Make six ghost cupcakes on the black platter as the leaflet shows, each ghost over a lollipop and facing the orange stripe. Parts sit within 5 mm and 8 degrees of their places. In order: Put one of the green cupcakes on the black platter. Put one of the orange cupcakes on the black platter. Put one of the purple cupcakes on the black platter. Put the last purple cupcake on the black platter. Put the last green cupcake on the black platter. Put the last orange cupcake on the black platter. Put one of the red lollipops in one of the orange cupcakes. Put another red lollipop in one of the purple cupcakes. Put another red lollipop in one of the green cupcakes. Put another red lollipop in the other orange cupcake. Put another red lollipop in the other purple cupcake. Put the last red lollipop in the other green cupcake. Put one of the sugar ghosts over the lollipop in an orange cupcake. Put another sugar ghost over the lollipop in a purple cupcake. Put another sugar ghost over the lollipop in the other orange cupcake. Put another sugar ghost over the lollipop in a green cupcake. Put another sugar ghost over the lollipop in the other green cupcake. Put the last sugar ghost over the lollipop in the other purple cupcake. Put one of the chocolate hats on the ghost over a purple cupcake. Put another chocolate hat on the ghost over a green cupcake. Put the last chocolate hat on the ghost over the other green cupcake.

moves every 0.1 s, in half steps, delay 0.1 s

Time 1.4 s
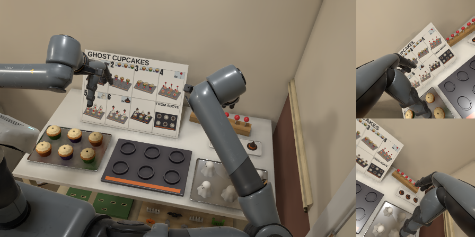C543 R537654419500600499528500596096t517487622i529606624m506607625r482607621e555660327 L447654442500600500472500404096t517513622i529394623m506393625r482393621e353636420

hold
B500500506
B500500521
R498500501 L498500501 B500500540
L495500503 B500500552
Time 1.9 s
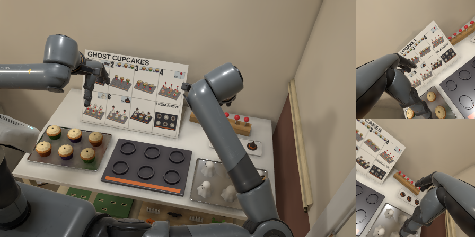C543 R533654423500600500525500597096t517487622i529606624m506607625r482607621e555660330 L443653443500600500476500403096t517513622i529394623m506393625r482393621e351636419

R493498503 B500500551
B500500539
B500500520
R507500496
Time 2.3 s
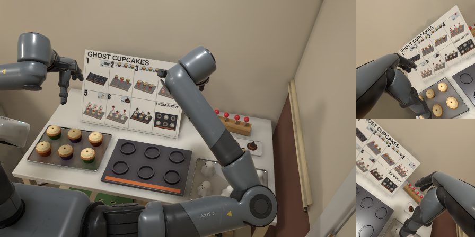C543 R516654438501600499511501599096t517487622i529606623m506607625r482607621e552660350 L424654445501600500490500401096t517513622i529394623m506393625r482393621e337636407

L506500498
hold
hold
R498500501
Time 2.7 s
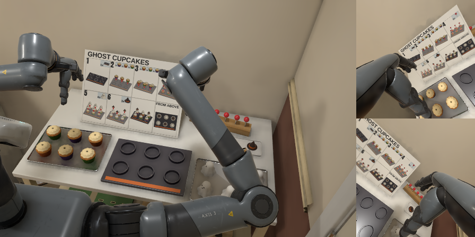C543 R517654438501600499511500599096t517487622i529606623m506607625r482607621e552660350 L425654444500600500490500401096t517513622i529394623m506393625r482393621e336636406

hold
hold
hold
Lr500504501
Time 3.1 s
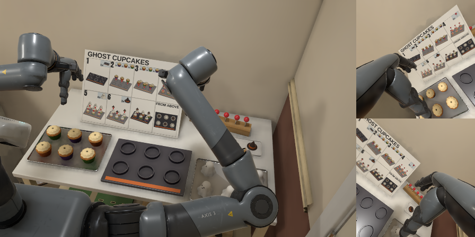C543 R517654437501600500511500599096t517487622i529606623m506607625r482607621e552660350 L425654445500600500490500401096t517513622i529394623m506393625r482393621e336636406

Lr502523499
Lr505557482
Lr505560457
Lr503541451
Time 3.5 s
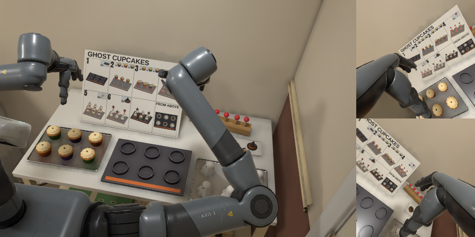C543 R517654438501600499511500599096t517487622i529606623m506607625r482607621e552660350 L425654445500600500490500401096t517513622i529394623m506393625r486434614e336636406

hold
hold
Lr500500494
L500508500t500496501i500503501m500504500r500499495
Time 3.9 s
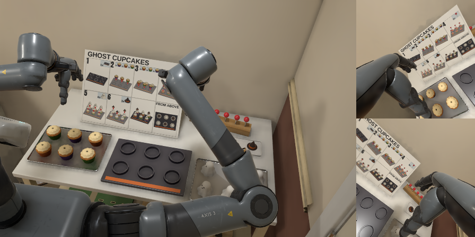C543 R517654438501600499511500599096t517487622i529606623m506607625r482607621e552660350 L425654445500600500490500401096t517513622i529394623m506393625r487461571e336636406

L501532497500504500500t500491502i499509501m500509500
L503558497500512500500t500489501i499511501m500512500
L505578494500524500500i499512500m500512500
L505584494500532500500t500495500i500504500m500505500
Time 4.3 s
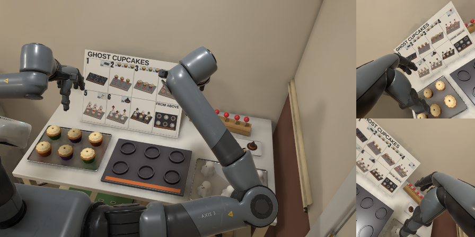C543 R517654438501600499511500599096t517487622i529606623m506607625r482607621e552660350 L426663444500600500483500401083t517503624i528404625m506403625r487460567e334639406

L503576495500536500500t500495500i500504500m500505500
L503568495499538498500t500493501
L503564497499538498500t500498500i500501500m500501500e474530483
L503560497500536500500t500499500m500501500e476522484
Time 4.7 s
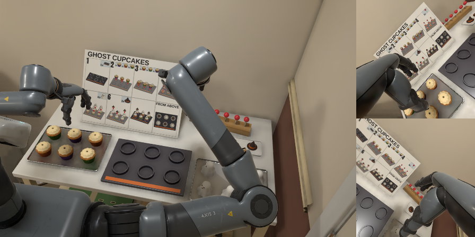C543 R517654438501600499511500599096t517487622i529606623m506607625r482607621e552660350 L427679443500600500456500410071t517497624i528409625m506409625r487460567e328649404

L503560497500536500500i500501500
L503562497500538500500i500501500
L503566495499538498500
L503572495499536498500
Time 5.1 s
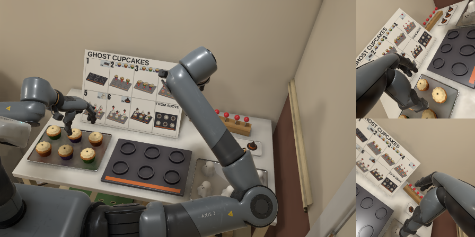C543 R517654438501600499511500599096t517487622i529606623m506607625r482607621e552660350 L428693443500600500432500427071t517497624i528410625m506410625r487460567e324654401

L505584496500532500500
L506592494500528500500
L505580494500516500500
L503558497
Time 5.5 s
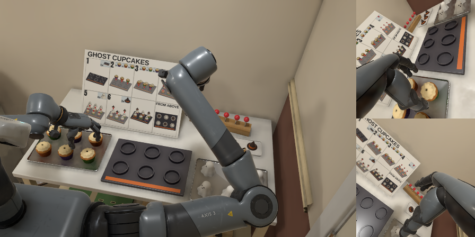C543 R517654438501600499511500599096t517487622i529606623m506607625r482607621e552660350 L429712442499600500417500444071t517497624i528410625m506410625r487460567e322663399

L501530497
hold
hold
L500516500
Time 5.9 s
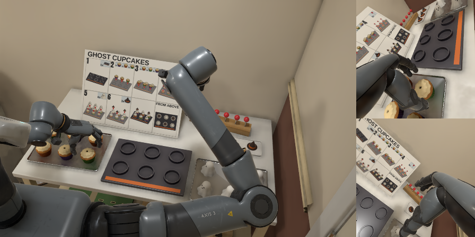C543 R517654438501600499511500599096t517487622i529606623m506607625r482607621e552660350 L429718441500600500417500445071t517497624i528410625m506410625r487460567e323667399

L500534500
L500540500499500498500
L500538500t500497500i500502500m500503500e501514497
L499530498t500492500i499508500m500508500
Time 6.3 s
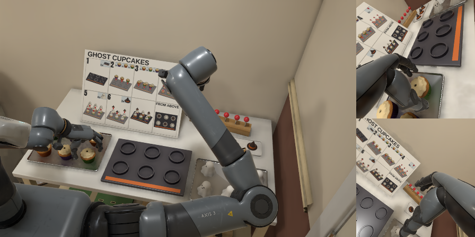C543 R517654438501600499511500599096t517487622i529606623m506607625r482607621e552660350 L429725442500600500417500444071t517497624i528410625m506410625r487460567e323671399

L500520500t500488500i499512500m500512500
Lt500489500i499512500m500512500
Lt500499500i500501500m500501500
Lt500495500i500502500m500502500r500500499
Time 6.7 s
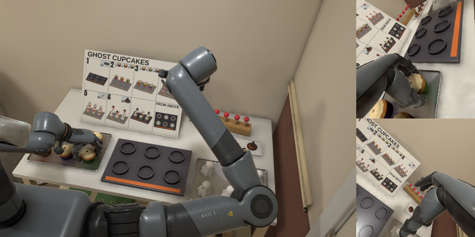C543 R517654438501600499511500599096t517487622i529606623m506607625r482607621e552660350 L429729442500600500417500444047t517486624i526422625m506422625r487460567e323672399

Lt500491499i500504499m500504499r500500497
Lt500489499m500506499
L500500500t500490499i500506500m500507499r500500497
Li500505500r500500497
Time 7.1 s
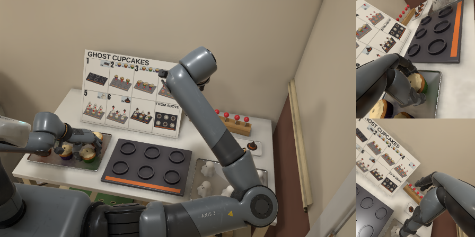C543 R517654438501600499511500599096t517487622i529606623m506607625r482607621e552660350 L429728442500600500417500444043t517483624i526423624m506423624r487460564e323672399

Lt501490499i500505500
Lt501489498i500505499m500507499r500500497
Lt501491498m500506499r500500497
L502496499t501493499i500504499m500505499
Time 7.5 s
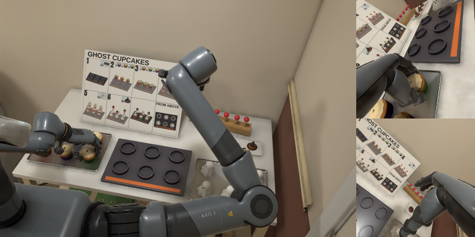C543 R517654438501600499511500599096t517487622i529606623m506607625r482607621e552660350 L429728442500600500417500444040t517481624i526425625m506424625r487460560e323672399

L508480499t501495500i500502500m500503500r500499498
L521464502t500496500
L551466503t500497500i500501500m500502500r500499500
L579472504t500498500i500501500m500502499r500500502
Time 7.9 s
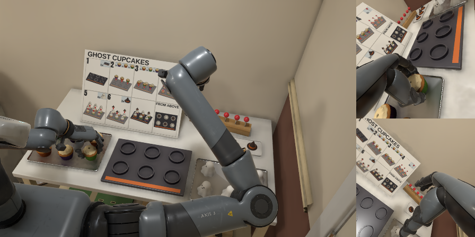C543 R517654438501600500511500599096t517487622i529606623m506607625r482607621e552660350 L433723442500600500417500444040t517482624i526425625m506425625r487459558e325671400

L594480504t500499500m500501499r500500503
L595486503r500501503
L595492503t500499500i501500500r500501503e588502539
L597494503r500500503
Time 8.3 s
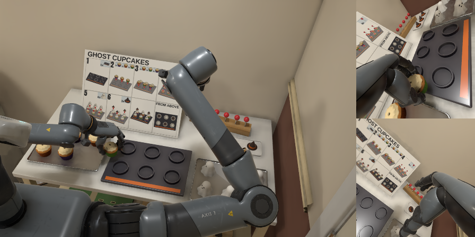C543 R517654438501600499511500599096t517487622i529606623m506607625r482607621e552660350 L456720443500600499417500444041t517482624i526425625m506425624r487459562e346674413

L595494503502500499500
L597496503
L597498503t500497499i500501500
L595498503t501496499i500502500m500502500
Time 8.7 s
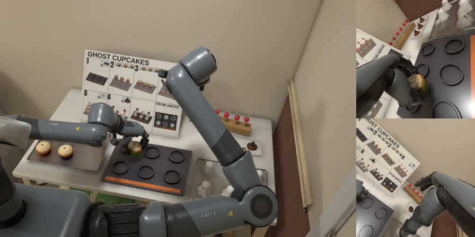C543 R517654438501600499511500599096t517487622i529606623m506607625r482607621e552660350 L475719444500600500417499445042t517483624i526425625m506425624r487459564e362674416

L595500503r500500499
L595502503t500496500e594492491
L596504505r500500498e596488484
L590506505t500497500e591490477
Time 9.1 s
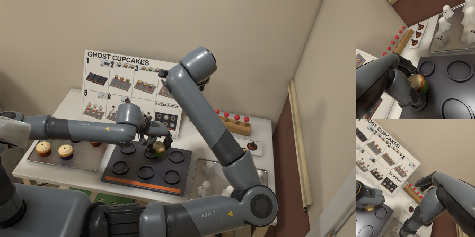C543 R517654438501600499511500599096t517487622i529606623m506607625r482607621e552660350 L496719445500600499417499445041t517482623i526425625m506425625r487459563e384673416

L573510504
L554510504t500498500
L528506502t500499500i500501500m500501500r500500501
L507502502r500500502
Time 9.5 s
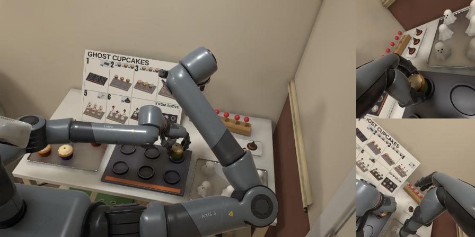C543 R517654438501600499511500599096t517487622i529606623m506607625r482607621e552660350 L511721445499600499417499445041t517482624i526425625m506425625r487459562e402672411

hold
Lr500501502
L498502501
L500506500
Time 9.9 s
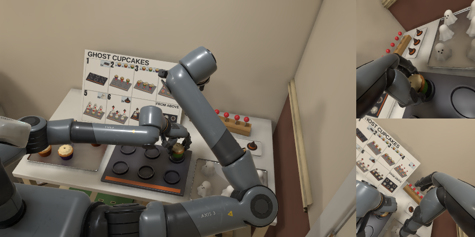C543 R517654438501600499511500599096t517487622i529606623m506607625r482607621e552660350 L511721446500600500417500444041t517482624i526425625m506425625r487459564e403672411

L499512498t500499500r500500501
L499518498
L498522501
L498516501t500499500i500500499m500501500
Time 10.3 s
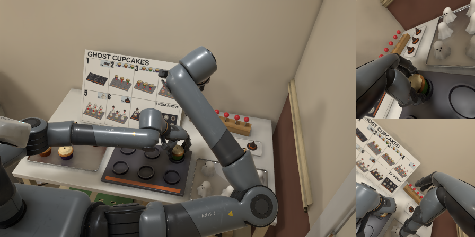C543 R517654438501600499511500599096t517487622i529606623m506607625r482607621e552660350 L511725446500600500417500444042t517483624i526425625m506425625r487460565e403673410

L500508500t500501500i500499500m500499500r500500499
Li500498500m500498500
L500502500t500502500i500498501m500497500
Lt500503500i500497500m500497500
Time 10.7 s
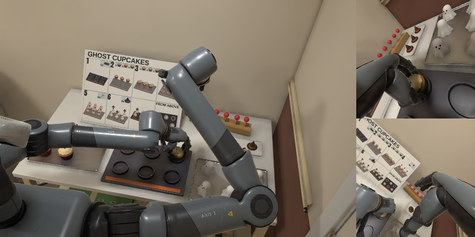C543 R517654438501600499511500599096t517487622i529606623m506607625r482607621e552660350 L511726446500600500417500444044t517484624i526424625m506423625r487460564e403674410

Lt500506500i501494500m500494500r500500501
Lt500510500i501489500m500490500
Lt500511500i501489500m500489500r500500502
hold
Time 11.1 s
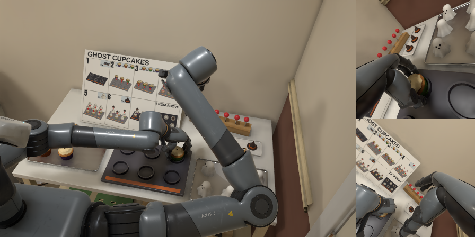C543 R517654438501600499511500599096t517487622i529606623m506607625r482607621e552660350 L511727446500600500417500444060t517491624i527415625m506415625r487460565e403675410

hold
L500474500
L494450502
L467444508
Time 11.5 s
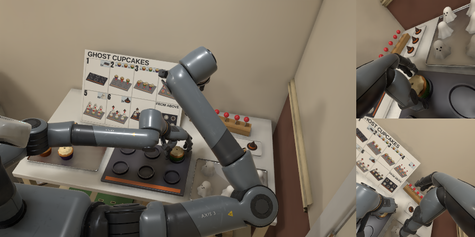C543 R517654438501600499511501599096t517487622i529606623m506607625r482607621e552660350 L511723446500600500417500445071t517497624i527410625m506410625r487460566e403674410

L438448515500498500500e436478531
L416462520500494500500
L406478521498494501500
L402492521498494501500
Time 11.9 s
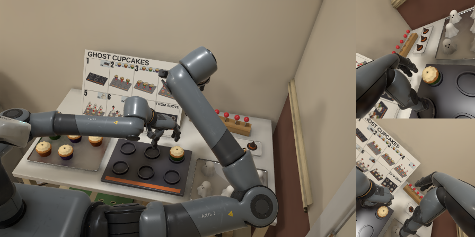C543 R517654438500600499511500599096t517487622i529606623m506607625r482607621e552660350 L497713449501600501418501442071t517497624i527410625m506410625r487460566e390670416

L400498521499492503500
L400500523499490503500e413500504
L400502523498490501500e411498499
L400506521498490501500
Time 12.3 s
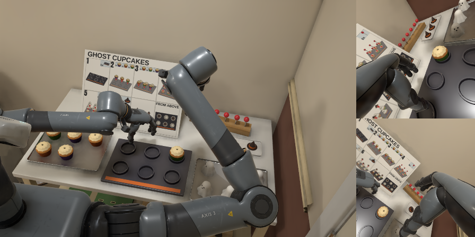C543 R517654438500600500511500599096t517487622i529606623m506607625r482607621e552660350 L475712454501600501422501437071t517497624i527410625m506410625r487460566e369671418

L398506522499492503500
L400508521499492503500
L402510522500494500500
L402514522500496500500
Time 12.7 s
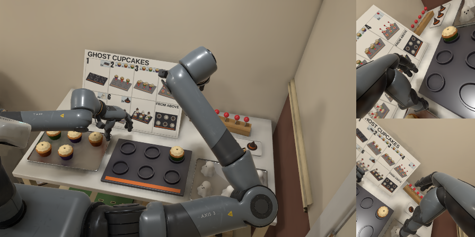C543 R517654438500600500511500599096t517487622i529606623m506607625r482607621e552660350 L453714458500600500426501432071t517497624i527410625m506410625r487460566e350672414

L406514521499496503500e430490470
L425516515e446486475
L447518511
L473512507
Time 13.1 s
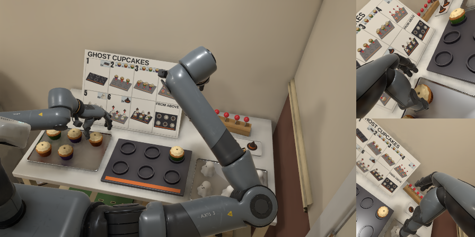C543 R517654438501600500511500599096t517487622i529606623m506607625r482607621e552660350 L434717462500600500428500431071t517497624i527410625m506410625r487460566e335671408

L490504503
hold
hold
L502516499
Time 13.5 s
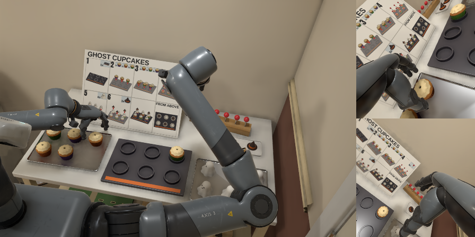C543 R517654438501600499511500599096t517487622i529606623m506607625r482607621e552660350 L432718462500600500428500431071t517497624i527410625m506410625r487460566e333671406

L503532501
L501538502
L500536500t500499500i500502500m500503500
L499530498t500493500i499507500m500508500
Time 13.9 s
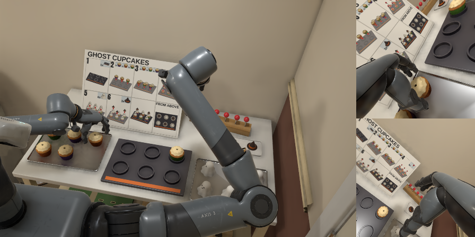C543 R517654438501600499511500599096t517487622i529606623m506607625r482607621e552660350 L432725463499600500428499431071t517497624i527410625m506410625r487460566e333673406

L499520498t500489500i499511500m500512500
L500510500t500490500i499511500m500512500
Lt500490500i500504500m500506500
Lt500498500i500505500m500504500
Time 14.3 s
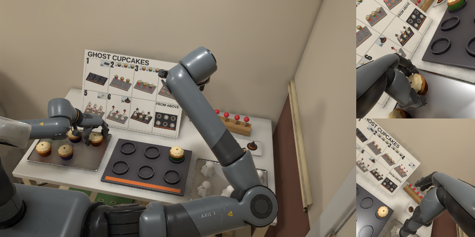C543 R517654438501600499511500599096t517487622i529606623m506607625r482607621e552660350 L432728463499600500428500431049t517487624i526421625m506422625r487460566e334676406

Lt500498500
Li500502500m500503499
Lt501494499i500502499m500504498r500500498
Lt501491498i500504499m500505498r500500497
Lt501491499
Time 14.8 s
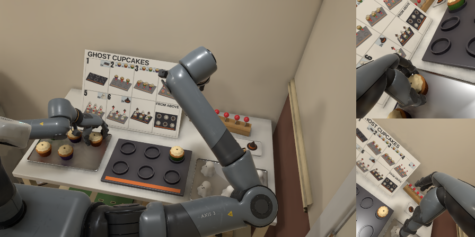C543 R517654438501600499511500599096t517487622i529606623m506607625r482607621e552660350 L432728463499600500428500431045t517486624i526424625m506424625r487460566e334676406

Lt500490499i500506500m500507500r500500497
Lm500507499r500500497
L502496499t500490499i500506499m500507499
L510478497t500492499r500500497
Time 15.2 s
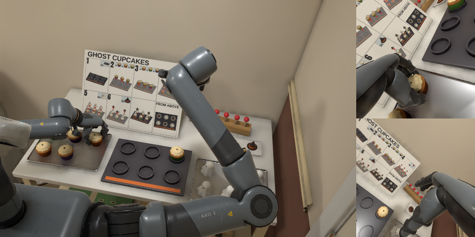C543 R517654438501600499511500599096t517487622i529606623m506607625r482607621e552660350 L432728463499600500428500431041t517484623i526426625m506426625r487460562e334676406

L525458494t500494499i500503499m500504499
L558458486t500496499i500501500m500502499r500499498
L590468478t500497500m500502500
L604480476t500498500i500500501m500501500r500499501e580500534
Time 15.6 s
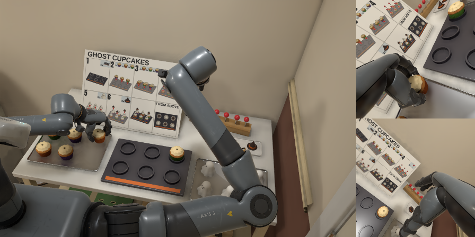C543 R517654438501600500511500599096t517487622i529606623m506607625r482607621e552660350 L439722461500600500428500431040t517484623i526427624m506427624r487459559e338674409

L606488477t500499500r500500502e585498530
L605494475r500500503e589502524
L603496474t500499500
L605500473t500499500i500500499r500500503
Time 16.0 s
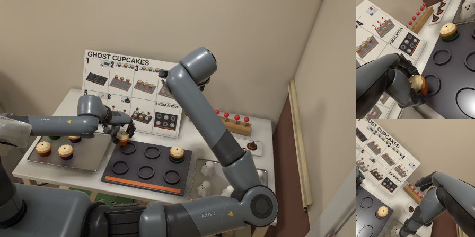C543 R517654438501600499511500599096t517487622i529606623m506607625r482607621e552660350 L462719456499600500428499431041t517484623i526426625m506427625r487459561e357675416

L602504476r500501502
L584510480t500499500r500501502
L560514485
L531510492t500497500i500501500
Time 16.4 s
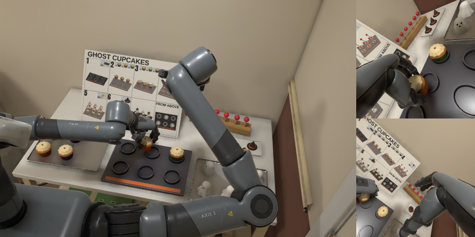C543 R517654438501600499511501599096t517487622i529606623m506607625r482607621e552660350 L484720451499600499428499431042t517485623i526426624m506427625r487460563e377676417

Lt500495500i500502500r500500499
Lr500499498
Li500502500m500503500
Lt500497500
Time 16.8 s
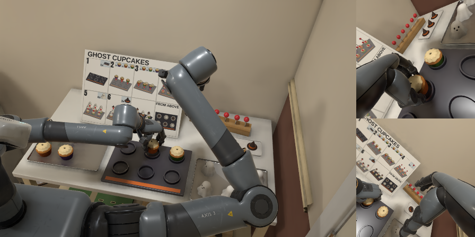C543 R517654438501600499511500599096t517487622i529606623m506607625r482607621e552660350 L488721450499600500428499431041t517484624i526426624m506427625r487460563e381676416

L500506500t500498500m500502500
L500512500i500501500m500502499r500500501
L500518500t500498500e499504498
L500522500t500499500m500501500e499504498
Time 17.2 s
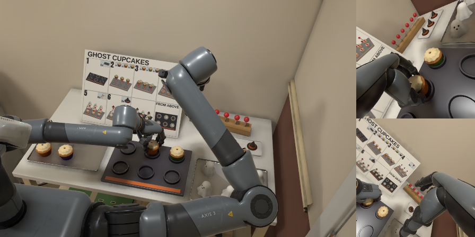C543 R517654438501600499511500599096t517487622i529606623m506607625r482607621e552660350 L488723450499600500428499431041t516484624i526427625m506427625r487459562e381677416

L500516500e499504498
L500508500t500501500i500499500m500499500r500500499
L500504500m500499500
Lt500502500i500497500m500498500
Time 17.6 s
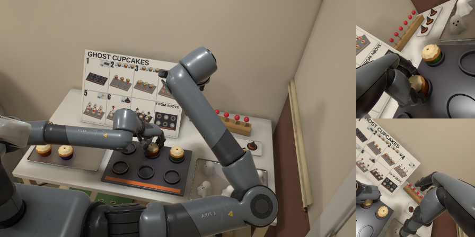C543 R517654438501600499511500599096t517487622i529606623m506607625r482607621e552660350 L488726450500600500428500431042t516485624i526427625m506427625r487459563e381678416

Lt500503500i500497500m500497500
Lt500506500i501493500m500493500r500500501
Lt500510500i501489500m500487500r500501503
Lt500510499i501487500m500486499
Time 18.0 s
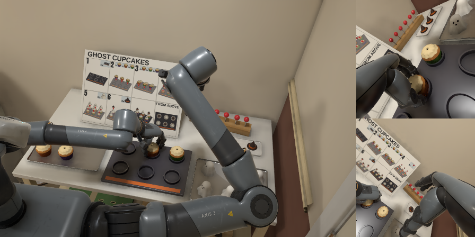C543 R517654438501600499511500599096t517487622i529606623m506607625r482607621e552660350 L488726450500600500428500431049t516488624i526423625m506423625r487459562e381678416

Lt500506500r500501503
Lr500500502
L500496500m500499500
L500476500
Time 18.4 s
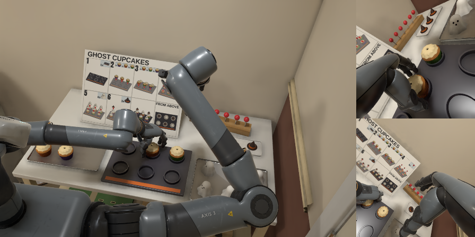C543 R517654438501600499511500599096t517487622i529606623m506607625r482607621e552660350 L488726450500600500428500431071t516497624i528410625m506409624r487460566e381678416

L494452500
L468444498
L438448496500502500500
L415462495500504500500
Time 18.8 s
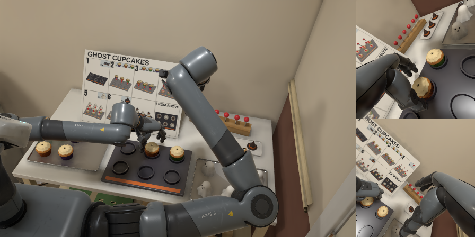C543 R518654438500600499511500599096t517487622i529606623m506607625r482607621e552660350 L485718450500600500428500431071t516497624i528410625m506409625r487460566e378675417

L402478495498506501500e405488499
L400490494498508501500
L400496494498510501500
L400500494498510501500
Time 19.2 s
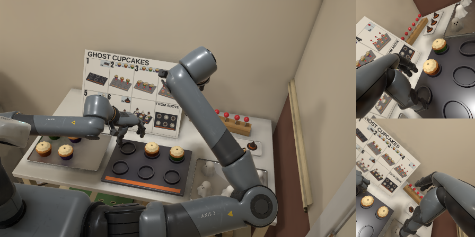C543 R517654438500600500511500599096t517487622i529606623m506607625r482607621e552660350 L465712449500600501425501434071t516497624i528410625m506409625r487460566e357673416

L399504492498508501500
L397506493501508502500
L398506495501510502500e410478453
L400508494498508501500e414470447
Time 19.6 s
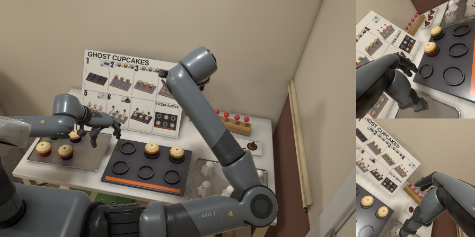C543 R517654438500600499511500599096t517487622i529606623m506607625r482607621e552660350 L443712447500600501421501439071t516497624i528410625m506409625r487460566e336672408

L400510494498506501500
L400514494498506501500
L406516494
L423518495
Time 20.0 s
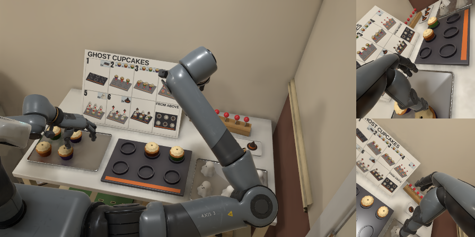C543 R517654438500600499511500599096t517487622i529606623m506607625r482607621e552660350 L421715445500600501417501444071t516497624i528410625m506409625r487460566e318666394

L442518497
L470512499
hold
L500500500
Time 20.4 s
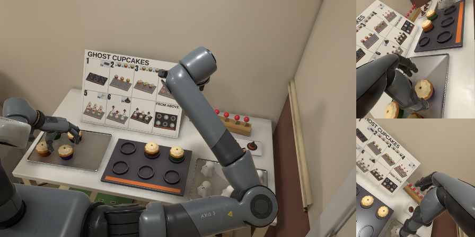C543 R517654438501600499511500599096t517487622i529606623m506607625r482607621e552660350 L408718444500600501417500444071t516497624i528410625m506409625r487460566e310662385

hold
L500502500
L500516500
L500532500500502500500
L500538500
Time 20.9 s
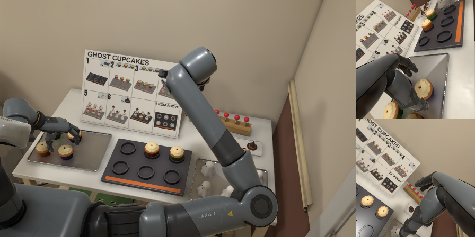C543 R517654437501600500511500599096t517487622i529606623m506607625r482607621e552660350 L408719444500600500417500444071t516497624i528410625m506409625r487460566e310662385

L500538500t501499500i500503500m500503500
L500530500t501494500i499509500m500508500
L499520498t500490500i499512500m500512500
L500510500t500490500i499512500m500512500
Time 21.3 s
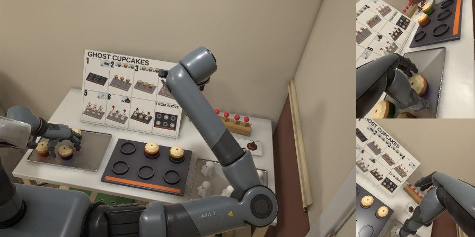C543 R517654438501600499511500599096t517487622i529606623m506607625r482607621e552660350 L408727445500600500417500445067t517496624i527413625m506412625r487460566e311667386

L500502500t500490500i500505500m500505500
Lt500498500i500501500
Lt500499500i500502500m500502500
Lt500496499i500505499m500505499r500500497
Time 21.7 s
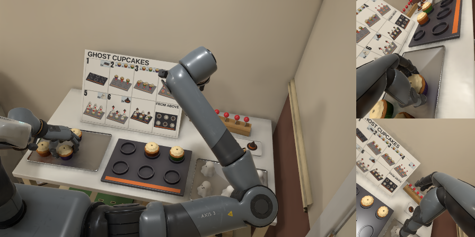C543 R517654438501600499511500599096t517487622i529606623m506607625r482607621e552660350 L408729444500600500417500445047t517486624i526422625m506422625r487460566e311667386

Lt501491498i499507499m500507498
Lt501491499m500505499r500500497
Lt501490499i500506500m500506499r500500497
Lt500490499r500500497
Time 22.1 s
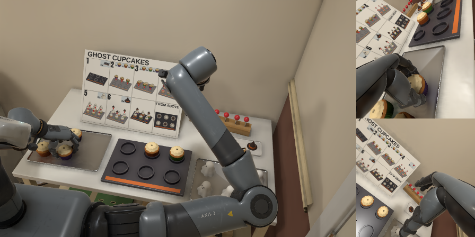C543 R517654438501600499511500599096t517487622i529606623m506607625r482607621e552660350 L408728444500600500417500445043t517485623i526425624m506425624r487460563e311667386

Lt500490499i500506499m500506499
L503496501r500500497
L513482502t500492499m500504499
L533468504t501494500i500503500m500503500r500499497
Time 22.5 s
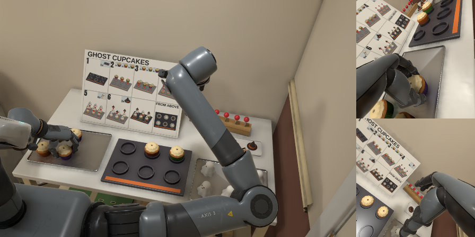C543 R517654438501600499511500599096t517487622i529606623m506607625r482607621e552660350 L408728445500600500417500445041t517484623i526427624m506427624r487460560e311667386

L564468509t501495500i500502500m500502500
L590478513t501496500r500498499e560526563
L606484517t500498500i500501500m500501500r500499501e574528569
L606486517t500499500r500500503e584524566
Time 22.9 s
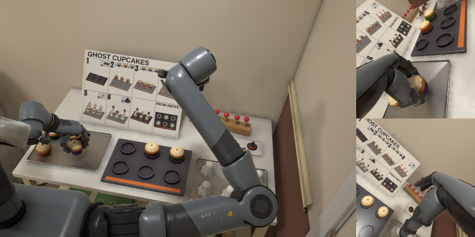C543 R517654437501600500511500599096t517487622i529606623m506607625r482607621e552660350 L421722447500600500417500445040t517484624i526427624m506427625r487458557e319670395

L605488515r500501504
L605492515t499500500i500501500m500501500
L606494517r500501503
L602498516
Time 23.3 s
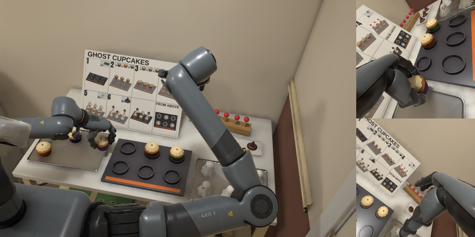C543 R517654438501600499511500599096t517487622i529606623m506607625r482607621e552660350 L445720451499600500417499445041t517485624i526427625m506427625r487459561e339675409

L584506513r500500502
L562512510r500500502
L532508507t501499500
L509502501
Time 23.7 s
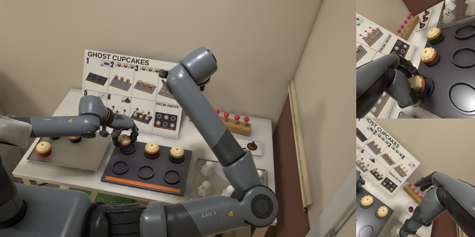C543 R517654438501600499511500599096t517487622i529606623m506607625r482607621e552660350 L464721454499600500417499445042t516485624i526427625m506427625r487459564e356677415

Lr500500501
hold
Lt500499500
L502506499500498500500
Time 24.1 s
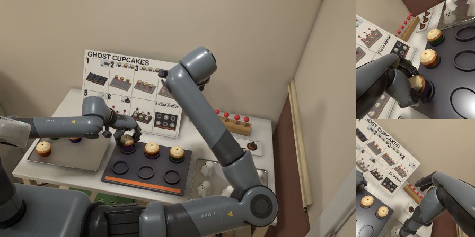C543 R517654438501600499511500599096t517487622i529606623m506607625r482607621e552660350 L465721454500600500417500445042t517486624i526427625m506427625r487459565e357678415

L502512499
L502518499e500500500
L500520500t500499500i500501500e497502499
L498514501t500499500i500501500m500500499
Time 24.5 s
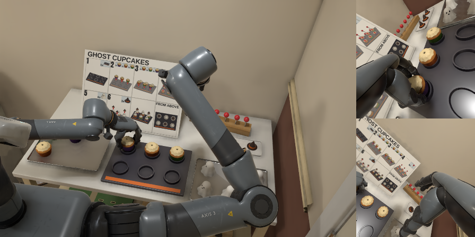C543 R517654438501600499511500599096t517487622i529606623m506607625r482607621e552660350 L465724454500600500417500444042t517486624i526427625m506427625r487459565e358678415

L500510500t500501500i500499500m500499500
L500504500i500498500m500498500
Lt500502500i500497500m500498500
Lt500503500i500497500m500497500
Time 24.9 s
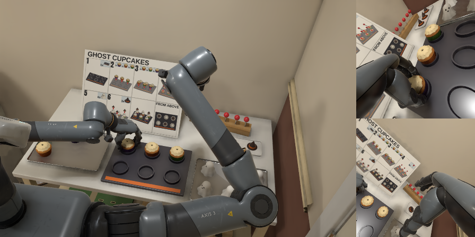C543 R517654438501600499511500599096t517487622i529606623m506607625r482607621e552660350 L465726454500600500417500444044t517487624i526426625m506426625r487459565e358679414

Lt500506500i501493500m500493500
Lt500510500i501488500m500487500r500500501
Lt500510500i501487500m500487500
Lt500505500
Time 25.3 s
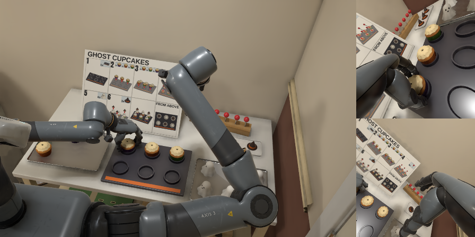C543 R517654438501600499511500599096t517487622i529606623m506607625r482607621e552660350 L465726454500600500417500444057t517492624i527419625m506418625r487459565e358679414

Lr500500501
L500482500
L498460501
L480446504500498500500
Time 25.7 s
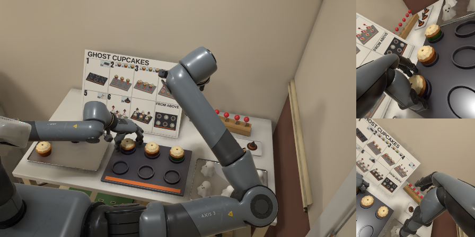C543 R517654438501600499511500599096t517487622i529606623m506607625r482607621e552660350 L465725454500600500417500444071t517497624i527410625m506410625r487459566e358679415

L455442510
L430452518500494500500
L414474521500490500500
L408490521498490501500
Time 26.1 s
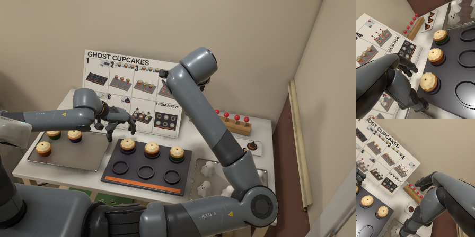C543 R517654438500600499511500599096t517487622i529606623m506607625r482607621e552660350 L456713456500600501419500442071t517497624i528410625m506410625r487459567e350673414

L406500521498490501500e428484470
L406504521500488500500
L404508522501488502500
L407512523498490501500
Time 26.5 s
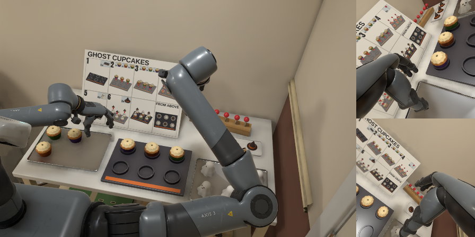C543 R517654438500600499511500599096t517487622i529606623m506607625r482607621e552660350 L435712461500600501424501435071t517497624i528410625m506410625r487459567e334671407

L409516523498492501500
L424520518
L443522514
L467516508
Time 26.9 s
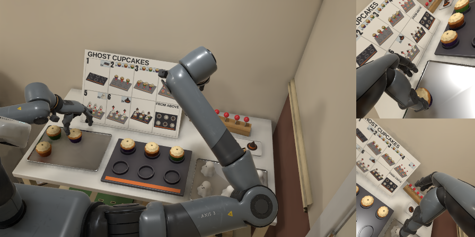C543 R517654438500600499511500599096t517487622i529606623m506607625r482607621e552660350 L415716465500600500428500431071t517497624i528410625m506410625r487459567e322669398

hold
L498500501
L500500500
hold
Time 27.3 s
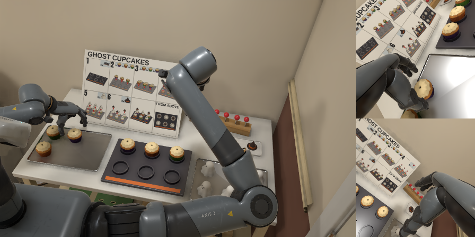C543 R517654438501600499511500599096t517487622i529606623m506607625r482607621e552660350 L411718466500600500428500431071t517497624i528410625m506410625r487459567e320669396

L500512500
L500528500
L502538499
L500538500t500501500i500501500m500501500
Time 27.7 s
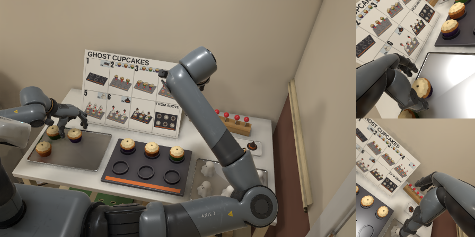C543 R517654438501600499511500599096t517487622i529606623m506607625r482607621e552660350 L411722466500600500428500431071t517497624i528410625m506410625r487459567e320671396

L500532500502500499500t500495500i499506500m500507500
L500522500t500490500i499511500m500512500
L500512500i499511500m500512500
L500504500t500491500i499509500m500505500
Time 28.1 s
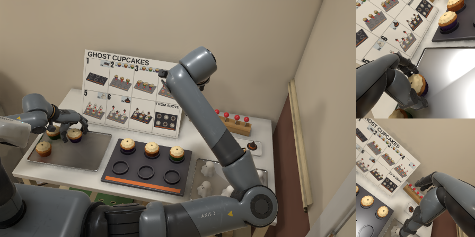C543 R517654438501600499511500599096t517487622i529606623m506607625r482607621e552660350 L411728466500600501428500431057t517491624i527418625m506418625r487459567e321674396

Lt500492500m500505500
Lt500499500i500501500m500502500
Lt500496499i500503499m500505499r500500498
Lt501493499i500505499m500506499r500500497
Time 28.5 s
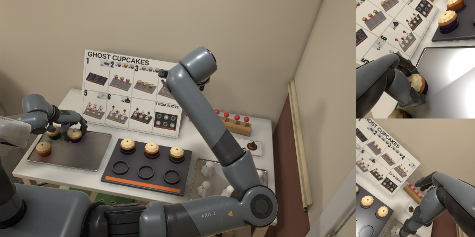C543 R517654438501600499511500599096t517487622i529606623m506607625r482607621e552660350 L411728466500600501428500431046t517486624i526423625m506423625r487459567e321674396

Lt501492499
Lt501490499i500506500m500507499r500500497
Lt500490499r500500497
Lt500490499i500506500
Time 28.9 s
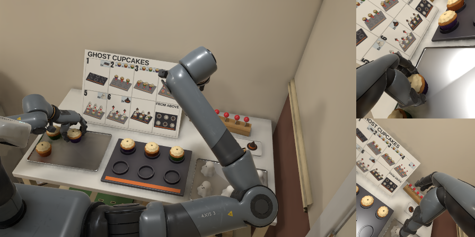C543 R517654438501600499511500599096t517487622i529606623m506607625r482607621e552660350 L411728466500600501428500431042t517484624i526426625m506426625r487459563e321674396

Lt500492499i500504499r500500497
L503484497t500495499i500503499m500504499
L510462493t501497500i500502500m500503500r500499497
L533452479i500501500m500502500r500499499e506480511
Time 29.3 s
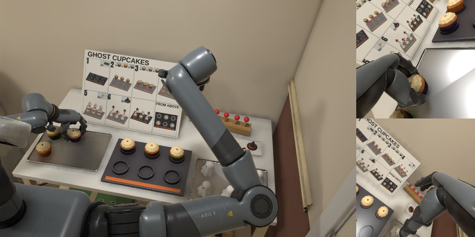C543 R517654438501600499511500599096t517487622i529606623m506607625r482607621e552660350 L412726466500600501428500431041t516484623i526427624m506427625r487459560e321674396

L559456462t500498500r500500501
L579466452t500498500r500500503
L584478448t500499500m500501500r500501503
L587486450r500500503
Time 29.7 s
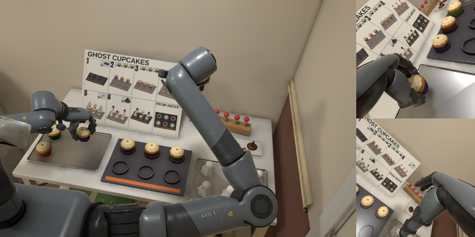C543 R517654438501600499511500599096t517487622i529606623m506607625r482607621e552660350 L426717458500600501428500431041t517485624i526427625m506427625r487459561e325672400

L587488451
L589490451t500499500r500500502
L590494453i501500500e567510533
L591496455r500501502e573506532
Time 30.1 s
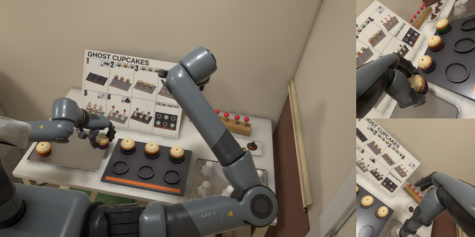C543 R517654438501600499511500599096t517487622i529606623m506607625r482607621e552660350 L445715447500600501428500431042t517485624i526427625m506427625r487459563e337676408

L589496455
L591498455
L592500458
L590502461
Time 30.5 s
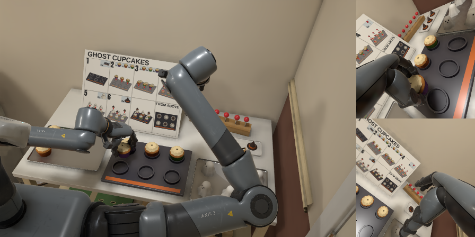C543 R517654438501600499511500599096t517487622i529606623m506607625r482607621e552660350 L466715437499600500428500431042t517486624i526427625m506427625r487460565e355678414

L592502460
L592504460e593494502
L593506462
L592508465
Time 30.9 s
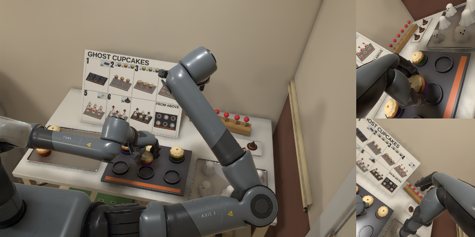C543 R517654438501600499511500599096t517487622i529606623m506607625r482607621e552660350 L489716428499600500428500431042t517486624i526427625m506427625r487460565e381678416

L590512467
L576518476
L557524482
L531518490
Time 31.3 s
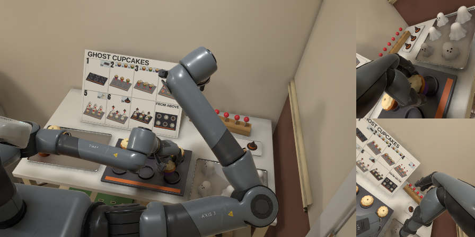C543 R517654438501600499511500599096t517487622i529606623m506607625r482607621e552660350 L505719423499600500428499431042t517486624i526427625m506427625r487460565e395679412

hold
L499502503
hold
hold
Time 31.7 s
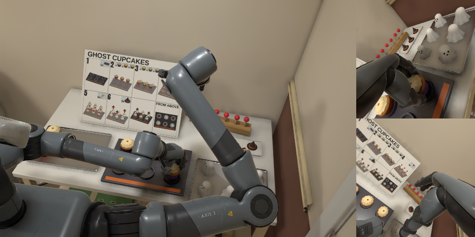C543 R517654438501600499511500599096t517487622i529606623m506607625r482607621e552660350 L508721422500600500428500431042t517486624i526427625m506427625r487460565e399679410

L502502499
L502508499
L500516500
L500522500t500499500e500502500
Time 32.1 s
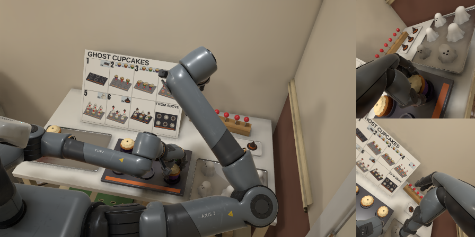C543 R517654438501600499511500599096t517487622i529606623m506607625r482607621e552660350 L508723422500600500428500431042t517486624i526427625m506427625r487460565e399680410

L500518500m500501500
L500510500t500501500m500499500
L500504500i500499500
L500502500t500502500i500498500m500498500
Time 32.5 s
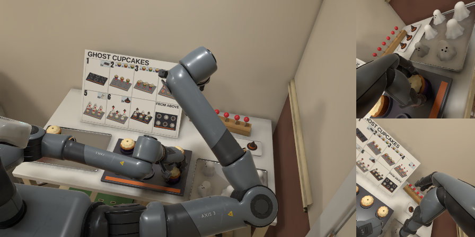C543 R517654438501600499511500599096t517487622i529606623m506607625r482607621e552660350 L508726422500600500428500431043t517486624i526427625m506427625r487460565e399681410

Lt500503500i500497500m500497500
Lt500504500i500495500m500496500
Lt500508500i501489500m500488500r500500501
Lt500511500i501486500m500486499
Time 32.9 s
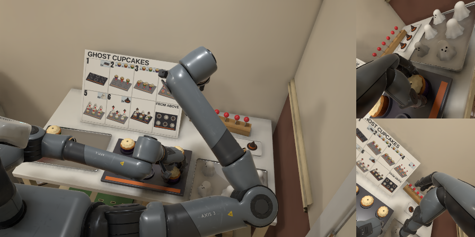C543 R517654438501600499511500599096t517487622i529606623m506607625r482607621e552660350 L508726422500600500428500431050t517490624i526423625m506423625r487460565e399681410

Lt500507500r500500501
Lt500503500r500500501
L500488500
L500466500t500499500
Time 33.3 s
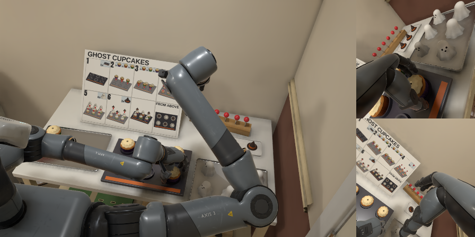C543 R517654438501600499511500599096t517487622i529606623m506607625r482607621e552660350 L508726422500600500428500431071t516498624i527410625m506410624r487460566e399681410

L485450507
L454448519
L427456529
L413472536
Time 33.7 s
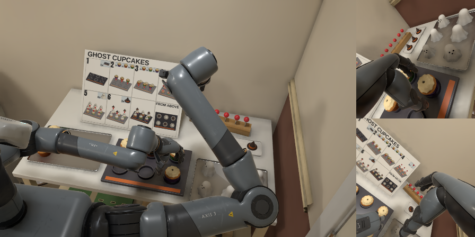C543 R518654437500600500511500599096t517487622i529606623m506607625r482607621e552660350 L502716425500600501428501431071t517497624i528410625m506410624r487460566e394678413

L407484538e411498518
L407492538e409496512
L407494538e409498505
L405496538e407500498
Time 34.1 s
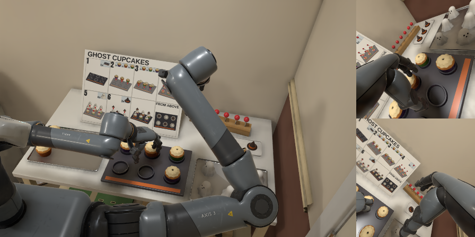C543 R517654438500600500511500599096t517487622i529606623m506607625r482607621e552660350 L481712433500600501428501431071t517497624i528410625m506410624r487460566e375678416

L406500540
L406500540
L407502538
L407502538
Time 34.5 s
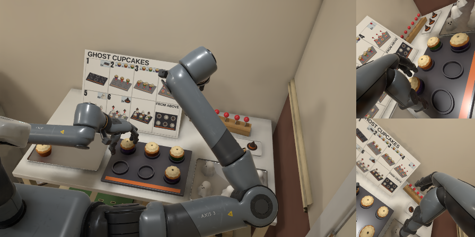C543 R517654438500600500511500599096t517487622i529606623m506607625r482607621e552660350 L460712441500600501428501431071t517497624i528410625m506410624r487460566e355678414

L405502538
L407502538e425480469
L408504540
L408504540
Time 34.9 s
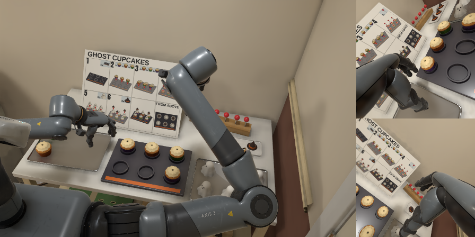C543 R517654438500600499511500599096t517487622i529606623m506607625r482607621e552660350 L439712450500600501428501431071t517497624i528410625m506410624r487460566e336675407

L407506538
L407506538
L407506538
L408508540
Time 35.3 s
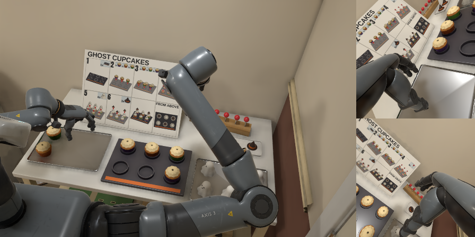C543 R517654438500600499511500599096t517487622i529606623m506607625r482607621e552660350 L418714458500600501428501431071t517497624i528410625m506410624r487460566e323671398

L408510540
L409510537
L418510534
L435514527
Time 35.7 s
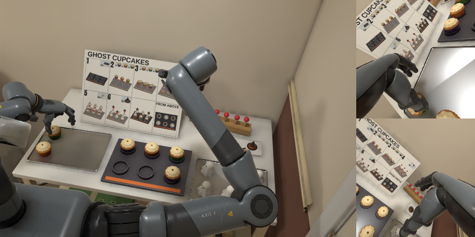C543 R517654438500600499511500599096t517487622i529606623m506607625r482607621e552660350 L398716466500600501428501431071t517497624i528410625m506410624r487460566e314667390

L457514518e490488488
L480508509
hold
hold
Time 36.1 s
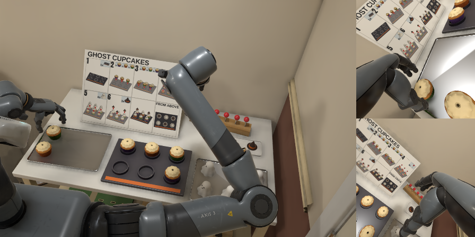C543 R517654438501600499511500599096t517487622i529606623m506607625r482607621e552660350 L390718469500600501428500431071t517497624i528410625m506410624r487460566e311664387

hold
hold
L502516499
L502532499
L500540500
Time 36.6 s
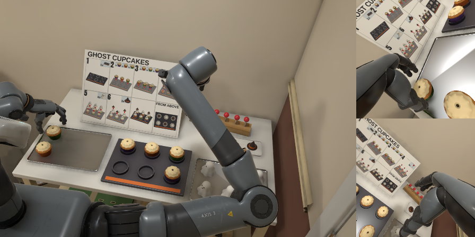C543 R517654438501600500511500599096t517487622i529606623m506607625r482607621e552660350 L390720469500600501428500431071t517497624i528410625m506410624r487460566e312665387

L500538500t500499500i500503500m500503500
L500530500t500493500i499508500m500508500
L500520500t500490500i499512500m500512500
L500510500t500490500i499512500m500512500
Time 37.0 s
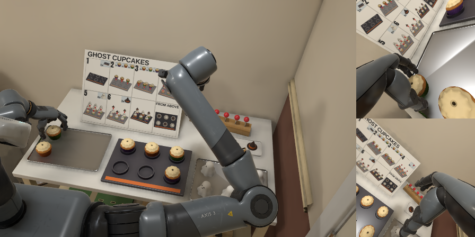C543 R517654438501600499511500599096t517487622i529606623m506607625r482607621e552660350 L390728469500600501428500431062t517494624i527415625m506415624r487460566e312669387

Lt500490500i500505500m500505500
Lt500502500
Lt500499500i500502500m500501500
Lt501495499i500504499m500504499r500500497
Lt501490499i500506499m500506499
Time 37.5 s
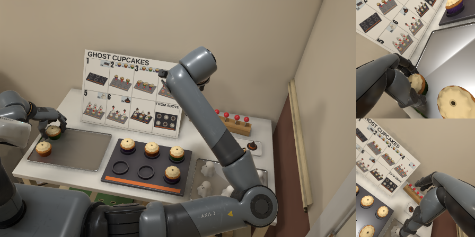C543 R517654438501600499511500599096t517487622i529606623m506607625r482607621e552660350 L390729469500600501428500431049t517487624i526423625m506422624r487460566e312669387

Lt501490499i500506499m500506499r500500497
Lt500490499i499506500m500507499r500500497
Lr500500497
Lt500490498i500506499r500500497
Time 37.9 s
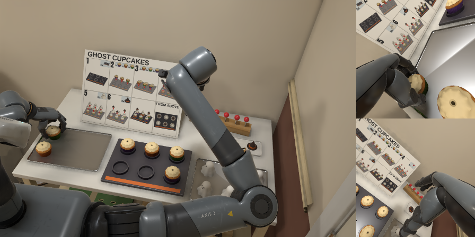C543 R517654438501600499511500599096t517487622i529606623m506607625r482607621e552660350 L390729469500600501428500431043t517485624i526426624m506425624r487460563e312669387

L501496497t501490499i500505499r500500497
L511478494t501492499m500504499
L525462488t501494500i500503500m500503500r500499498
L553462475t500495500i500502500
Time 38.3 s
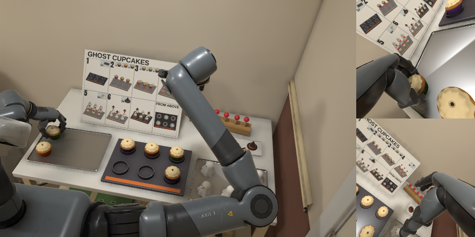C543 R517654438501600499511500599096t517487622i529606623m506607625r482607621e552660350 L391727469500600501428500431040t517483623i526427624m506426624r487460559e312669387

L580470462t500497500m500502500r500498499
L594480458t500498500i500501500m500501500r500499501
L597484455t500499500r500500502
L596488453r500501503e542518539
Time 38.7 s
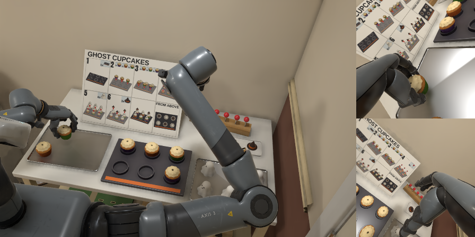C543 R517654438501600499511500599096t517487622i529606623m506607625r482607621e552660350 L407720462500600501428500431040t517484624i526427625m506426625r487458558e316671392

L597490455t500500499i500501500r500501503
L597492455i501500500m500500499r500501503
L594492453r500500503
L594494453
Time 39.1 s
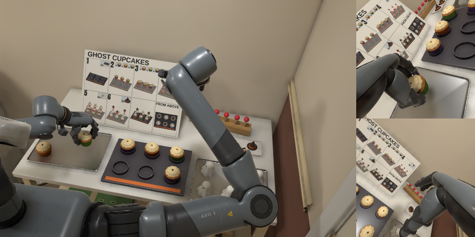C543 R517654438501600499511500599096t517487622i529606623m506607625r482607621e552660350 L431718451500600501428500431042t516485623i526427625m506426624r487459562e330677403

L597496455t500497500i500501500m500501500
L597496455t501494500i500502499m500503500r500500499
L597498455t501493500i500503499r500500497e583510530
L596500453i500504500m500504500e586504527
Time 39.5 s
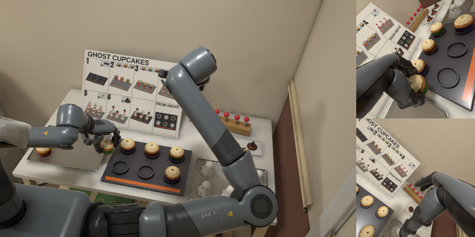C543 R517654438501600499511500599096t517487622i529606623m506607625r482607621e552660350 L450717442500600500428500431041t517484623i526427625m506426624r487459564e343681409

L594502453t500495500r500500497
L595504455t500496500i500503500r500499498
L591508457t500497500m500502499
L573518464t500498500i500501500r500500501
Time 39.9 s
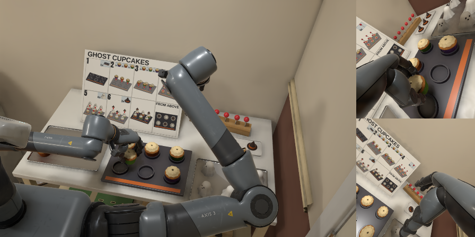C543 R517654438501600499511500599096t517487622i529606623m506607625r482607621e552660350 L472717432500600500428500431040t517484623i526428625m506427625r487459560e364682414

L551522476m500501500r500501502
L525516486t500498500r500501503
hold
Lt500499500m500501500r500500502
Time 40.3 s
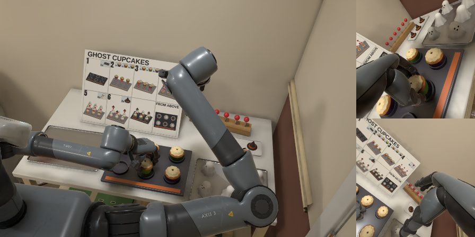C543 R517654438501600499511500599096t517487622i529606623m506607625r482607621e552660350 L484721427499600500428500431041t517484624i526428625m506427625r487459561e376685414

L498500501r500500502
hold
L500506500i500500499r500500502
L499512503
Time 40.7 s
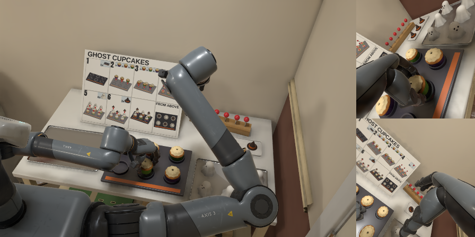C543 R517654438501600499511500599096t517487622i529606623m506607625r482607621e552660350 L484721427500600501428500431041t517485624i526428625m506427625r487459564e375685414

L498518501
L500520500t500499500
L500516500m500500499
L500508500t500501500i500500501m500499500
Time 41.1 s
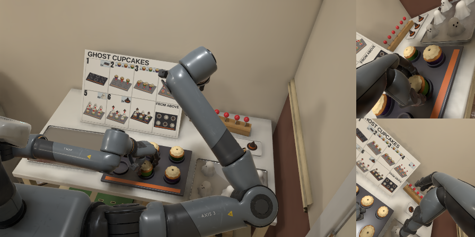C543 R517654438501600499511500599096t517487622i529606623m506607625r482607621e552660350 L484725427500600500428500431042t517485624i526427624m506427625r487459565e375686413

L500504500t500501500i500499500m500498500
Lt500502500i500498500m500498500
Lt500503500i500497500m500497500
Lt500506500i501492500m500493500
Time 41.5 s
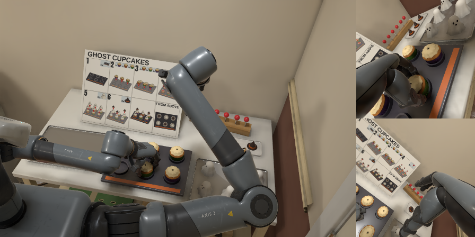C543 R517654438501600499511500599096t517487622i529606623m506607625r482607621e552660350 L484726427500600501428500431044t516486624i526426624m506425625r487459565e375687413

Lt500510500i501487500m500488500r500500501
Lt500510500i501486500m500487500
Lt500506500i501491500
L498492501t500502500
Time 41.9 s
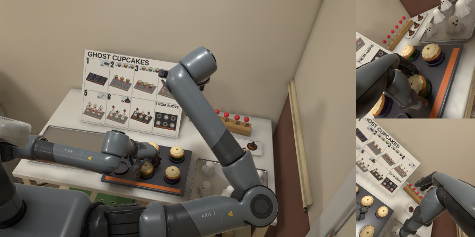C543 R517654438501600499511500599096t517487622i529606623m506607625r482607621e552660350 L484726427500600501428500431065t516495624i527414625m506414625r487459566e375687413

L498468501e501480508
L488448502
L457444509
L424452518500502500500r500500501
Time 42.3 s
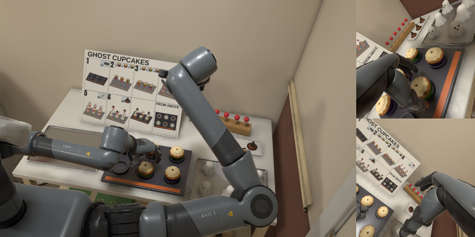C543 R517654438501600499511500599096t517487622i529606623m506607625r482607621e552660350 L483720427500600501428500431071t516497624i527410625m506410625r487459566e374684414

L404468522500504500500
L397484524498506501500
L395492525498506501500e395486479
L394496523499508503500
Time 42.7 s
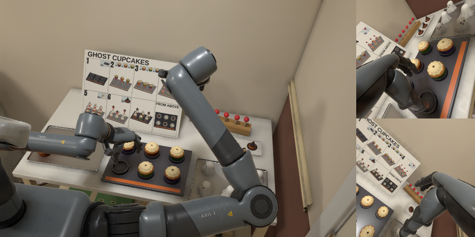C543 R517654438500600500511500599096t517487622i529606623m506607625r482607621e552660350 L463713431500600501426501433071t516497624i527410625m506410625r487459567e355682413

L394498523501508502500
L396500522500508500500
L395502525498508501500
L397504524498508501500
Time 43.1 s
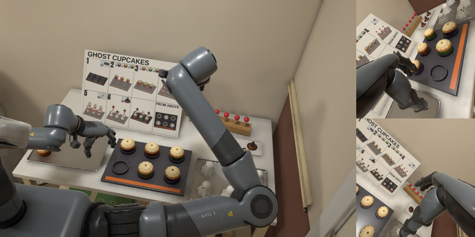C543 R517654438500600500511500599096t517487622i529606623m506607625r482607621e552660350 L440712436500600501422501437071t516497624i527410625m506410625r487459567e332678404

L395506525498506501500
L396508522498506501500
L396508522501506502500e440442435
L397508524501506502500e451442438
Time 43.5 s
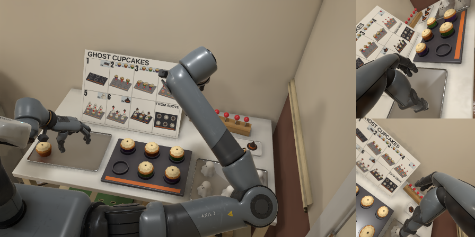C543 R517654438500600500511500599096t517487622i529606623m506607625r482607621e552660350 L417713441500600500419500442071t516497624i527410625m506410625r487459567e314670389

L398510524e460448439
L404514522
L422518518
L443518514
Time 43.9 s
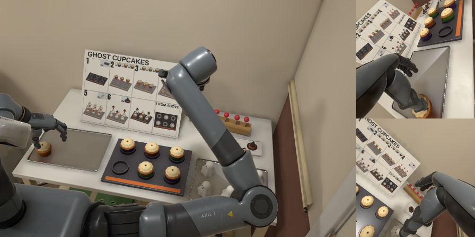C543 R517654438500600499511500599096t517487622i529606623m506607625r482607621e552660350 L394716446500600501417500444071t516497624i527410625m506410625r487459567e305658376

L473508507
L492502502
hold
hold
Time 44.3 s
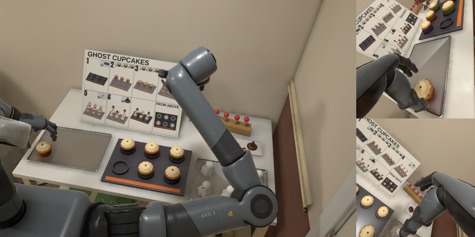C543 R517654438501600499511500599096t517487622i529606623m506607625r482607621e552660350 L387718448500600501417500444071t516497624i527410625m506410625r487459567e304655372

L502516499
L502532499499502498500
L500540500
L500538500500500500500t501499500i500503500m500503500
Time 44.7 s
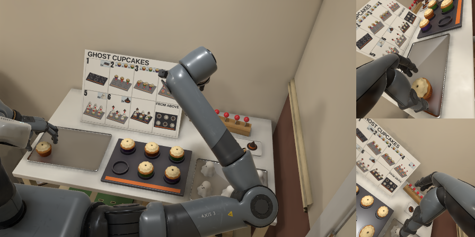C543 R517654438501600499511500599096t517487622i529606623m506607625r482607621e552660350 L387722448500600500417500445071t516497624i527410625m506410625r487459567e304657373

L499530498t501493500i499508500m500508500
L501520497t500489500i499512500m500512500
Lt500489500i499512500m500512500
L500502500t500490500i500505500m500505500
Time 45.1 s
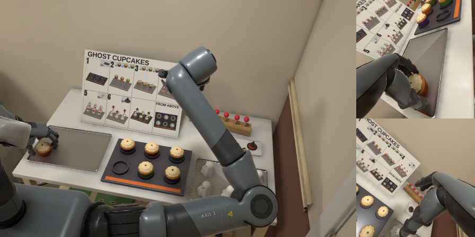C543 R517654438501600499511500599096t517487622i529606623m506607625r482607621e552660350 L387729447500600500417500445054t517490624i527419625m506419625r487459567e304661373

Lt500501500
Lt500498500i500502500m500503499r500500499
Lt500494499i500505500m500506499r500500497
Lt501490498i499506499m500507498
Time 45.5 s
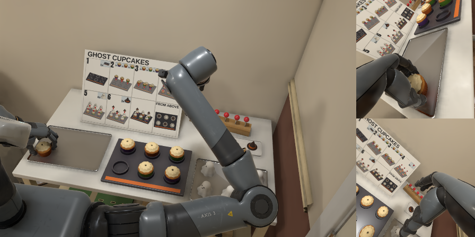C543 R517654438501600499511500599096t517487622i529606623m506607625r482607621e552660350 L387729447500600500417500445047t517486624i526424625m506423625r487459566e304661373

Lr500500497
Lt500490499i500506499m500507499r500500497
Lr500500497
Lr500500497
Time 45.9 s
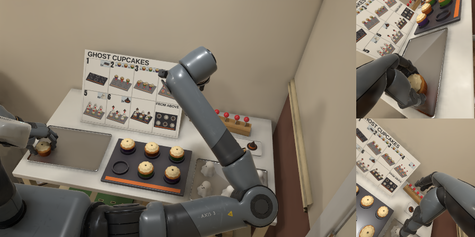C543 R517654438501600499511500599096t517487622i529606623m506607625r482607621e552660350 L387729447500600500417500445041t517484623i526427624m506425624r487459562e304661373

L502496499t501491499r500500497
L511484496t501493499i500503500m500504499
L527470493t501495500i500502500r500499498
L557472486t501498500i500501500m500502500
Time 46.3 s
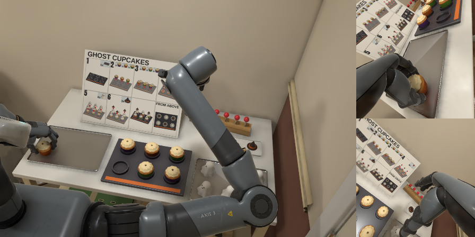C543 R517654438501600499511500599096t517487622i529606623m506607625r482607621e552660350 L389726447500600500417500445040t517483623i526427625m506426624r487459559e304661374

L584478480r500499501
L595486476t500499500m500501500r500500502
L595488476i500501500r500501503
L597490476i501500500r500501503
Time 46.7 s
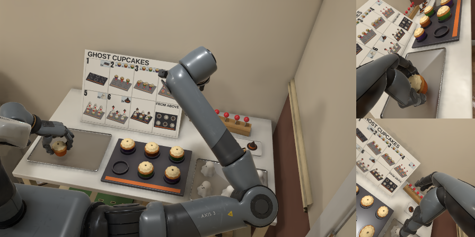C543 R517654438501600499511500599096t517487622i529606623m506607625r482607621e552660350 L407722443500600500417500444041t517484624i526427625m506427625r487458560e309667381

L597492476t500499500r500501503e556544558
L597492476e562538558
L597494476r500500502e567534554
L597496476t500499500
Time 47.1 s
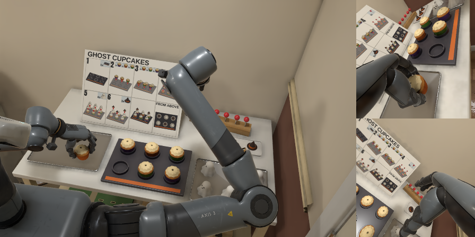C543 R517654438501600499511500599096t517487622i529606623m506607625r482607621e552660350 L428720438500600500417500444042t517485624i526427625m506427625r487460563e320677394

L597496476
L595498474r500500501
L591500476t500499500
L576506480
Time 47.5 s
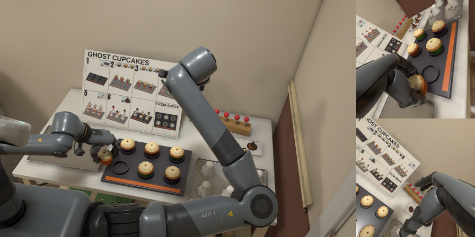C543 R517654438501600499511500599096t517487622i529606623m506607625r482607621e552659350 L450720433500600500417500444042t517485624i526427625m506427625r487459564e338684405

L556510484r500500501
L529508491
hold
hold
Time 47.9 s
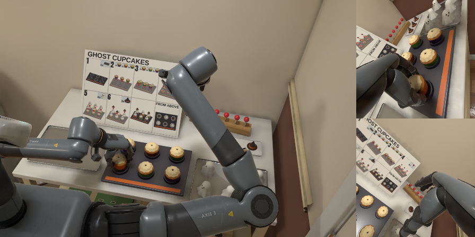C543 R517654438501600499511500599096t517487622i529606623m506607625r482607621e552659350 L460722430500600500417500444042t517485624i526427625m506427625r487459565e350687409

Lr500500499
hold
L501506502
L501512502t500498500
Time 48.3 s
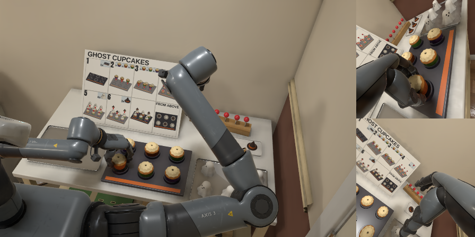C543 R517654438501600499511500599096t517487622i529606623m506607625r482607621e552659350 L460722430500600500417500444042t517485624i526427625m506426625r487459565e350687409

L500518500
L500520500m500501500
L500516500t500499500m500501500
L500510500t500501500i500499500m500499500
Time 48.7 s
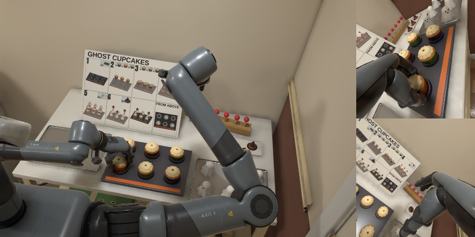C543 R517654438501600499511500599096t517487622i529606623m506607625r482607621e552660350 L460726431500600500417500444042t517485624i526427625m506426625r487459565e350689408

Lt500502500i500498500m500499500
Lt500503500i500497500m500498500
Lt500503500i500497500m500497500
Lt500505500i501493500m500493500
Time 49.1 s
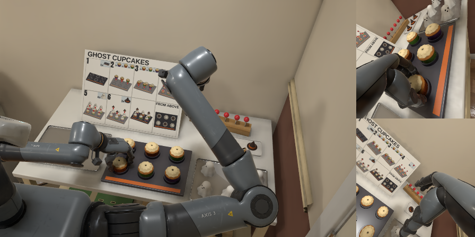C543 R517654438501600499511500599096t517487622i529606623m506607625r482607621e552659350 L460727431500600500417500444046t517487624i526425625m506425625r487459565e350690408

Lt500510500i501488500m500487500r500500501
Lt500510500i501487500m500487500r500500502
Lt500505500
hold
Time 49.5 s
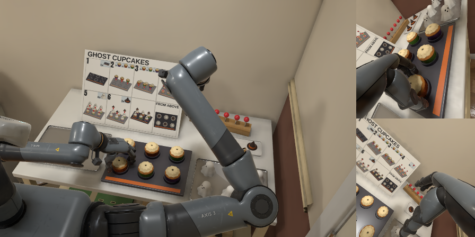C543 R517654438501600499511500599096t517487622i529606623m506607625r482607621e552660350 L460726431500600500417500444069t517497624i527412625m506412625r487459566e350690408

hold
Rr500499500
Rr502480501
Rr504448488
Rr505437459
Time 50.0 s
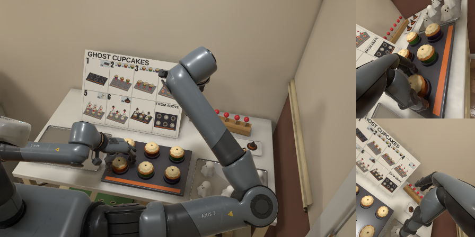C543 R517654438501600499511500599096t517487622i529606623m506607625r484584621e552659350 L460726431500600500417500444071t517497624i528410625m506410625r487459566e350690408

Rr503456448
Rr501483459
Rr500498482
Rr500500494
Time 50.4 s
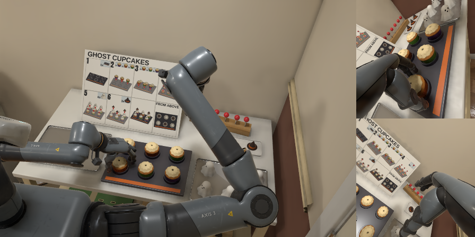C543 R517654438501600499511500599096t517487622i529606623m506607625r487540570e552659350 L460726431500600500417500444071t517497624i528410625m506410625r487459566e350690408

R501502502t500502501i500498501m500497500 L500496500t500504500i500496500m500496500
R504514518t500508502i499492501m500492500 L498474501t500509500i501491500m500491500
R510530537t500511502i499489501m500488500 L494452502t500514499i501487500m500486500e495472512
R514546557t500511501i499488500m500488500 L471438507500504500500t500512498i501489499m500487500
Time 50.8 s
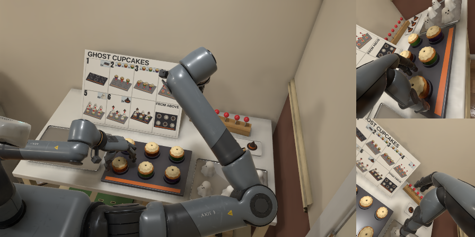C543 R518656440501600499511501599093t517492623i528600625m506602625r487540567e552660351 L460722430500600500417500444083t517503624i528403625m506404625r487459566e350689408

R515554569t500512500i499489500m500488500 L445434513500512500500i501493498m500492499
R515558575t500510500i499488500m500488500 L426438519500518500500
R516560577t500510500i499488500m500488500 L414446521500524500500
R518562576t500512500i499488500m500488500 L410454522498528501500
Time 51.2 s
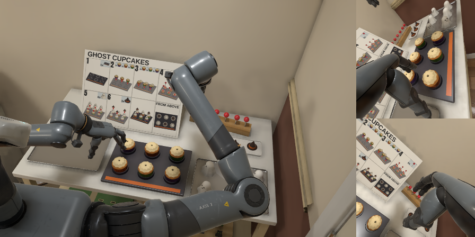C543 R522670458500600499511501599061t517507624i527583625m506585625r487540567e548666360 L445708434500600501410501456096t516512622i529397625m506393624r487459566e335677406

R520562576t500511500i500495500m500494500 L410458522498528501500
R520562576t500509500i500495500m500495500 L409462523498524501500
R517562574t500501500 L410468522498518501500
R517562574t501512498i499490499m500491498r500500498 L424480518
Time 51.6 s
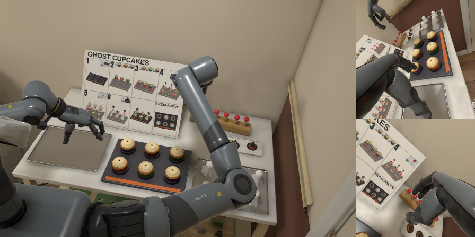C543 R525682472500600498511502599043t517517624i526577625m506577625r487540567e544670368 L427700438501600501404501471096t516512622i529398625m506393624r487459566e324670399

R520562576t500500499i500499500m500499500r500500499 L443492514501504502500
R520562576t500512498i500495499m500494499r500500498 L469500508
R519562574t499496501i500504501m500502501r500500501 L490502503498500501500
R518564572
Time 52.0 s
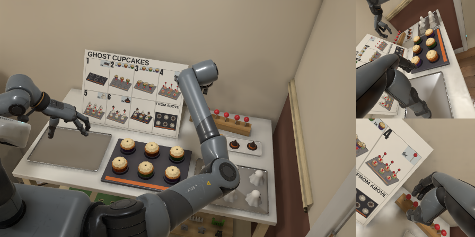C543 R529696489500600498511502599031t517524623i526571624m506572624r487540565e536674378 L417698440500600501403500474096t516512622i529398625m506393624r487459566e316667392

R518562570m500503501
R514554557504500499500t500497500i500501500
R510542537m500501500
R506524519
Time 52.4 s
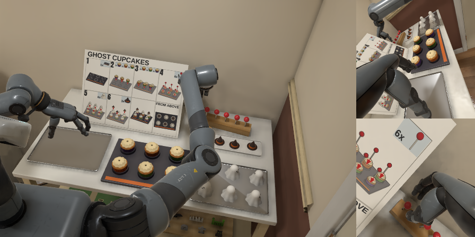C543 R532709503500600498511502599039t517519624i526575625m506574625r487540567e525674390 L417698440500600500403500474096t516512622i529398625m506393624r487459566e316667393

L500498500
hold
hold
hold
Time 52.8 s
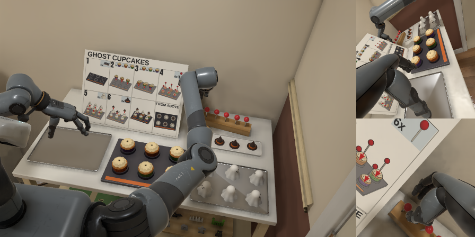C543 R533711504500600500511500599039t517519624i526575625m506575625r487540567e522674392 L417698440500600500403500474096t516512622i529398625m506393624r487459566e316667393

hold
R498512501
R498524501
R498530501
R500530500t500503500i500496500m500497500
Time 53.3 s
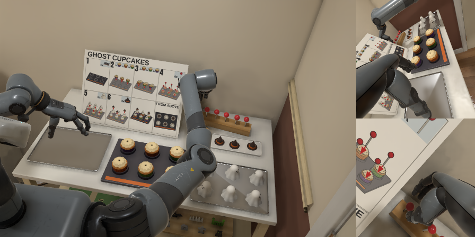C543 R532714504500600500511500599040t517519624i526575625m506575625r487540567e522676391 L417698440500600500403500474096t516512622i529398625m506393624r487459566e316667393

R499524498t500509500i499490500m500491500
R499516498t500512500i499488500m500488500
Rt500510500i499493500m500493500
R500502500t500504500i500495500m500494500
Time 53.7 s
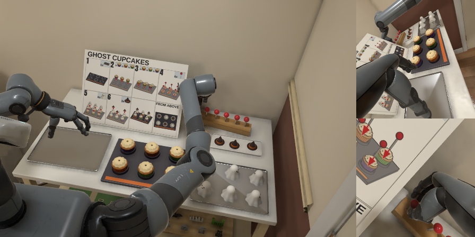C543 R532719504500600500511500599021t517528624i525565625m506566625r487540567e522678391 L417698440500600500403500474096t516512622i529398625m506393624r487459566e316667393

Rt500499500m500499500
Rt501503499i500496499m500498499r500500499
Rt501508498i500495498m500497498r500500497
Rt501509497
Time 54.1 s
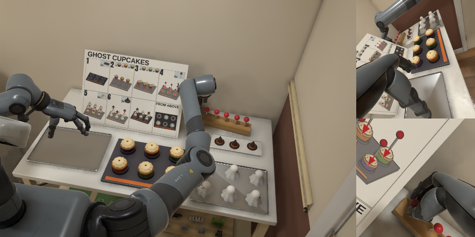C543 R532719504500600500511500599017t517529624i525562625m506563624r487540566e522678391 L417698440500600500403500474096t516512622i529398625m506393624r487459566e316667393

Rt501507498i500497499r500500497
Ri500496499m500497499r500500497
R500494500r500500497
R500472500t500506499r500500497
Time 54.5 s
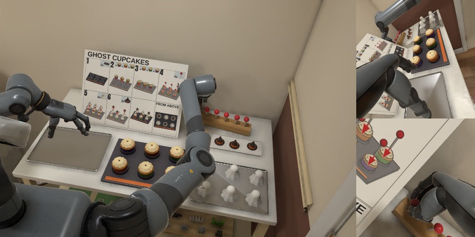C543 R532719504500600500511500599016t517530623i525562625m506563624r487540562e522678391 L417698440500600500403500474096t516512622i529398625m506393624r487459566e316667393

R498448494
R495438464500496500500r500500497e544490467
R490442428500490500500e572502435
R481460399498478501500e579510410
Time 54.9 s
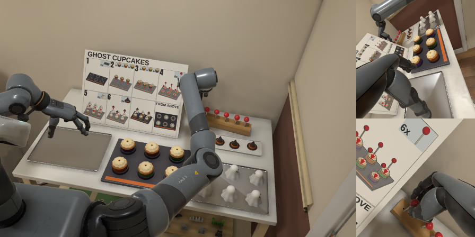C543 R531708499501600500509500600016t516529623i525562625m506562624r487540559e526676388 L417698440500600500403500474096t516512622i529398625m506393624r487459566e316667393

R468474384498464501500t501509498i500495499r500501499
R454484382499454503500t501510498m500496499
R445488387499446503500
R437490392496436501500i500494498r500501499
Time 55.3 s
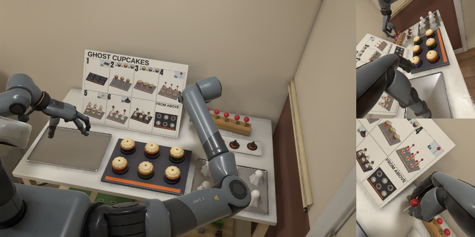C543 R524702474501600501480499598016t516530623i525562625m506563624r487541558e543678367 L417698440500600500403500474096t516512622i529398625m506393624r487459566e316667393

R428490397496432501500
R419492404496430501500t501508498r500501499
R413494410496430501500t501507498i500496499m500497499r500501499
R405496419499434503500
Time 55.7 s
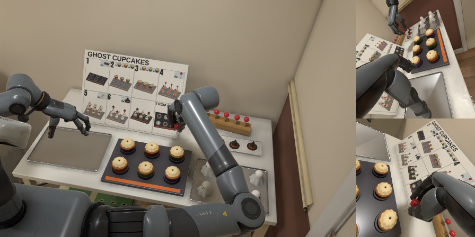C543 R508700452501600501434501575015t516530624i525561625m506562624r487542557e549676354 L417698440500600500403500474096t516512622i529398625m506393624r487459566e316667393

R397496428499438503500t501507498r500501500
R390498436496446501500
R386498446496454501500t501508498i500495499
R386500456499468503500t501509498m500496499
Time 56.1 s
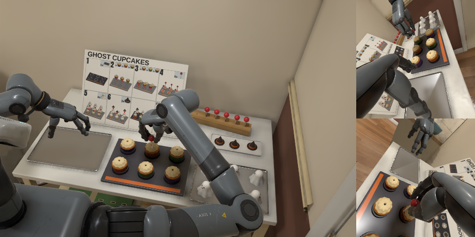C543 R482700435501600500407501537016t516530623i525562625m506563624r486543556e547679356 L417698440500600500403500474096t516512622i529398625m506393624r487459566e316667393

R389504466499480503500
R407508477
R433508488501496502500t501508498
R465506494t501507498m500497498
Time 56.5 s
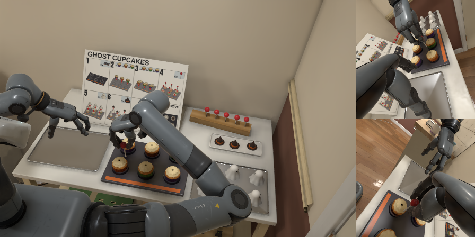C543 R463701430501600500404501528016t516530623i525562625m506562625r486543556e543682363 L417698440500600500403500474096t516512622i529398625m506393624r487459566e316667393

Rt501506499i500496499m500497499
R500500500t501505499m500498499r500499501
Rt501507498
R500500500498500501500t501507498
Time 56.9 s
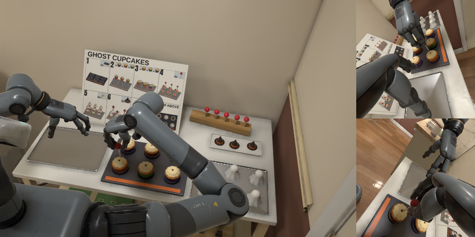C543 R461701430500600500404500527016t516529624i525562625m506562624r486543557e542683365 L417698440500600500403500474096t516512622i529398625m506393624r487459566e316667393

R499504504495500506500
R498508507493502511500t501506499
R499512504t501505499r500500501
R501516502499500503500t501506499
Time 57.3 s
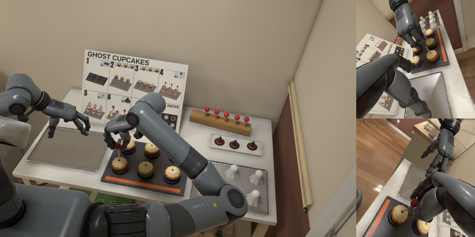C543 R460703430495600496404497528016t517529623i525562625m506563624r487542557e542685365 L417698440500600500403500474096t516512622i529398625m506393624r487459566e316667393

R500520500
R499522498
R499526498
R500532500t501505499i500497499
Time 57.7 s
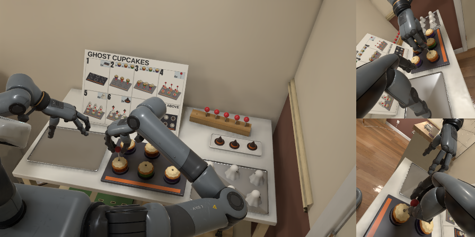C543 R460707430495600496404496528016t517529624i525562625m506563624r487542558e541686363 L417698440500600500403500474096t516512622i529398625m506393624r487459566e316667393

R500532500
R500526500r500500501
R500514500
R499504498
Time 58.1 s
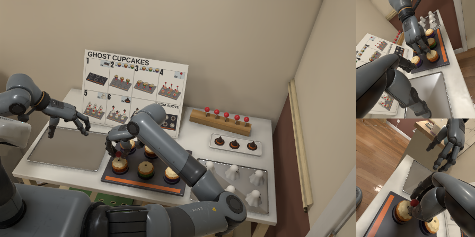C543 R460714430495600496404496528016t517529624i525562625m506563624r487542559e541689362 L417698440500600500403500474096t516512622i529398625m506393624r487459566e316667393

hold
hold
R500502500t500504499m500499500
R497504499t500501500i500499500
Rt500499500i500501500m500501500
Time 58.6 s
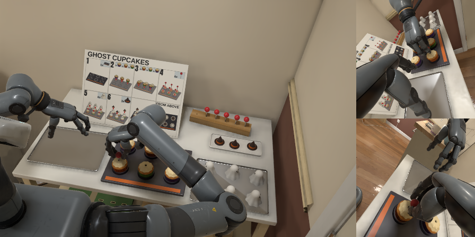C543 R460714430495600496404496528016t517529624i525562625m506563624r487542559e541689362 L417698440500600500403500474096t516512622i529398625m506393624r487459566e316667393

R500496500t500499500i500502500m500501500
R505474503t500498500i500502500m500502500
R515454508500502500500t500498500i500503500m500503500
R548454520500508500500t500495500i501507500m500506500r500500501
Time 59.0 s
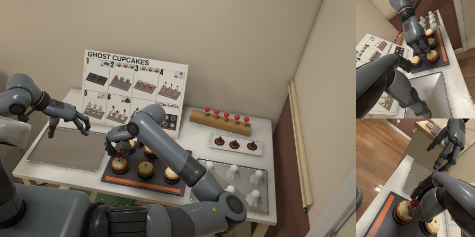C543 R460712431495600496404496528020t517528624i525564625m506564625r487542559e541688362 L417698440500600500403500474096t516512622i529398625m506393624r487459566e316667393

R582466539500516500500t500491500i501511500m500510500r500499504
R600478552499528498500t500493500r500499505
R602484558499540498500r500499505
R601488562501550497500r500499504e517472480
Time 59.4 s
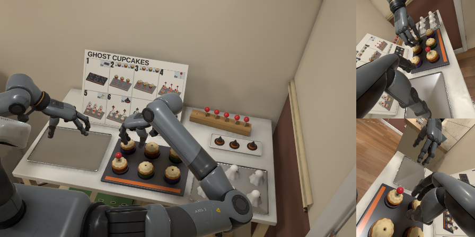C543 R476704438495600497408496540036t516520624i526573625m506573625r487541562e545683360 L417698440500600500403500474096t516512622i529398625m506393624r487459566e316667393

R598492565501556496500
R598494570501562496500
R594496573501564496500
R594498577501566496500
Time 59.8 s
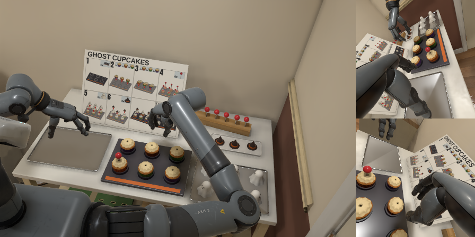C543 R498702453496600499433498574039t516519624i526575625m506575625r487540566e547678357 L417698440500600500403500474096t516512622i529398625m506393624r487459566e316667393

R590498581501566496500
R587500584501562496500
R583504585501556496500
R580508588501550496500
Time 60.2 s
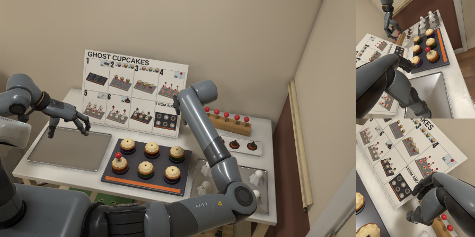C543 R518701471498600499476500597040t516519624i526575625m506575625r487540566e545677363 L417698440500600500403500474096t516512622i529398625m506393624r487459566e316667393

R577512591501542496500
R571518591501528496500
R563524587501516496500
R544532566503508495500
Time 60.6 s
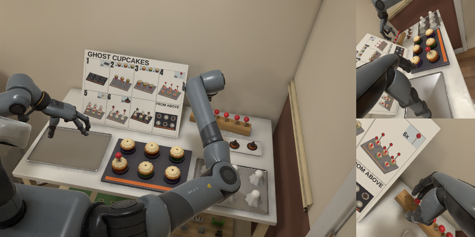C543 R536704491499600498507502600040t516519624i526575625m506575625r487540566e535676379 L417698440500600500403500474096t516512622i529398625m506393624r487459566e316667393

R525536540
R510524520
hold
hold
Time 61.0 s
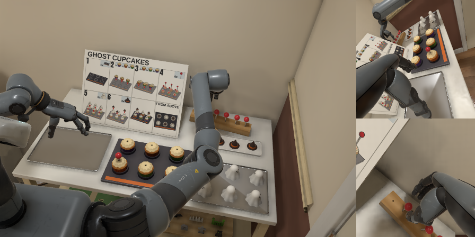C543 R542711501500600499511501599040t516519624i526575625m506575625r487540566e526673389 L417698440500600500403500474096t516512622i529398625m506393624r487459566e316667393

R500500500500500500500
R500500500
hold
R500502500
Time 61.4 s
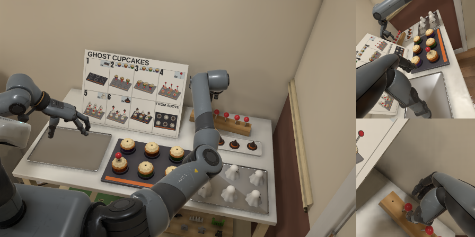C543 R542711501500600499511501599040t516519624i526575625m506575625r487540566e526674389 L417698440500600500403500474096t516512622i529398625m506393624r487459566e316667393

R500512500
R498524501
R500528500
R500528500t500504500i500495499m500497500
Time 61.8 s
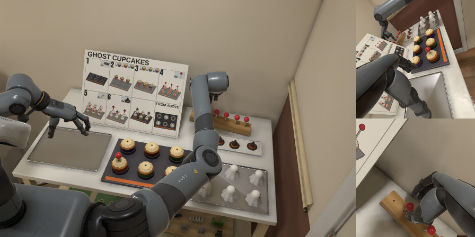C543 R542714501500600499511501599040t516519624i526575625m506575625r487540566e525675389 L417698440500600500403500474096t516512622i529398625m506393624r487459566e316667393

R500522500t500509500i499490499m500492500
R500514500t500512500i499488500m500488500
R499506498t501503500i500499500m500499500
Rt501507498i500497499m500497499r500500498
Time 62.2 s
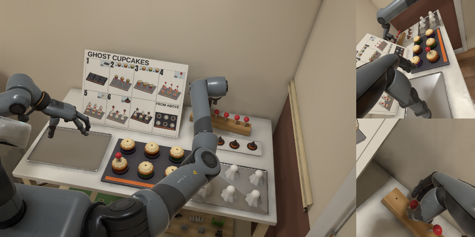C543 R542718501500600499511501599025t516526624i525567625m506568625r487540566e525676389 L417698440500600500403500474096t516512622i529398625m506393624r487459566e316667393

R500500500t500502500i500497500m500496500r500500501
Rt500502500i500497500m500497500r500500501
Rt500504499i500497499m500498499r500500499
Rt501509497i500496498m500497498r500500497
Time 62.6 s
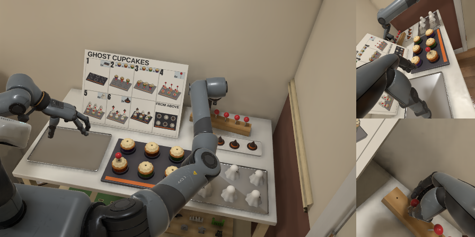C543 R542719501500600499511501599018t517529624i525564625m506564625r487540567e525677389 L417698440500600500403500474096t516512622i529398625m506393624r487459566e316667393

hold
Rt500505499i500498500r500500497
R500494500r500500497
R500472500i500497500
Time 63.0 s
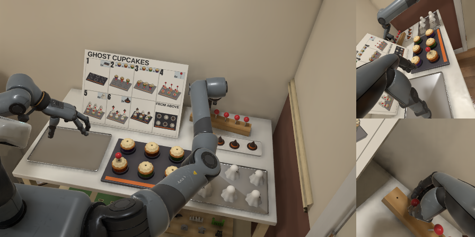C543 R542719501500600499511501599016t517531623i525563624m506564624r487540563e525677389 L417698440500600500403500474096t516512622i529398625m506393624r487459566e316667393

R498450494r500500497
R483446472e538490469
R466452446e557504442
R451468425t501507498i500497499r500501498
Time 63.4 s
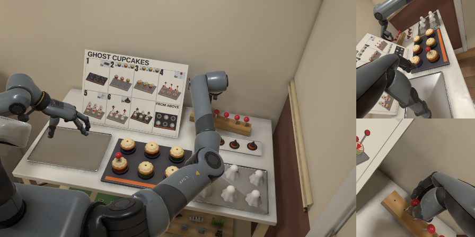C543 R540710499500600499511501599016t517530623i525563624m506564624r487540560e529675386 L417698440500600500403500474096t516512622i529398625m506393624r487459566e316667393

R439480419t501508498i500496499m500496499r500501498
R429488422t501509498
R425490427r500501498
R419490431i500495499
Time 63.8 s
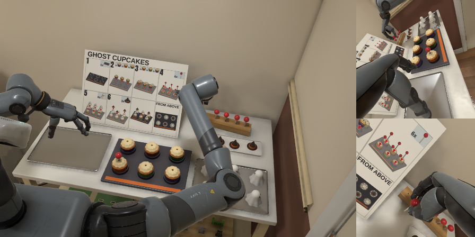C543 R528705482501600500511500599016t517531623i525563624m506564624r487541558e541678371 L417698440500600500403500474096t516512622i529398625m506393624r487459566e316667393

R416490434m500495499r500501499
R412492440
R409492445
R405492452e497500505
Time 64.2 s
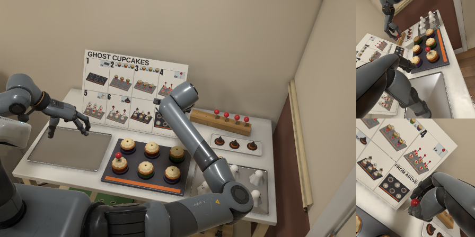C543 R510702467501600500511500599015t517531623i525562625m506564625r486542556e544680363 L417698440500600500403500474096t516512622i529398625m506393624r487459566e316667393

R401494458497500503500e491502518
R401492464e482512529
R398494469
R398498476
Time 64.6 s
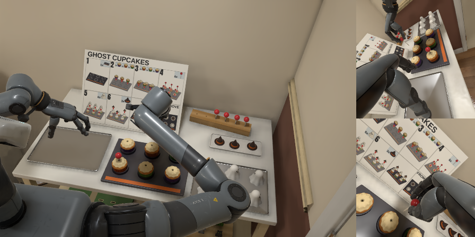C543 R489701457500600500511500599015t517531623i525562625m506564625r486542556e542681366 L417698440500600500403500474096t516512622i529398625m506393624r487459566e316667393

R402500483
R417504490
R438508496500498500500
R468506499
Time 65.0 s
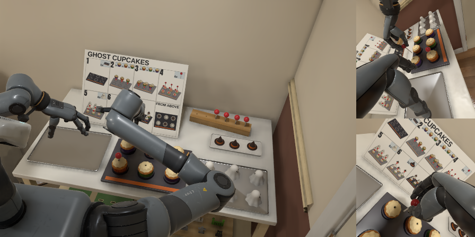C543 R468701453500600499511501599015t517531623i525562625m506564625r486542556e534685377 L417698440500600500403500474096t516512622i529398625m506393624r487459566e316667393

R491502499t501507498i500497499m500496498
Rt501506499m500497499
R500500500
hold
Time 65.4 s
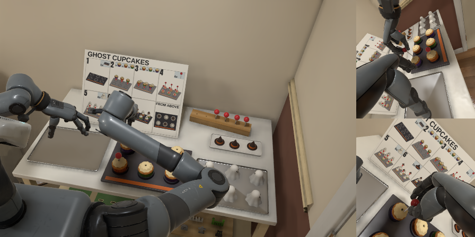C543 R464702453500600499511501599016t517531623i525562625m506564624r486542556e531686379 L417698440500600500403500474096t516512622i529398625m506393624r487459566e316667393

R501504502508500504500
R503508501514502506500
R504512499
R502514499504500501500
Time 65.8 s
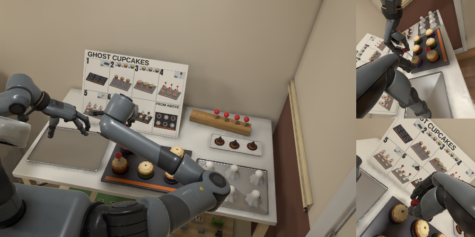C543 R464703454498600506512495599016t517531624i525562625m506564625r486542556e533688376 L417698440500600500403500474096t516512622i529398625m506393624r487459566e316667393

R500518500
R500522500
R500526500
R500532500
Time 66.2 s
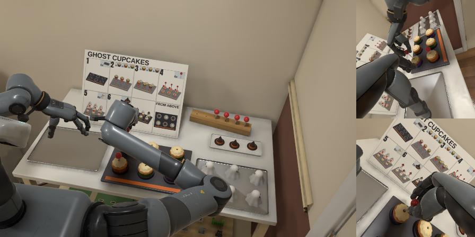C543 R464706454498600507511494599016t517531624i525562625m506564625r486542556e533689375 L417698440500600500403500474096t516512622i529398625m506393624r487459566e316667393

R500530500
R500524500e504502492
R500516500
hold
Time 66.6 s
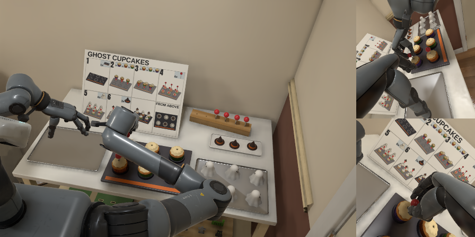C543 R464713454498600506511494599016t517531624i525562625m506564625r486542556e533691373 L417698440500600500403500474096t516512622i529398625m506393624r487459566e316667393

hold
hold
R500502500t500503499i500499499m500499499
R500504500t501500500i500499500m500499500
Rt500499500i500501500m500501500
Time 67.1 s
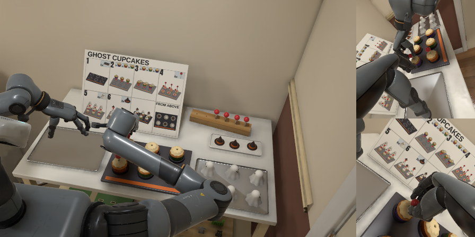C543 R465714454498600507512494599016t517530624i525563624m506564625r486542556e534691373 L417698440500600500403500474096t516512622i529398625m506393624r487459566e316667393

R500496500t500498500i500502500m500502500
R506478500t500498500i500503500m500503500
R520460502t500497500i500503500m500503500
R553464508t500492500i501508500m500508500r500499504
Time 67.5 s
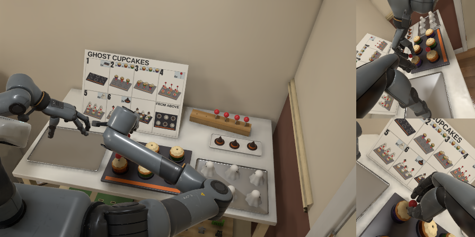C543 R466711454498600507511494599021t517528624i525565624m506566625r486542556e534690373 L417698440500600500403500474096t516512622i529398625m506393624r487459566e316667393

R585480515498502501500t500491500i501509500m500508500r500498506
R599492521498504501500r500498507
R601496527497506499500r500499506
R598498532497506499500r500500504
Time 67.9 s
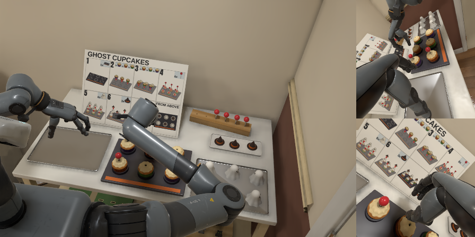C543 R484707458498600505513495599038t517519624i526574625m506574625r487540563e540685366 L417698440500600500403500474096t516512622i529398625m506393624r487459566e316667393

R597500534497508499500r500500503e519478479
R596500539497508499500e513476489
R595500541497508499500
R594500544497508499500
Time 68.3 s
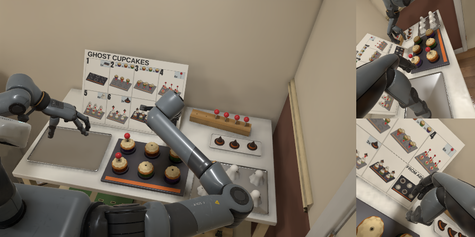C543 R505707466498600503519497598039t517519624i526575625m506575625r487540566e544681362 L417698440500600500403500474096t516512622i529398625m506393624r487459566e316667393

R592500546497508499500
R592502551497508497500
R588502552499508496500
R586504555499506498500
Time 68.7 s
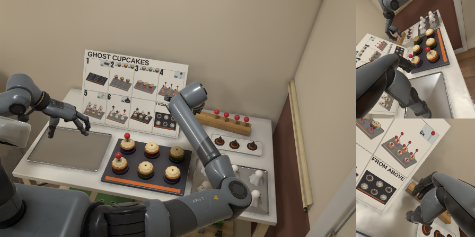C543 R526707477499600500524500597039t517519624i526575625m506575625r487540567e543678366 L417698440500600500403500474096t516512622i529398625m506393624r487459566e316667393

R586504559499506498500
R581506563
R576508562499502498500
R561512552
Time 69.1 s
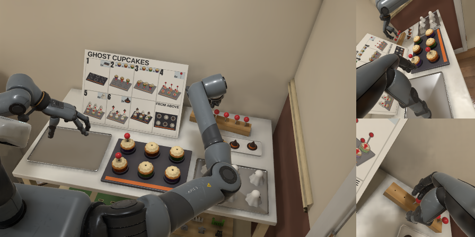C543 R544708490499600498527502596039t517519624i526575625m506575625r487540567e537676377 L417698440500600500403500474096t516512622i529398625m506393624r487459566e316667393

R544512541
R522508522
R505502509
hold
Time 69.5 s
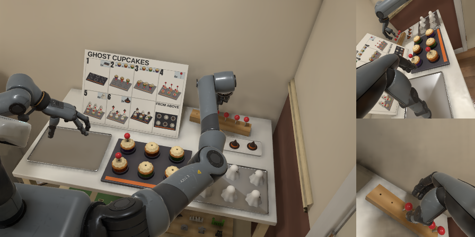C543 R552711497499600498527502596039t517519624i526575625m506575625r487540567e529672387 L417698440500600500403500474096t516512622i529398625m506393624r487459566e316667393

hold
R498514501502502499500
R498526501
R498530501
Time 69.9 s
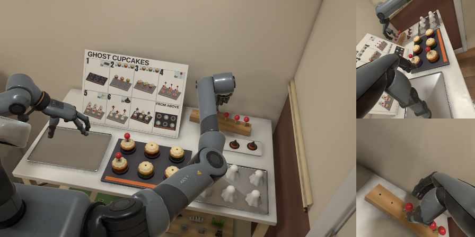C543 R552713498500600499528501596039t517519624i526575625m506575625r487540567e529673387 L417698440500600500403500474096t516512622i529398625m506393624r487459566e316667393

R500528500t500503500i500498500m500497500
R500522500t500509500i499492500m500491500
R500514500t500512500i499488500m500488500
R499508498t500503500i500497500m500498500
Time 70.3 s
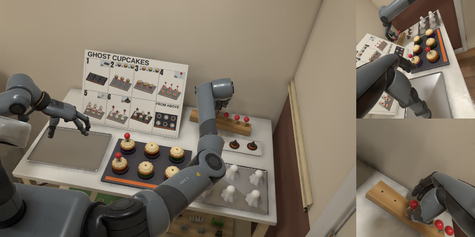C543 R552718498500600499528501596030t517524624i526570625m506570625r487540567e528676387 L417698440500600500403500474096t516512622i529398625m506393624r487459566e316667393

Rt500505499i500498500m500498499r500500499
Rt499500500i500498500m500497500r500500501
Rt500503500i500495500m500495500r500500501
Rt500503500
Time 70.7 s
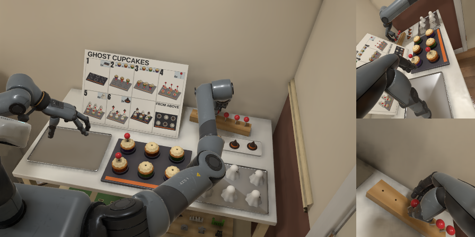C543 R552719498500600499528501596020t517528623i525565625m506565625r487540567e528676386 L417698440500600500403500474096t516512622i529398625m506393624r487459566e316667393

Ri500499499m500500499r500500499
Rt501507498i500499499m500498498r500500497
hold
R500496500t500507499i500497500m500495499r500500497
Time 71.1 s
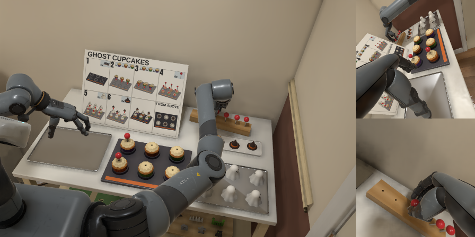C543 R552719498500600499528501596017t517530623i525563624m506564624r487540565e528676386 L417698440500600500403500474096t516512622i529398625m506393624r487459566e316667393

R500476500t500506499i500496500r500500497
R497454497i500496499r500500497
R478444478500496500500r500500497
R457448457500490500500e549496449
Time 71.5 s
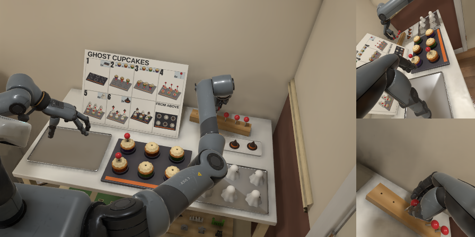C543 R551712497500600499528501596016t517530624i525562624m506563625r487540562e529675386 L417698440500600500403500474096t516512622i529398625m506393624r487459566e316667393

R440462435500480500500r500500497e557502429
R427478420498466501500t500508497e553506422
R421486416499452503500t500509497i500496499m500495498r500501497e546500427
R419490416499442503500t500510497e538494434
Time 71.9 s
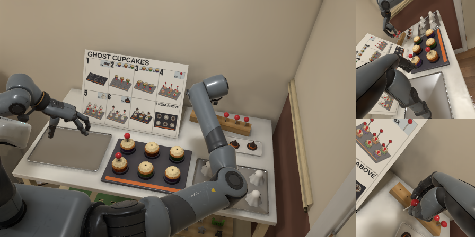C543 R537705482501600500508500600016t517531623i525562624m506563625r487540559e541675372 L417698440500600500403500474096t516512622i529398625m506393624r487459566e316667393

R422490420498438501500e529490440
R423490422498434501500t501509498r500501499
R425490423497432503500
R425492423497432503500
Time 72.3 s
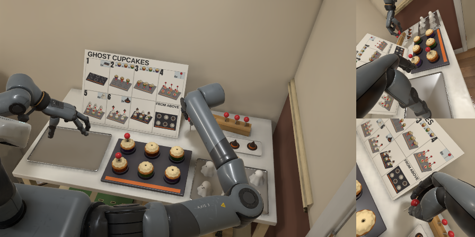C543 R521702464502600500461500592015t517531623i525562624m506563625r487542557e548673358 L417698440500600500403500474096t516512622i529398625m506393624r487459566e316667393

R425494423499434503500
R422494420499436503500
R422492418498444501500
R419494416498452501500
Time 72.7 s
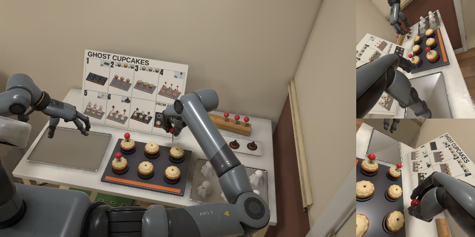C543 R504701447501600501423500563015t517531623i525562624m506563625r487542557e550672351 L417698440500600500403500474096t516512622i529398625m506393624r487459566e316667393

R420496418497466503500
R428500426497480503500
R443504440499490503500
R459508456
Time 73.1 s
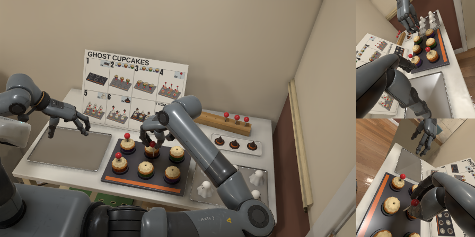C543 R488700430501600500411501545015t517531623i525562624m506563625r487542557e552672346 L417698440500600500403500474096t516512622i529398625m506393624r487459566e316667393

R478506478
R494504494t500507498i500497499r500501500
hold
R500500500t500506499i500498500
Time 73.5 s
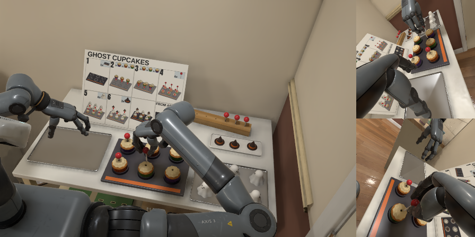C543 R484701425500600500410500544015t517531623i525562624m506563625r486542557e552671343 L417698440500600500403500474096t516512622i529398625m506393624r487459566e316667393

hold
R500504500499498504500
R500510500499498509500
R500512500m500496498
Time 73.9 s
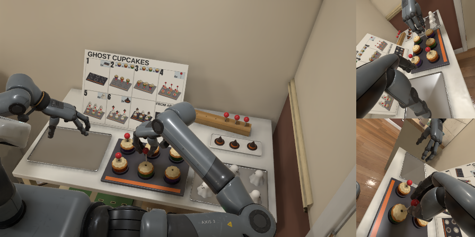C543 R484702425498600499410498544016t517530624i525562625m506563625r486543557e552672343 L417698440500600500403500474096t516512622i529398625m506393624r487459566e316667393

R500514500501500502500
R500518500t501506498i500499499r500500501e501500496
R500522500m500497499r500499501
R500528500
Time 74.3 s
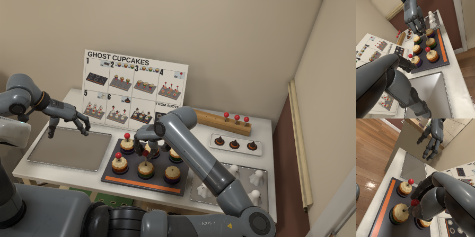C543 R484706426496600499410496543016t517530623i525562624m506563624r486543557e552673341 L417698440500600500403500474096t516512622i529398625m506393624r487459566e316667393

R499532498i500498500m500496499
R500530500t500506499
R497526499
R499514498r500501499
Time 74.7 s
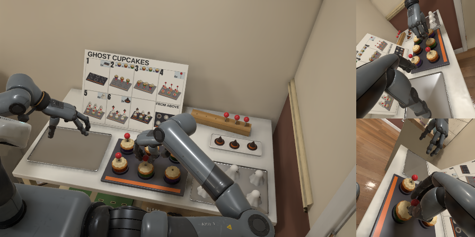C543 R484712425496600499410496543016t517530623i525562625m506564625r487542558e552675341 L417698440500600500403500474096t516512622i529398625m506393624r487459566e316667393

R500504500
hold
hold
R500502500t500505499m500497499
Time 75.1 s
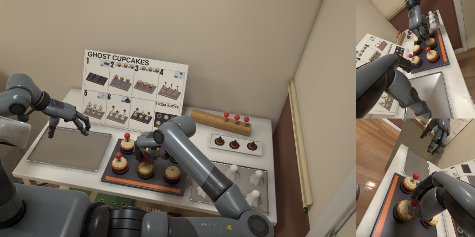C543 R484714425496600499410496543016t517530624i525562625m506564625r486543557e552676340 L417698440500600500403500474096t516512622i529398625m506393624r487459566e316667393

R500504500t500502500i500499500m500499500
Rt500499500i500501500m500501500
R500496500t500499500i500502500
R503474503t500498500i500503500m500502500
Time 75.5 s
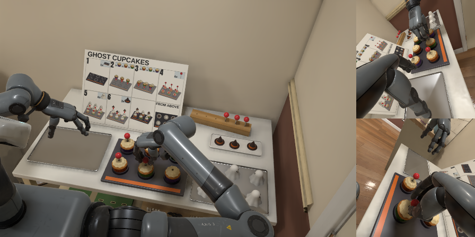C543 R484714425496600499410496543018t517529624i525563625m506565625r486543557e552676340 L417698440500600500403500474096t516512622i529398625m506393624r487459566e316667393

R514452512500502500500t500498500i500503500m500503500
R546456538500510500500t500494500i501506500m500506500r500499502
R575474564500522500500t500491500i501510500m500509500r500499505
R590486579499538498500i501508500r500497507
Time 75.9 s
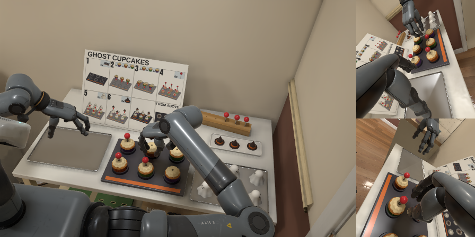C543 R491706431496600500413496549027t517525624i525568625m506569625r487542558e552674342 L417698440500600500403500474096t516512622i529398625m506393624r487459566e316667393

R595494581499550498500r500498507
R594498579499560498500
R594500579499568496500r500500503
R594502579501572496500
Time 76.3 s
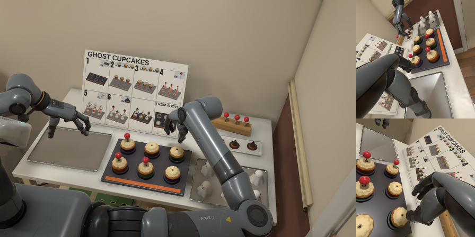C543 R511705450497600500439498579039t517519624i526574625m506575625r487540565e551673346 L417698440500600500403500474096t516512622i529398625m506393624r487459566e316667393

R592504580501572496500
R592506580499570496500
R593508582499570496500
R595508583501564496500
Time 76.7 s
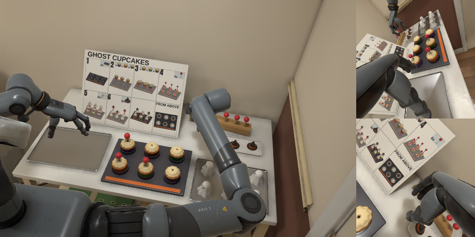C543 R532706467498600499489501599039t517519624i526575625m506575625r487540566e549674355 L417698440500600500403500474096t516512622i529398625m506393624r487459566e316667393

R595508583501554496500
R595510581501538497500
R587514577501524497500
R569516560503512495500
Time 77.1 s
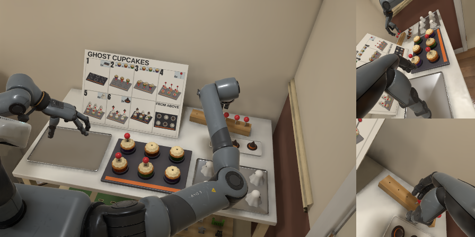C543 R553708485498600498524502597039t517519624i526575625m506575625r487540566e541675372 L417698440500600500403500474096t516512622i529398625m506393624r487459566e316667393

R551514543503504495500
R528508523
hold
hold
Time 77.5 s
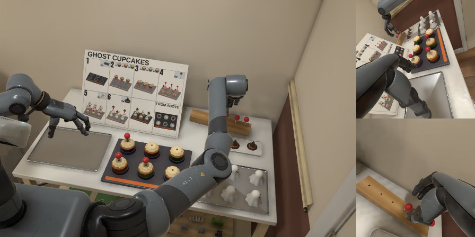C543 R562711493499600498527502596039t517519624i526575625m506575625r487540566e531672385 L417698440500600500403500474096t516512622i529398625m506393624r487459566e316667393

hold
hold
R503514501
R502526499
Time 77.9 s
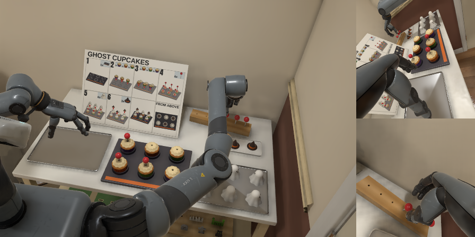C543 R562711493500600499528501596039t517519624i526575625m506575625r487540566e532672384 L417698440500600500403500474096t516512622i529398625m506393624r487459566e316667393

R500530500
R500528500t500504500i500497500m500496500
R500524500t500509500i499492500m500491500
R498516501t500512500i499488500m500487500
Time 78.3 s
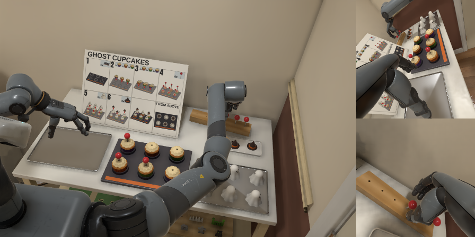C543 R562717493500600499528501596036t517521624i526573625m506573625r487540566e531675384 L417698440500600500403500474096t516512622i529398625m506393624r487459566e316667393

Rt500504499i500498500m500498499
Rt501508498i500497499m500497498r500500498
Rt500502500i500497500m500497500r500500501
Rt500501500i500497500m500497500r500500501
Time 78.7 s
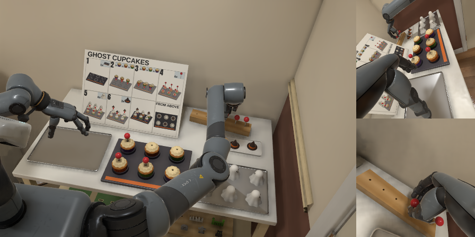C543 R562719494500600499528501596019t517530623i525566624m506566624r487540566e530675385 L417698440500600500403500474096t516512622i529398625m506393624r487459566e316667393

Rt500503499i500496499m500496499r500500499
Rt501509497i500496499m500496498r500500497
Ri500497499
Rt501509498i500497499m500496499r500500497
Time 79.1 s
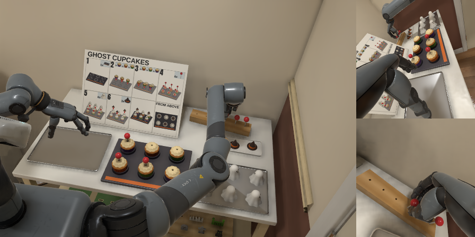C543 R562719494500600499528501596016t517531623i525564624m506563624r487540564e530675385 L417698440500600500403500474096t516512622i529398625m506393624r487459566e316667393

R499496498i500496499r500500497
R500472500
R495448497r500500497
R469442482e531486471
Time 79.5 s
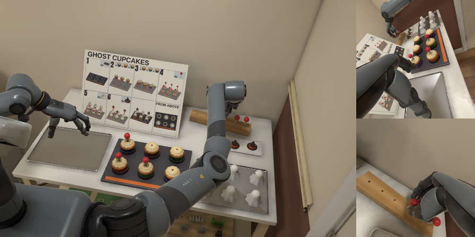C543 R562715494500600499528501596016t517531623i525564624m506564624r487540561e531675384 L417698440500600500403500474096t516512622i529398625m506393624r487459566e316667393

R441452466
R422466453t500508498m500495498r500501498
R410478449
R405488446
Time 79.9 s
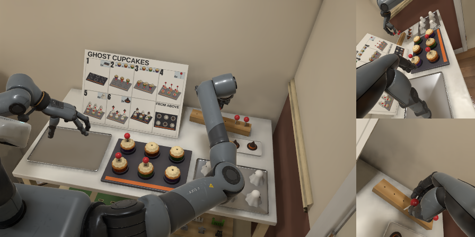C543 R549705486501600500528500596016t517531623i525564624m506563624r487541559e539674375 L417698440500600500403500474096t516512622i529398625m506393624r487459566e316667393

R405490446r500501498
R405490446
R407490445e514498472
R407490445
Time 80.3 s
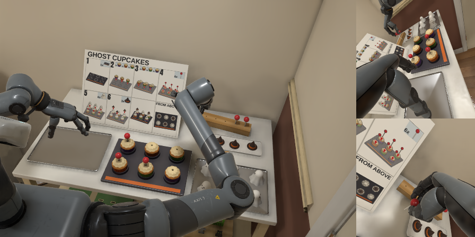C543 R528702474501600500528500596016t517531623i525564624m506563624r487542557e544676365 L417698440500600500403500474096t516512622i529398625m506393624r487459566e316667393

R407492445
R405492446
R405494446
R405496446
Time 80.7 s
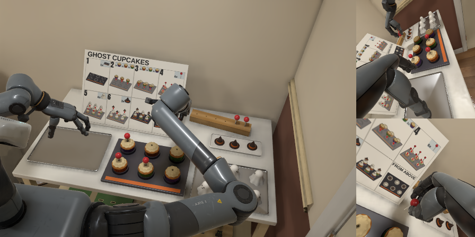C543 R508700461501600500528499596016t517531623i525564624m506563624r487542556e546676362 L417698440500600500403500474096t516512622i529398625m506393624r487459566e316667393

R408500449
R424506457
R444508467
R469506482
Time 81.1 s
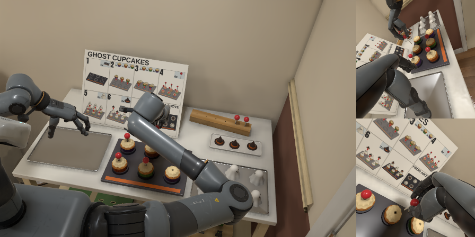C543 R490701451501600500528499596016t517531623i525564624m506563624r487542556e544679364 L417698440500600500403500474096t516512622i529398625m506393624r487459566e316667393

Re501496502
hold
R500500500498500501500
hold
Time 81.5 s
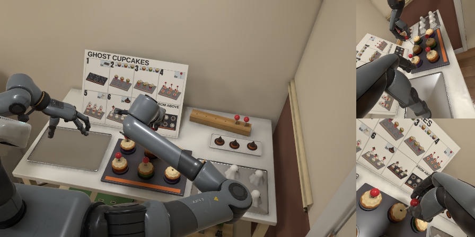C543 R488701450501600500528500596016t517531623i525564624m506563624r487542556e544679365 L417698440500600500403500474096t516512622i529398625m506393624r487459566e316667393

hold
R502504499502500508500
R502510499504500513500
R502514499
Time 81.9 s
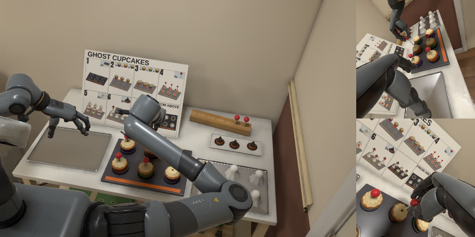C543 R488702450497600500528501596016t517531623i525564624m506563624r487542556e544680364 L417698440500600500403500474096t516512622i529398625m506393624r487459566e316667393

R502514499
R500516500
R500522500
R500528500
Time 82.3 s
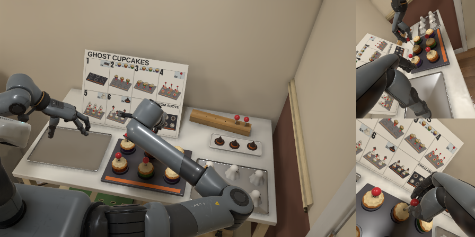C543 R488705450495600501528501596016t517531623i525564624m506563624r487542556e544682361 L417698440500600500403500474096t516512622i529398625m506393624r487459566e316667393

R500530500
R500530500
R500526500
R500514500
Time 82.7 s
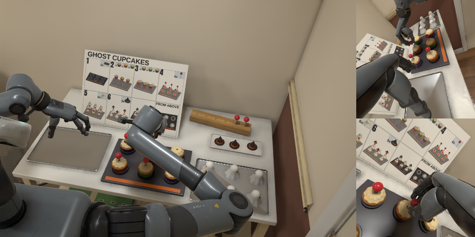C543 R488712450495600501528501596016t517531623i525564624m506563624r487542556e544684360 L417698440500600500403500474096t516512622i529398625m506393624r487459566e316667393

R500504500
hold
hold
R500502500t501506499i500497500m500496499r500501500
R500504500t500502500i500499500m500499500r500501500
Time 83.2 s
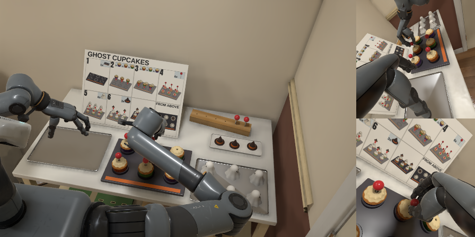C543 R488713450495600501528500596016t517531623i525564624m506563624r487542556e544685360 L417698440500600500403500474096t516512622i529398625m506393624r487459566e316667393

Rt500499500i500501500m500501500r500499500
R500496500t500499500m500501500r500499500
R503476501t500498500i500502500m500502500
R512454505t500498500i500503500m500503500
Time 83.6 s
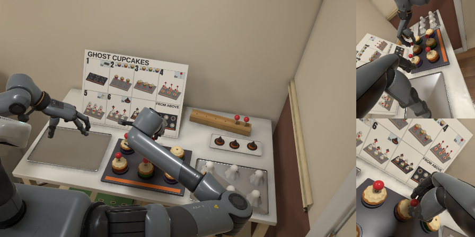C543 R488713450495600501528501596019t517529623i525565625m506565625r487542556e544685360 L417698440500600500403500474096t516512622i529398625m506393624r487459566e316667393

R541456518t500494500i501506500m500506500r500500502
R571472532502498499500t500491500i501509500m500509500r500499505
R585486538504496499500r500500506e516474478
R590494541505494496500t500495500r500499506e514476479
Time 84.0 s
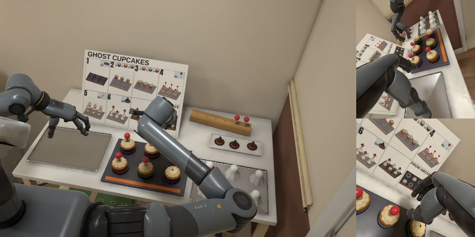C543 R499705455495600502527500596033t517523623i526572625m506572625r487541560e546681359 L417698440500600500403500474096t516512622i529398625m506393624r487459566e316667393

R590496541507494496500r500499505
R588498539507494496500r500499504
R590502539507492496500t500499500
R590504541509492495500
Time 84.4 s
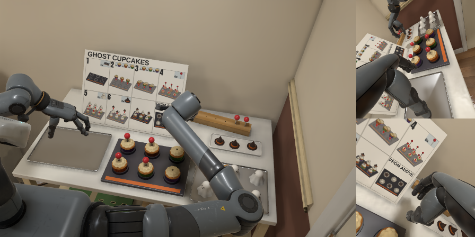C543 R519704464498600505522495597039t517519623i526575625m506575625r487540566e548677355 L417698440500600500403500474096t516512622i529398625m506393624r487459566e316667393

R590504541509494495500
R590504539509494495500
R590506541509492495500
R589506541507494496500
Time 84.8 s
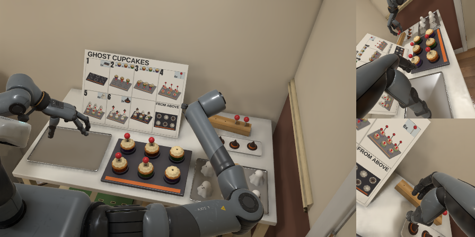C543 R539705474500599511516489598039t517519623i526575625m506575625r487540566e548676355 L417698440500600500403500474096t516512622i529398625m506393624r487459566e316667393

R588506539508496498500
R588510539506496498500
R589510541503496497500
R586512540503498497500
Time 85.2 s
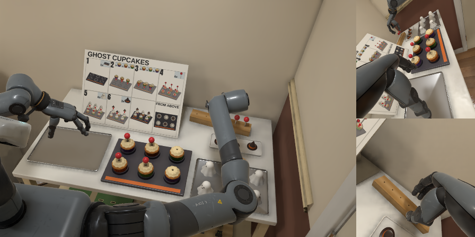C543 R559707483501599515511485598039t517519623i526575625m506575625r487540566e546676362 L417698440500600500403500474096t516512622i529398625m506393624r487459566e316667393

R569514533
R549516522
R525510513
hold
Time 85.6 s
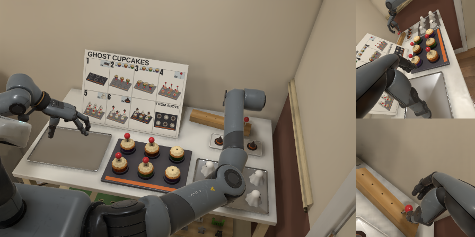C543 R572711489501599516511484598039t517519623i526575625m506575625r487540566e540675374 L417698440500600500403500474096t516512622i529398625m506393624r487459566e316667393

hold
hold
R500512500
R502524499
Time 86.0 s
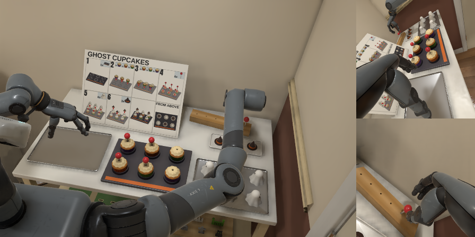C543 R572711490502599516511484598039t517519623i526575625m506575625r487540566e539675375 L417698440500600500403500474096t516512622i529398625m506393624r487459566e316667393

R500530500
R500528500t500503500i500497500m500497500
R500522500t500508500i499492500m500491500
R499516498t500512500i499488500m500488500
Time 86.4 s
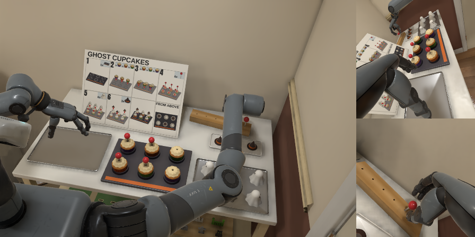C543 R573717490502599516511484598037t517520623i526573625m506573625r487540566e538677375 L417698440500600500403500474096t516512622i529398625m506393624r487459566e316667393

Rt500502500i500497500m500498500
R500502500t501504499i500497499m500498499r500500499
Rt500499500i500497500m500497500r500500501
Rt500503500
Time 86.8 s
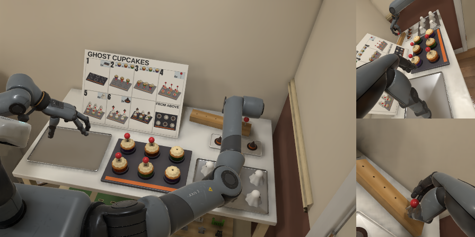C543 R573719489502599516511484598022t517527623i525566624m506567624r487540566e538678375 L417698440500600500403500474096t516512622i529398625m506393624r487459566e316667393

Rr500500501
Rt500504500
Rt500501499i500498499m500498499
Rt501505499i500496499m500496499r500500498
R500494500t501508498i500494499m500495498r500500497
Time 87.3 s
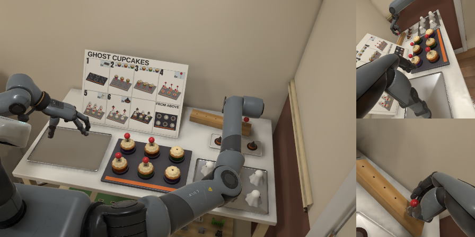C543 R573719490502599516511484598018t517529623i525563625m506563625r487540567e538678375 L417698440500600500403500474096t516512622i529398625m506393624r487459566e316667393

R500472500t501510498i500495499
R496448495t501510498i500495499m500495498r500500497
R478444476500496500500i500494498r500500497e531480459
R456450453500492500500r500500497e545484429
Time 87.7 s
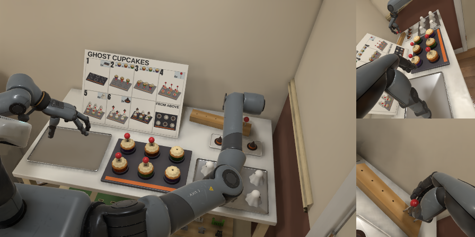C543 R572713489502599516511484598016t517529623i525561625m506562624r487540564e539676374 L417698440500600500403500474096t516512622i529398625m506393624r487459566e316667393

R439468433498482501500r500500497e542492415
R430480425499474503500
R432488429499468503500i500496499r500500497
R435490434498464501500t500509498
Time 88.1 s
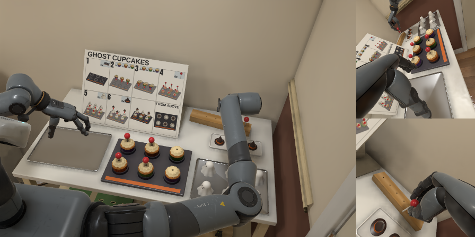C543 R560705476500599517498483599015t517529623i525561625m506561624r487540560e548673357 L417698440500600500403500474096t516512622i529398625m506393624r487459566e316667393

R441492439498462501500r500501498
R446492443496462501500m500496499
R450492447497462503500t501508498r500501499
R450494447499462503500r500501499
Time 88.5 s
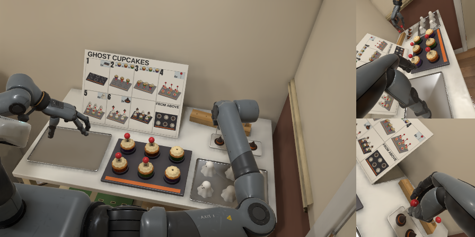C543 R547703462497599515471484595016t516529623i525561625m506561624r487541558e552669344 L417698440500600500403500474096t516512622i529398625m506393624r487459566e316667393

R450494447498462501500t501507498r500501499
R450494447498462501500i500496499m500497499r500501499
R445494444498462501500t501506499i500497499r500501500
R441494439498462501500t501507499e502492472
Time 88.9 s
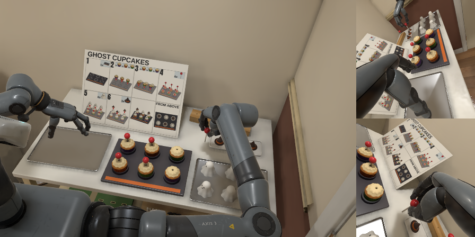C543 R536701451493599513446485583016t517529623i525561625m506561625r487542557e553667337 L417698440500600500403500474096t516512622i529398625m506393624r487459566e316667393

R437494434498464501500t501508498i500496499m500496498e502488466
R431494427498466501500
R428496426498472501500t500507498
R429498428499482503500m500497499
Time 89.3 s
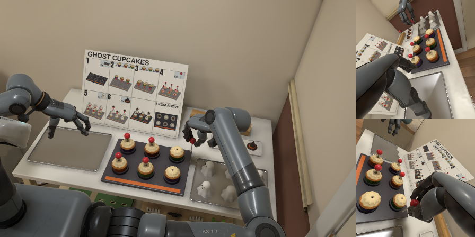C543 R522700436490599510425486565016t517529623i525561625m506561625r486543557e554665330 L417698440500600500403500474096t516512622i529398625m506393624r487459566e316667393

R441504439499490503500t500508498
R455508451t501509498m500496499
R475506474
hold
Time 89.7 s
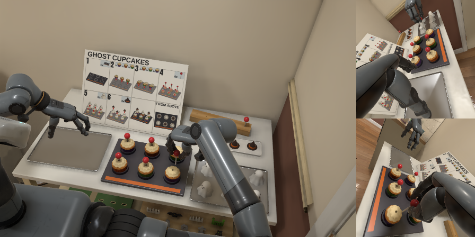C543 R508701421489599509420486558016t517529623i525561625m506562625r486543557e553669319 L417698440500600500403500474096t516512622i529398625m506393624r487459566e316667393

Rt501508498
hold
Rt501507499
R498504501499500496500m500497499
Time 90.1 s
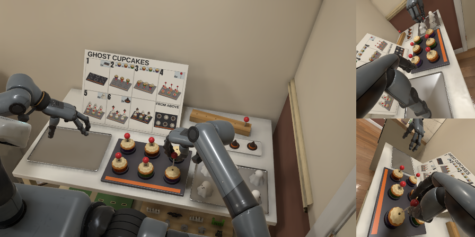C543 R508701421489599509420486558016t517529623i525561625m506562625r486543557e553669319 L417698440500600500403500474096t516512622i529398625m506393624r487459566e316667393

R496510501497500490500t500506499
R496512501i500497499r500500501
R496514501t500505499i500498499m500498499r500499501
R500518500t500504499r500499502
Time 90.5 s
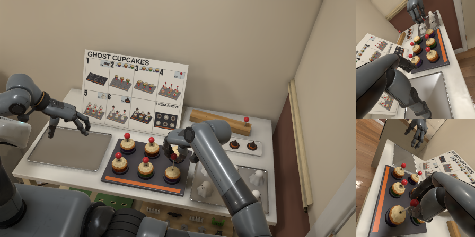C543 R507703421493599507419490558016t517529624i525561625m506561625r486543557e553666320 L417698440500600500403500474096t516512622i529398625m506393624r487459566e316667393

R500522500t500503499r500499503
R500528500r500499503
R500530500t501506499m500497499e499500498
R500530500t501509498i500496499m500496498r500500499e500496500
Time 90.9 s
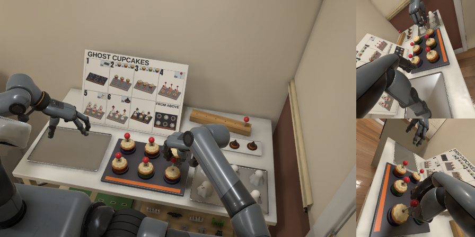C543 R507708422493599507419490558017t516528624i525561624m506562625r487541560e553668320 L417698440500600500403500474096t516512622i529398625m506393624r487459566e316667393

R500526500t501511497i500495499m500495498r500501498
R500516500r500501497
Rt501509498
Rr500501498
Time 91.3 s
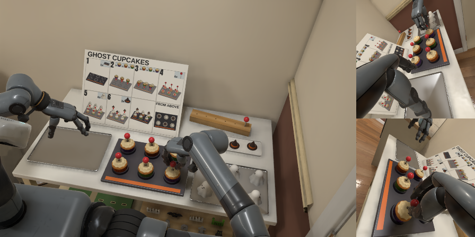C543 R507714422493599507419490558015t517529623i525561625m506561625r487542559e553667320 L417698440500600500403500474096t516512622i529398625m506393624r487459566e316667393

Rt501508498i500496499
Rt501506498i500497499m500497499
R500502500t500502500i500499500m500499500
R500504500t500499500i500501500m500501500r500499501
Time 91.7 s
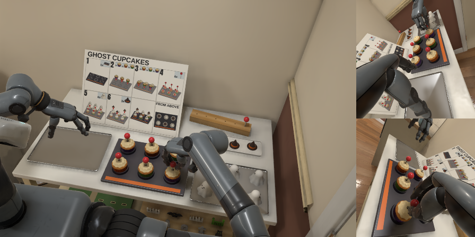C543 R507714422493599507419490558016t517529623i525561625m506561625r486543557e553667320 L417698440500600500403500474096t516512622i529398625m506393624r487459566e316667393

Rt500499500i500502500m500501500
R500496500t500499500i500502500m500502500
R506476506t500498500i500503500m500503500
R517458515500504500500t500495500i501507500m500507500r500500501
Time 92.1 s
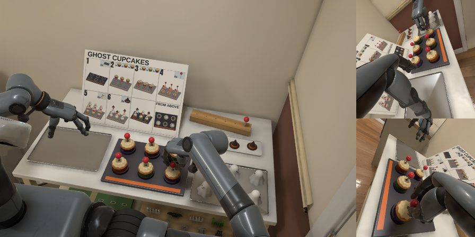C543 R507714422493599507419490558019t517527624i525563625m506563625r487542558e553668320 L417698440500600500403500474096t516512622i529398625m506393624r487459566e316667393

R547466542500514500500t500490500i501511500m500511500r500499505
R577484566501526502500t500493500r500499505
R592492578501544502500r500499506e505474528
R595496581501560502500r500499504
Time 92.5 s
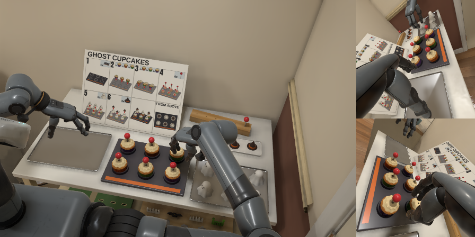C543 R517707431493599508426489566037t517520624i526573625m506573625r487541562e553665325 L417698440500600500403500474096t516512622i529398625m506393624r487459566e316667393

R591498576503570501500r500499503 L499500498
R583498570504574501500r500500502
R578500568504574501500
R577500570504574499500
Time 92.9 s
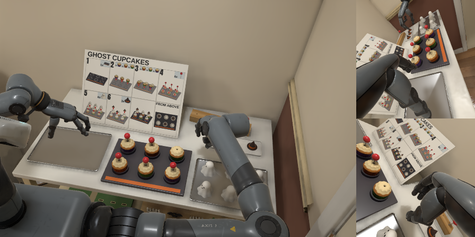C543 R537707448496599511468488594040t516519624i526575625m506575625r487540566e554659331 L417698440500600500403500474096t516512622i529398625m506393624r487459566e316667393

R577502572506574498500
R580504573506574498500
R587506577506570498500
R591506582505564496500
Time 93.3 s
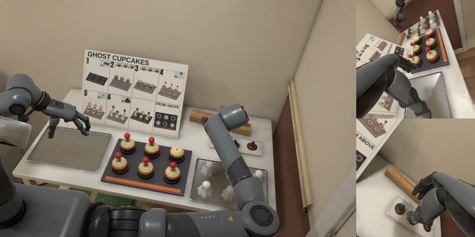C543 R555707463503599513523486596040t517519624i526575625m506575625r487540566e553669343 L417698440500600500403500474096t516512622i529398625m506393624r487459566e316667393

R589508583503548495500
R584508578503532495500
R568512562503516497500
R550514545
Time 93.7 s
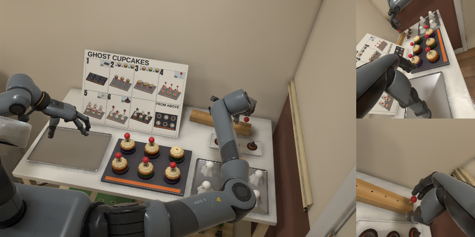C543 R575708481509599512557485581040t517519624i526575625m506575625r487540567e544677366 L417698440500600500403500474096t516512622i529398625m506393624r487459566e316667393

R526510523
hold
R500500500501500497500
hold
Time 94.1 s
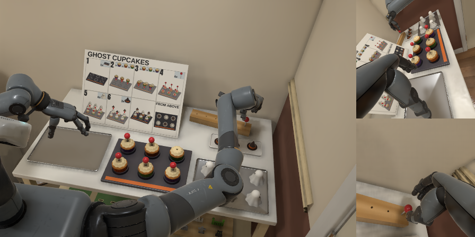C543 R582711487509599513558484580040t517519624i526575625m506575625r487540567e539676375 L417698440500600500403500474096t516512622i529398625m506393624r487459566e316667393

hold
hold
R500512500
R500524500500502500500
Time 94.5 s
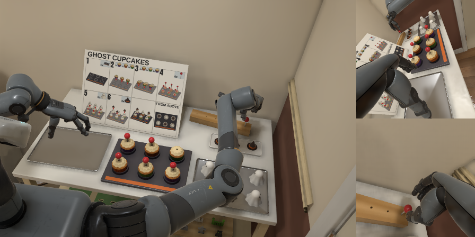C543 R582711487510599513558483580040t517519624i526575625m506575625r487540567e539676375 L417698440500600500403500474096t516512622i529398625m506393624r487459566e316667393

R500532500
R502530499t500503500i500496500m500496500
R502522499t500509500i499491500m500491500
R500514500t500512500i499488500m500488500
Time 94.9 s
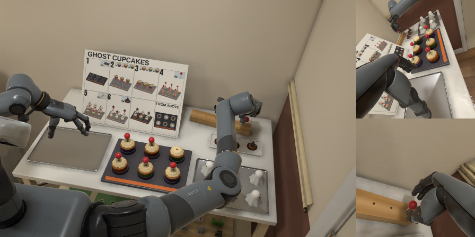C543 R582717487510599513559484579037t517520624i526573625m506573625r487540567e538679375 L417698440500600500403500474096t516512622i529398625m506393624r487459566e316667393

R498508501t500502499i500498499m500498499
Rt501506499i500496499m500497499r500500499
Rt500502500i500497500m500497500r500500501
Ri500496500r500500501
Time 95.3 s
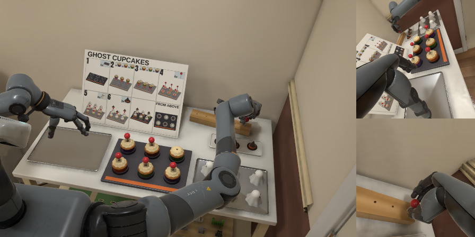C543 R582719487510599513559483579021t517528623i525566624m506566624r487540566e537680375 L417698440500600500403500474096t516512622i529398625m506393624r487459566e316667393

Rt500502500r500500501
Rm500499499r500500499
Rt501506498i500498499m500498498r500500497
Rt501509498i500497499m500496498
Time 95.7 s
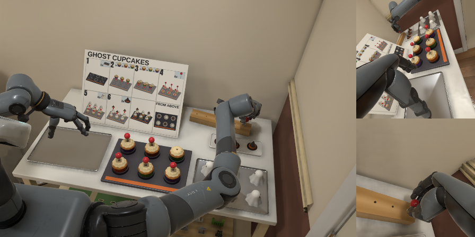C543 R582719487510599513559483579018t517529623i525563624m506564625r487540567e537680375 L417698440500600500403500474096t516512622i529398625m506393624r487459566e316667393

R500494500t501509498r500500497
R500472500t500507498i500496499r500500497
R495450497t500505499i500497500r500500497
R474444483r500500497
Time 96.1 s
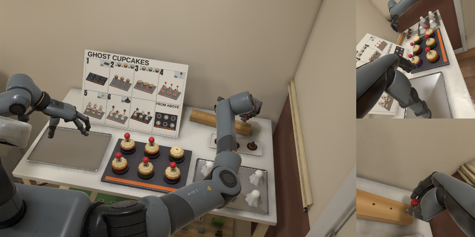C543 R582715488510599513559483579016t517531623i525563624m506563624r487541563e537679375 L417698440500600500403500474096t516512622i529398625m506393624r487459566e316667393

R448450468r500500497e534488454
R428464458t501506499i500497499e534492443
R415478451t501508498r500501497e529498445
R410486449497500503500t501509498i500497499e522498451
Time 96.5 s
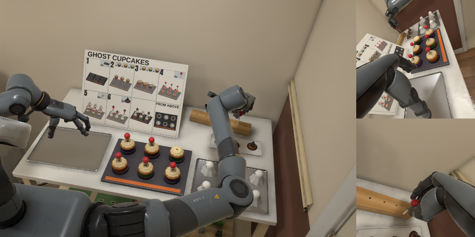C543 R570705480511598514559482579016t517530623i525562625m506563624r487541559e544676366 L417698440500600500403500474096t516512622i529398625m506393624r487459566e316667393

R410490449m500496498e519494454
R410490449t501510497i500495498m500494498r500501499
R410490449
R410492449497498503500i500495499r500501499
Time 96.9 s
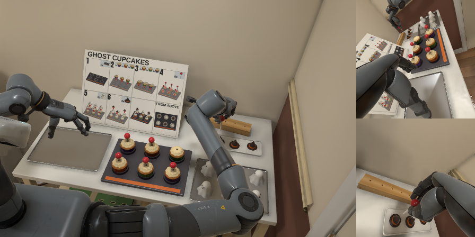C543 R550702469511599513559483579015t517531623i525562624m506563624r487542557e548676355 L417698440500600500403500474096t516512622i529398625m506393624r487459566e316667393

R410494449
R408492447
R408494447
R410496449496500501500
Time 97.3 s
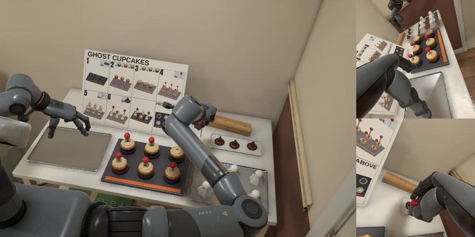C543 R530700457510599513559484579015t517531623i525562625m506563624r486543557e550676350 L417698440500600500403500474096t516512622i529398625m506393624r487459566e316667393

R413500452e496508508
R427504460e497506509
R446510469
R472508484
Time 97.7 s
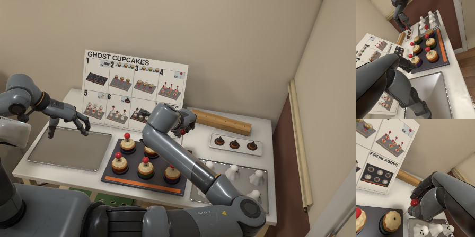C543 R513700447510599512559485580015t517530623i525562625m506563624r486543556e549677351 L417698440500600500403500474096t516512622i529398625m506393624r487459566e316667393

Rt500508498i500496499m500495499
R498500501t500507499i500497499m500496499
hold
R500500500503500501500
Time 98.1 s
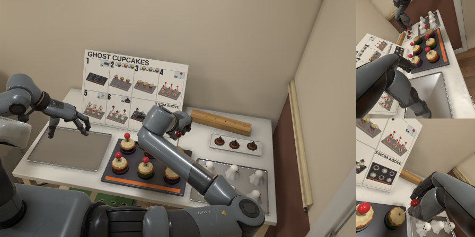C543 R511701446510599511559485580016t517530623i525562625m506563625r486543556e549678352 L417698440500600500403500474096t516512622i529398625m506393624r487459566e316667393

R499502498509500501500
R499502496515500500500t500506498i500498499m500497498r500500501
R499504496512500498500t500505499m500497499
R499508498r500499502
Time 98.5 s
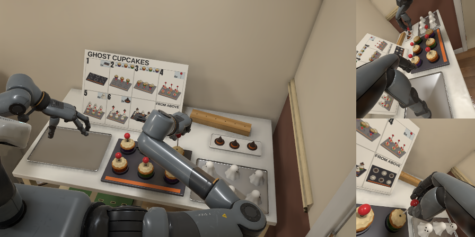C543 R511702446510598519559479578016t517530624i525562624m506563625r486543557e550679348 L417698440500600500403500474096t516512622i529398625m506393624r487459566e316667393

R500512500t501506499
R500516500t501507498m500496499
R502518499
R502520499r500501499
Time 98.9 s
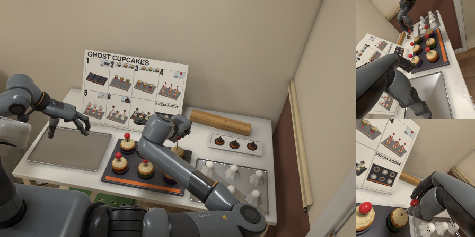C543 R511704446510598520559479578016t517530624i525562624m506563625r487542558e550680348 L417698440500600500403500474096t516512622i529398625m506393624r487459566e316667393

R500526500m500496498
R498532501
R500532500
R500526500
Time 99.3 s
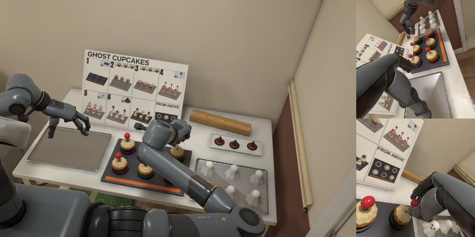C543 R511710446510598519559479578016t517530623i525562624m506563625r486543558e549682347 L417698440500600500403500474096t516512622i529398625m506393624r487459566e316667393

R500514500
hold
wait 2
R499502498t500504499i500498500m500498499
Rt500501500i500499500m500499500
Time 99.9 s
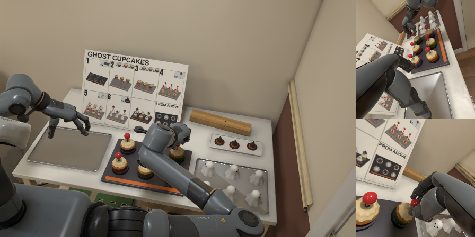C543 R511713446510598520559479578016t517530623i525562624m506563625r486543558e549683346 L417698440500600500403500474096t516512622i529398625m506393624r487459566e316667393

R500502500t500499500i500501500m500501500
R502498499t500498500i500502500m500502500
R505478496t500498500i500503500m500503500e507480496
R510460491500496500500t500497500i500503500m500503500
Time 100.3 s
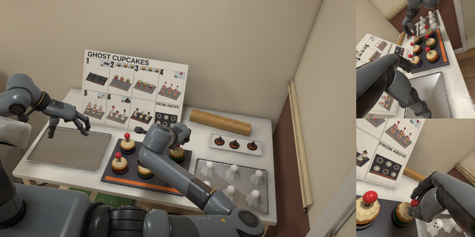C543 R511713446510598520559479578019t517529624i525564625m506564625r486543558e549683346 L417698440500600500403500474096t516512622i529398625m506393624r487459566e316667393

R523470480498484501500t500492500i501508500m500508500r500499503
R538490469496472501500t500487500i501513500m500513500r500499505
R541498464497468503500t500488500i501513500m500512500r500499505e517402409
R533500466497462503500r500499505e506424412
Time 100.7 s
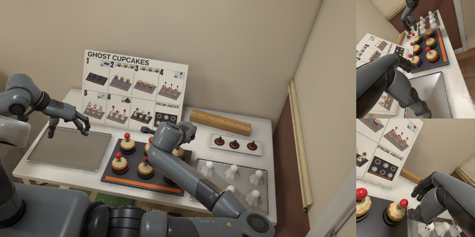C543 R516708442507598519549480585034t517521624i526572625m506573625r487542560e553673336 L417698440500600500403500474096t516512622i529398625m506393624r487459566e316667393

R525500473496456501500r500499504e495494424
R530502476496454499500r500499503e491526432
R536504476496448499500e490514442
R540504473496440499500r500500501e491496452
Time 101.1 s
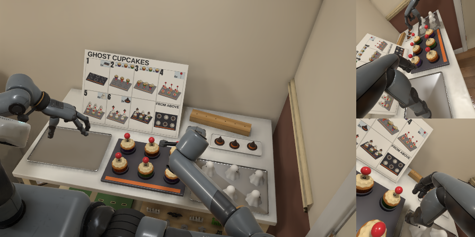C543 R523708435500599517519483597050t517514624i527580625m506580625r487541565e553666319 L417698440500600500403500474096t516512622i529398625m506393624r487459566e316667393

R540502473495436497500e495488470
R536504474494434495500e499494496
R533506477494432495500e502508514
R531506478494432495500e505514528
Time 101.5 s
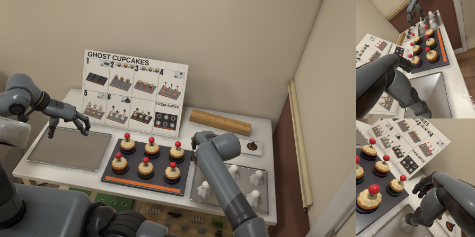C543 R531710429495599511472488595050t517513624i527580625m506580625r487540566e552665312 L417698440500600500403500474096t516512622i529398625m506393624r487459566e316667393

R530506476494432495500e506510534
R530506474494432495500
R529506472494432494500
R531508471494430494500
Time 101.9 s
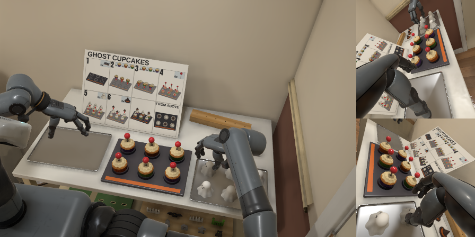C543 R538711424493600506428491569050t517513624i527580625m506580625r487541566e553668318 L417698440500600500403500474096t516512622i529398625m506393624r487459566e316667393

R534510468496430493500
R537510465495432491500e503496543
R546514458495436491500e503486535
R556518451498440492500e501492525
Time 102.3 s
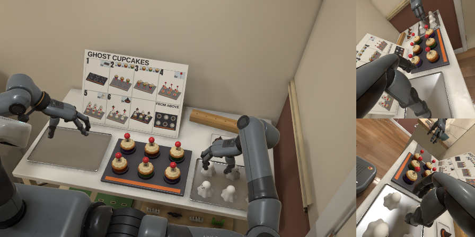C543 R545713417496600501403496523050t517513624i527580625m506580625r487541566e553669328 L417698440500600500403500474096t516512622i529398625m506393624r487459566e316667393

R554522452498458494500
R544524459497482497500
R526516475
R510506491
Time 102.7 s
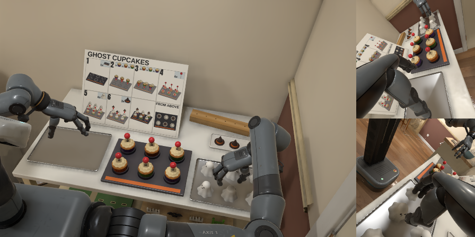C543 R557717408499600501400499493050t517513624i527580625m506580625r487541566e553668330 L417698440500600500403500474096t516512622i529398625m506393624r487459566e316667393

hold
hold
R499514498499498498500
R499526498
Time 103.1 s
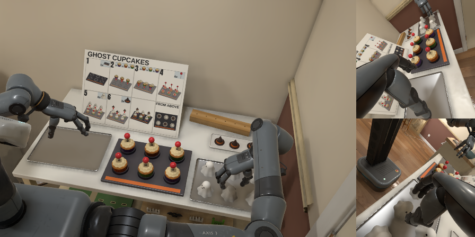C543 R558718406500600500400500493050t517513624i527580625m506580625r487541566e553668330 L417698440500600500403500474096t516512622i529398625m506393624r487459566e316667393

R497530499
R500530500t500503500i500497500m500497500
R500524500t500509500i499492500m500491500
R500516500t500512500i499488500m500487500
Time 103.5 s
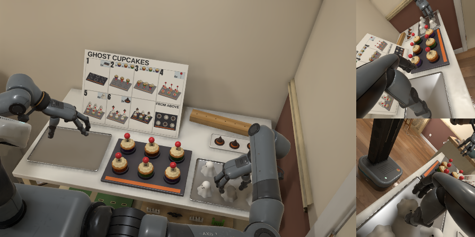C543 R558724406500600500400500492049t517514624i527580625m506580625r487541566e553671330 L417698440500600500403500474096t516512622i529398625m506393624r487459566e316667393

Rt500511500i499488500m500489500
Rt500503500i500495500
Rt500503500i500497500
Rt500501499m500498499
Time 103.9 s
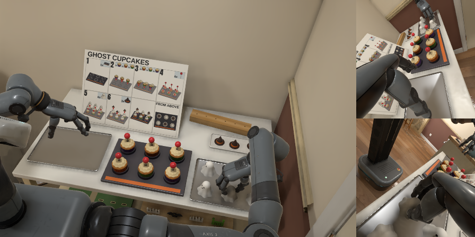C543 R558726406500600500400500492026t517524624i525567625m506567625r487541566e553672330 L417698440500600500403500474096t516512622i529398625m506393624r487459566e316667393

Rt501506498i500497499m500497498r500500498
Rt501505499m500497499r500500497
hold
Rt500506499i500497499r500500497
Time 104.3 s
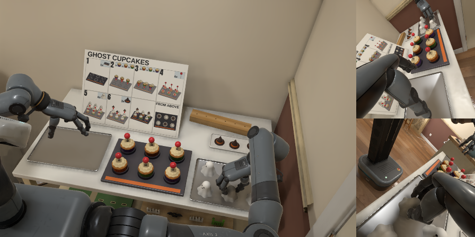C543 R558726406500600500400500492024t517525623i525567624m506566624r487541564e553672330 L417698440500600500403500474096t516512622i529398625m506393624r487459566e316667393

R498496501m500497499r500500497
R496476508500502500500t500507499i500496500m500496499
R490454520500508500500r500500497
R473442546500524500500e502480514
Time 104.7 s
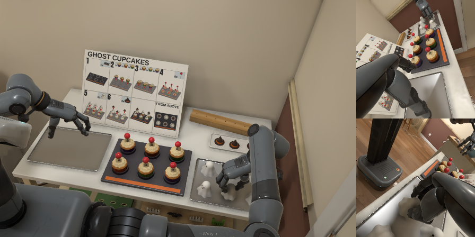C543 R557723407500600500400500493024t517526623i525566625m506566625r487541561e553671330 L417698440500600500403500474096t516512622i529398625m506393624r487459566e316667393

R457444570500544500500
R452452574500558500500t501508498r500501498
R450460568500568500500i500496498r500501498
R452468559502572499500
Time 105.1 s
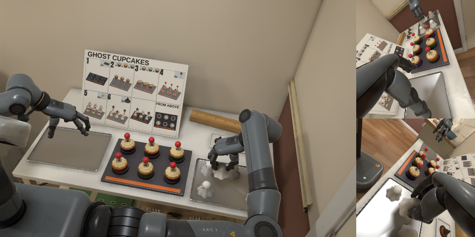C543 R548711422501600499404501529024t517526623i525566625m506566625r487541558e553668333 L417698440500600500403500474096t516512622i529398625m506393624r487459566e316667393

R452472553503572501500i500496499r500501499e502462474
R452476547503572501500t501509498i500495499m500495498r500501499
R453478544502572499500
R451480543502572499500
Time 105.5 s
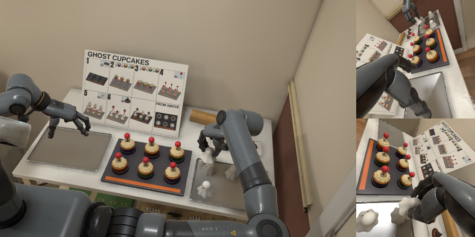C543 R537706433501600498434502575023t517526623i525566625m506566625r486542557e554660329 L417698440500600500403500474096t516512622i529398625m506393624r487459566e316667393

R447480540503572501500
R444482536503570501500
R440484536502570499500
R437484534502570499500
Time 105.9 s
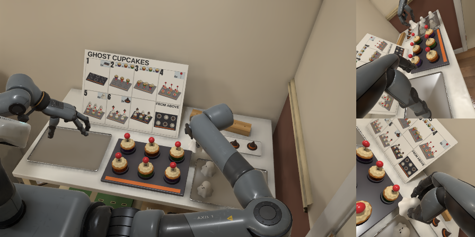C543 R526701441501600498483502599023t517526623i525566625m506566625r486542557e552646330 L417698440500600500403500474096t516512622i529398625m506393624r487459566e316667393

R431484534502570499500
R418482534502572499500
R405482532502568499500
R392488524501556497500
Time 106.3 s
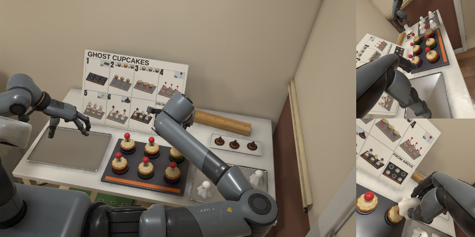C543 R510697448500600499537501593023t517526623i525566625m506566625r486542557e552663347 L417698440500600500403500474096t516512622i529398625m506393624r487459566e316667393

R393500513501540497500
R417516503499520498500
R446530496499506498500
R475522495
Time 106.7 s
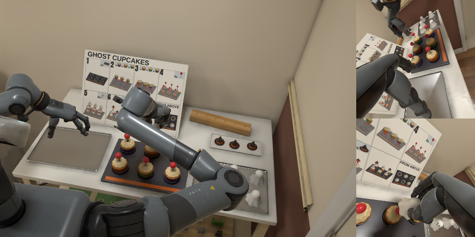C543 R490699450501600499559500581023t517526623i525566625m506566625r486542557e542674371 L417698440500600500403500474096t516512622i529398625m506393624r487459566e316667393

R495508497
hold
L500500500
R500500500
R500504500500498500500
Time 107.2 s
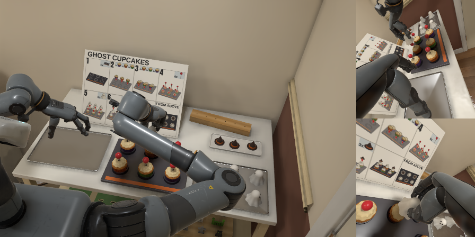C543 R488701450501600500559500581023t517526623i525566625m506566625r486542557e540676372 L417698440500600500403500474096t516512622i529398625m506393624r487459566e316667393

R501512502502496499500
R501522502
R500532500e502506493
R499538498e502506493
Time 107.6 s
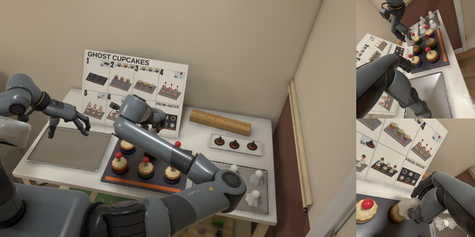C543 R488705450501600500558499582023t517526623i525566625m506566625r486542557e540677371 L417698440500600500403500474096t516512622i529398625m506393624r487459566e316667393

R500540500
R500534500
R500526500t500507499i500496499m500496499
R500516500t500502500i500499500m500499500
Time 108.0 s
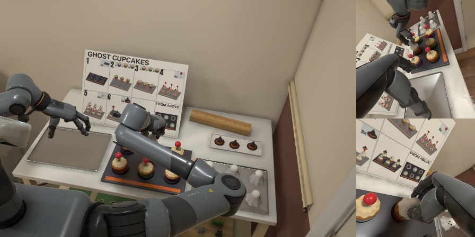C543 R488713450501600500558499582023t517526623i525566625m506566625r486542557e541679370 L417698440500600500403500474096t516512622i529398625m506393624r487459566e316667393

R499508498t500499500i500501500m500501500
Rt500499500i500502500m500502500
R500500500t500498500i500502500m500502500
Rt500498500i500503500m500503500
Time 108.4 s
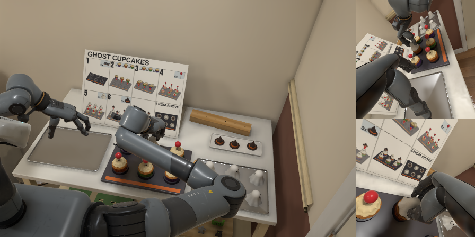C543 R488714450501600500558499582027t516524623i525568625m506567625r486542557e541680369 L417698440500600500403500474096t516512622i529398625m506393624r487459566e316667393

Rt500495500i501506500m500507500r500499502
Rt500489500i501511500m500512500r500499505
Rt500491500r500499505
Rr500499506
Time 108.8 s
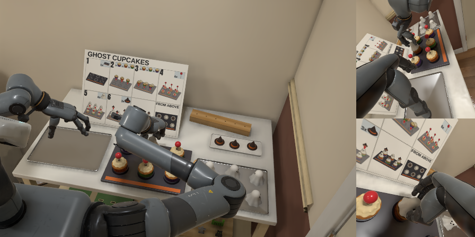C543 R488714450501600500558499582042t516517624i526576625m506576625r487541560e541680369 L417698440500600500403500474096t516512622i529398625m506393624r487459566e316667393

Rr500499505
R500496500r500499504
R502476499
R513456496500496500500r500500501
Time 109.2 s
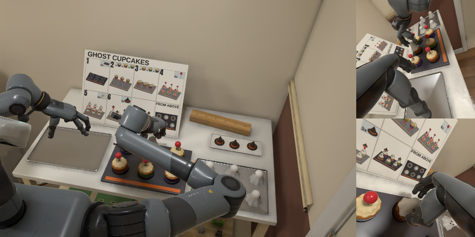C543 R488713450501600500558499582050t516513623i527579625m506580625r487540566e541680369 L417698440500600500403500474096t516512622i529398625m506393624r487459566e316667393

R548456485500482500500r500500501
R584470474500466500500
R595482470501450502500e555418376
R590492472499436503500
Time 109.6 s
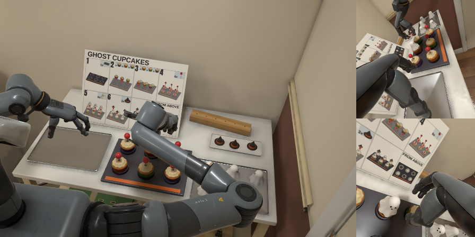C543 R501706447501600501541499591050t516513623i527580625m506580625r487540567e548672358 L417698440500600500403500474096t516512622i529398625m506393624r487459566e316667393

R580496475500430500500
R571498480500432500500
R564498482501436502500
R564500484501440502500
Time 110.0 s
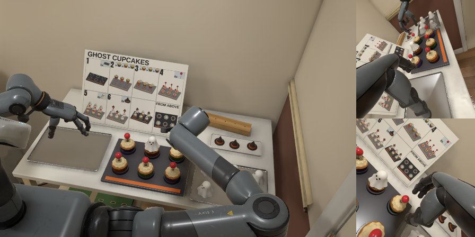C543 R518705441501600500490501600050t516513623i527580625m506580625r487540567e553650335 L417698440500600500403500474096t516512622i529398625m506393624r487459566e316667393

R563502486502442499500 L500500500
R561502487500442500500
R560504483500440500500
R564508482500434500500
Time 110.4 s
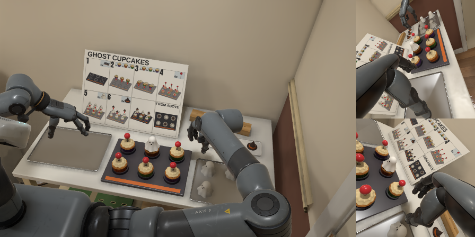C543 R531705439501600501447500585050t516513623i527580625m506580625r487540567e551641331 L417698440500600500403500474096t516512622i529398625m506393624r487459566e316667393

R573510479497430499500
R580516475496430499500
R586524473497436499500
R592534471497448499500e497554549
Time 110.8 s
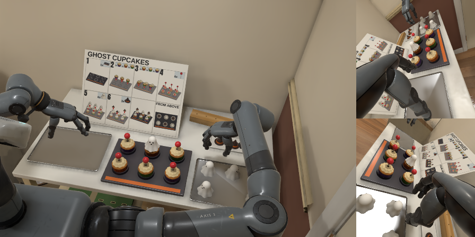C543 R547707434500600501412499548050t516513623i527580625m506580625r487540567e553655337 L417698440500600500403500474096t516512622i529398625m506393624r487459566e316667393

R582542474496464499500e494538546
R555548481496482499500
R530540488
R511520494
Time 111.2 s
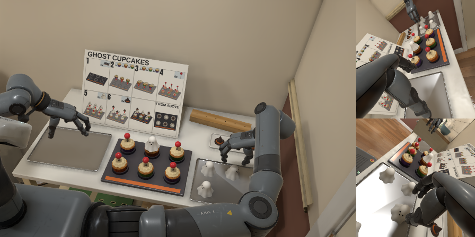C543 R562716429499600501404499527050t516513623i527580625m506580625r487540567e552665346 L417698440500600500403500474096t516512622i529398625m506393624r487459566e316667393

R501506497
hold
hold
R500514500
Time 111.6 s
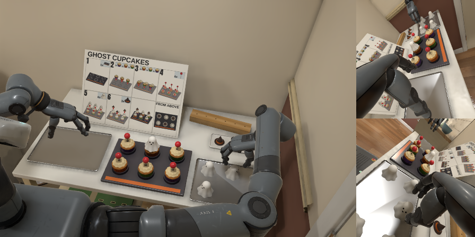C543 R563718429500600500404500527050t516513623i527580625m506580625r487540567e552666346 L417698440500600500403500474096t516512622i529398625m506393624r487459566e316667393

R500526500
R499532498
R500530500t500503500i500497500m500496499
R500524500t500509500i499492500m500491499
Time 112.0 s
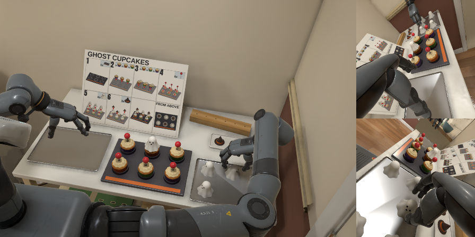C543 R563723429500600500404500527050t516513623i527580625m506580625r487540567e552668347 L417698440500600500403500474096t516512622i529398625m506393624r487459566e316667393

R500516500t500512500i499488500m500487500
Rt500511500i499489500m500489500
Rt501502500i500499500m500499500
Rt501506499i500497499m500498499r500500498
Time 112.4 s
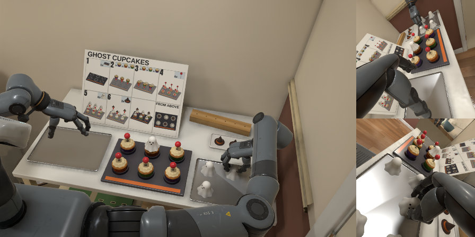C543 R563726429500600500404500527026t516525624i525568625m506567625r487540567e552669347 L417698440500600500403500474096t516512622i529398625m506393624r487459566e316667393

Rt501509498i500496499m500496499r500500497
Rt501510498i499494499m500494499
Rr500500497
Rt500509498i500495499m500495498r500500497
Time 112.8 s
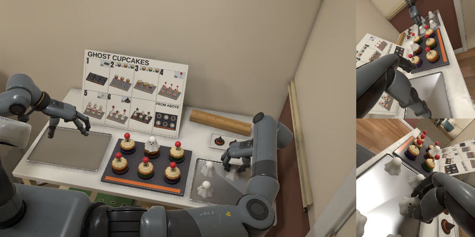C543 R563726429500600500404500527023t517527623i525567624m506567624r487540564e552669347 L417698440500600500403500474096t516512622i529398625m506393624r487459566e316667393

hold
R498496501r500500497
R496474501
R488446502500502500500
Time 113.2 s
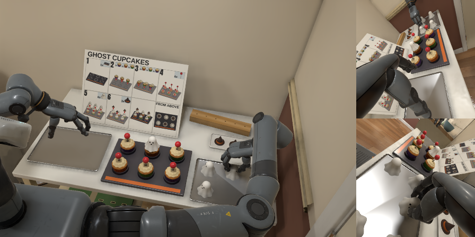C543 R563726429500600500404500527023t517527623i525566624m506567624r487540560e552669347 L417698440500600500403500474096t516512622i529398625m506393624r487459566e316667393

R467428508500508500500t501509498r500501497
R443424514500516500500
R424434520500522500500
R411446524500528500500e502450472
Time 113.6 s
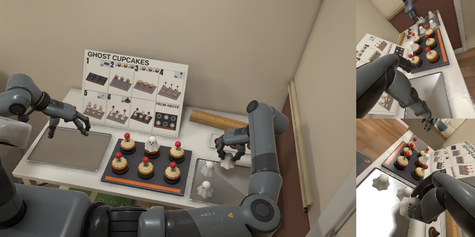C543 R554710431501600500407501536023t517527623i525566624m506567624r487541557e553663343 L417698440500600500403500474096t516512622i529398625m506393624r487459566e316667393

R407462523501532502500r500502499 Le500496500
R405468524501536502500e498458475
R409476524503538501500
R411480524503538501500
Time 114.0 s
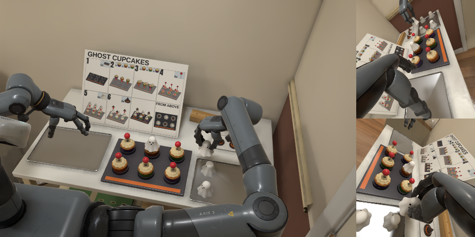C543 R533702436501600499418501558023t517527623i525566624m506567624r486543556e553652338 L417698440500600500403500474096t516512622i529398625m506393624r487459566e316666393

R411484524501538502500
R411488524501538502500
R411488524503536501500
R407490525502536499500
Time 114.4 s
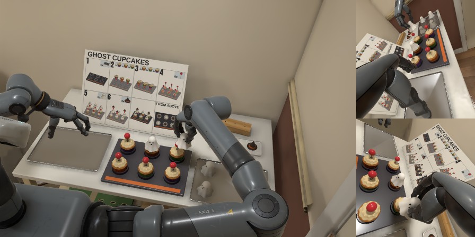C543 R514699441501600499439501579023t517527623i525566624m506567624r486543556e553649337 L417698440500600500403500474096t516512622i529398625m506393624r487459566e316666393

R403492526500536500500
R398494528503536501500
R396496529503530501500
R394498529502526499500
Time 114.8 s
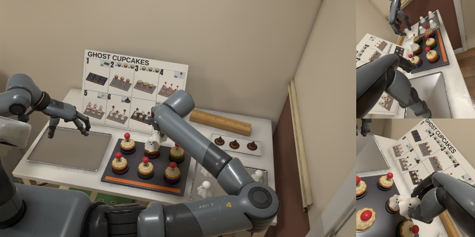C543 R492697447501600499463501593023t517527623i525566624m506567624r486543556e552658348 L417698440500600500403500474096t516512622i529398625m506393624r487459566e316666393

R396502529502520499500
R399508526500512500500
R419518521
R442522514e471520543
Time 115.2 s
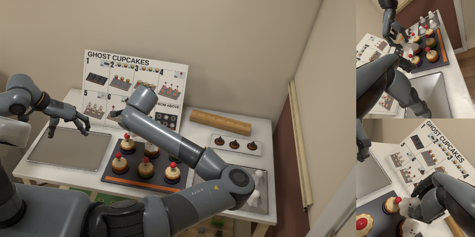C543 R470698453501600499475501597023t517527623i525566624m506567624r486543556e544669368 L417698440500600500403500474096t516512622i529398625m506393624r487459566e316666393

R473514507e487506519
R494506500
R499500498
hold
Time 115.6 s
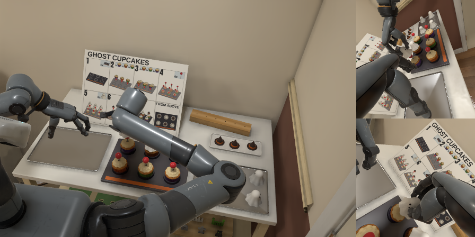C543 R464701454501600500475501597023t517527623i525566624m506567624r486543556e540672374 L417698440500600500403500474096t516512622i529398625m506393624r487459566e316666393

R500500500502500499500
R500500500
R500502500
R501506502501498502500
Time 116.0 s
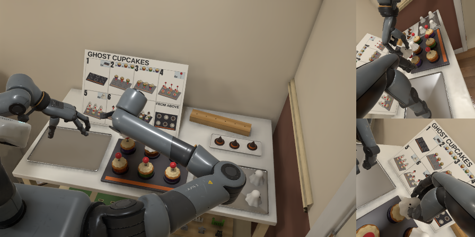C543 R464701454501600500475500597023t517527623i525566624m506567624r486543556e540672374 L417698440500600500403500474096t516512622i529398625m506393624r487459566e316666393

R501516502
R500528500
R500536500t502510498
R500540500
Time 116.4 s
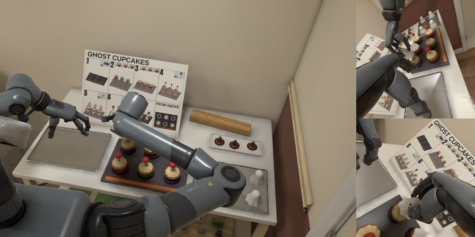C543 R464707454501600501474500597023t517527623i525566624m506567624r486543556e540675373 L417698440500600500403500474096t516512622i529398625m506393624r487459566e316666393

R500536500
R499530498
R500520500t500505499i500497499m500498499
R502512499t499500500i500499500m500499500
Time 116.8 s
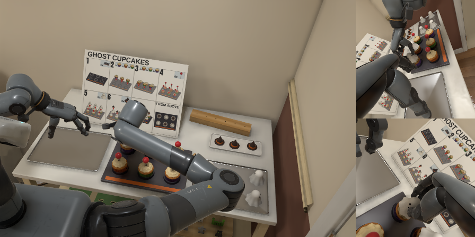C543 R464713454501600500474500597023t518527623i525566624m506567624r486543556e540677372 L417698440500600500403500474096t516512622i529398625m506393624r487459566e316666393

R500506500t500499500i500501500m500501500
Rt500498500i500502500m500502500
Rt500498500i500503500m500503500
Rt500497500i500503500m500503500
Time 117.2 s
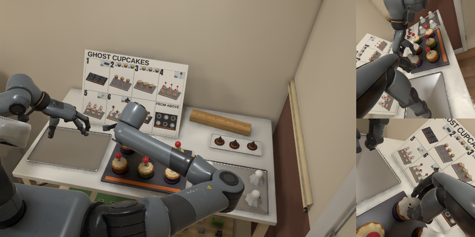C543 R464714454501600501474500597027t517525624i525568624m506568624r486543556e540678372 L417698440500600500403500474096t516512622i529398625m506393624r487459566e316666393

Rt500492500i501508500m500508500r500498504
Rt500490500i501510500m500510500r500497506
Rr500498507
Rr500499506
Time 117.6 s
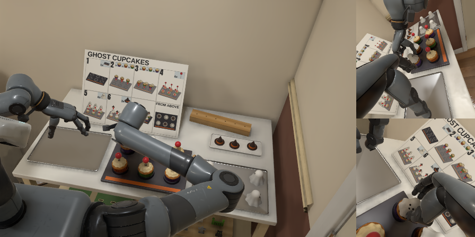C543 R464714454501600501474500597044t517517624i526577625m506577624r487541561e540678372 L417698440500600500403500474096t516512622i529398625m506393624r487459566e316666393

Ri500502500r500500504
Rr500500503e497508499
Re491532497
Re484548497
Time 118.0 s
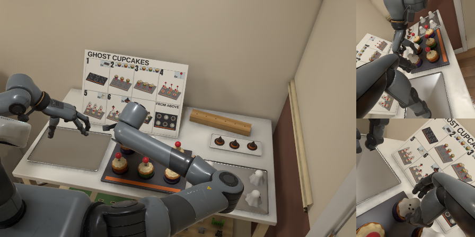C543 R464714455501600501474499597049t517514623i527580624m506580624r487540566e540679372 L417698440500600500403500474096t516512622i529398625m506393624r487459566e316666393

Re482548495
hold
R500500500500500500500
hold
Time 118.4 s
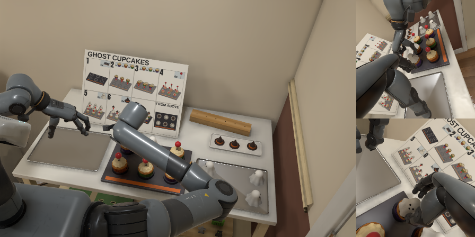C543 R464714454500600500474500597049t517514623i527580624m506580624r487540566e536687371 L417698440500600500403500474096t516512622i529398625m506393624r487459566e316666393

hold
R502472499
R509446495
R536446476
R566456458500498500500
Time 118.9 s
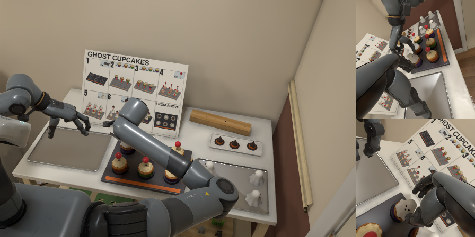C543 R465709454500600500474500597049t517514623i527580624m506580624r487540566e537685372 L417698440500600500403500474096t516512622i529398625m506393624r487459566e316666393

R586472446498496501500
R591488444498494501500
R593498443498492501500e543460390
R593502441497492499500e533456385
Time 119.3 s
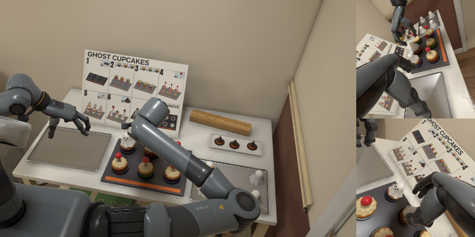C543 R483702444500600501471499596049t517514623i527580624m506580624r487540566e548677354 L417698440500600500403500474096t516512622i529398625m506393624r487459566e316666393

R591506442499494498500e519452389
R589510443499492498500e508474393
R587514443497492499500e495516405
R591516444497494499500e486540414
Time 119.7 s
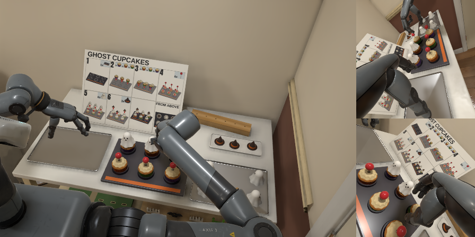C543 R503703431500600501465500594049t517514623i527580624m506580624r487540566e553669329 L417698440500600500403500474096t516512622i529398625m506393624r487459566e316667393

R594520445497494499500
R593526443497494499500
R588532445
R582540449497498499500
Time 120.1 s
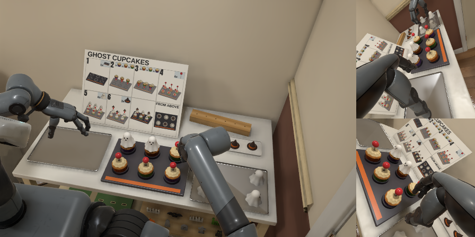C543 R525708417500600500460500592049t517514623i527580624m506580624r487540566e547682308 L417698440500600500403500474096t516512622i529398625m506393624r487459566e316666393

R563546461
R541548477
R518530490
R505510496500500500500
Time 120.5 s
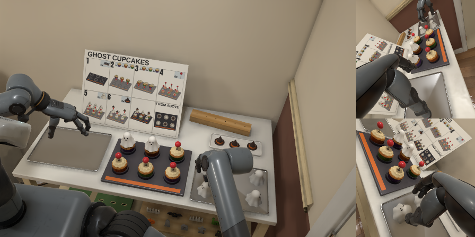C543 R536717410501600499460501591049t517514623i527580624m506580624r487540566e544686302 L417698440500600500403500474096t516512622i529398625m506393624r487459566e316666393

hold
hold
R500514500
R498528501
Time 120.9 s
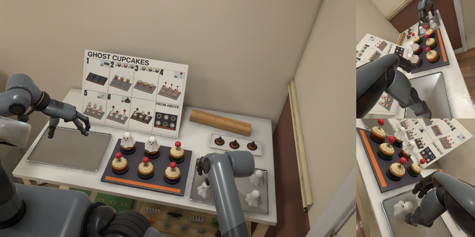C543 R537718410500600499459501591049t517514623i527580624m506580624r487540566e544686302 L417698440500600500403500474096t516512622i529398625m506393624r487459566e316666393

R498532501
R500530500t500503500i500497500m500498500
R499524498t500509500i499492500m500492500
R500516500t500512500i499488500m500488500
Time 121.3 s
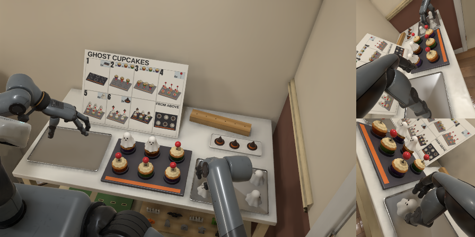C543 R537724410500600499459501591049t517514623i527579625m506580624r487540566e543687301 L417698440500600500403500474096t516512622i529398625m506393624r487459566e316666393

R500508500t500511500i499488500m500488500
Rt500502500i500499500m500499500
Rt500506499i500498499m500498499r500500498
Rt500499500i500499500m500499500r500500501
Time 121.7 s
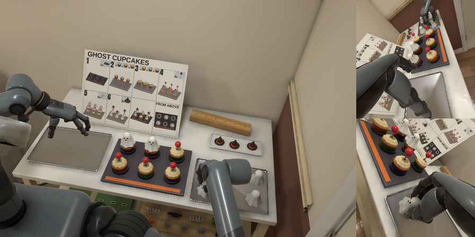C543 R537727410500600499460501591028t517525624i525569625m506569624r487540566e542688301 L417698440500600500403500474096t516512622i529398625m506393624r487459566e316666393

Rt500503499i500496499m500496499r500500499
Rt501506498i500495499m500495499r500500498
Rt501509498i500495499
Rt501507499i500497500r500500497
R500496500t500507499i500497500r500500497
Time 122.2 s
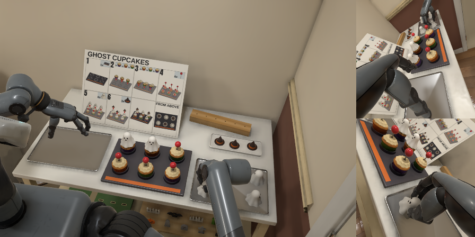C543 R537727410500600499460501591023t517527623i525566624m506567624r487540564e542688301 L417698440500600500403500474096t516512622i529398625m506393624r487459566e316666393

R500474500i500496499m500496499
R496448501500498500500t500508498i500495499m500495499r500500497
R485426505500492500500r500500497e516478516
R471414509500486500500t501509498e521472527
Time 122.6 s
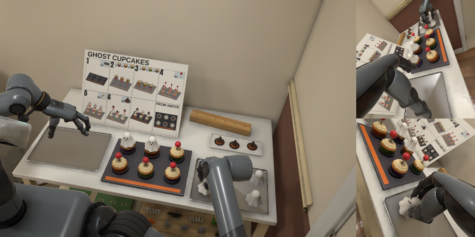C543 R537721410501600499459501591023t517527623i525566624m506567624r487540561e543687302 L417698440500600500403500474096t516512622i529398625m506393624r487459566e316666393

R452418515500478500500r500501498
R435430519500472500500r500501498
R427446521500468500500
R421462521498466501500
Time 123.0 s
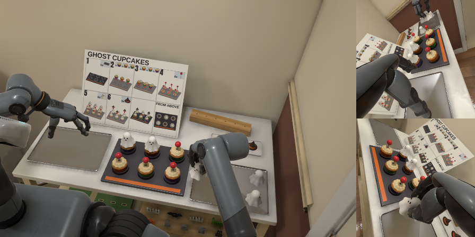C543 R526703413501600500445501583022t517527623i525565624m506566624r487541558e548681309 L417698440500600500403500474096t516512622i529398625m506393624r487459566e316666393

R419474521499464503500r500501499
R419482521501464502500e516458558
R419488521501466502500e514456557
R417494522501466502500e510458564
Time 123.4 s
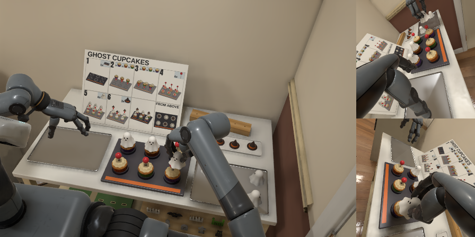C543 R508697418501600499424501566022t517527623i525565624m506566624r487542557e552672322 L417698440500600500403500474096t516512622i529398625m506393624r487459566e316666393

R414498525501466502500e506470572
R410500526501466502500e499496582
R404504528503468501500e490524593
R400510527501472502500
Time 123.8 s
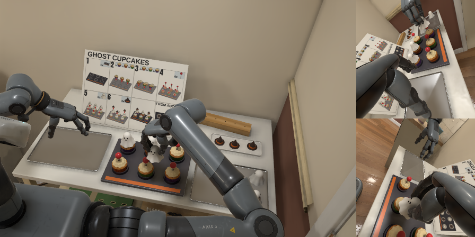C543 R489696422502600499410502543022t517527623i525565624m506566624r486542556e553666339 L417698440500600500403500474096t516512622i529398625m506393624r487459566e316666393

R402512527501480502500
R405514526501488502500
R421518521501494502500
R442520514
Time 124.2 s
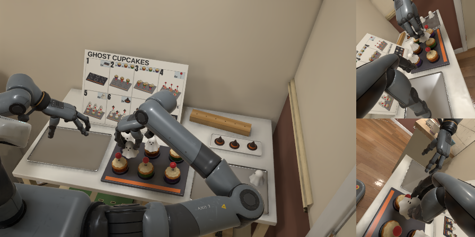C543 R468698428502600499404502529022t517527623i525565624m506566624r486542556e547674360 L417698440500600500403500474096t516512622i529398625m506393624r487459566e316666393

R468514506
hold
R497502499503500501500
R500500500
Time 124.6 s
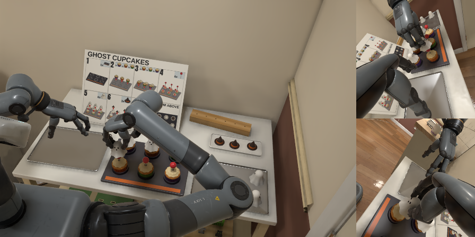C543 R460701430501600499404502528022t517527623i525565624m506566624r486542556e544677365 L417698440500600500403500474096t516512622i529398625m506393624r487459566e316666393

R500500500
R500504500501502502500
R498512501501502504500
R500522500503502503500
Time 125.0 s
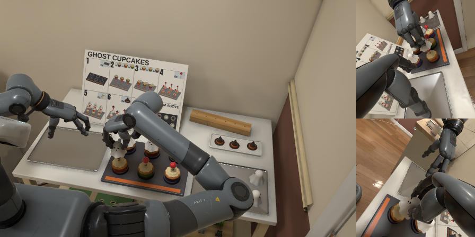C543 R460702430501600500404501528022t517527623i525565624m506566624r486542556e544678365 L417698440500600500403500474096t516512622i529398625m506393624r487459566e316666393

R500532500
R500538500500500500500
R500540500
R500534500
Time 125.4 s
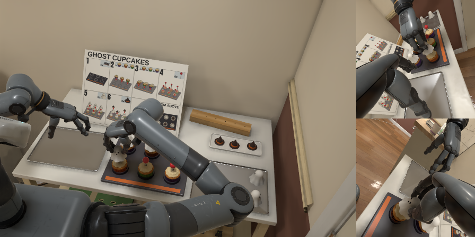C543 R460708430499600501404499529022t517527623i525565624m506566624r486542556e544680362 L417698440500600500403500474096t516512622i529398625m506393624r487459566e316666393

R500526500t501507499i500497500
R500516500t500502500i500499500m500499500
R500508500t500499500i500501500m500501500
Rt500499500m500502500
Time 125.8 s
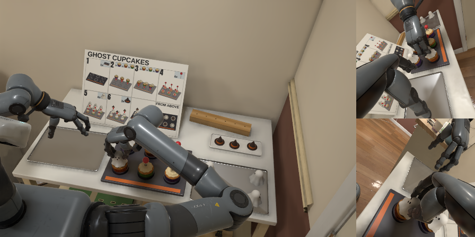C543 R460714430499600501404499529023t517526623i525566625m506567625r486542556e544683361 L417698440500600500403500474096t516512622i529398625m506393624r487459566e316666393

Rt500498500i500502500m500502500
Rt500498500i500503500m500503500
Rt500494500i501507500m500506500r500499502
Rt500489500i501512500m500511500r500499505
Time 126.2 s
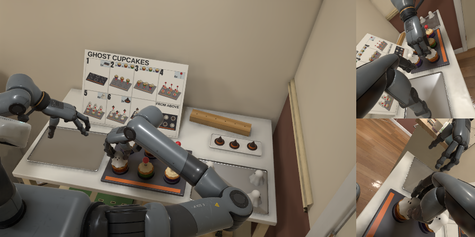C543 R460714430499600501404499529027t516524623i525568625m506569625r486542556e544683361 L417698440500600500403500474096t516512622i529398625m506393624r487459566e316666393

Rr500499505
Rr500499506
Rr500499505
R500496500r500499504
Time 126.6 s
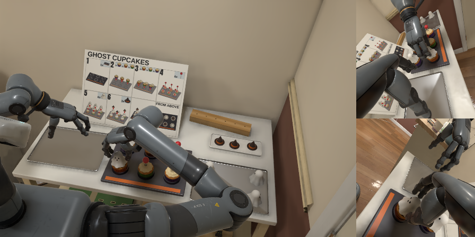C543 R460714430499600501404499529048t516514623i526579625m506580625r487541562e544683361 L417698440500600500403500474096t516512622i529398625m506393624r487459566e316666393

R502474499r500500503
R508450500
R540446500500504500500
R574456502498508501500
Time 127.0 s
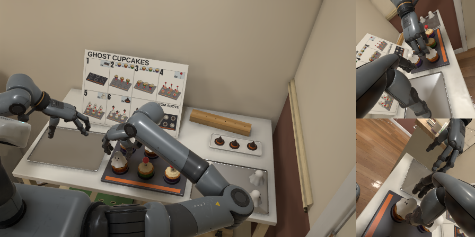C543 R461709430499600501404499529050t516513623i527580625m506580625r487540566e545680362 L417698440500600500403500474096t516512622i529398625m506393624r487459566e316666393

R595472502497514499500
R601486502499518498500
R603496501500522500500
R603502501497524499500e517460436
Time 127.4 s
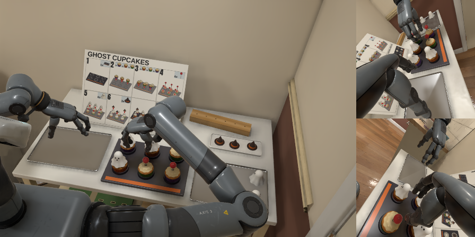C543 R483702431499600501408499540050t516513623i527580625m506580625r487540567e552671346 L417698440500600500403500474096t516512622i529398625m506393624r487459566e316666393

R603506501497524499500
R604510503499526498500
R604514503499526498500
R601516502499524498500
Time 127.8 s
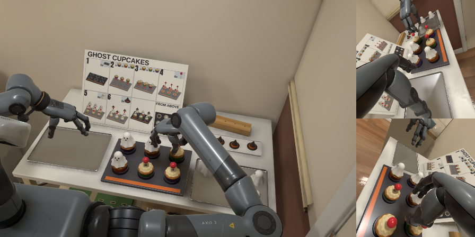C543 R503703431500600500417500555050t516513623i527580625m506580625r487540567e553665337 L417698440500600500403500474096t516512622i529398625m506393624r487459566e316666393

R603520501499522498500
R599524502499520498500
R597532501499514498500e500504485
R589538501499508498500
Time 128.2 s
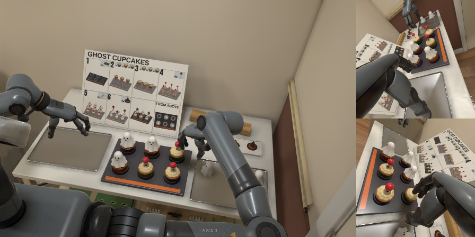C543 R526707432500600500427500569050t516513623i527580625m506580625r487540567e554664329 L417698440500600500403500474096t516512622i529398625m506393624r487459566e316666393

R566544502499506498500
R540546500
R518528498
hold
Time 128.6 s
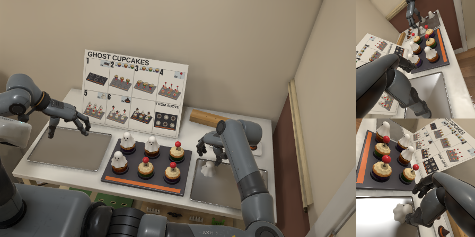C543 R541717432500600500431500572050t516513623i527580625m506580625r487540567e553668329 L417698440500600500403500474096t516512622i529398625m506393624r487459566e316666393

hold
hold
hold
R501514502
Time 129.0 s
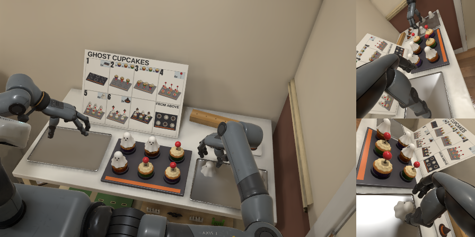C543 R541718432501600500431501572050t516513623i527580625m506580625r487540567e553668329 L417698440500600500403500474096t516512622i529398625m506393624r487459566e316666393

R501526502
R500530500
R500530500t500503500i500497500m500497500
R498524501t500509500i499492500m500491500
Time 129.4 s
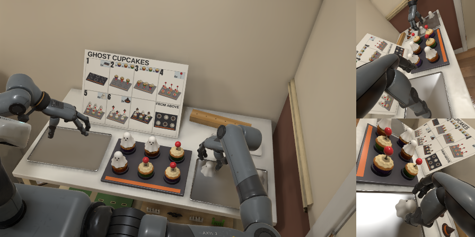C543 R541722432501600500431501572050t516513623i527580625m506580625r487540567e553670329 L417698440500600500403500474096t516512622i529398625m506393624r487459566e316666393

R498516501500498500500t500512500i499488500m500488500
R499508498t500511500i499489500m500489500
Rt501501500i500499500m500499500
Rt501505499i500497499m500497499r500500498
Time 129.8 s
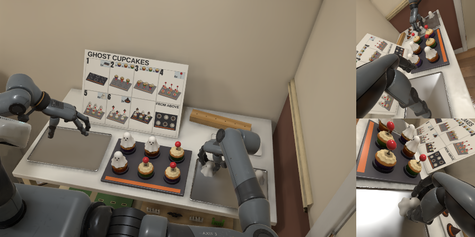C543 R541726432501600500430501571028t516524624i526569625m506569625r487540567e553672329 L417698440500600500403500474096t516512622i529398625m506393624r487459566e316666393

Rt501500500i500498500r500499500
Rt500504499i500495499m500495499r500500499
Rt500507499i500495499m500495499r500500497
Rt500506498i500497499m500497499
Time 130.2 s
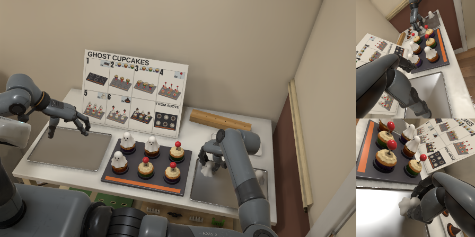C543 R541726432501600500430501571025t517525623i525567625m506567624r487540566e553672329 L417698440500600500403500474096t516512622i529398625m506393624r487459566e316666393

Rt500507499i500497500r500500497
R500494500m500497499r500500497
R498472501500498500500m500496499
R492444500500492500500t501507499i500496499m500495499r500500497
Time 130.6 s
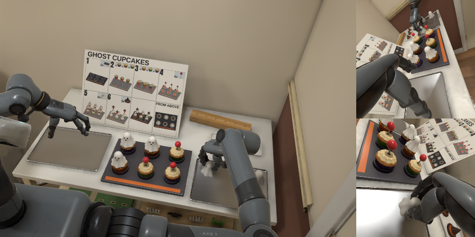C543 R541726432500600500430501571023t517526623i525566625m506566624r487540562e553672329 L417698440500600500403500474096t516512622i529398625m506393624r487459566e316666393

R472420496500476500500t501508498i500495499r500500497e504472518
R450408495500458500500e503476529
R431420493500440500500t501509498m500495499r500501498e500494546
R416438493498430501500t501510498e496508562
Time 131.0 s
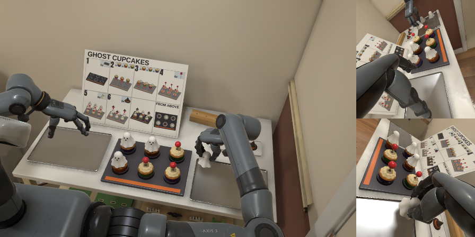C543 R535710432501600500418501558023t517526623i525565625m506566625r487540558e553667332 L417698440500600500403500474096t516512622i529398625m506393624r487459566e316666393

R410456493498426501500r500501499
R407468492498426501500t501508498r500501499
R400476490500426500500t501507499r500501499
R392482490500428500500t501506499i500496499m500496498
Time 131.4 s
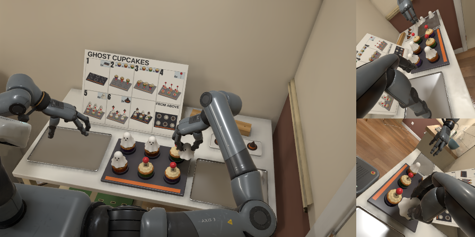C543 R516699430501600500400501507022t517526623i525565625m506566625r487542557e552671347 L417698440500600500403500474096t516512622i529398625m506393624r487459566e316666393

R385492488498440501500t500506499i500497499r500501500
R389500489498456501500t500506499m500497499r500500501
R413514490501476502500t500505499r500500502
R441524491501492502500t500507498
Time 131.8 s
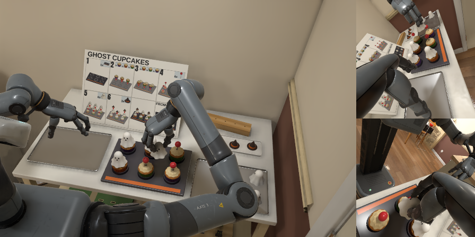C543 R492697427501600500408501462023t517526624i525565625m506565625r486543557e545676363 L417698440500600500403500474096t516512622i529398625m506393624r487459566e316666393

R471520494
hold
Rt501508498i500496499m500496498r500500499
Rt501510498i500495499m500495498
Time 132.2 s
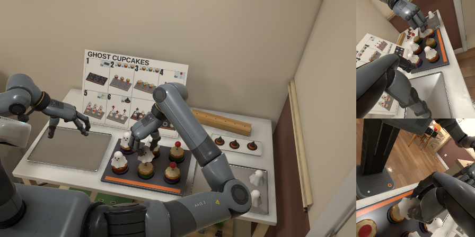C543 R484701426501600500409501458023t517526623i525565625m506566625r487542558e543679365 L417698440500600500403500474096t516512622i529398625m506393624r487459566e316666393

R500500500t501511498
R500504500501498502500r500500499
R500512500501498504500
R500522500t501509498
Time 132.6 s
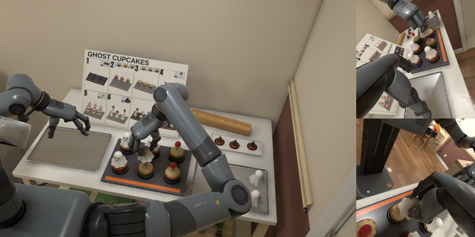C543 R484701426500600500409500458022t517526623i525565625m506566625r486542557e543679365 L417698440500600500403500474096t516512622i529398625m506393624r487459566e316666393

R500530500
R500538500t501507499i500496499e501508491
R500540500m500496499e501508491
R500534500t501506499i500497499
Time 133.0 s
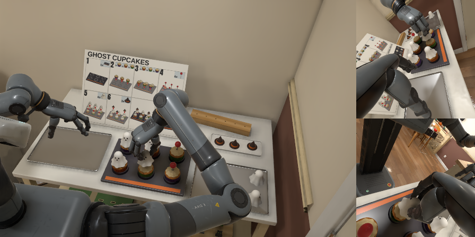C543 R484708426499600500409499458022t517526623i525565625m506566625r486542557e543682364 L417698440500600500403500474096t516512622i529398625m506393624r487459566e316666393

R500526500t500505499m500497499
R500516500t500502500i500499500m500499500
R500508500t500499500i500501500m500501500
Rt500499500i500502500m500502500
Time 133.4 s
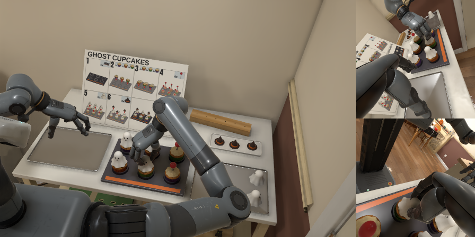C543 R484714426499600501409499458023t517525624i525565625m506566625r486542557e543684363 L417698440500600500403500474096t516512622i529398625m506393624r487459566e316666393

Rt500498500i500502500m500502500
Rt500498500i500503500m500503500
Rt500495500i501507500m500506500r500499501
Rt500490500i501512500m500511500r500499505
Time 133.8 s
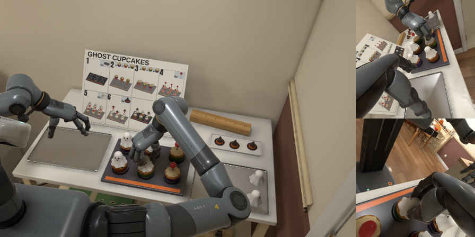C543 R484714426499600501409499458028t517523624i525567625m506568625r486542557e543684363 L417698440500600500403500474096t516512622i529398625m506393624r487459566e316666393

Ri501511500m500510500r500498506
Rr500498506
Rr500499505
Rr500500504
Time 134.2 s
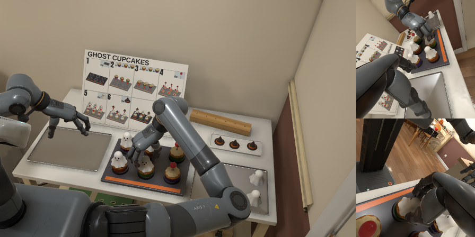C543 R484714426499600501409499458048t517514624i526579625m506579625r487540563e543684363 L417698440500600500403500474096t516512622i529398625m506393624r487459566e316666393

Re496512499
Re485532500
Re478546503
Re476544503
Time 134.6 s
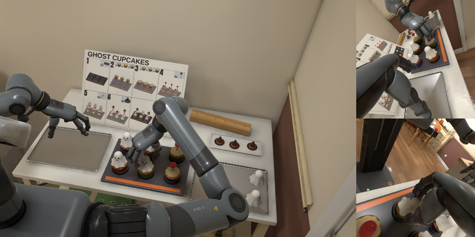C543 R484714426499600501409499457050t517513624i527580625m506580625r487540566e540690363 L417698440500600500403500474096t516512622i529398625m506393624r487459566e316666393

hold
hold
hold
R501474497e512474505
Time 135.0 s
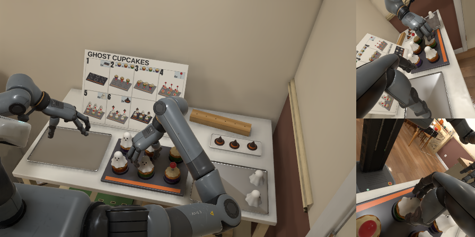C543 R484714426499600501409499458050t517513624i527580625m506580625r487540566e539693363 L417698440500600500403500474096t516512622i529398625m506393624r487459566e316666393

R510450497500502500500e529444499
R546450487500514500500e542436468
R583462478498530501500e547446431
R600480473499548503500
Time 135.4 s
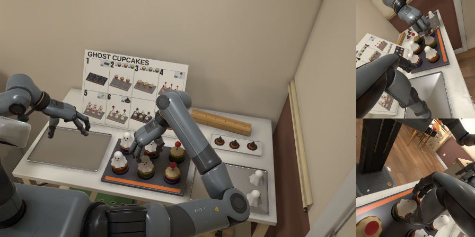C543 R488706425499600501408500462050t517513624i527580625m506580625r487540566e544683360 L417698440500600500403500474096t516512622i529398625m506393624r487459566e316666393

R603496474500562500500
R595504474499568498500e520482391
R585506477497568499500e508494399
R577508480498568501500e500500406
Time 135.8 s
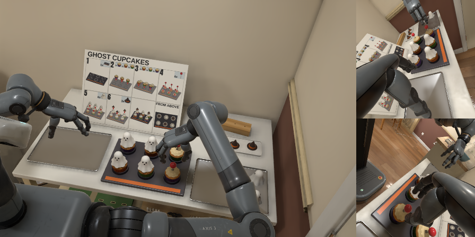C543 R510704419499600501400499505050t517513624i527580625m506580625r487540566e552676337 L417698440500600500403500474096t516512622i529398625m506393624r487459566e316666393

R574508481500568500500
R572510482499570498500
R570510482497570499500
R569510480497568499500
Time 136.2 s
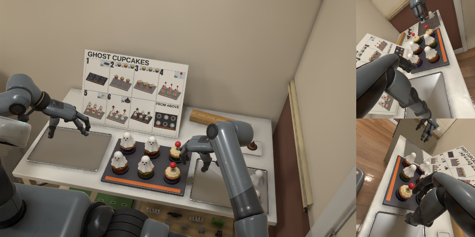C543 R527706415499600501417499556050t517513624i527580625m506580625r487540566e551677318 L417698440500600500403500474096t516512622i529398625m506393624r487459566e316666393

R571512480499568498500
R576514480499570498500
R581516479500568500500
R591520476500568500500
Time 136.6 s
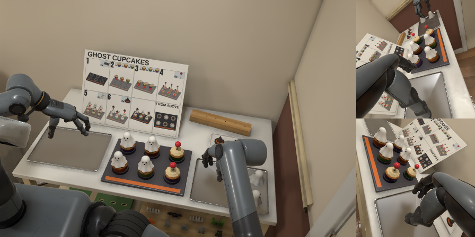C543 R543708411500600500457500591050t517513624i527580625m506580625r487540566e546681304 L417698440500600500403500474096t516512622i529398625m506393624r487459566e316666393

R601522474497564499500
R603524474499548498500e490502480
R599528475499532498500e494500489
R581530479499518498500
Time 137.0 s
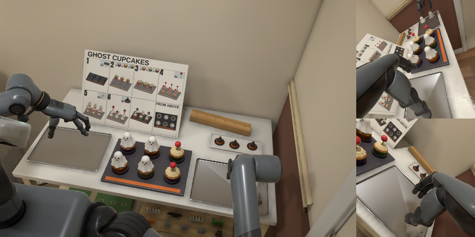C543 R568713405500600500505500600050t517513624i527580625m506580625r487540566e543683297 L417698440500600500403500474096t516512622i529398625m506393624r487459566e316666393

R558526484
R529516493
hold
hold
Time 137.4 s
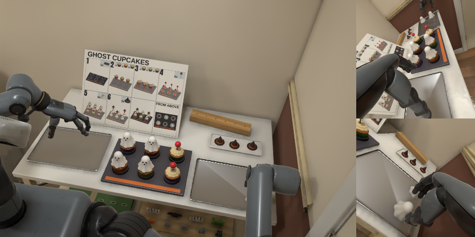C543 R579718402500600500510500599050t517513624i527580625m506580625r487540566e542684297 L417698440500600500403500474096t516512622i529398625m506393624r487459566e316666393

hold
R500514500
R498526501498500501500
R498532501
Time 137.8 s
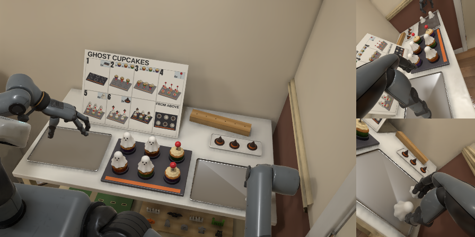C543 R578719402501600500510500599050t517513624i527580625m506580625r487540566e542684297 L417698440500600500403500474096t516512622i529398625m506393624r487459566e316666393

R500530500t500503500i500497500m500496500
R500524500t500509500i499492500m500491500
R500516500t500512500i499488500m500487500
Rt500512500i499488500m500492500
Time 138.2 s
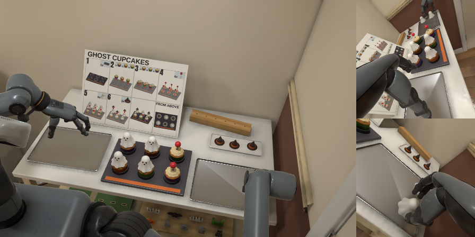C543 R578726402500600499510501599040t517518624i526575625m506574625r487540566e542686297 L417698440500600500403500474096t516512622i529398625m506393624r487459566e316666393

Rt500504500i499495500m500494500
Rt500504500i500496500
Rt500502499i500499499m500497499
Rt501507498i500497499m500497498r500500498
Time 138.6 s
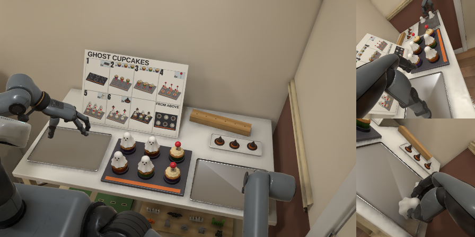C543 R578726402500600499510501599026t517525624i525567625m506567625r487540566e542686297 L417698440500600500403500474096t516512622i529398625m506393624r487459566e316666393

Rt501509498i500496499m500496498r500500497
hold
Rt500509498i500495499m500495499r500500497
R498496501r500500497
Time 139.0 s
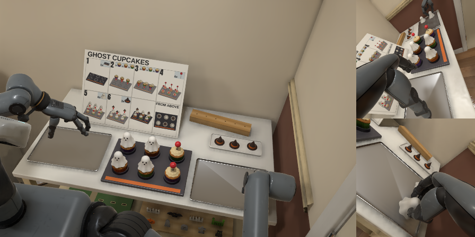C543 R578726402500600499510501599024t517526623i525567625m506567624r487540564e542686297 L417698440500600500403500474096t516512622i529398625m506393624r487459566e316666393

R488482508t500507498
R474464517502504499500t501506499r500500497
R448454535502518499500
R423454549500532500500t501508498r500501497
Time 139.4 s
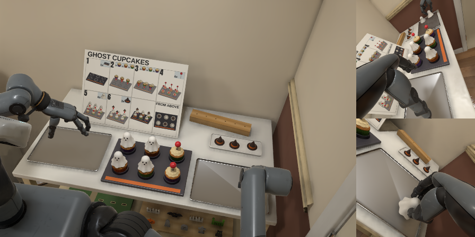C543 R574721405501600500514500599024t517526623i525566624m506566625r487540560e542686297 L417698440500600500403500474096t516512622i529398625m506393624r487459566e316666393

R411458557498548501500
R408460561499560503500t501510497r500501498e531472553
R414464559501566502500t501511498i500495499m500495498r500501499
R420468552501568502500r500501499
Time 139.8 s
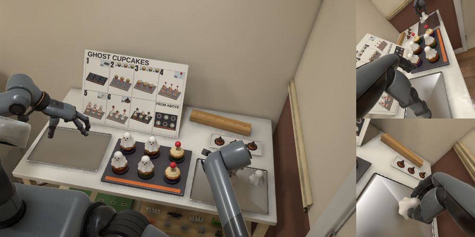C543 R555712418500600499551501586023t517526623i525566624m506566625r487541558e547682305 L417698440500600500403500474096t516512622i529398625m506393624r487459566e316666393

R434474544501556502500r500501499e531440591
R448480535500544500500e523430579
R457482528500540500500e513440580
R458482528501538502500t500509498e504468580
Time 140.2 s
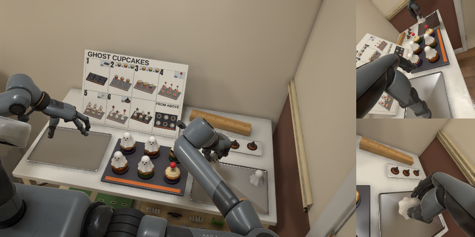C543 R541706427501600499581500559023t517526624i525566625m506566625r486543557e553668325 L417698440500600500403500474096t516512622i529398625m506393624r487459566e316666393

R455482531503536501500e497502585
R452484534502532499500t500508498i500496499m500495498e489534592
R450484535500530500500e480546596
R442484537498528501500e478512595
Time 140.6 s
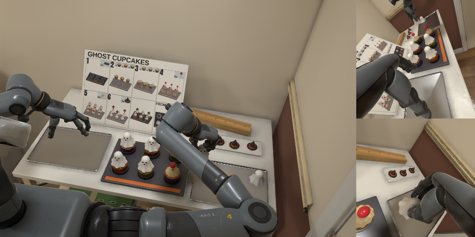C543 R531703433501600500594499534023t517526623i525566625m506566625r486543557e553668343 L417698440500600500403500474096t516512622i529398625m506393624r487459566e316666393

R437484541500524500500t501509498e480456588
R434482542500520500500e478422583
R442492537500514500500e476438569
R453504532e476474551
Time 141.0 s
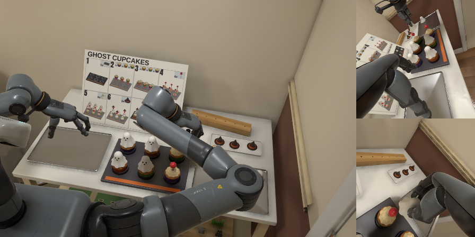C543 R517699442501600499598499517023t517526623i525566625m506566625r486543556e547662364 L417698440500600500403500474096t516512622i529398625m506393624r487459566e316666393

R471510520e485496532
hold
hold
hold
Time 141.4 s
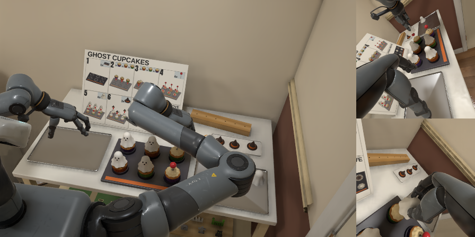C543 R512701446501600499599499516023t517526623i525566625m506566625r486543556e543659371 L417698440500600500403500474096t516512622i529398625m506393624r487459566e316666393

R498504501
R499512503503498501500e501492497 Le500500500
R499522503e501482496
R500530500e501486497
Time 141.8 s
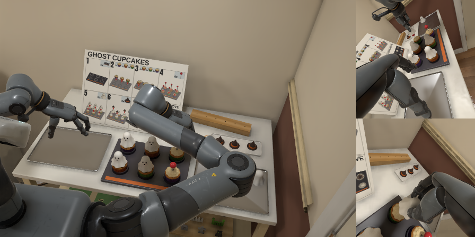C543 R512703446501600500599499517023t517526623i525566625m506566625r486543556e544658371 L417698440500600500403500474096t516512622i529398625m506393624r487459566e316666393

R500536500e500492500
R500536500e500500500
R500532500e497508503
R499526498t501507498m500497499e500510500
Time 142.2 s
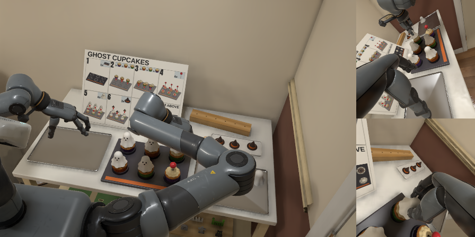C543 R512711446501600500599499517023t517526623i525566625m506566625r486543557e544656371 L417698440500600500403500474096t516512622i529398625m506393624r487459566e316667393

R500516500t500502500i500499500m500499500
R500508500t500499500i500501500m500501500
R500502500t500499500i500502500
Rt500498500i500502500m500502500
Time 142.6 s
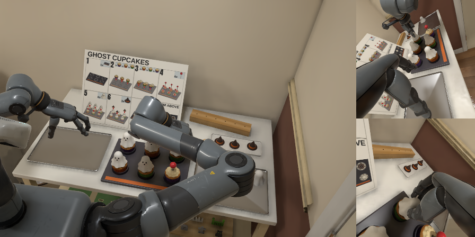C543 R512714446501600501599499517026t517525624i525567625m506567625r486543556e544658371 L417698440500600500403500474096t516512622i529398625m506393624r487459566e316667393

Rt500498500i500503500m500503500
Rt500495500i501506500m500507500r500499502
Rt500490500i501511500m500511500r500499505
Rm500510500r500499505
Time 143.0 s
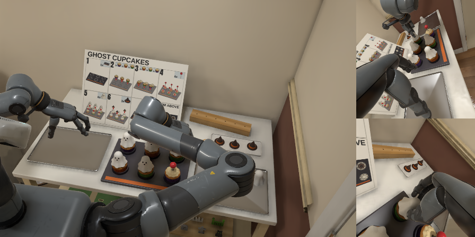C543 R512714446501600501599499517034t517521624i526572625m506572625r487542557e544658371 L417698440500600500403500474096t516512622i529398625m506393624r487459566e316667393

Rr500499505
Rr500499505
R500496500i500501500r500499505
R502476499
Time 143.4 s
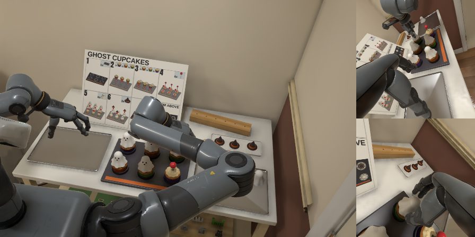C543 R512714446501600501599499517049t516514624i527579625m506580625r487540564e544658371 L417698440500600500403500474096t516512622i529398625m506393624r487459566e316667393

R509452495500498500500
R539450485500494500500
R576462476499488498500
R597484469500480500500
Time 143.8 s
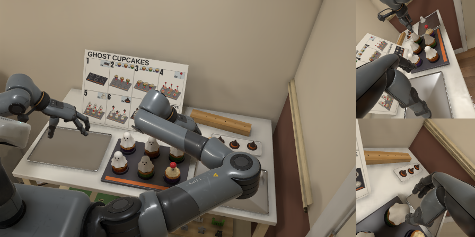C543 R518705444501600501598499520050t516513624i527580625m506580625r487540567e546654367 L417698440500600500403500474096t516512622i529398625m506393624r487459566e316667393

R604498469500474500500
R603508468500470500500
R601514468500468500500
R601516468500466500500
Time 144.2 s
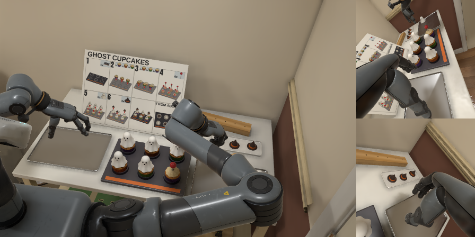C543 R541705437501600500592499540050t516513624i527580625m506580625r487540567e551646345 L417698440500600500403500474096t516512622i529398625m506393624r487459566e316667393

R601518468500466500500
R603522467500468500500
R601526468500472500500
R602528470502478499500
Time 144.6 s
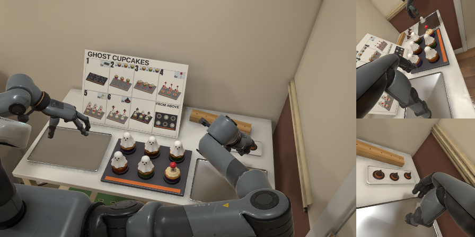C543 R563710431501600499578500562050t516513624i527580625m506580625r487540567e550637329 L417698440500600500403500474096t516512622i529398625m506393624r487459566e316667393

R598530471502484499500
R582532474
R561530481
R532518490500500500500
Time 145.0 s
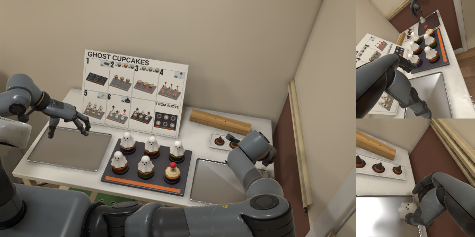C543 R583716425501600500572500570050t516513624i527580625m506580625r487540567e548634325 L417698440500600500403500474096t516512622i529398625m506393624r487459566e316667393

R510506497
hold
hold
R500514500
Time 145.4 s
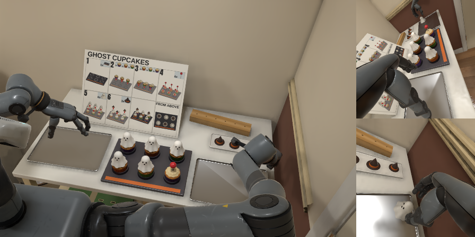C543 R585718424501600500572500570050t516513624i527580625m506580625r487540567e549635325 L417698440500600500403500474096t516512622i529398625m506393624r487459566e316667393

R500526500500502500500
R500532500
R500530500t500503500i500497500m500497500
R500524500t500509500i499492500m500491500
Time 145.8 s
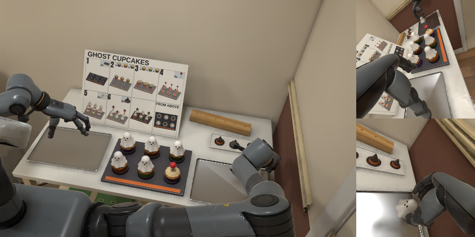C543 R585723424501600499572500569050t516514624i527580625m506580625r487540567e550637326 L417698440500600500403500474096t516512622i529398625m506393624r487459566e316667393

R500516500t500512500i499488500m500487500
Rt500511500i499489500m500488500
Rt500503500i499495500m500494500
Rt500503500i500497500m500497500
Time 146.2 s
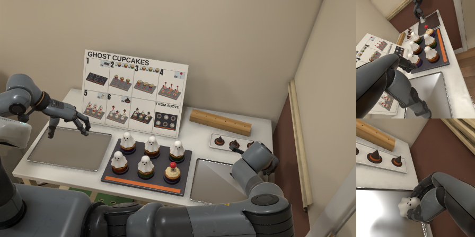C543 R585726425501600500572500569026t516525624i525568625m506567625r487540567e550638328 L417698440500600500403500474096t516512622i529398625m506393624r487459566e316667393

Rt501501499m500498499
Rt501506498i500497499m500496498r500500498
Rt501507498i500497499r500500497
Rt500508499i500496499m500496499
Rr500500497
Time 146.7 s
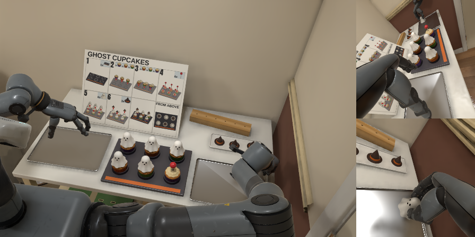C543 R585726425501600500572500569024t517525623i525566624m506566624r487540565e550638328 L417698440500600500403500474096t516512622i529398625m506393624r487459566e316667393

R500498500m500496499r500500497
R500488500i500496499
R500474500r500500497
R500456500t501508498
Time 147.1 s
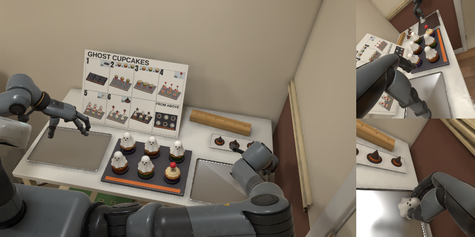C543 R586725425501600500572500569024t517526624i525566625m506566625r487540562e550638327 L417698440500600500403500474096t516512622i529398625m506393624r487459566e316667393

R498440501
R498426501r500501498
R500422500
R499448498
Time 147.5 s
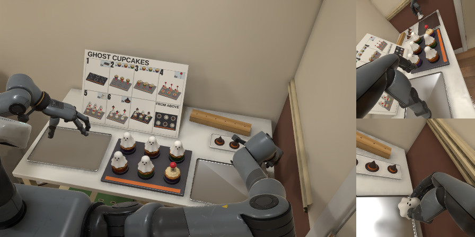C543 R585713425501600500572499569023t517526623i525566624m506566625r487540559e548633324 L417698440500600500403500474096t516512622i529398625m506393624r487459566e316667393

Rr500501498
hold
hold
hold
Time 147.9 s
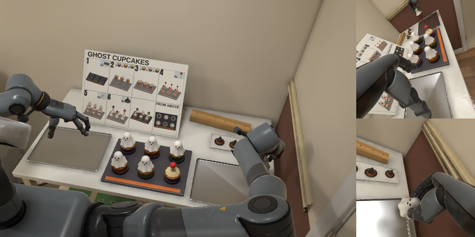C543 R585706424501600499572500569023t517526623i525566624m506566625r487542557e547631322 L417698440500600500403500474096t516512622i529398625m506393624r487459566e316667393

R477490499500494500500
R449482499502486499500e493490479
R425478496502468499500
R406482496500448500500
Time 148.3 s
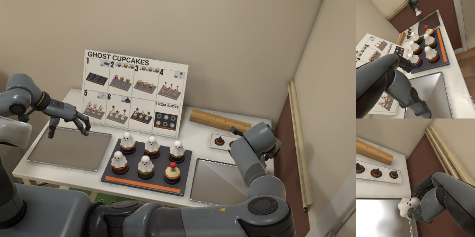C543 R580704424501600500569499573023t517526623i525566624m506566625r487542556e546630320 L417698440500600500403500474096t516512622i529398625m506393624r487459566e316666393

R406488496500438500500t500508498m500495498r500501500
R416490499501432502500t500509498i500495499
R427494500500428500500
R430494499500428500500
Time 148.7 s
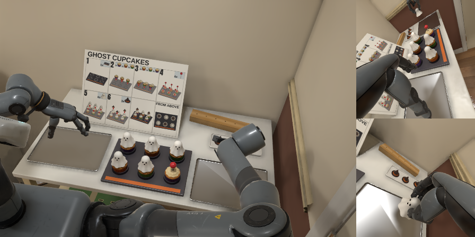C543 R560701423501600501530499595023t516526623i525566624m506566625r486543556e543627314 L417698440500600500403500474096t516512622i529398625m506393624r487459566e316666393

R432494498500430500500
R431494501498430501500
R431496501499430503500
R427496500499428503500
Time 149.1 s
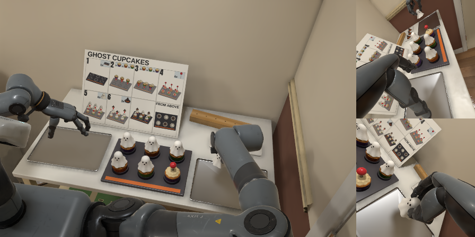C543 R545700423502600501476500597023t516526623i525566625m506566625r486543556e544628314 L417698440500600500403500474096t516512622i529398625m506393624r487459566e316666393

R422496499498428501500
R411496499498430501500
R399498498499440503500
R394502498499452503500
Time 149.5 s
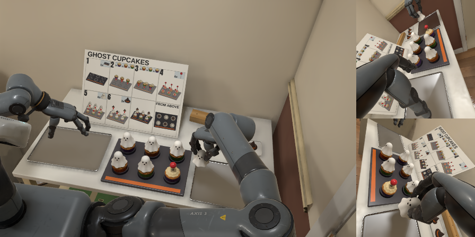C543 R527699422501600501429500571023t516526623i525566625m506566625r486543556e547632321 L417698440500600500403500474096t516512622i529398625m506393624r487459566e316666393

R411506499498472501500
R437510499
R468508498
R489502499501500502500
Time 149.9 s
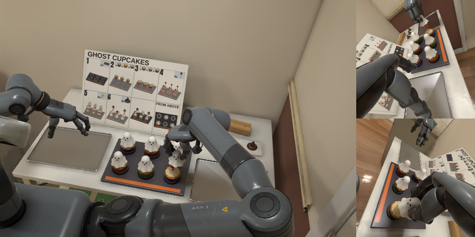C543 R508701422501600500415501553023t516526623i525566625m506566625r486543556e549634327 L417698440500600500403500474096t516512622i529398625m506393624r487459566e316666393

hold
R500500500
hold
R500504500
R500512500498502501500
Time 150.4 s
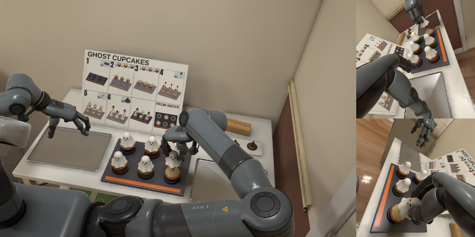C543 R507701422500600500415500553023t516526623i525566625m506566625r486543556e549634327 L417698440500600500403500474096t516512622i529398625m506393624r487459566e316666393

R500522500
R500532500
R500538500t502509498
R498540501
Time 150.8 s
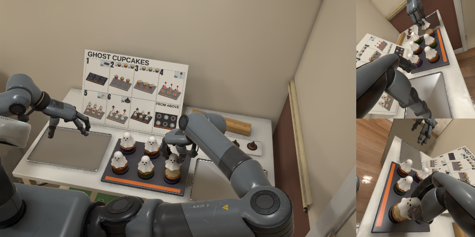C543 R507707422500600499415500553023t516526623i525566625m506566625r486543556e549635329 L417698440500600500403500474096t516512622i529398625m506393624r487459566e316666393

R500534500
R500524500t501507499i500496499m500496499
R500516500t500502500i500499500m500499500
R500508500t500499500i500501500m500501500
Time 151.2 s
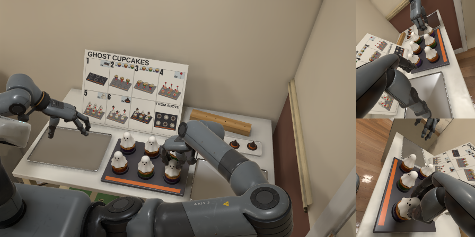C543 R507713422500600499415500553023t517526623i525566625m506565625r486543556e550636331 L417698440500600500403500474096t516512622i529398625m506393624r487459566e316666393

Rt500499500i500502500m500502500
Rt500498500i500502500m500502500
Rt500498500i500503500m500503500
Rt500495500i501506500m500507500r500499502
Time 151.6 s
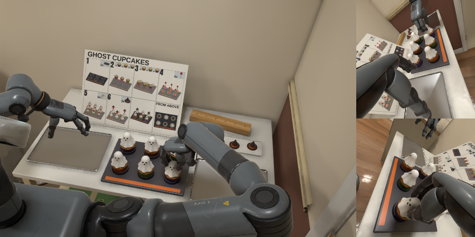C543 R507714422500600499415500553027t517524624i525568625m506567625r486543556e550636331 L417698440500600500403500474096t516512622i529398625m506393624r487459566e316666393

Rt500490500i501511500m500512500r500499505
Ri501510500r500497507
Rr500498507
Rr500499505
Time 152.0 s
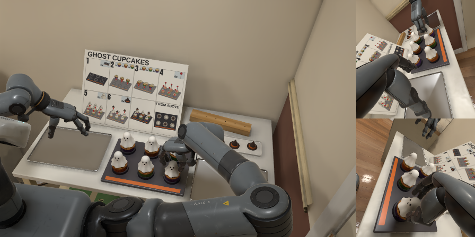C543 R507714422500600499415500553045t517516624i526578625m506578625r487541561e550636331 L417698440500600500403500474096t516512622i529398625m506393624r487459566e316666393

Rr500500503
R500490500
R500476500r500500501
R499460498
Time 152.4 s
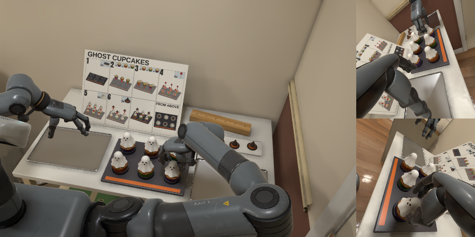C543 R507714422500600499415500553050t517513624i527580625m506580625r487540566e550636331 L417698440500600500403500474096t516512622i529398625m506393624r487459566e316666393

R499454498
R500470500
hold
R500498500
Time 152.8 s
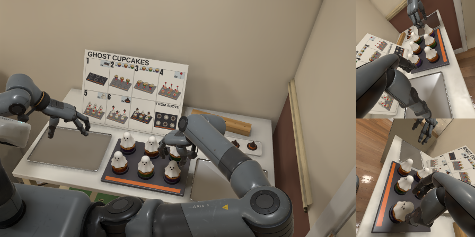C543 R507706422500600499415500553050t517513624i527580625m506580625r487540566e549634329 L417698440500600500403500474096t516512622i529398625m506393624r487459566e316666393

R500500500
hold
Rt500498501i500503501m500497498
Rt500491501i501511501m500483490
Rt500481500i502519500m500469473
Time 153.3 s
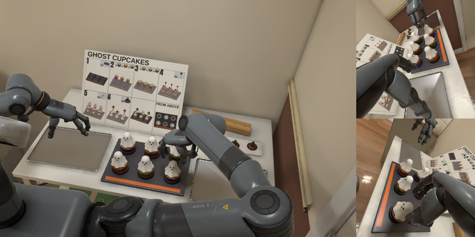C543 R507705422500600499415500553051t517513624i527581625m506579624r487540566e549634329 L417698440500600500403500474096t516512622i529398625m506393624r487459566e316666393

Rt501478498i502520499m500469457
Rt500482497i501515498m500481462
hold
Rt500496499m500499492
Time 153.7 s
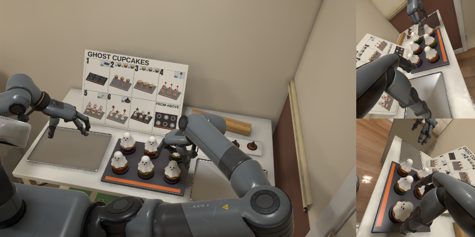C543 R507706422500600499415500553066t517491623i529603624m506545583r487540566e549634329 L417698440500600500403500474096t516512622i529398625m506393624r487459566e316666393

Rm500500497
hold
R505498503t500503501i500497501
R521498514500506500500t500509502i499491501
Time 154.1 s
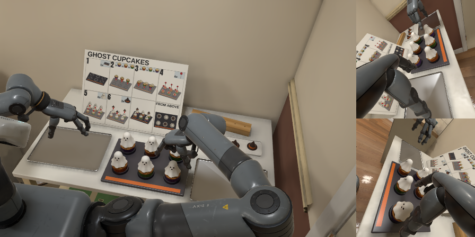C543 R507705422500600499415500553071t517487622i529605624m506544575r487540566e549634329 L417698440500600500403500474096t516512622i529398625m506393624r487459566e316666393

R542500527500516500500t500511502i499489501
R558508538500534500500t500510501i499489500
R569514545500554500500t500510498i499488494
R565514540500564500500t500510493i499488489
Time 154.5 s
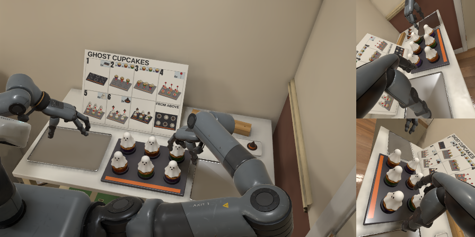C543 R519707430499600499432501573050t517500624i527590624m506544575r487540566e550635330 L417698440500600500403500474096t516512622i529398625m506393624r487459566e316666393

R556512537502568499500t500511488i499488485
R548514531502570499500t500511486i499492489
R544514528502570499500t500507491i500497494
R543512529502568499500t500504495i500498499
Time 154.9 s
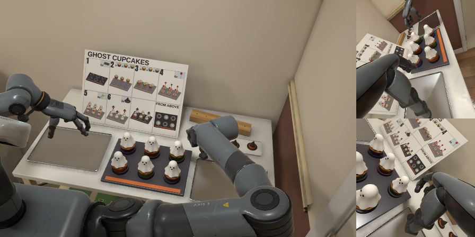C543 R530710437499600499472501596031t517513611i527577610m506544575r487540566e550636329 L417698440500600500403500474096t516512622i529398625m506393624r487459566e316666393

R540512527499568498500t500499501i500498500
R540514527499568498500t500501501i500495499m500500499r500500499
R538514528501568497500t500499500i500499500m500499500r500500501
R541514529501570497500t500503498i500498499m500500499r500500499e505522542
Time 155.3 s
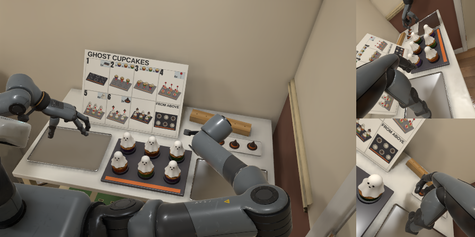C543 R539713443499600499523501597027t517515610i526574609m506544574r487540566e551639333 L417698440500600500403500474096t516512622i529398625m506393624r487459566e316666393

R543514530501570497500t500501498i500503501m500500501r500500501
R546514532501570497500t500501498i500502500
R548518531499570498500t500500499
R553518536499570498500
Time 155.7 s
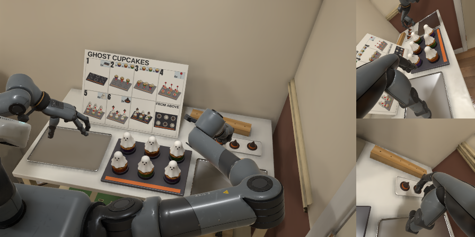C543 R549716450500600500570501572027t517516608i527576609m506544575r487540567e552645343 L417698440500600500403500474096t516512622i529398625m506393624r487459566e316666393

R559520540499568498500
R568526548499560498500e478536584
R574530550501548496500
R561530541501526496500
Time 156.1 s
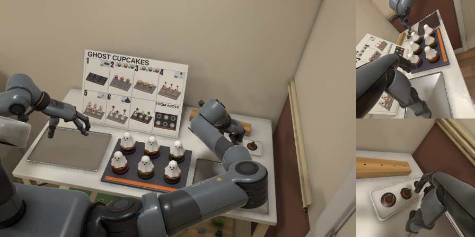C543 R565722461500600499596500528027t517516607i527576609m506544575r487540567e547655364 L417698440500600500403500474096t516512622i529398625m506393624r487459566e316666393

R542528527
R523514512501502497500
hold
R500500500
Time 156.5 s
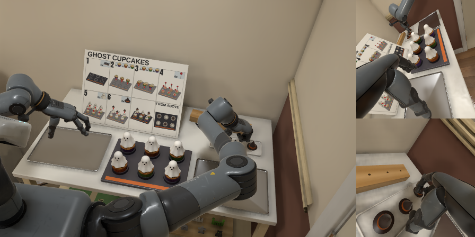C543 R571726464501600499597500524027t517516607i527576609m506544575r487540567e545658369 L417698440500600500403500474096t516512622i529398625m506393624r487459566e316666393

hold
R500504500
R500516500
R501528502
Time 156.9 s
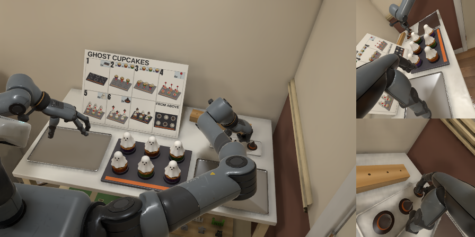C543 R571727464501600499597499524027t517516607i527576609m506544575r487540567e545659369 L417698440500600500403500474096t516512622i529398625m506393624r487459566e316666393

R499532503
R498532501
R499526498
R502518499t500503500i500497500
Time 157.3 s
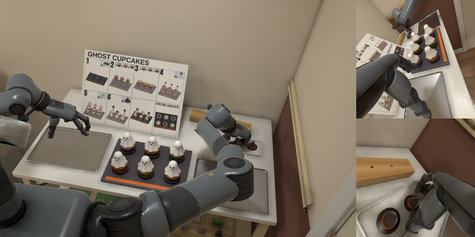C543 R570734465501600499597499524027t517516607i527576609m506544575r487540567e544662370 L417698440500600500403500474096t516512622i529398625m506393624r487459566e316666393

R500510500t500505500i500495500
R500506500
Rt500504500i500495500
Rt500501500i500498500
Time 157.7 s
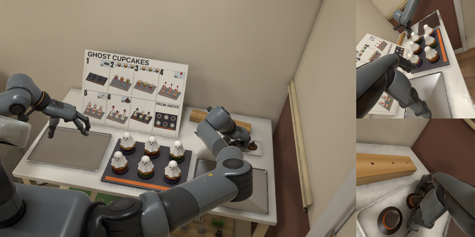C543 R571736465501600499597499524021t517520608i526572609m506544575r487540567e544663370 L417698440500600500403500474096t516512622i529398625m506393624r487459566e316666393

Rt500500499m500500499r500500499
Rt500502499i500497498m500500497r500500497
hold
Rt500504500i499495499m500500497r500500497
Rm500500497r500500497
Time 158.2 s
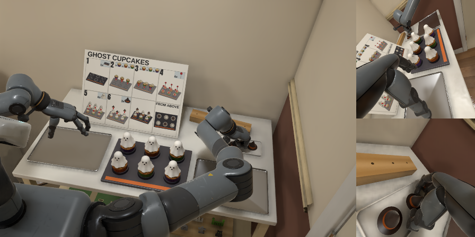C543 R571736465501600499597499524021t517520607i526571609m506544573r487540565e544663370 L417698440500600500403500474096t516512622i529398625m506393624r487459566e316666393

Rm500500497r500500497
Rm500500497r500500497
hold
Rm500500497r500501498
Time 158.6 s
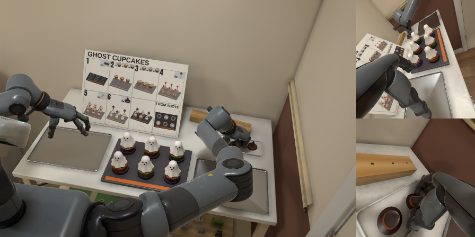C543 R571736465501600499597499524021t517520608i526571609m506544569r487540561e544663370 L417698440500600500403500474096t516512622i529398625m506393624r487459566e316666393

hold
R497496499
R496472499m500501498r500501498
R485444500502496499500
R456432495502490499500
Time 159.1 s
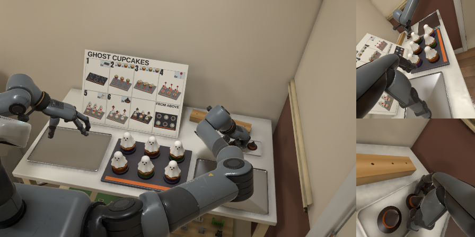C543 R570733465501600499597499524021t517520608i526571609m506544566r487541559e544662370 L417698440500600500403500474096t516512622i529398625m506393624r487459566e316666393

R426434492500484500500e510462478
R410446493498478501500e507466483
R401458493498472501500e507472481
R399468492500466500500
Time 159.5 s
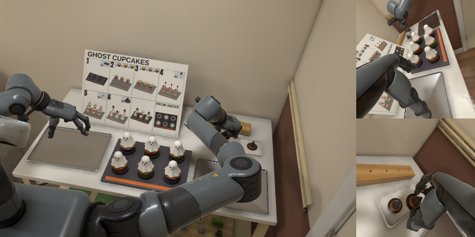C543 R556720463502600500594498535021t517520608i526571609m506545565r487542558e547655365 L417698440500600500403500474096t516512622i529398625m506393624r487459566e316666393

R400474490500464500500
R403478491498462501500
R407480492498462501500
R410484493501462502500
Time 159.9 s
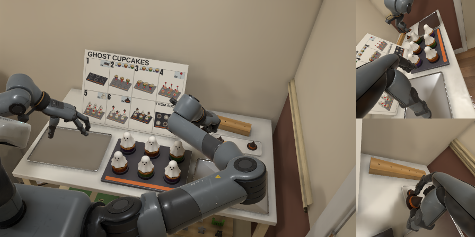C543 R535714461502600501581498559021t517520608i526571609m506545565r487542558e548651362 L417698440500600500403500474096t516512622i529398625m506393624r487459566e316666393

R412486492501462502500
R412486492498462501500e497490505
R407486492498462501500
R401488491501464502500
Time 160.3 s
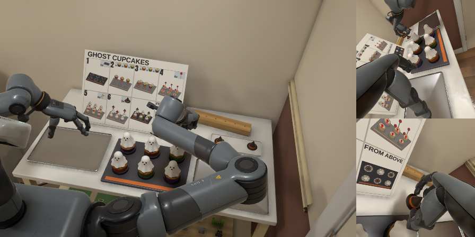C543 R515710459502600501560498580021t517520608i526571609m506545565r487542558e548650362 L417698440500600500403500474096t516512622i529398625m506393624r487459566e316666393

R395490491501466502500
R395490491498470501500
R392492490498474501500e482506541
R392494490500480500500e472504551
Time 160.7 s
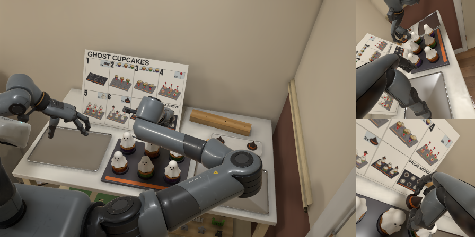C543 R492708457502600501538498593021t517520608i526571609m506545565r487542558e545651367 L417698440500600500403500474096t516512622i529398625m506393624r487459566e316666393

R396496491500488500500
R416502493
R440508496501498502500
R470506497
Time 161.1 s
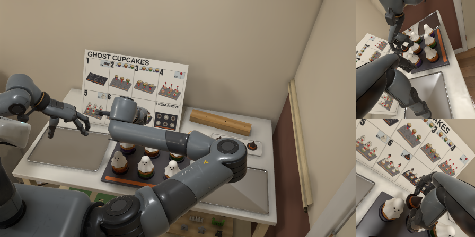C543 R470707455502600501528498596021t517520608i526571609m506545565r487542558e538653379 L417698440500600500403500474096t516512622i529398625m506393624r487459566e316666393

hold
R499500498
R500500500
hold
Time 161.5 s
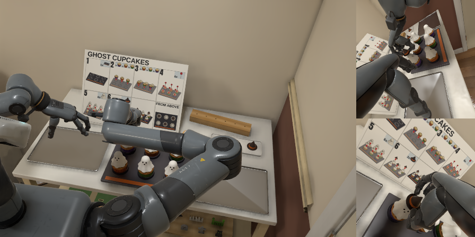C543 R466708454501600502528498596021t517520608i526571609m506545565r487542558e537655381 L417698440500600500403500474096t516512622i529398625m506393624r487459566e316666393

R501506502498500501500
R501514502
R500518500
R499518498500502500500t501503499i500497499
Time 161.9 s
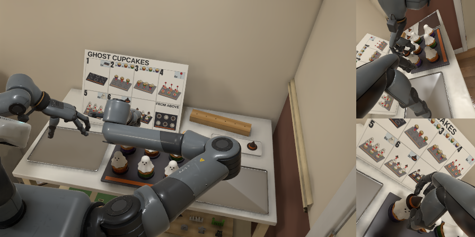C543 R466710455501600501528499596021t517520608i526571609m506545565r487542558e536655381 L417698440500600500403500474096t516512622i529398625m506393624r487459566e316666393

R500514500t500501500i500499500
R500508500t500499500i500501500
Rt500498500i500502500
Rt500497500i500503500
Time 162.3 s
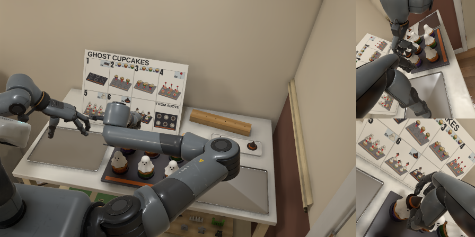C543 R466713455501600500529499596022t517520608i526571609m506545565r487542558e536657381 L417698440500600500403500474096t516512622i529398625m506393624r487459566e316666393

R500500500t500497500i500505500m500499504r500499503
Rm500499506r500499505
Rt500499499m500499507r500498506
Rm500500506r500499505
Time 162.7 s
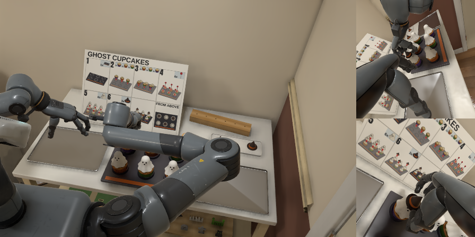C543 R466713455501600501528499596027t517517608i527576610m506544570r487541561e536657381 L417698440500600500403500474096t516512622i529398625m506393624r487459566e316666393

R500494500r500500504
R502472499r500500503
R511456501500498500500m500500501e507472489
R546464506500494500500e525470465
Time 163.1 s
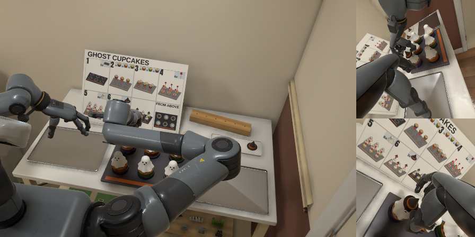C543 R466709455501600501528499596027t517516607i527576610m506544574r487540566e536656381 L417698440500600500403500474096t516512622i529398625m506393624r487459566e316666393

R582480514500492500500e537476444
R597498516500486500500
R600506517500480500500
R599512515501476502500
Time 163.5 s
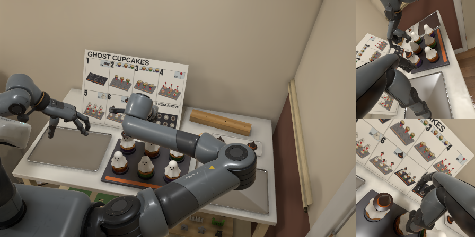C543 R484706458501600501519499598027t517516607i527576609m506544575r487540567e543651371 L417698440500600500403500474096t516512622i529398625m506393624r487459566e316667393

R600514517501472502500
R597516515500470500500
R597518515502468499500
R600518517502468499500
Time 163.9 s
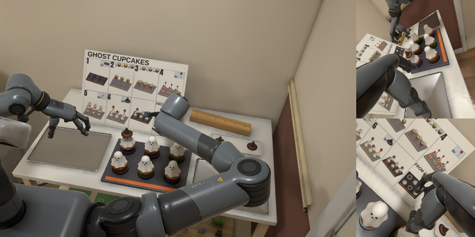C543 R505709462500600500497500600027t517516607i527576609m506544575r487540567e549648358 L417698440500600500403500474096t516512622i529398625m506393624r487459566e316667393

R600520517500468500500e501490491
R595522516500470500500
R598522517501472497500
R597526515501474497500
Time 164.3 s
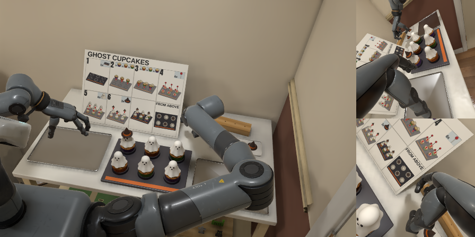C543 R527714466500600500474500596027t517516607i527576609m506544575r487540567e549647355 L417698440500600500403500474096t516512622i529398625m506393624r487459566e316666393

R597528515499478498500
R595532514499486498500
R586534513499490498500
R566536511
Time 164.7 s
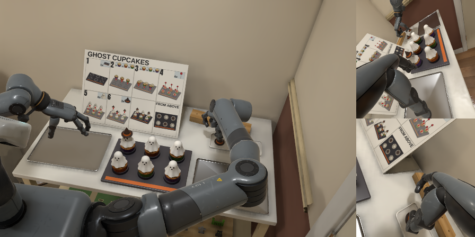C543 R548721469500600500460500592027t517516607i527576609m506544575r487540567e548653361 L417698440500600500403500474096t516512622i529398625m506393624r487459566e316666393

R544534507
R522518504
hold
hold
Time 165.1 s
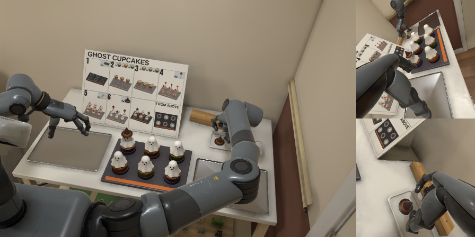C543 R556726471500600500458500591027t517516607i527576609m506544575r487540567e546659366 L417698440500600500403500474096t516512622i529398625m506393624r487459566e316666393

hold
R500500500
hold
R500510500
R499524498
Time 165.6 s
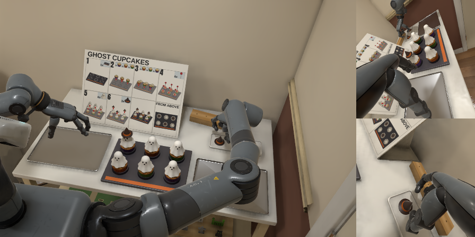C543 R556726471500600500459500591027t517516607i527576609m506544575r487540567e546659366 L417698440500600500403500474096t516512622i529398625m506393624r487459566e316666393

R500532500
R500534500e496510508
R500530500e495504506
R500520500i500499499e497510505
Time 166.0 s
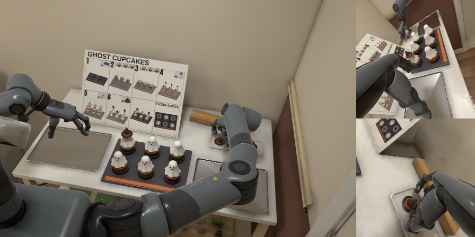C543 R556732471500600500459500591027t517516607i527576609m506544575r487540567e545661367 L417698440500600500403500474096t516512622i529398625m506393624r487459566e316666393

R498512501t500505500i499494499e499508503
R499508498
R500504500
Rt500503500i499495500
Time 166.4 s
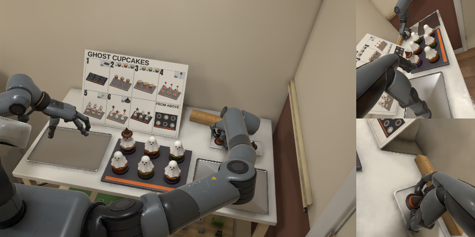C543 R556736471500600500459500591022t517520607i526572609m506544575r487540567e545662368 L417698440500600500403500474096t516512622i529398625m506393624r487459566e316667393

Rt501499500i500499500
Rt501502499i500497499m500500497r500500497
hold
Rt500504499i500496499m500500497r500500497
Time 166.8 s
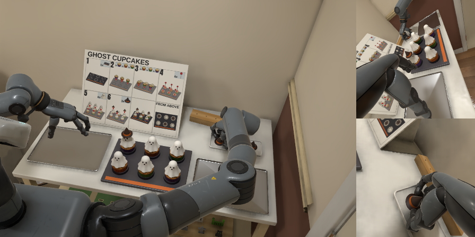C543 R556736471500600500459500591021t517519608i526571609m506544573r487540565e545662368 L417698440500600500403500474096t516512622i529398625m506393624r487459566e316667393

Rm500500497r500500497
Rm500500497r500500497
Rm500500497r500500497
hold
Rm500500497r500501498
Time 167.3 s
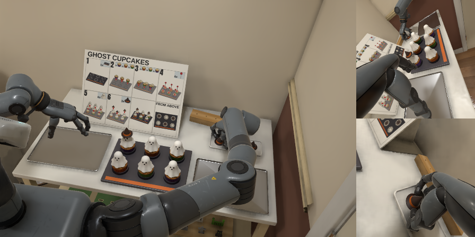C543 R556736471500600500459500591021t517520608i526571609m506544569r487540561e545662368 L417698440500600500403500474096t516512622i529398625m506393624r487459566e316667393

hold
hold
R499484498m500501498r500501499
R497456499500498500500
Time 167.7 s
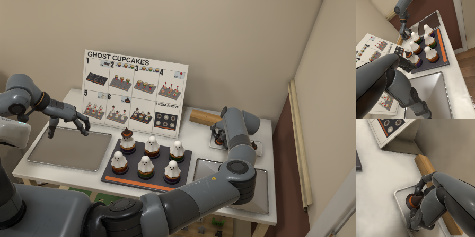C543 R556736470500600500459500591021t517520608i526571609m506544566r487541559e545662368 L417698440500600500403500474096t516512622i529398625m506393624r487459566e316667393

R482430491502494499500
R462418479502490499500
R441422466500484500500
R425438456499476503500
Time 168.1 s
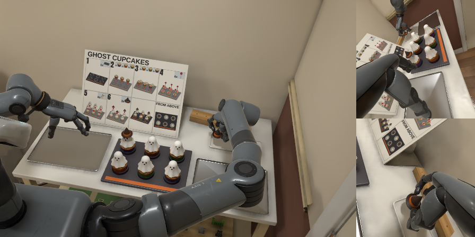C543 R550721467501600501454500589021t517520608i526571609m506545565r487542558e548656362 L417698440500600500403500474096t516512622i529398625m506393624r487459566e316667393

R416454453499470503500e508462460
R413464450498468501500
R408472449500466500500
R408478447499464503500
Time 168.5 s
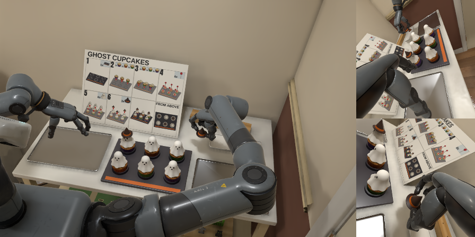C543 R532711456501600501435500576021t517520608i526571609m506545565r487542558e550647353 L417698440500600500403500474096t516512622i529398625m506393624r487459566e316666393

R407482445499464503500
R405488446498466501500
R403490447498470501500
R403492447499472503500
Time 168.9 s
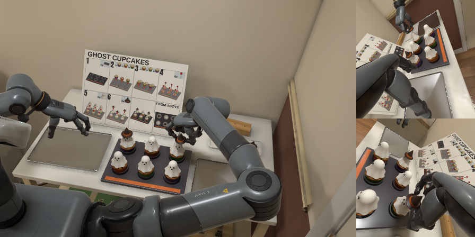C543 R512707444501600501417500556021t517520608i526571609m506545565r487542558e551644348 L417698440500600500403500474096t516512622i529398625m506393624r487459566e316666393

R405496446501478502500
R407500445500484500500
R417504451498490501500
R434510462
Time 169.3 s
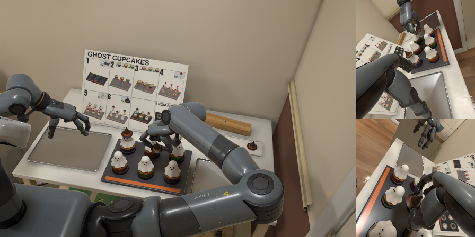C543 R491707432501600501410501543021t517520608i526571609m506545565r487542558e551642345 L417698440500600500403500474096t516512622i529398625m506393624r487459566e316666393

R459510477
R485506492
R497502499
hold
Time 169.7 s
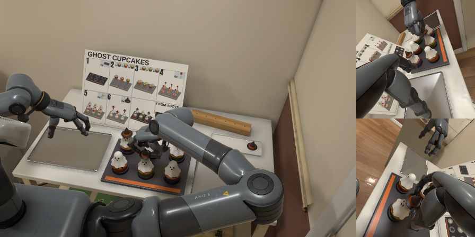C543 R484709428501600501410501543021t517520608i526571609m506545565r487542558e551643345 L417698440500600500403500474096t516512622i529398625m506393624r487459566e316666393

R500500500501500502500
R502504499499500503500
R502508499496502501500
R502514499496502501500
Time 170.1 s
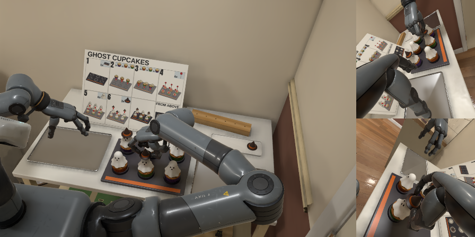C543 R484709428500600499410500544021t517520608i526571609m506545565r487542558e551643345 L417698440500600500403500474096t516512622i529398625m506393624r487459566e316666393

R500518500t501503499
R498516501t501501500i500498500
R500510500t500499500i500501500e499494503
R500506500e499494503
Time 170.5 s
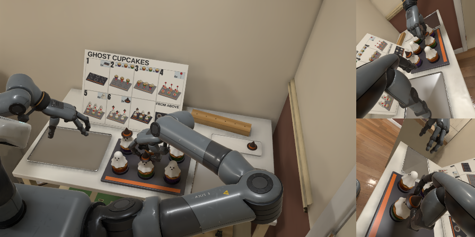C543 R484713428499600498410500544021t517520608i526571609m506545565r487542558e551644346 L417698440500600500403500474096t516512622i529398625m506393624r487459566e316666393

Rt499498500i500502500
Rt500497500i500504500m500499503r500499502
Rm500499505r500499504
Rm500500506r500499505
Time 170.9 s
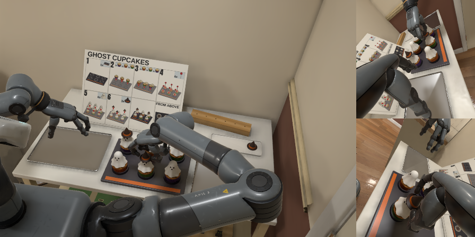C543 R484713428499600498410500544025t517518608i526574609m506544566r487541559e551643346 L417698440500600500403500474096t516512622i529398625m506393624r487459566e316666393

Rm500500506r500499505
Rm500500505r500500504
R500484500r500500503
R500458500m500500502
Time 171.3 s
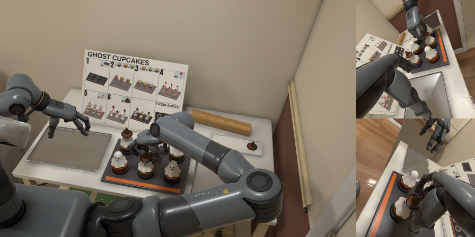C543 R484713428499600498410500544026t517517608i527576609m506544573r487540565e551643346 L417698440500600500403500474096t516512622i529398625m506393624r487459566e316666393

R523444507500506500500
R559442519500516500500
R587460529500534500500
R605486534500550500500
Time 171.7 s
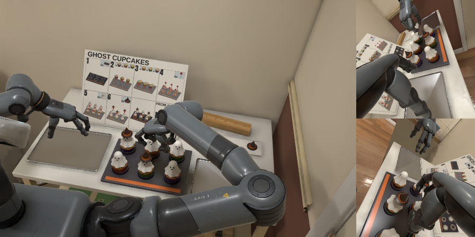C543 R493701431499600499415500552026t517517608i527576609m506544575r487540566e551640342 L417698440500600500403500474096t516512622i529398625m506393624r487459566e316666393

R607504533500560500500
R598512532500568500500
R589514529500570500500
R582516527499570498500
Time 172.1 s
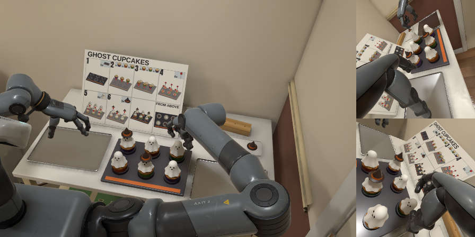C543 R515702438498600499448500586026t517517608i527576609m506544575r487540566e550637334 L417698440500600500403500474096t516512622i529398625m506393624r487459566e316666393

R575518525501570497500
R573520525501570497500
R572520523499570498500
R570522524499570498500
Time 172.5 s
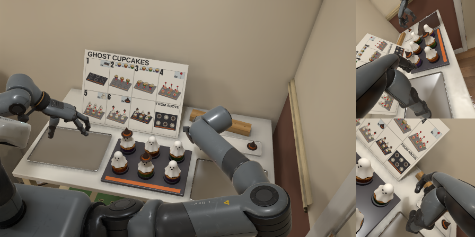C543 R532706444499600499500501600026t517517608i527576609m506544575r487540566e550638333 L417698440500600500403500474096t516512622i529398625m506393624r487459566e316666393

R573522525501570497500
R575524527501572497500
R580526529501572497500e503530549
R586528532499570498500
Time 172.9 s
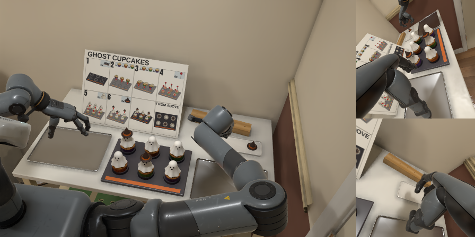C543 R549711450499600500552501585026t517517608i527576609m506544575r487540566e552643339 L417698440500600500403500474096t516512622i529398625m506393624r487459566e316666393

R592530534499568496500
R601538535499564496500
R604540536499548498500
R604540536501532497500
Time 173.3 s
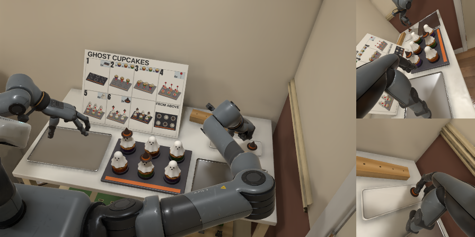C543 R571718457499600499586501550026t517517608i527576609m506544575r487540566e551652352 L417698440500600500403500474096t516512622i529398625m506393624r487459566e316666393

R587536529501518496500
R562532523
R536522514
R512510505
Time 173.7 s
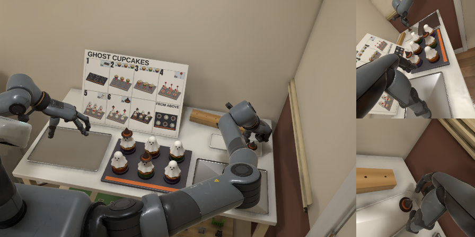C543 R588725463500600499592500540026t517517608i527576609m506544575r487540566e547661364 L417698440500600500403500474096t516512622i529398625m506393624r487459566e316666393

hold
R498500501
hold
R499510503
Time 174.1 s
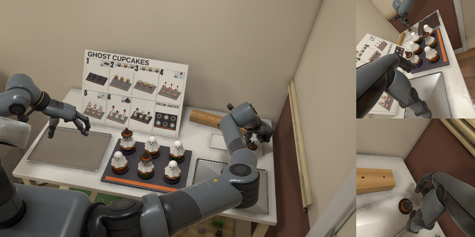C543 R589726463501600499592500540026t517517608i527576609m506544575r487540566e546662365 L417698440500600500403500474096t516512622i529398625m506393624r487459566e316666393

R499524503
R500532500e497506509
R500534500
R500528500
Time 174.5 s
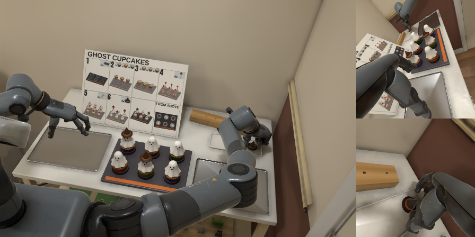C543 R589732464501600499592500540026t517517608i527576609m506544575r487540566e546663367 L417698440500600500403500474096t516512622i529398625m506393624r487459566e316666393

R499524498t500501500i500499500
R498514501t500505500i499495500
R500508500
Ri499495500
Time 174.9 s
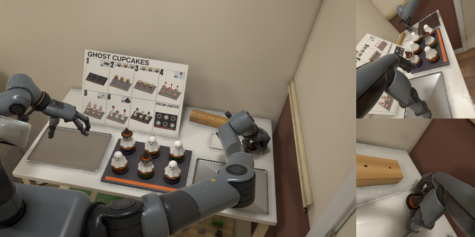C543 R589736464501600499591500540023t517519608i526573609m506544575r487540566e545665367 L417698440500600500403500474096t516512622i529398625m506393624r487459566e316666393

Rt501500500i500499500
Ri500497499m500500499
Rt501502499i500496498m500500497r500500497
Ri500497499
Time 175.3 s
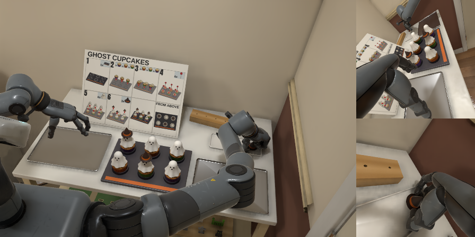C543 R589736464501600499592499540021t517519608i526571609m506544574r487540566e545665367 L417698440500600500403500474096t516512622i529398625m506393624r487459566e316666393

Rt500504499i500496499m500500497r500500497
Rm500500497r500500497
R500502500m500500497r500500497
Rm500500497
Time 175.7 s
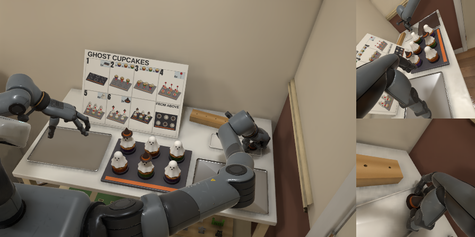C543 R589736464501600499592499540021t517520608i526571609m506544570r487541562e545665367 L417698440500600500403500474096t516512622i529398625m506393624r487459566e316666393

Rm500500497r500500497
hold
Rm500500497r500501498
hold
R491488499
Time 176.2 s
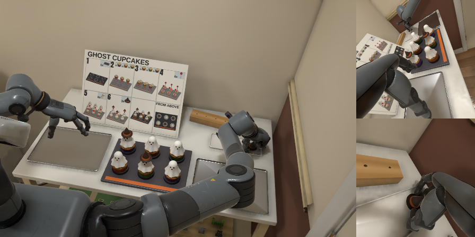C543 R589736464501600499592499540021t517520608i526571609m506544566r487541559e545665367 L417698440500600500403500474096t516512622i529398625m506393624r487459566e316666393

R479468494500498500500
R455452489502496499500
R425450482500494500500
R407454479500490500500
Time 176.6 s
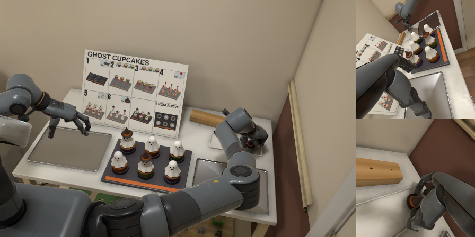C543 R581729462502600500591499542021t517520608i526571609m506544565r487541558e548660361 L417698440500600500403500474096t516512622i529398625m506393624r487459566e316666393

R400458477500486500500
R400460477498482501500
R400462477498480501500
R399462477499480503500e502470480
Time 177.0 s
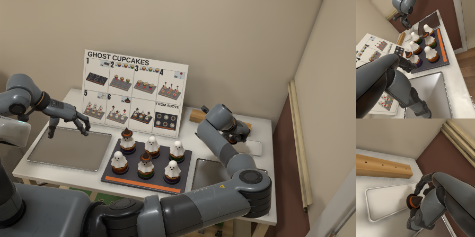C543 R563720457502600500586498551021t517520608i526571609m506544565r487541558e550655355 L417698440500600500403500474096t516512622i529398625m506393624r487459566e316666393

R399464477499480503500
R399464477498482501500
R398466476498482501500
R398470476499486503500
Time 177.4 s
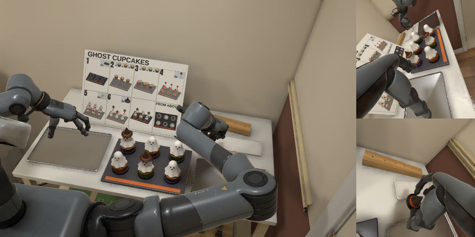C543 R540712452503600501578498563021t517520608i526571609m506544565r487541558e551649350 L417698440500600500403500474096t516512622i529398625m506393624r487459566e316666393

R396476476499490503500
R408486481
R429502487500496500500
R455510491
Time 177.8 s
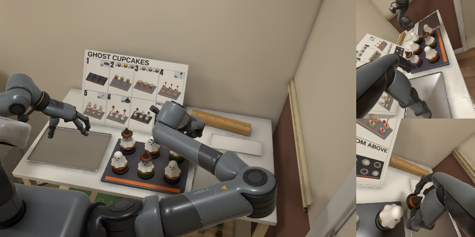C543 R519707446502600501573498569021t517520608i526571609m506544565r487541558e550649352 L417698440500600500403500474096t516512622i529398625m506393624r487459566e316666393

R482506495498500501500
Re497492505
R500500500
hold
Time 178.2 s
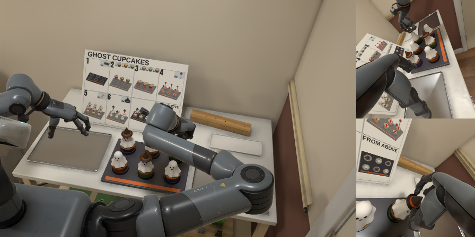C543 R513708445502600500572498569021t517520608i526571609m506544565r487541558e550650355 L417698440500600500403500474096t516512622i529398625m506393624r487459566e316667393

hold
R500504500501500502500
R500510500503500501500
R498514501
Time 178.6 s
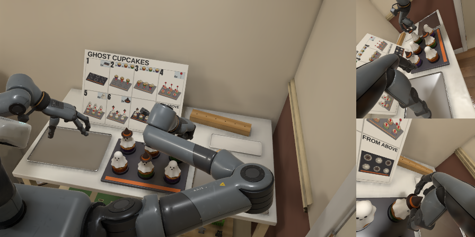C543 R513709445501600501572498569021t517520608i526571609m506544565r487541558e550650355 L417698440500600500403500474096t516512622i529398625m506393624r487459566e316667393

R498518501r500501500
R500516500t500502499i500498499
R500510500t500499500i500501500r500499500
R500506500r500499500
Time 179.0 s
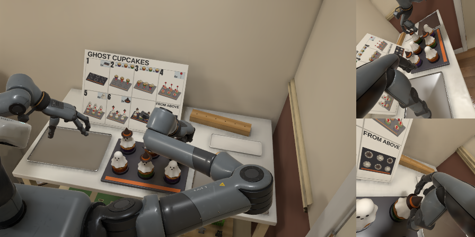C543 R513712445502600501572498569021t517520608i526571609m506544565r487542558e550651355 L417698440500600500403500474096t516512622i529398625m506393624r487459566e316667393

Rt500498500i500502500
Rt500497500i500503500
Rt500497500i500503500
Ri500503500m500500504r500499504
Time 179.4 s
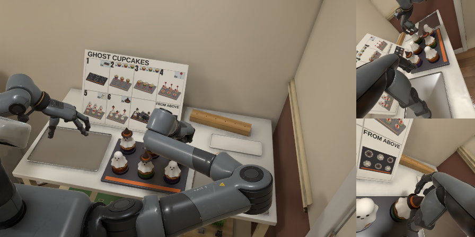C543 R513713445502600501572498569025t517518608i526574609m506544565r487541558e550652355 L417698440500600500403500474096t516512622i529398625m506393624r487459566e316667393

Rm500500506r500499506
Rm500499507
R501490497t500496502i500504502m500500506r500500504
R505466496t500491510i500509510r500500503
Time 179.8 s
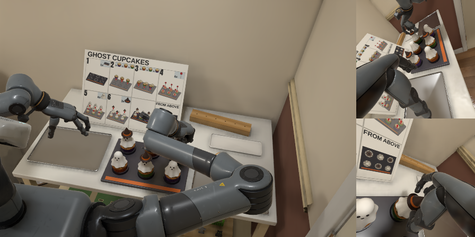C543 R513713445502600501572498569027t517516608i527576609m506543571r487540564e550652355 L417698440500600500403500474096t516512622i529398625m506393624r487459566e316667393

R519450488500498500500t500488514i501513515
R550454465500492500500t500483513i501517512m500500501
R575464445500488500500t500483506i501514506m500500501
R585472438500482500500t500484500i501514500
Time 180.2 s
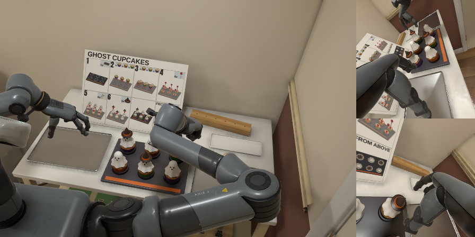C543 R521704440502600501569498572052t516500623i528594624m506544574r487540566e551645347 L417698440500600500403500474096t516512622i529398625m506393624r487459566e316667393

R585478438498478501500t501490499
R586480439498478501500
R586482441498480501500
R588486439498482501500
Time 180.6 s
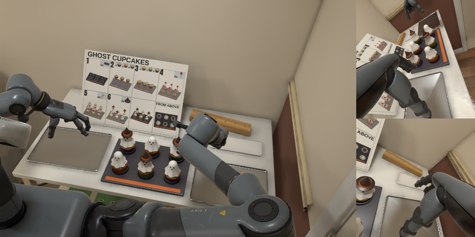C543 R540699427502600501557499582070t517487622i529605624m506544575r487540566e547631321 L417698440500600500403500474096t516512622i529398625m506393624r487459566e316667393

R583492442500486500500
R567500454500494500500e475486455
R547506468
R523506486
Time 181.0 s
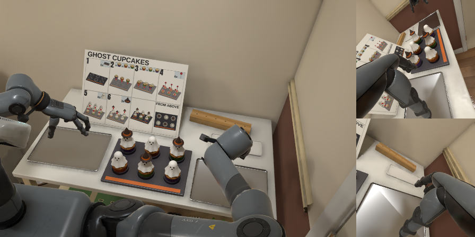C543 R556698415501600500550499587070t517487622i529605624m506544575r487540566e539624307 L417698440500600500403500474096t516512622i529398625m506393624r487459566e316666393

R505502496
hold
hold
hold
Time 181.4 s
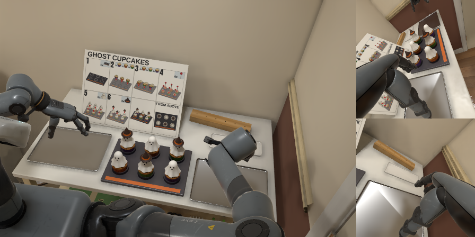C543 R558698414501600500550500587070t517487622i529605624m506544575r487540566e538624306 L417698440500600500403500474096t516512622i529398625m506393624r487459566e316666393

hold
hold
hold
hold
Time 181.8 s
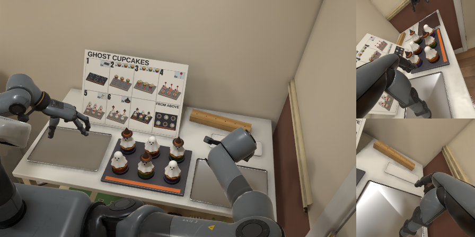C543 R558698414501600500550500587070t517487622i529605624m506544575r487540566e538624306 L417698440500600500403500474096t516512622i529398625m506393624r487459566e316666393

hold
hold
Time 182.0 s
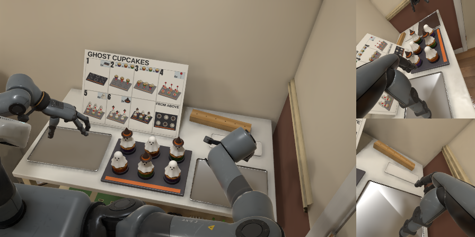C543 R558698414501600500550500587070t517487622i529605624m506544575r487540566e538624306 L417698440500600500403500474096t516512622i529398625m506393624r487459566e316666393

hold
hold
hold
hold
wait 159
done
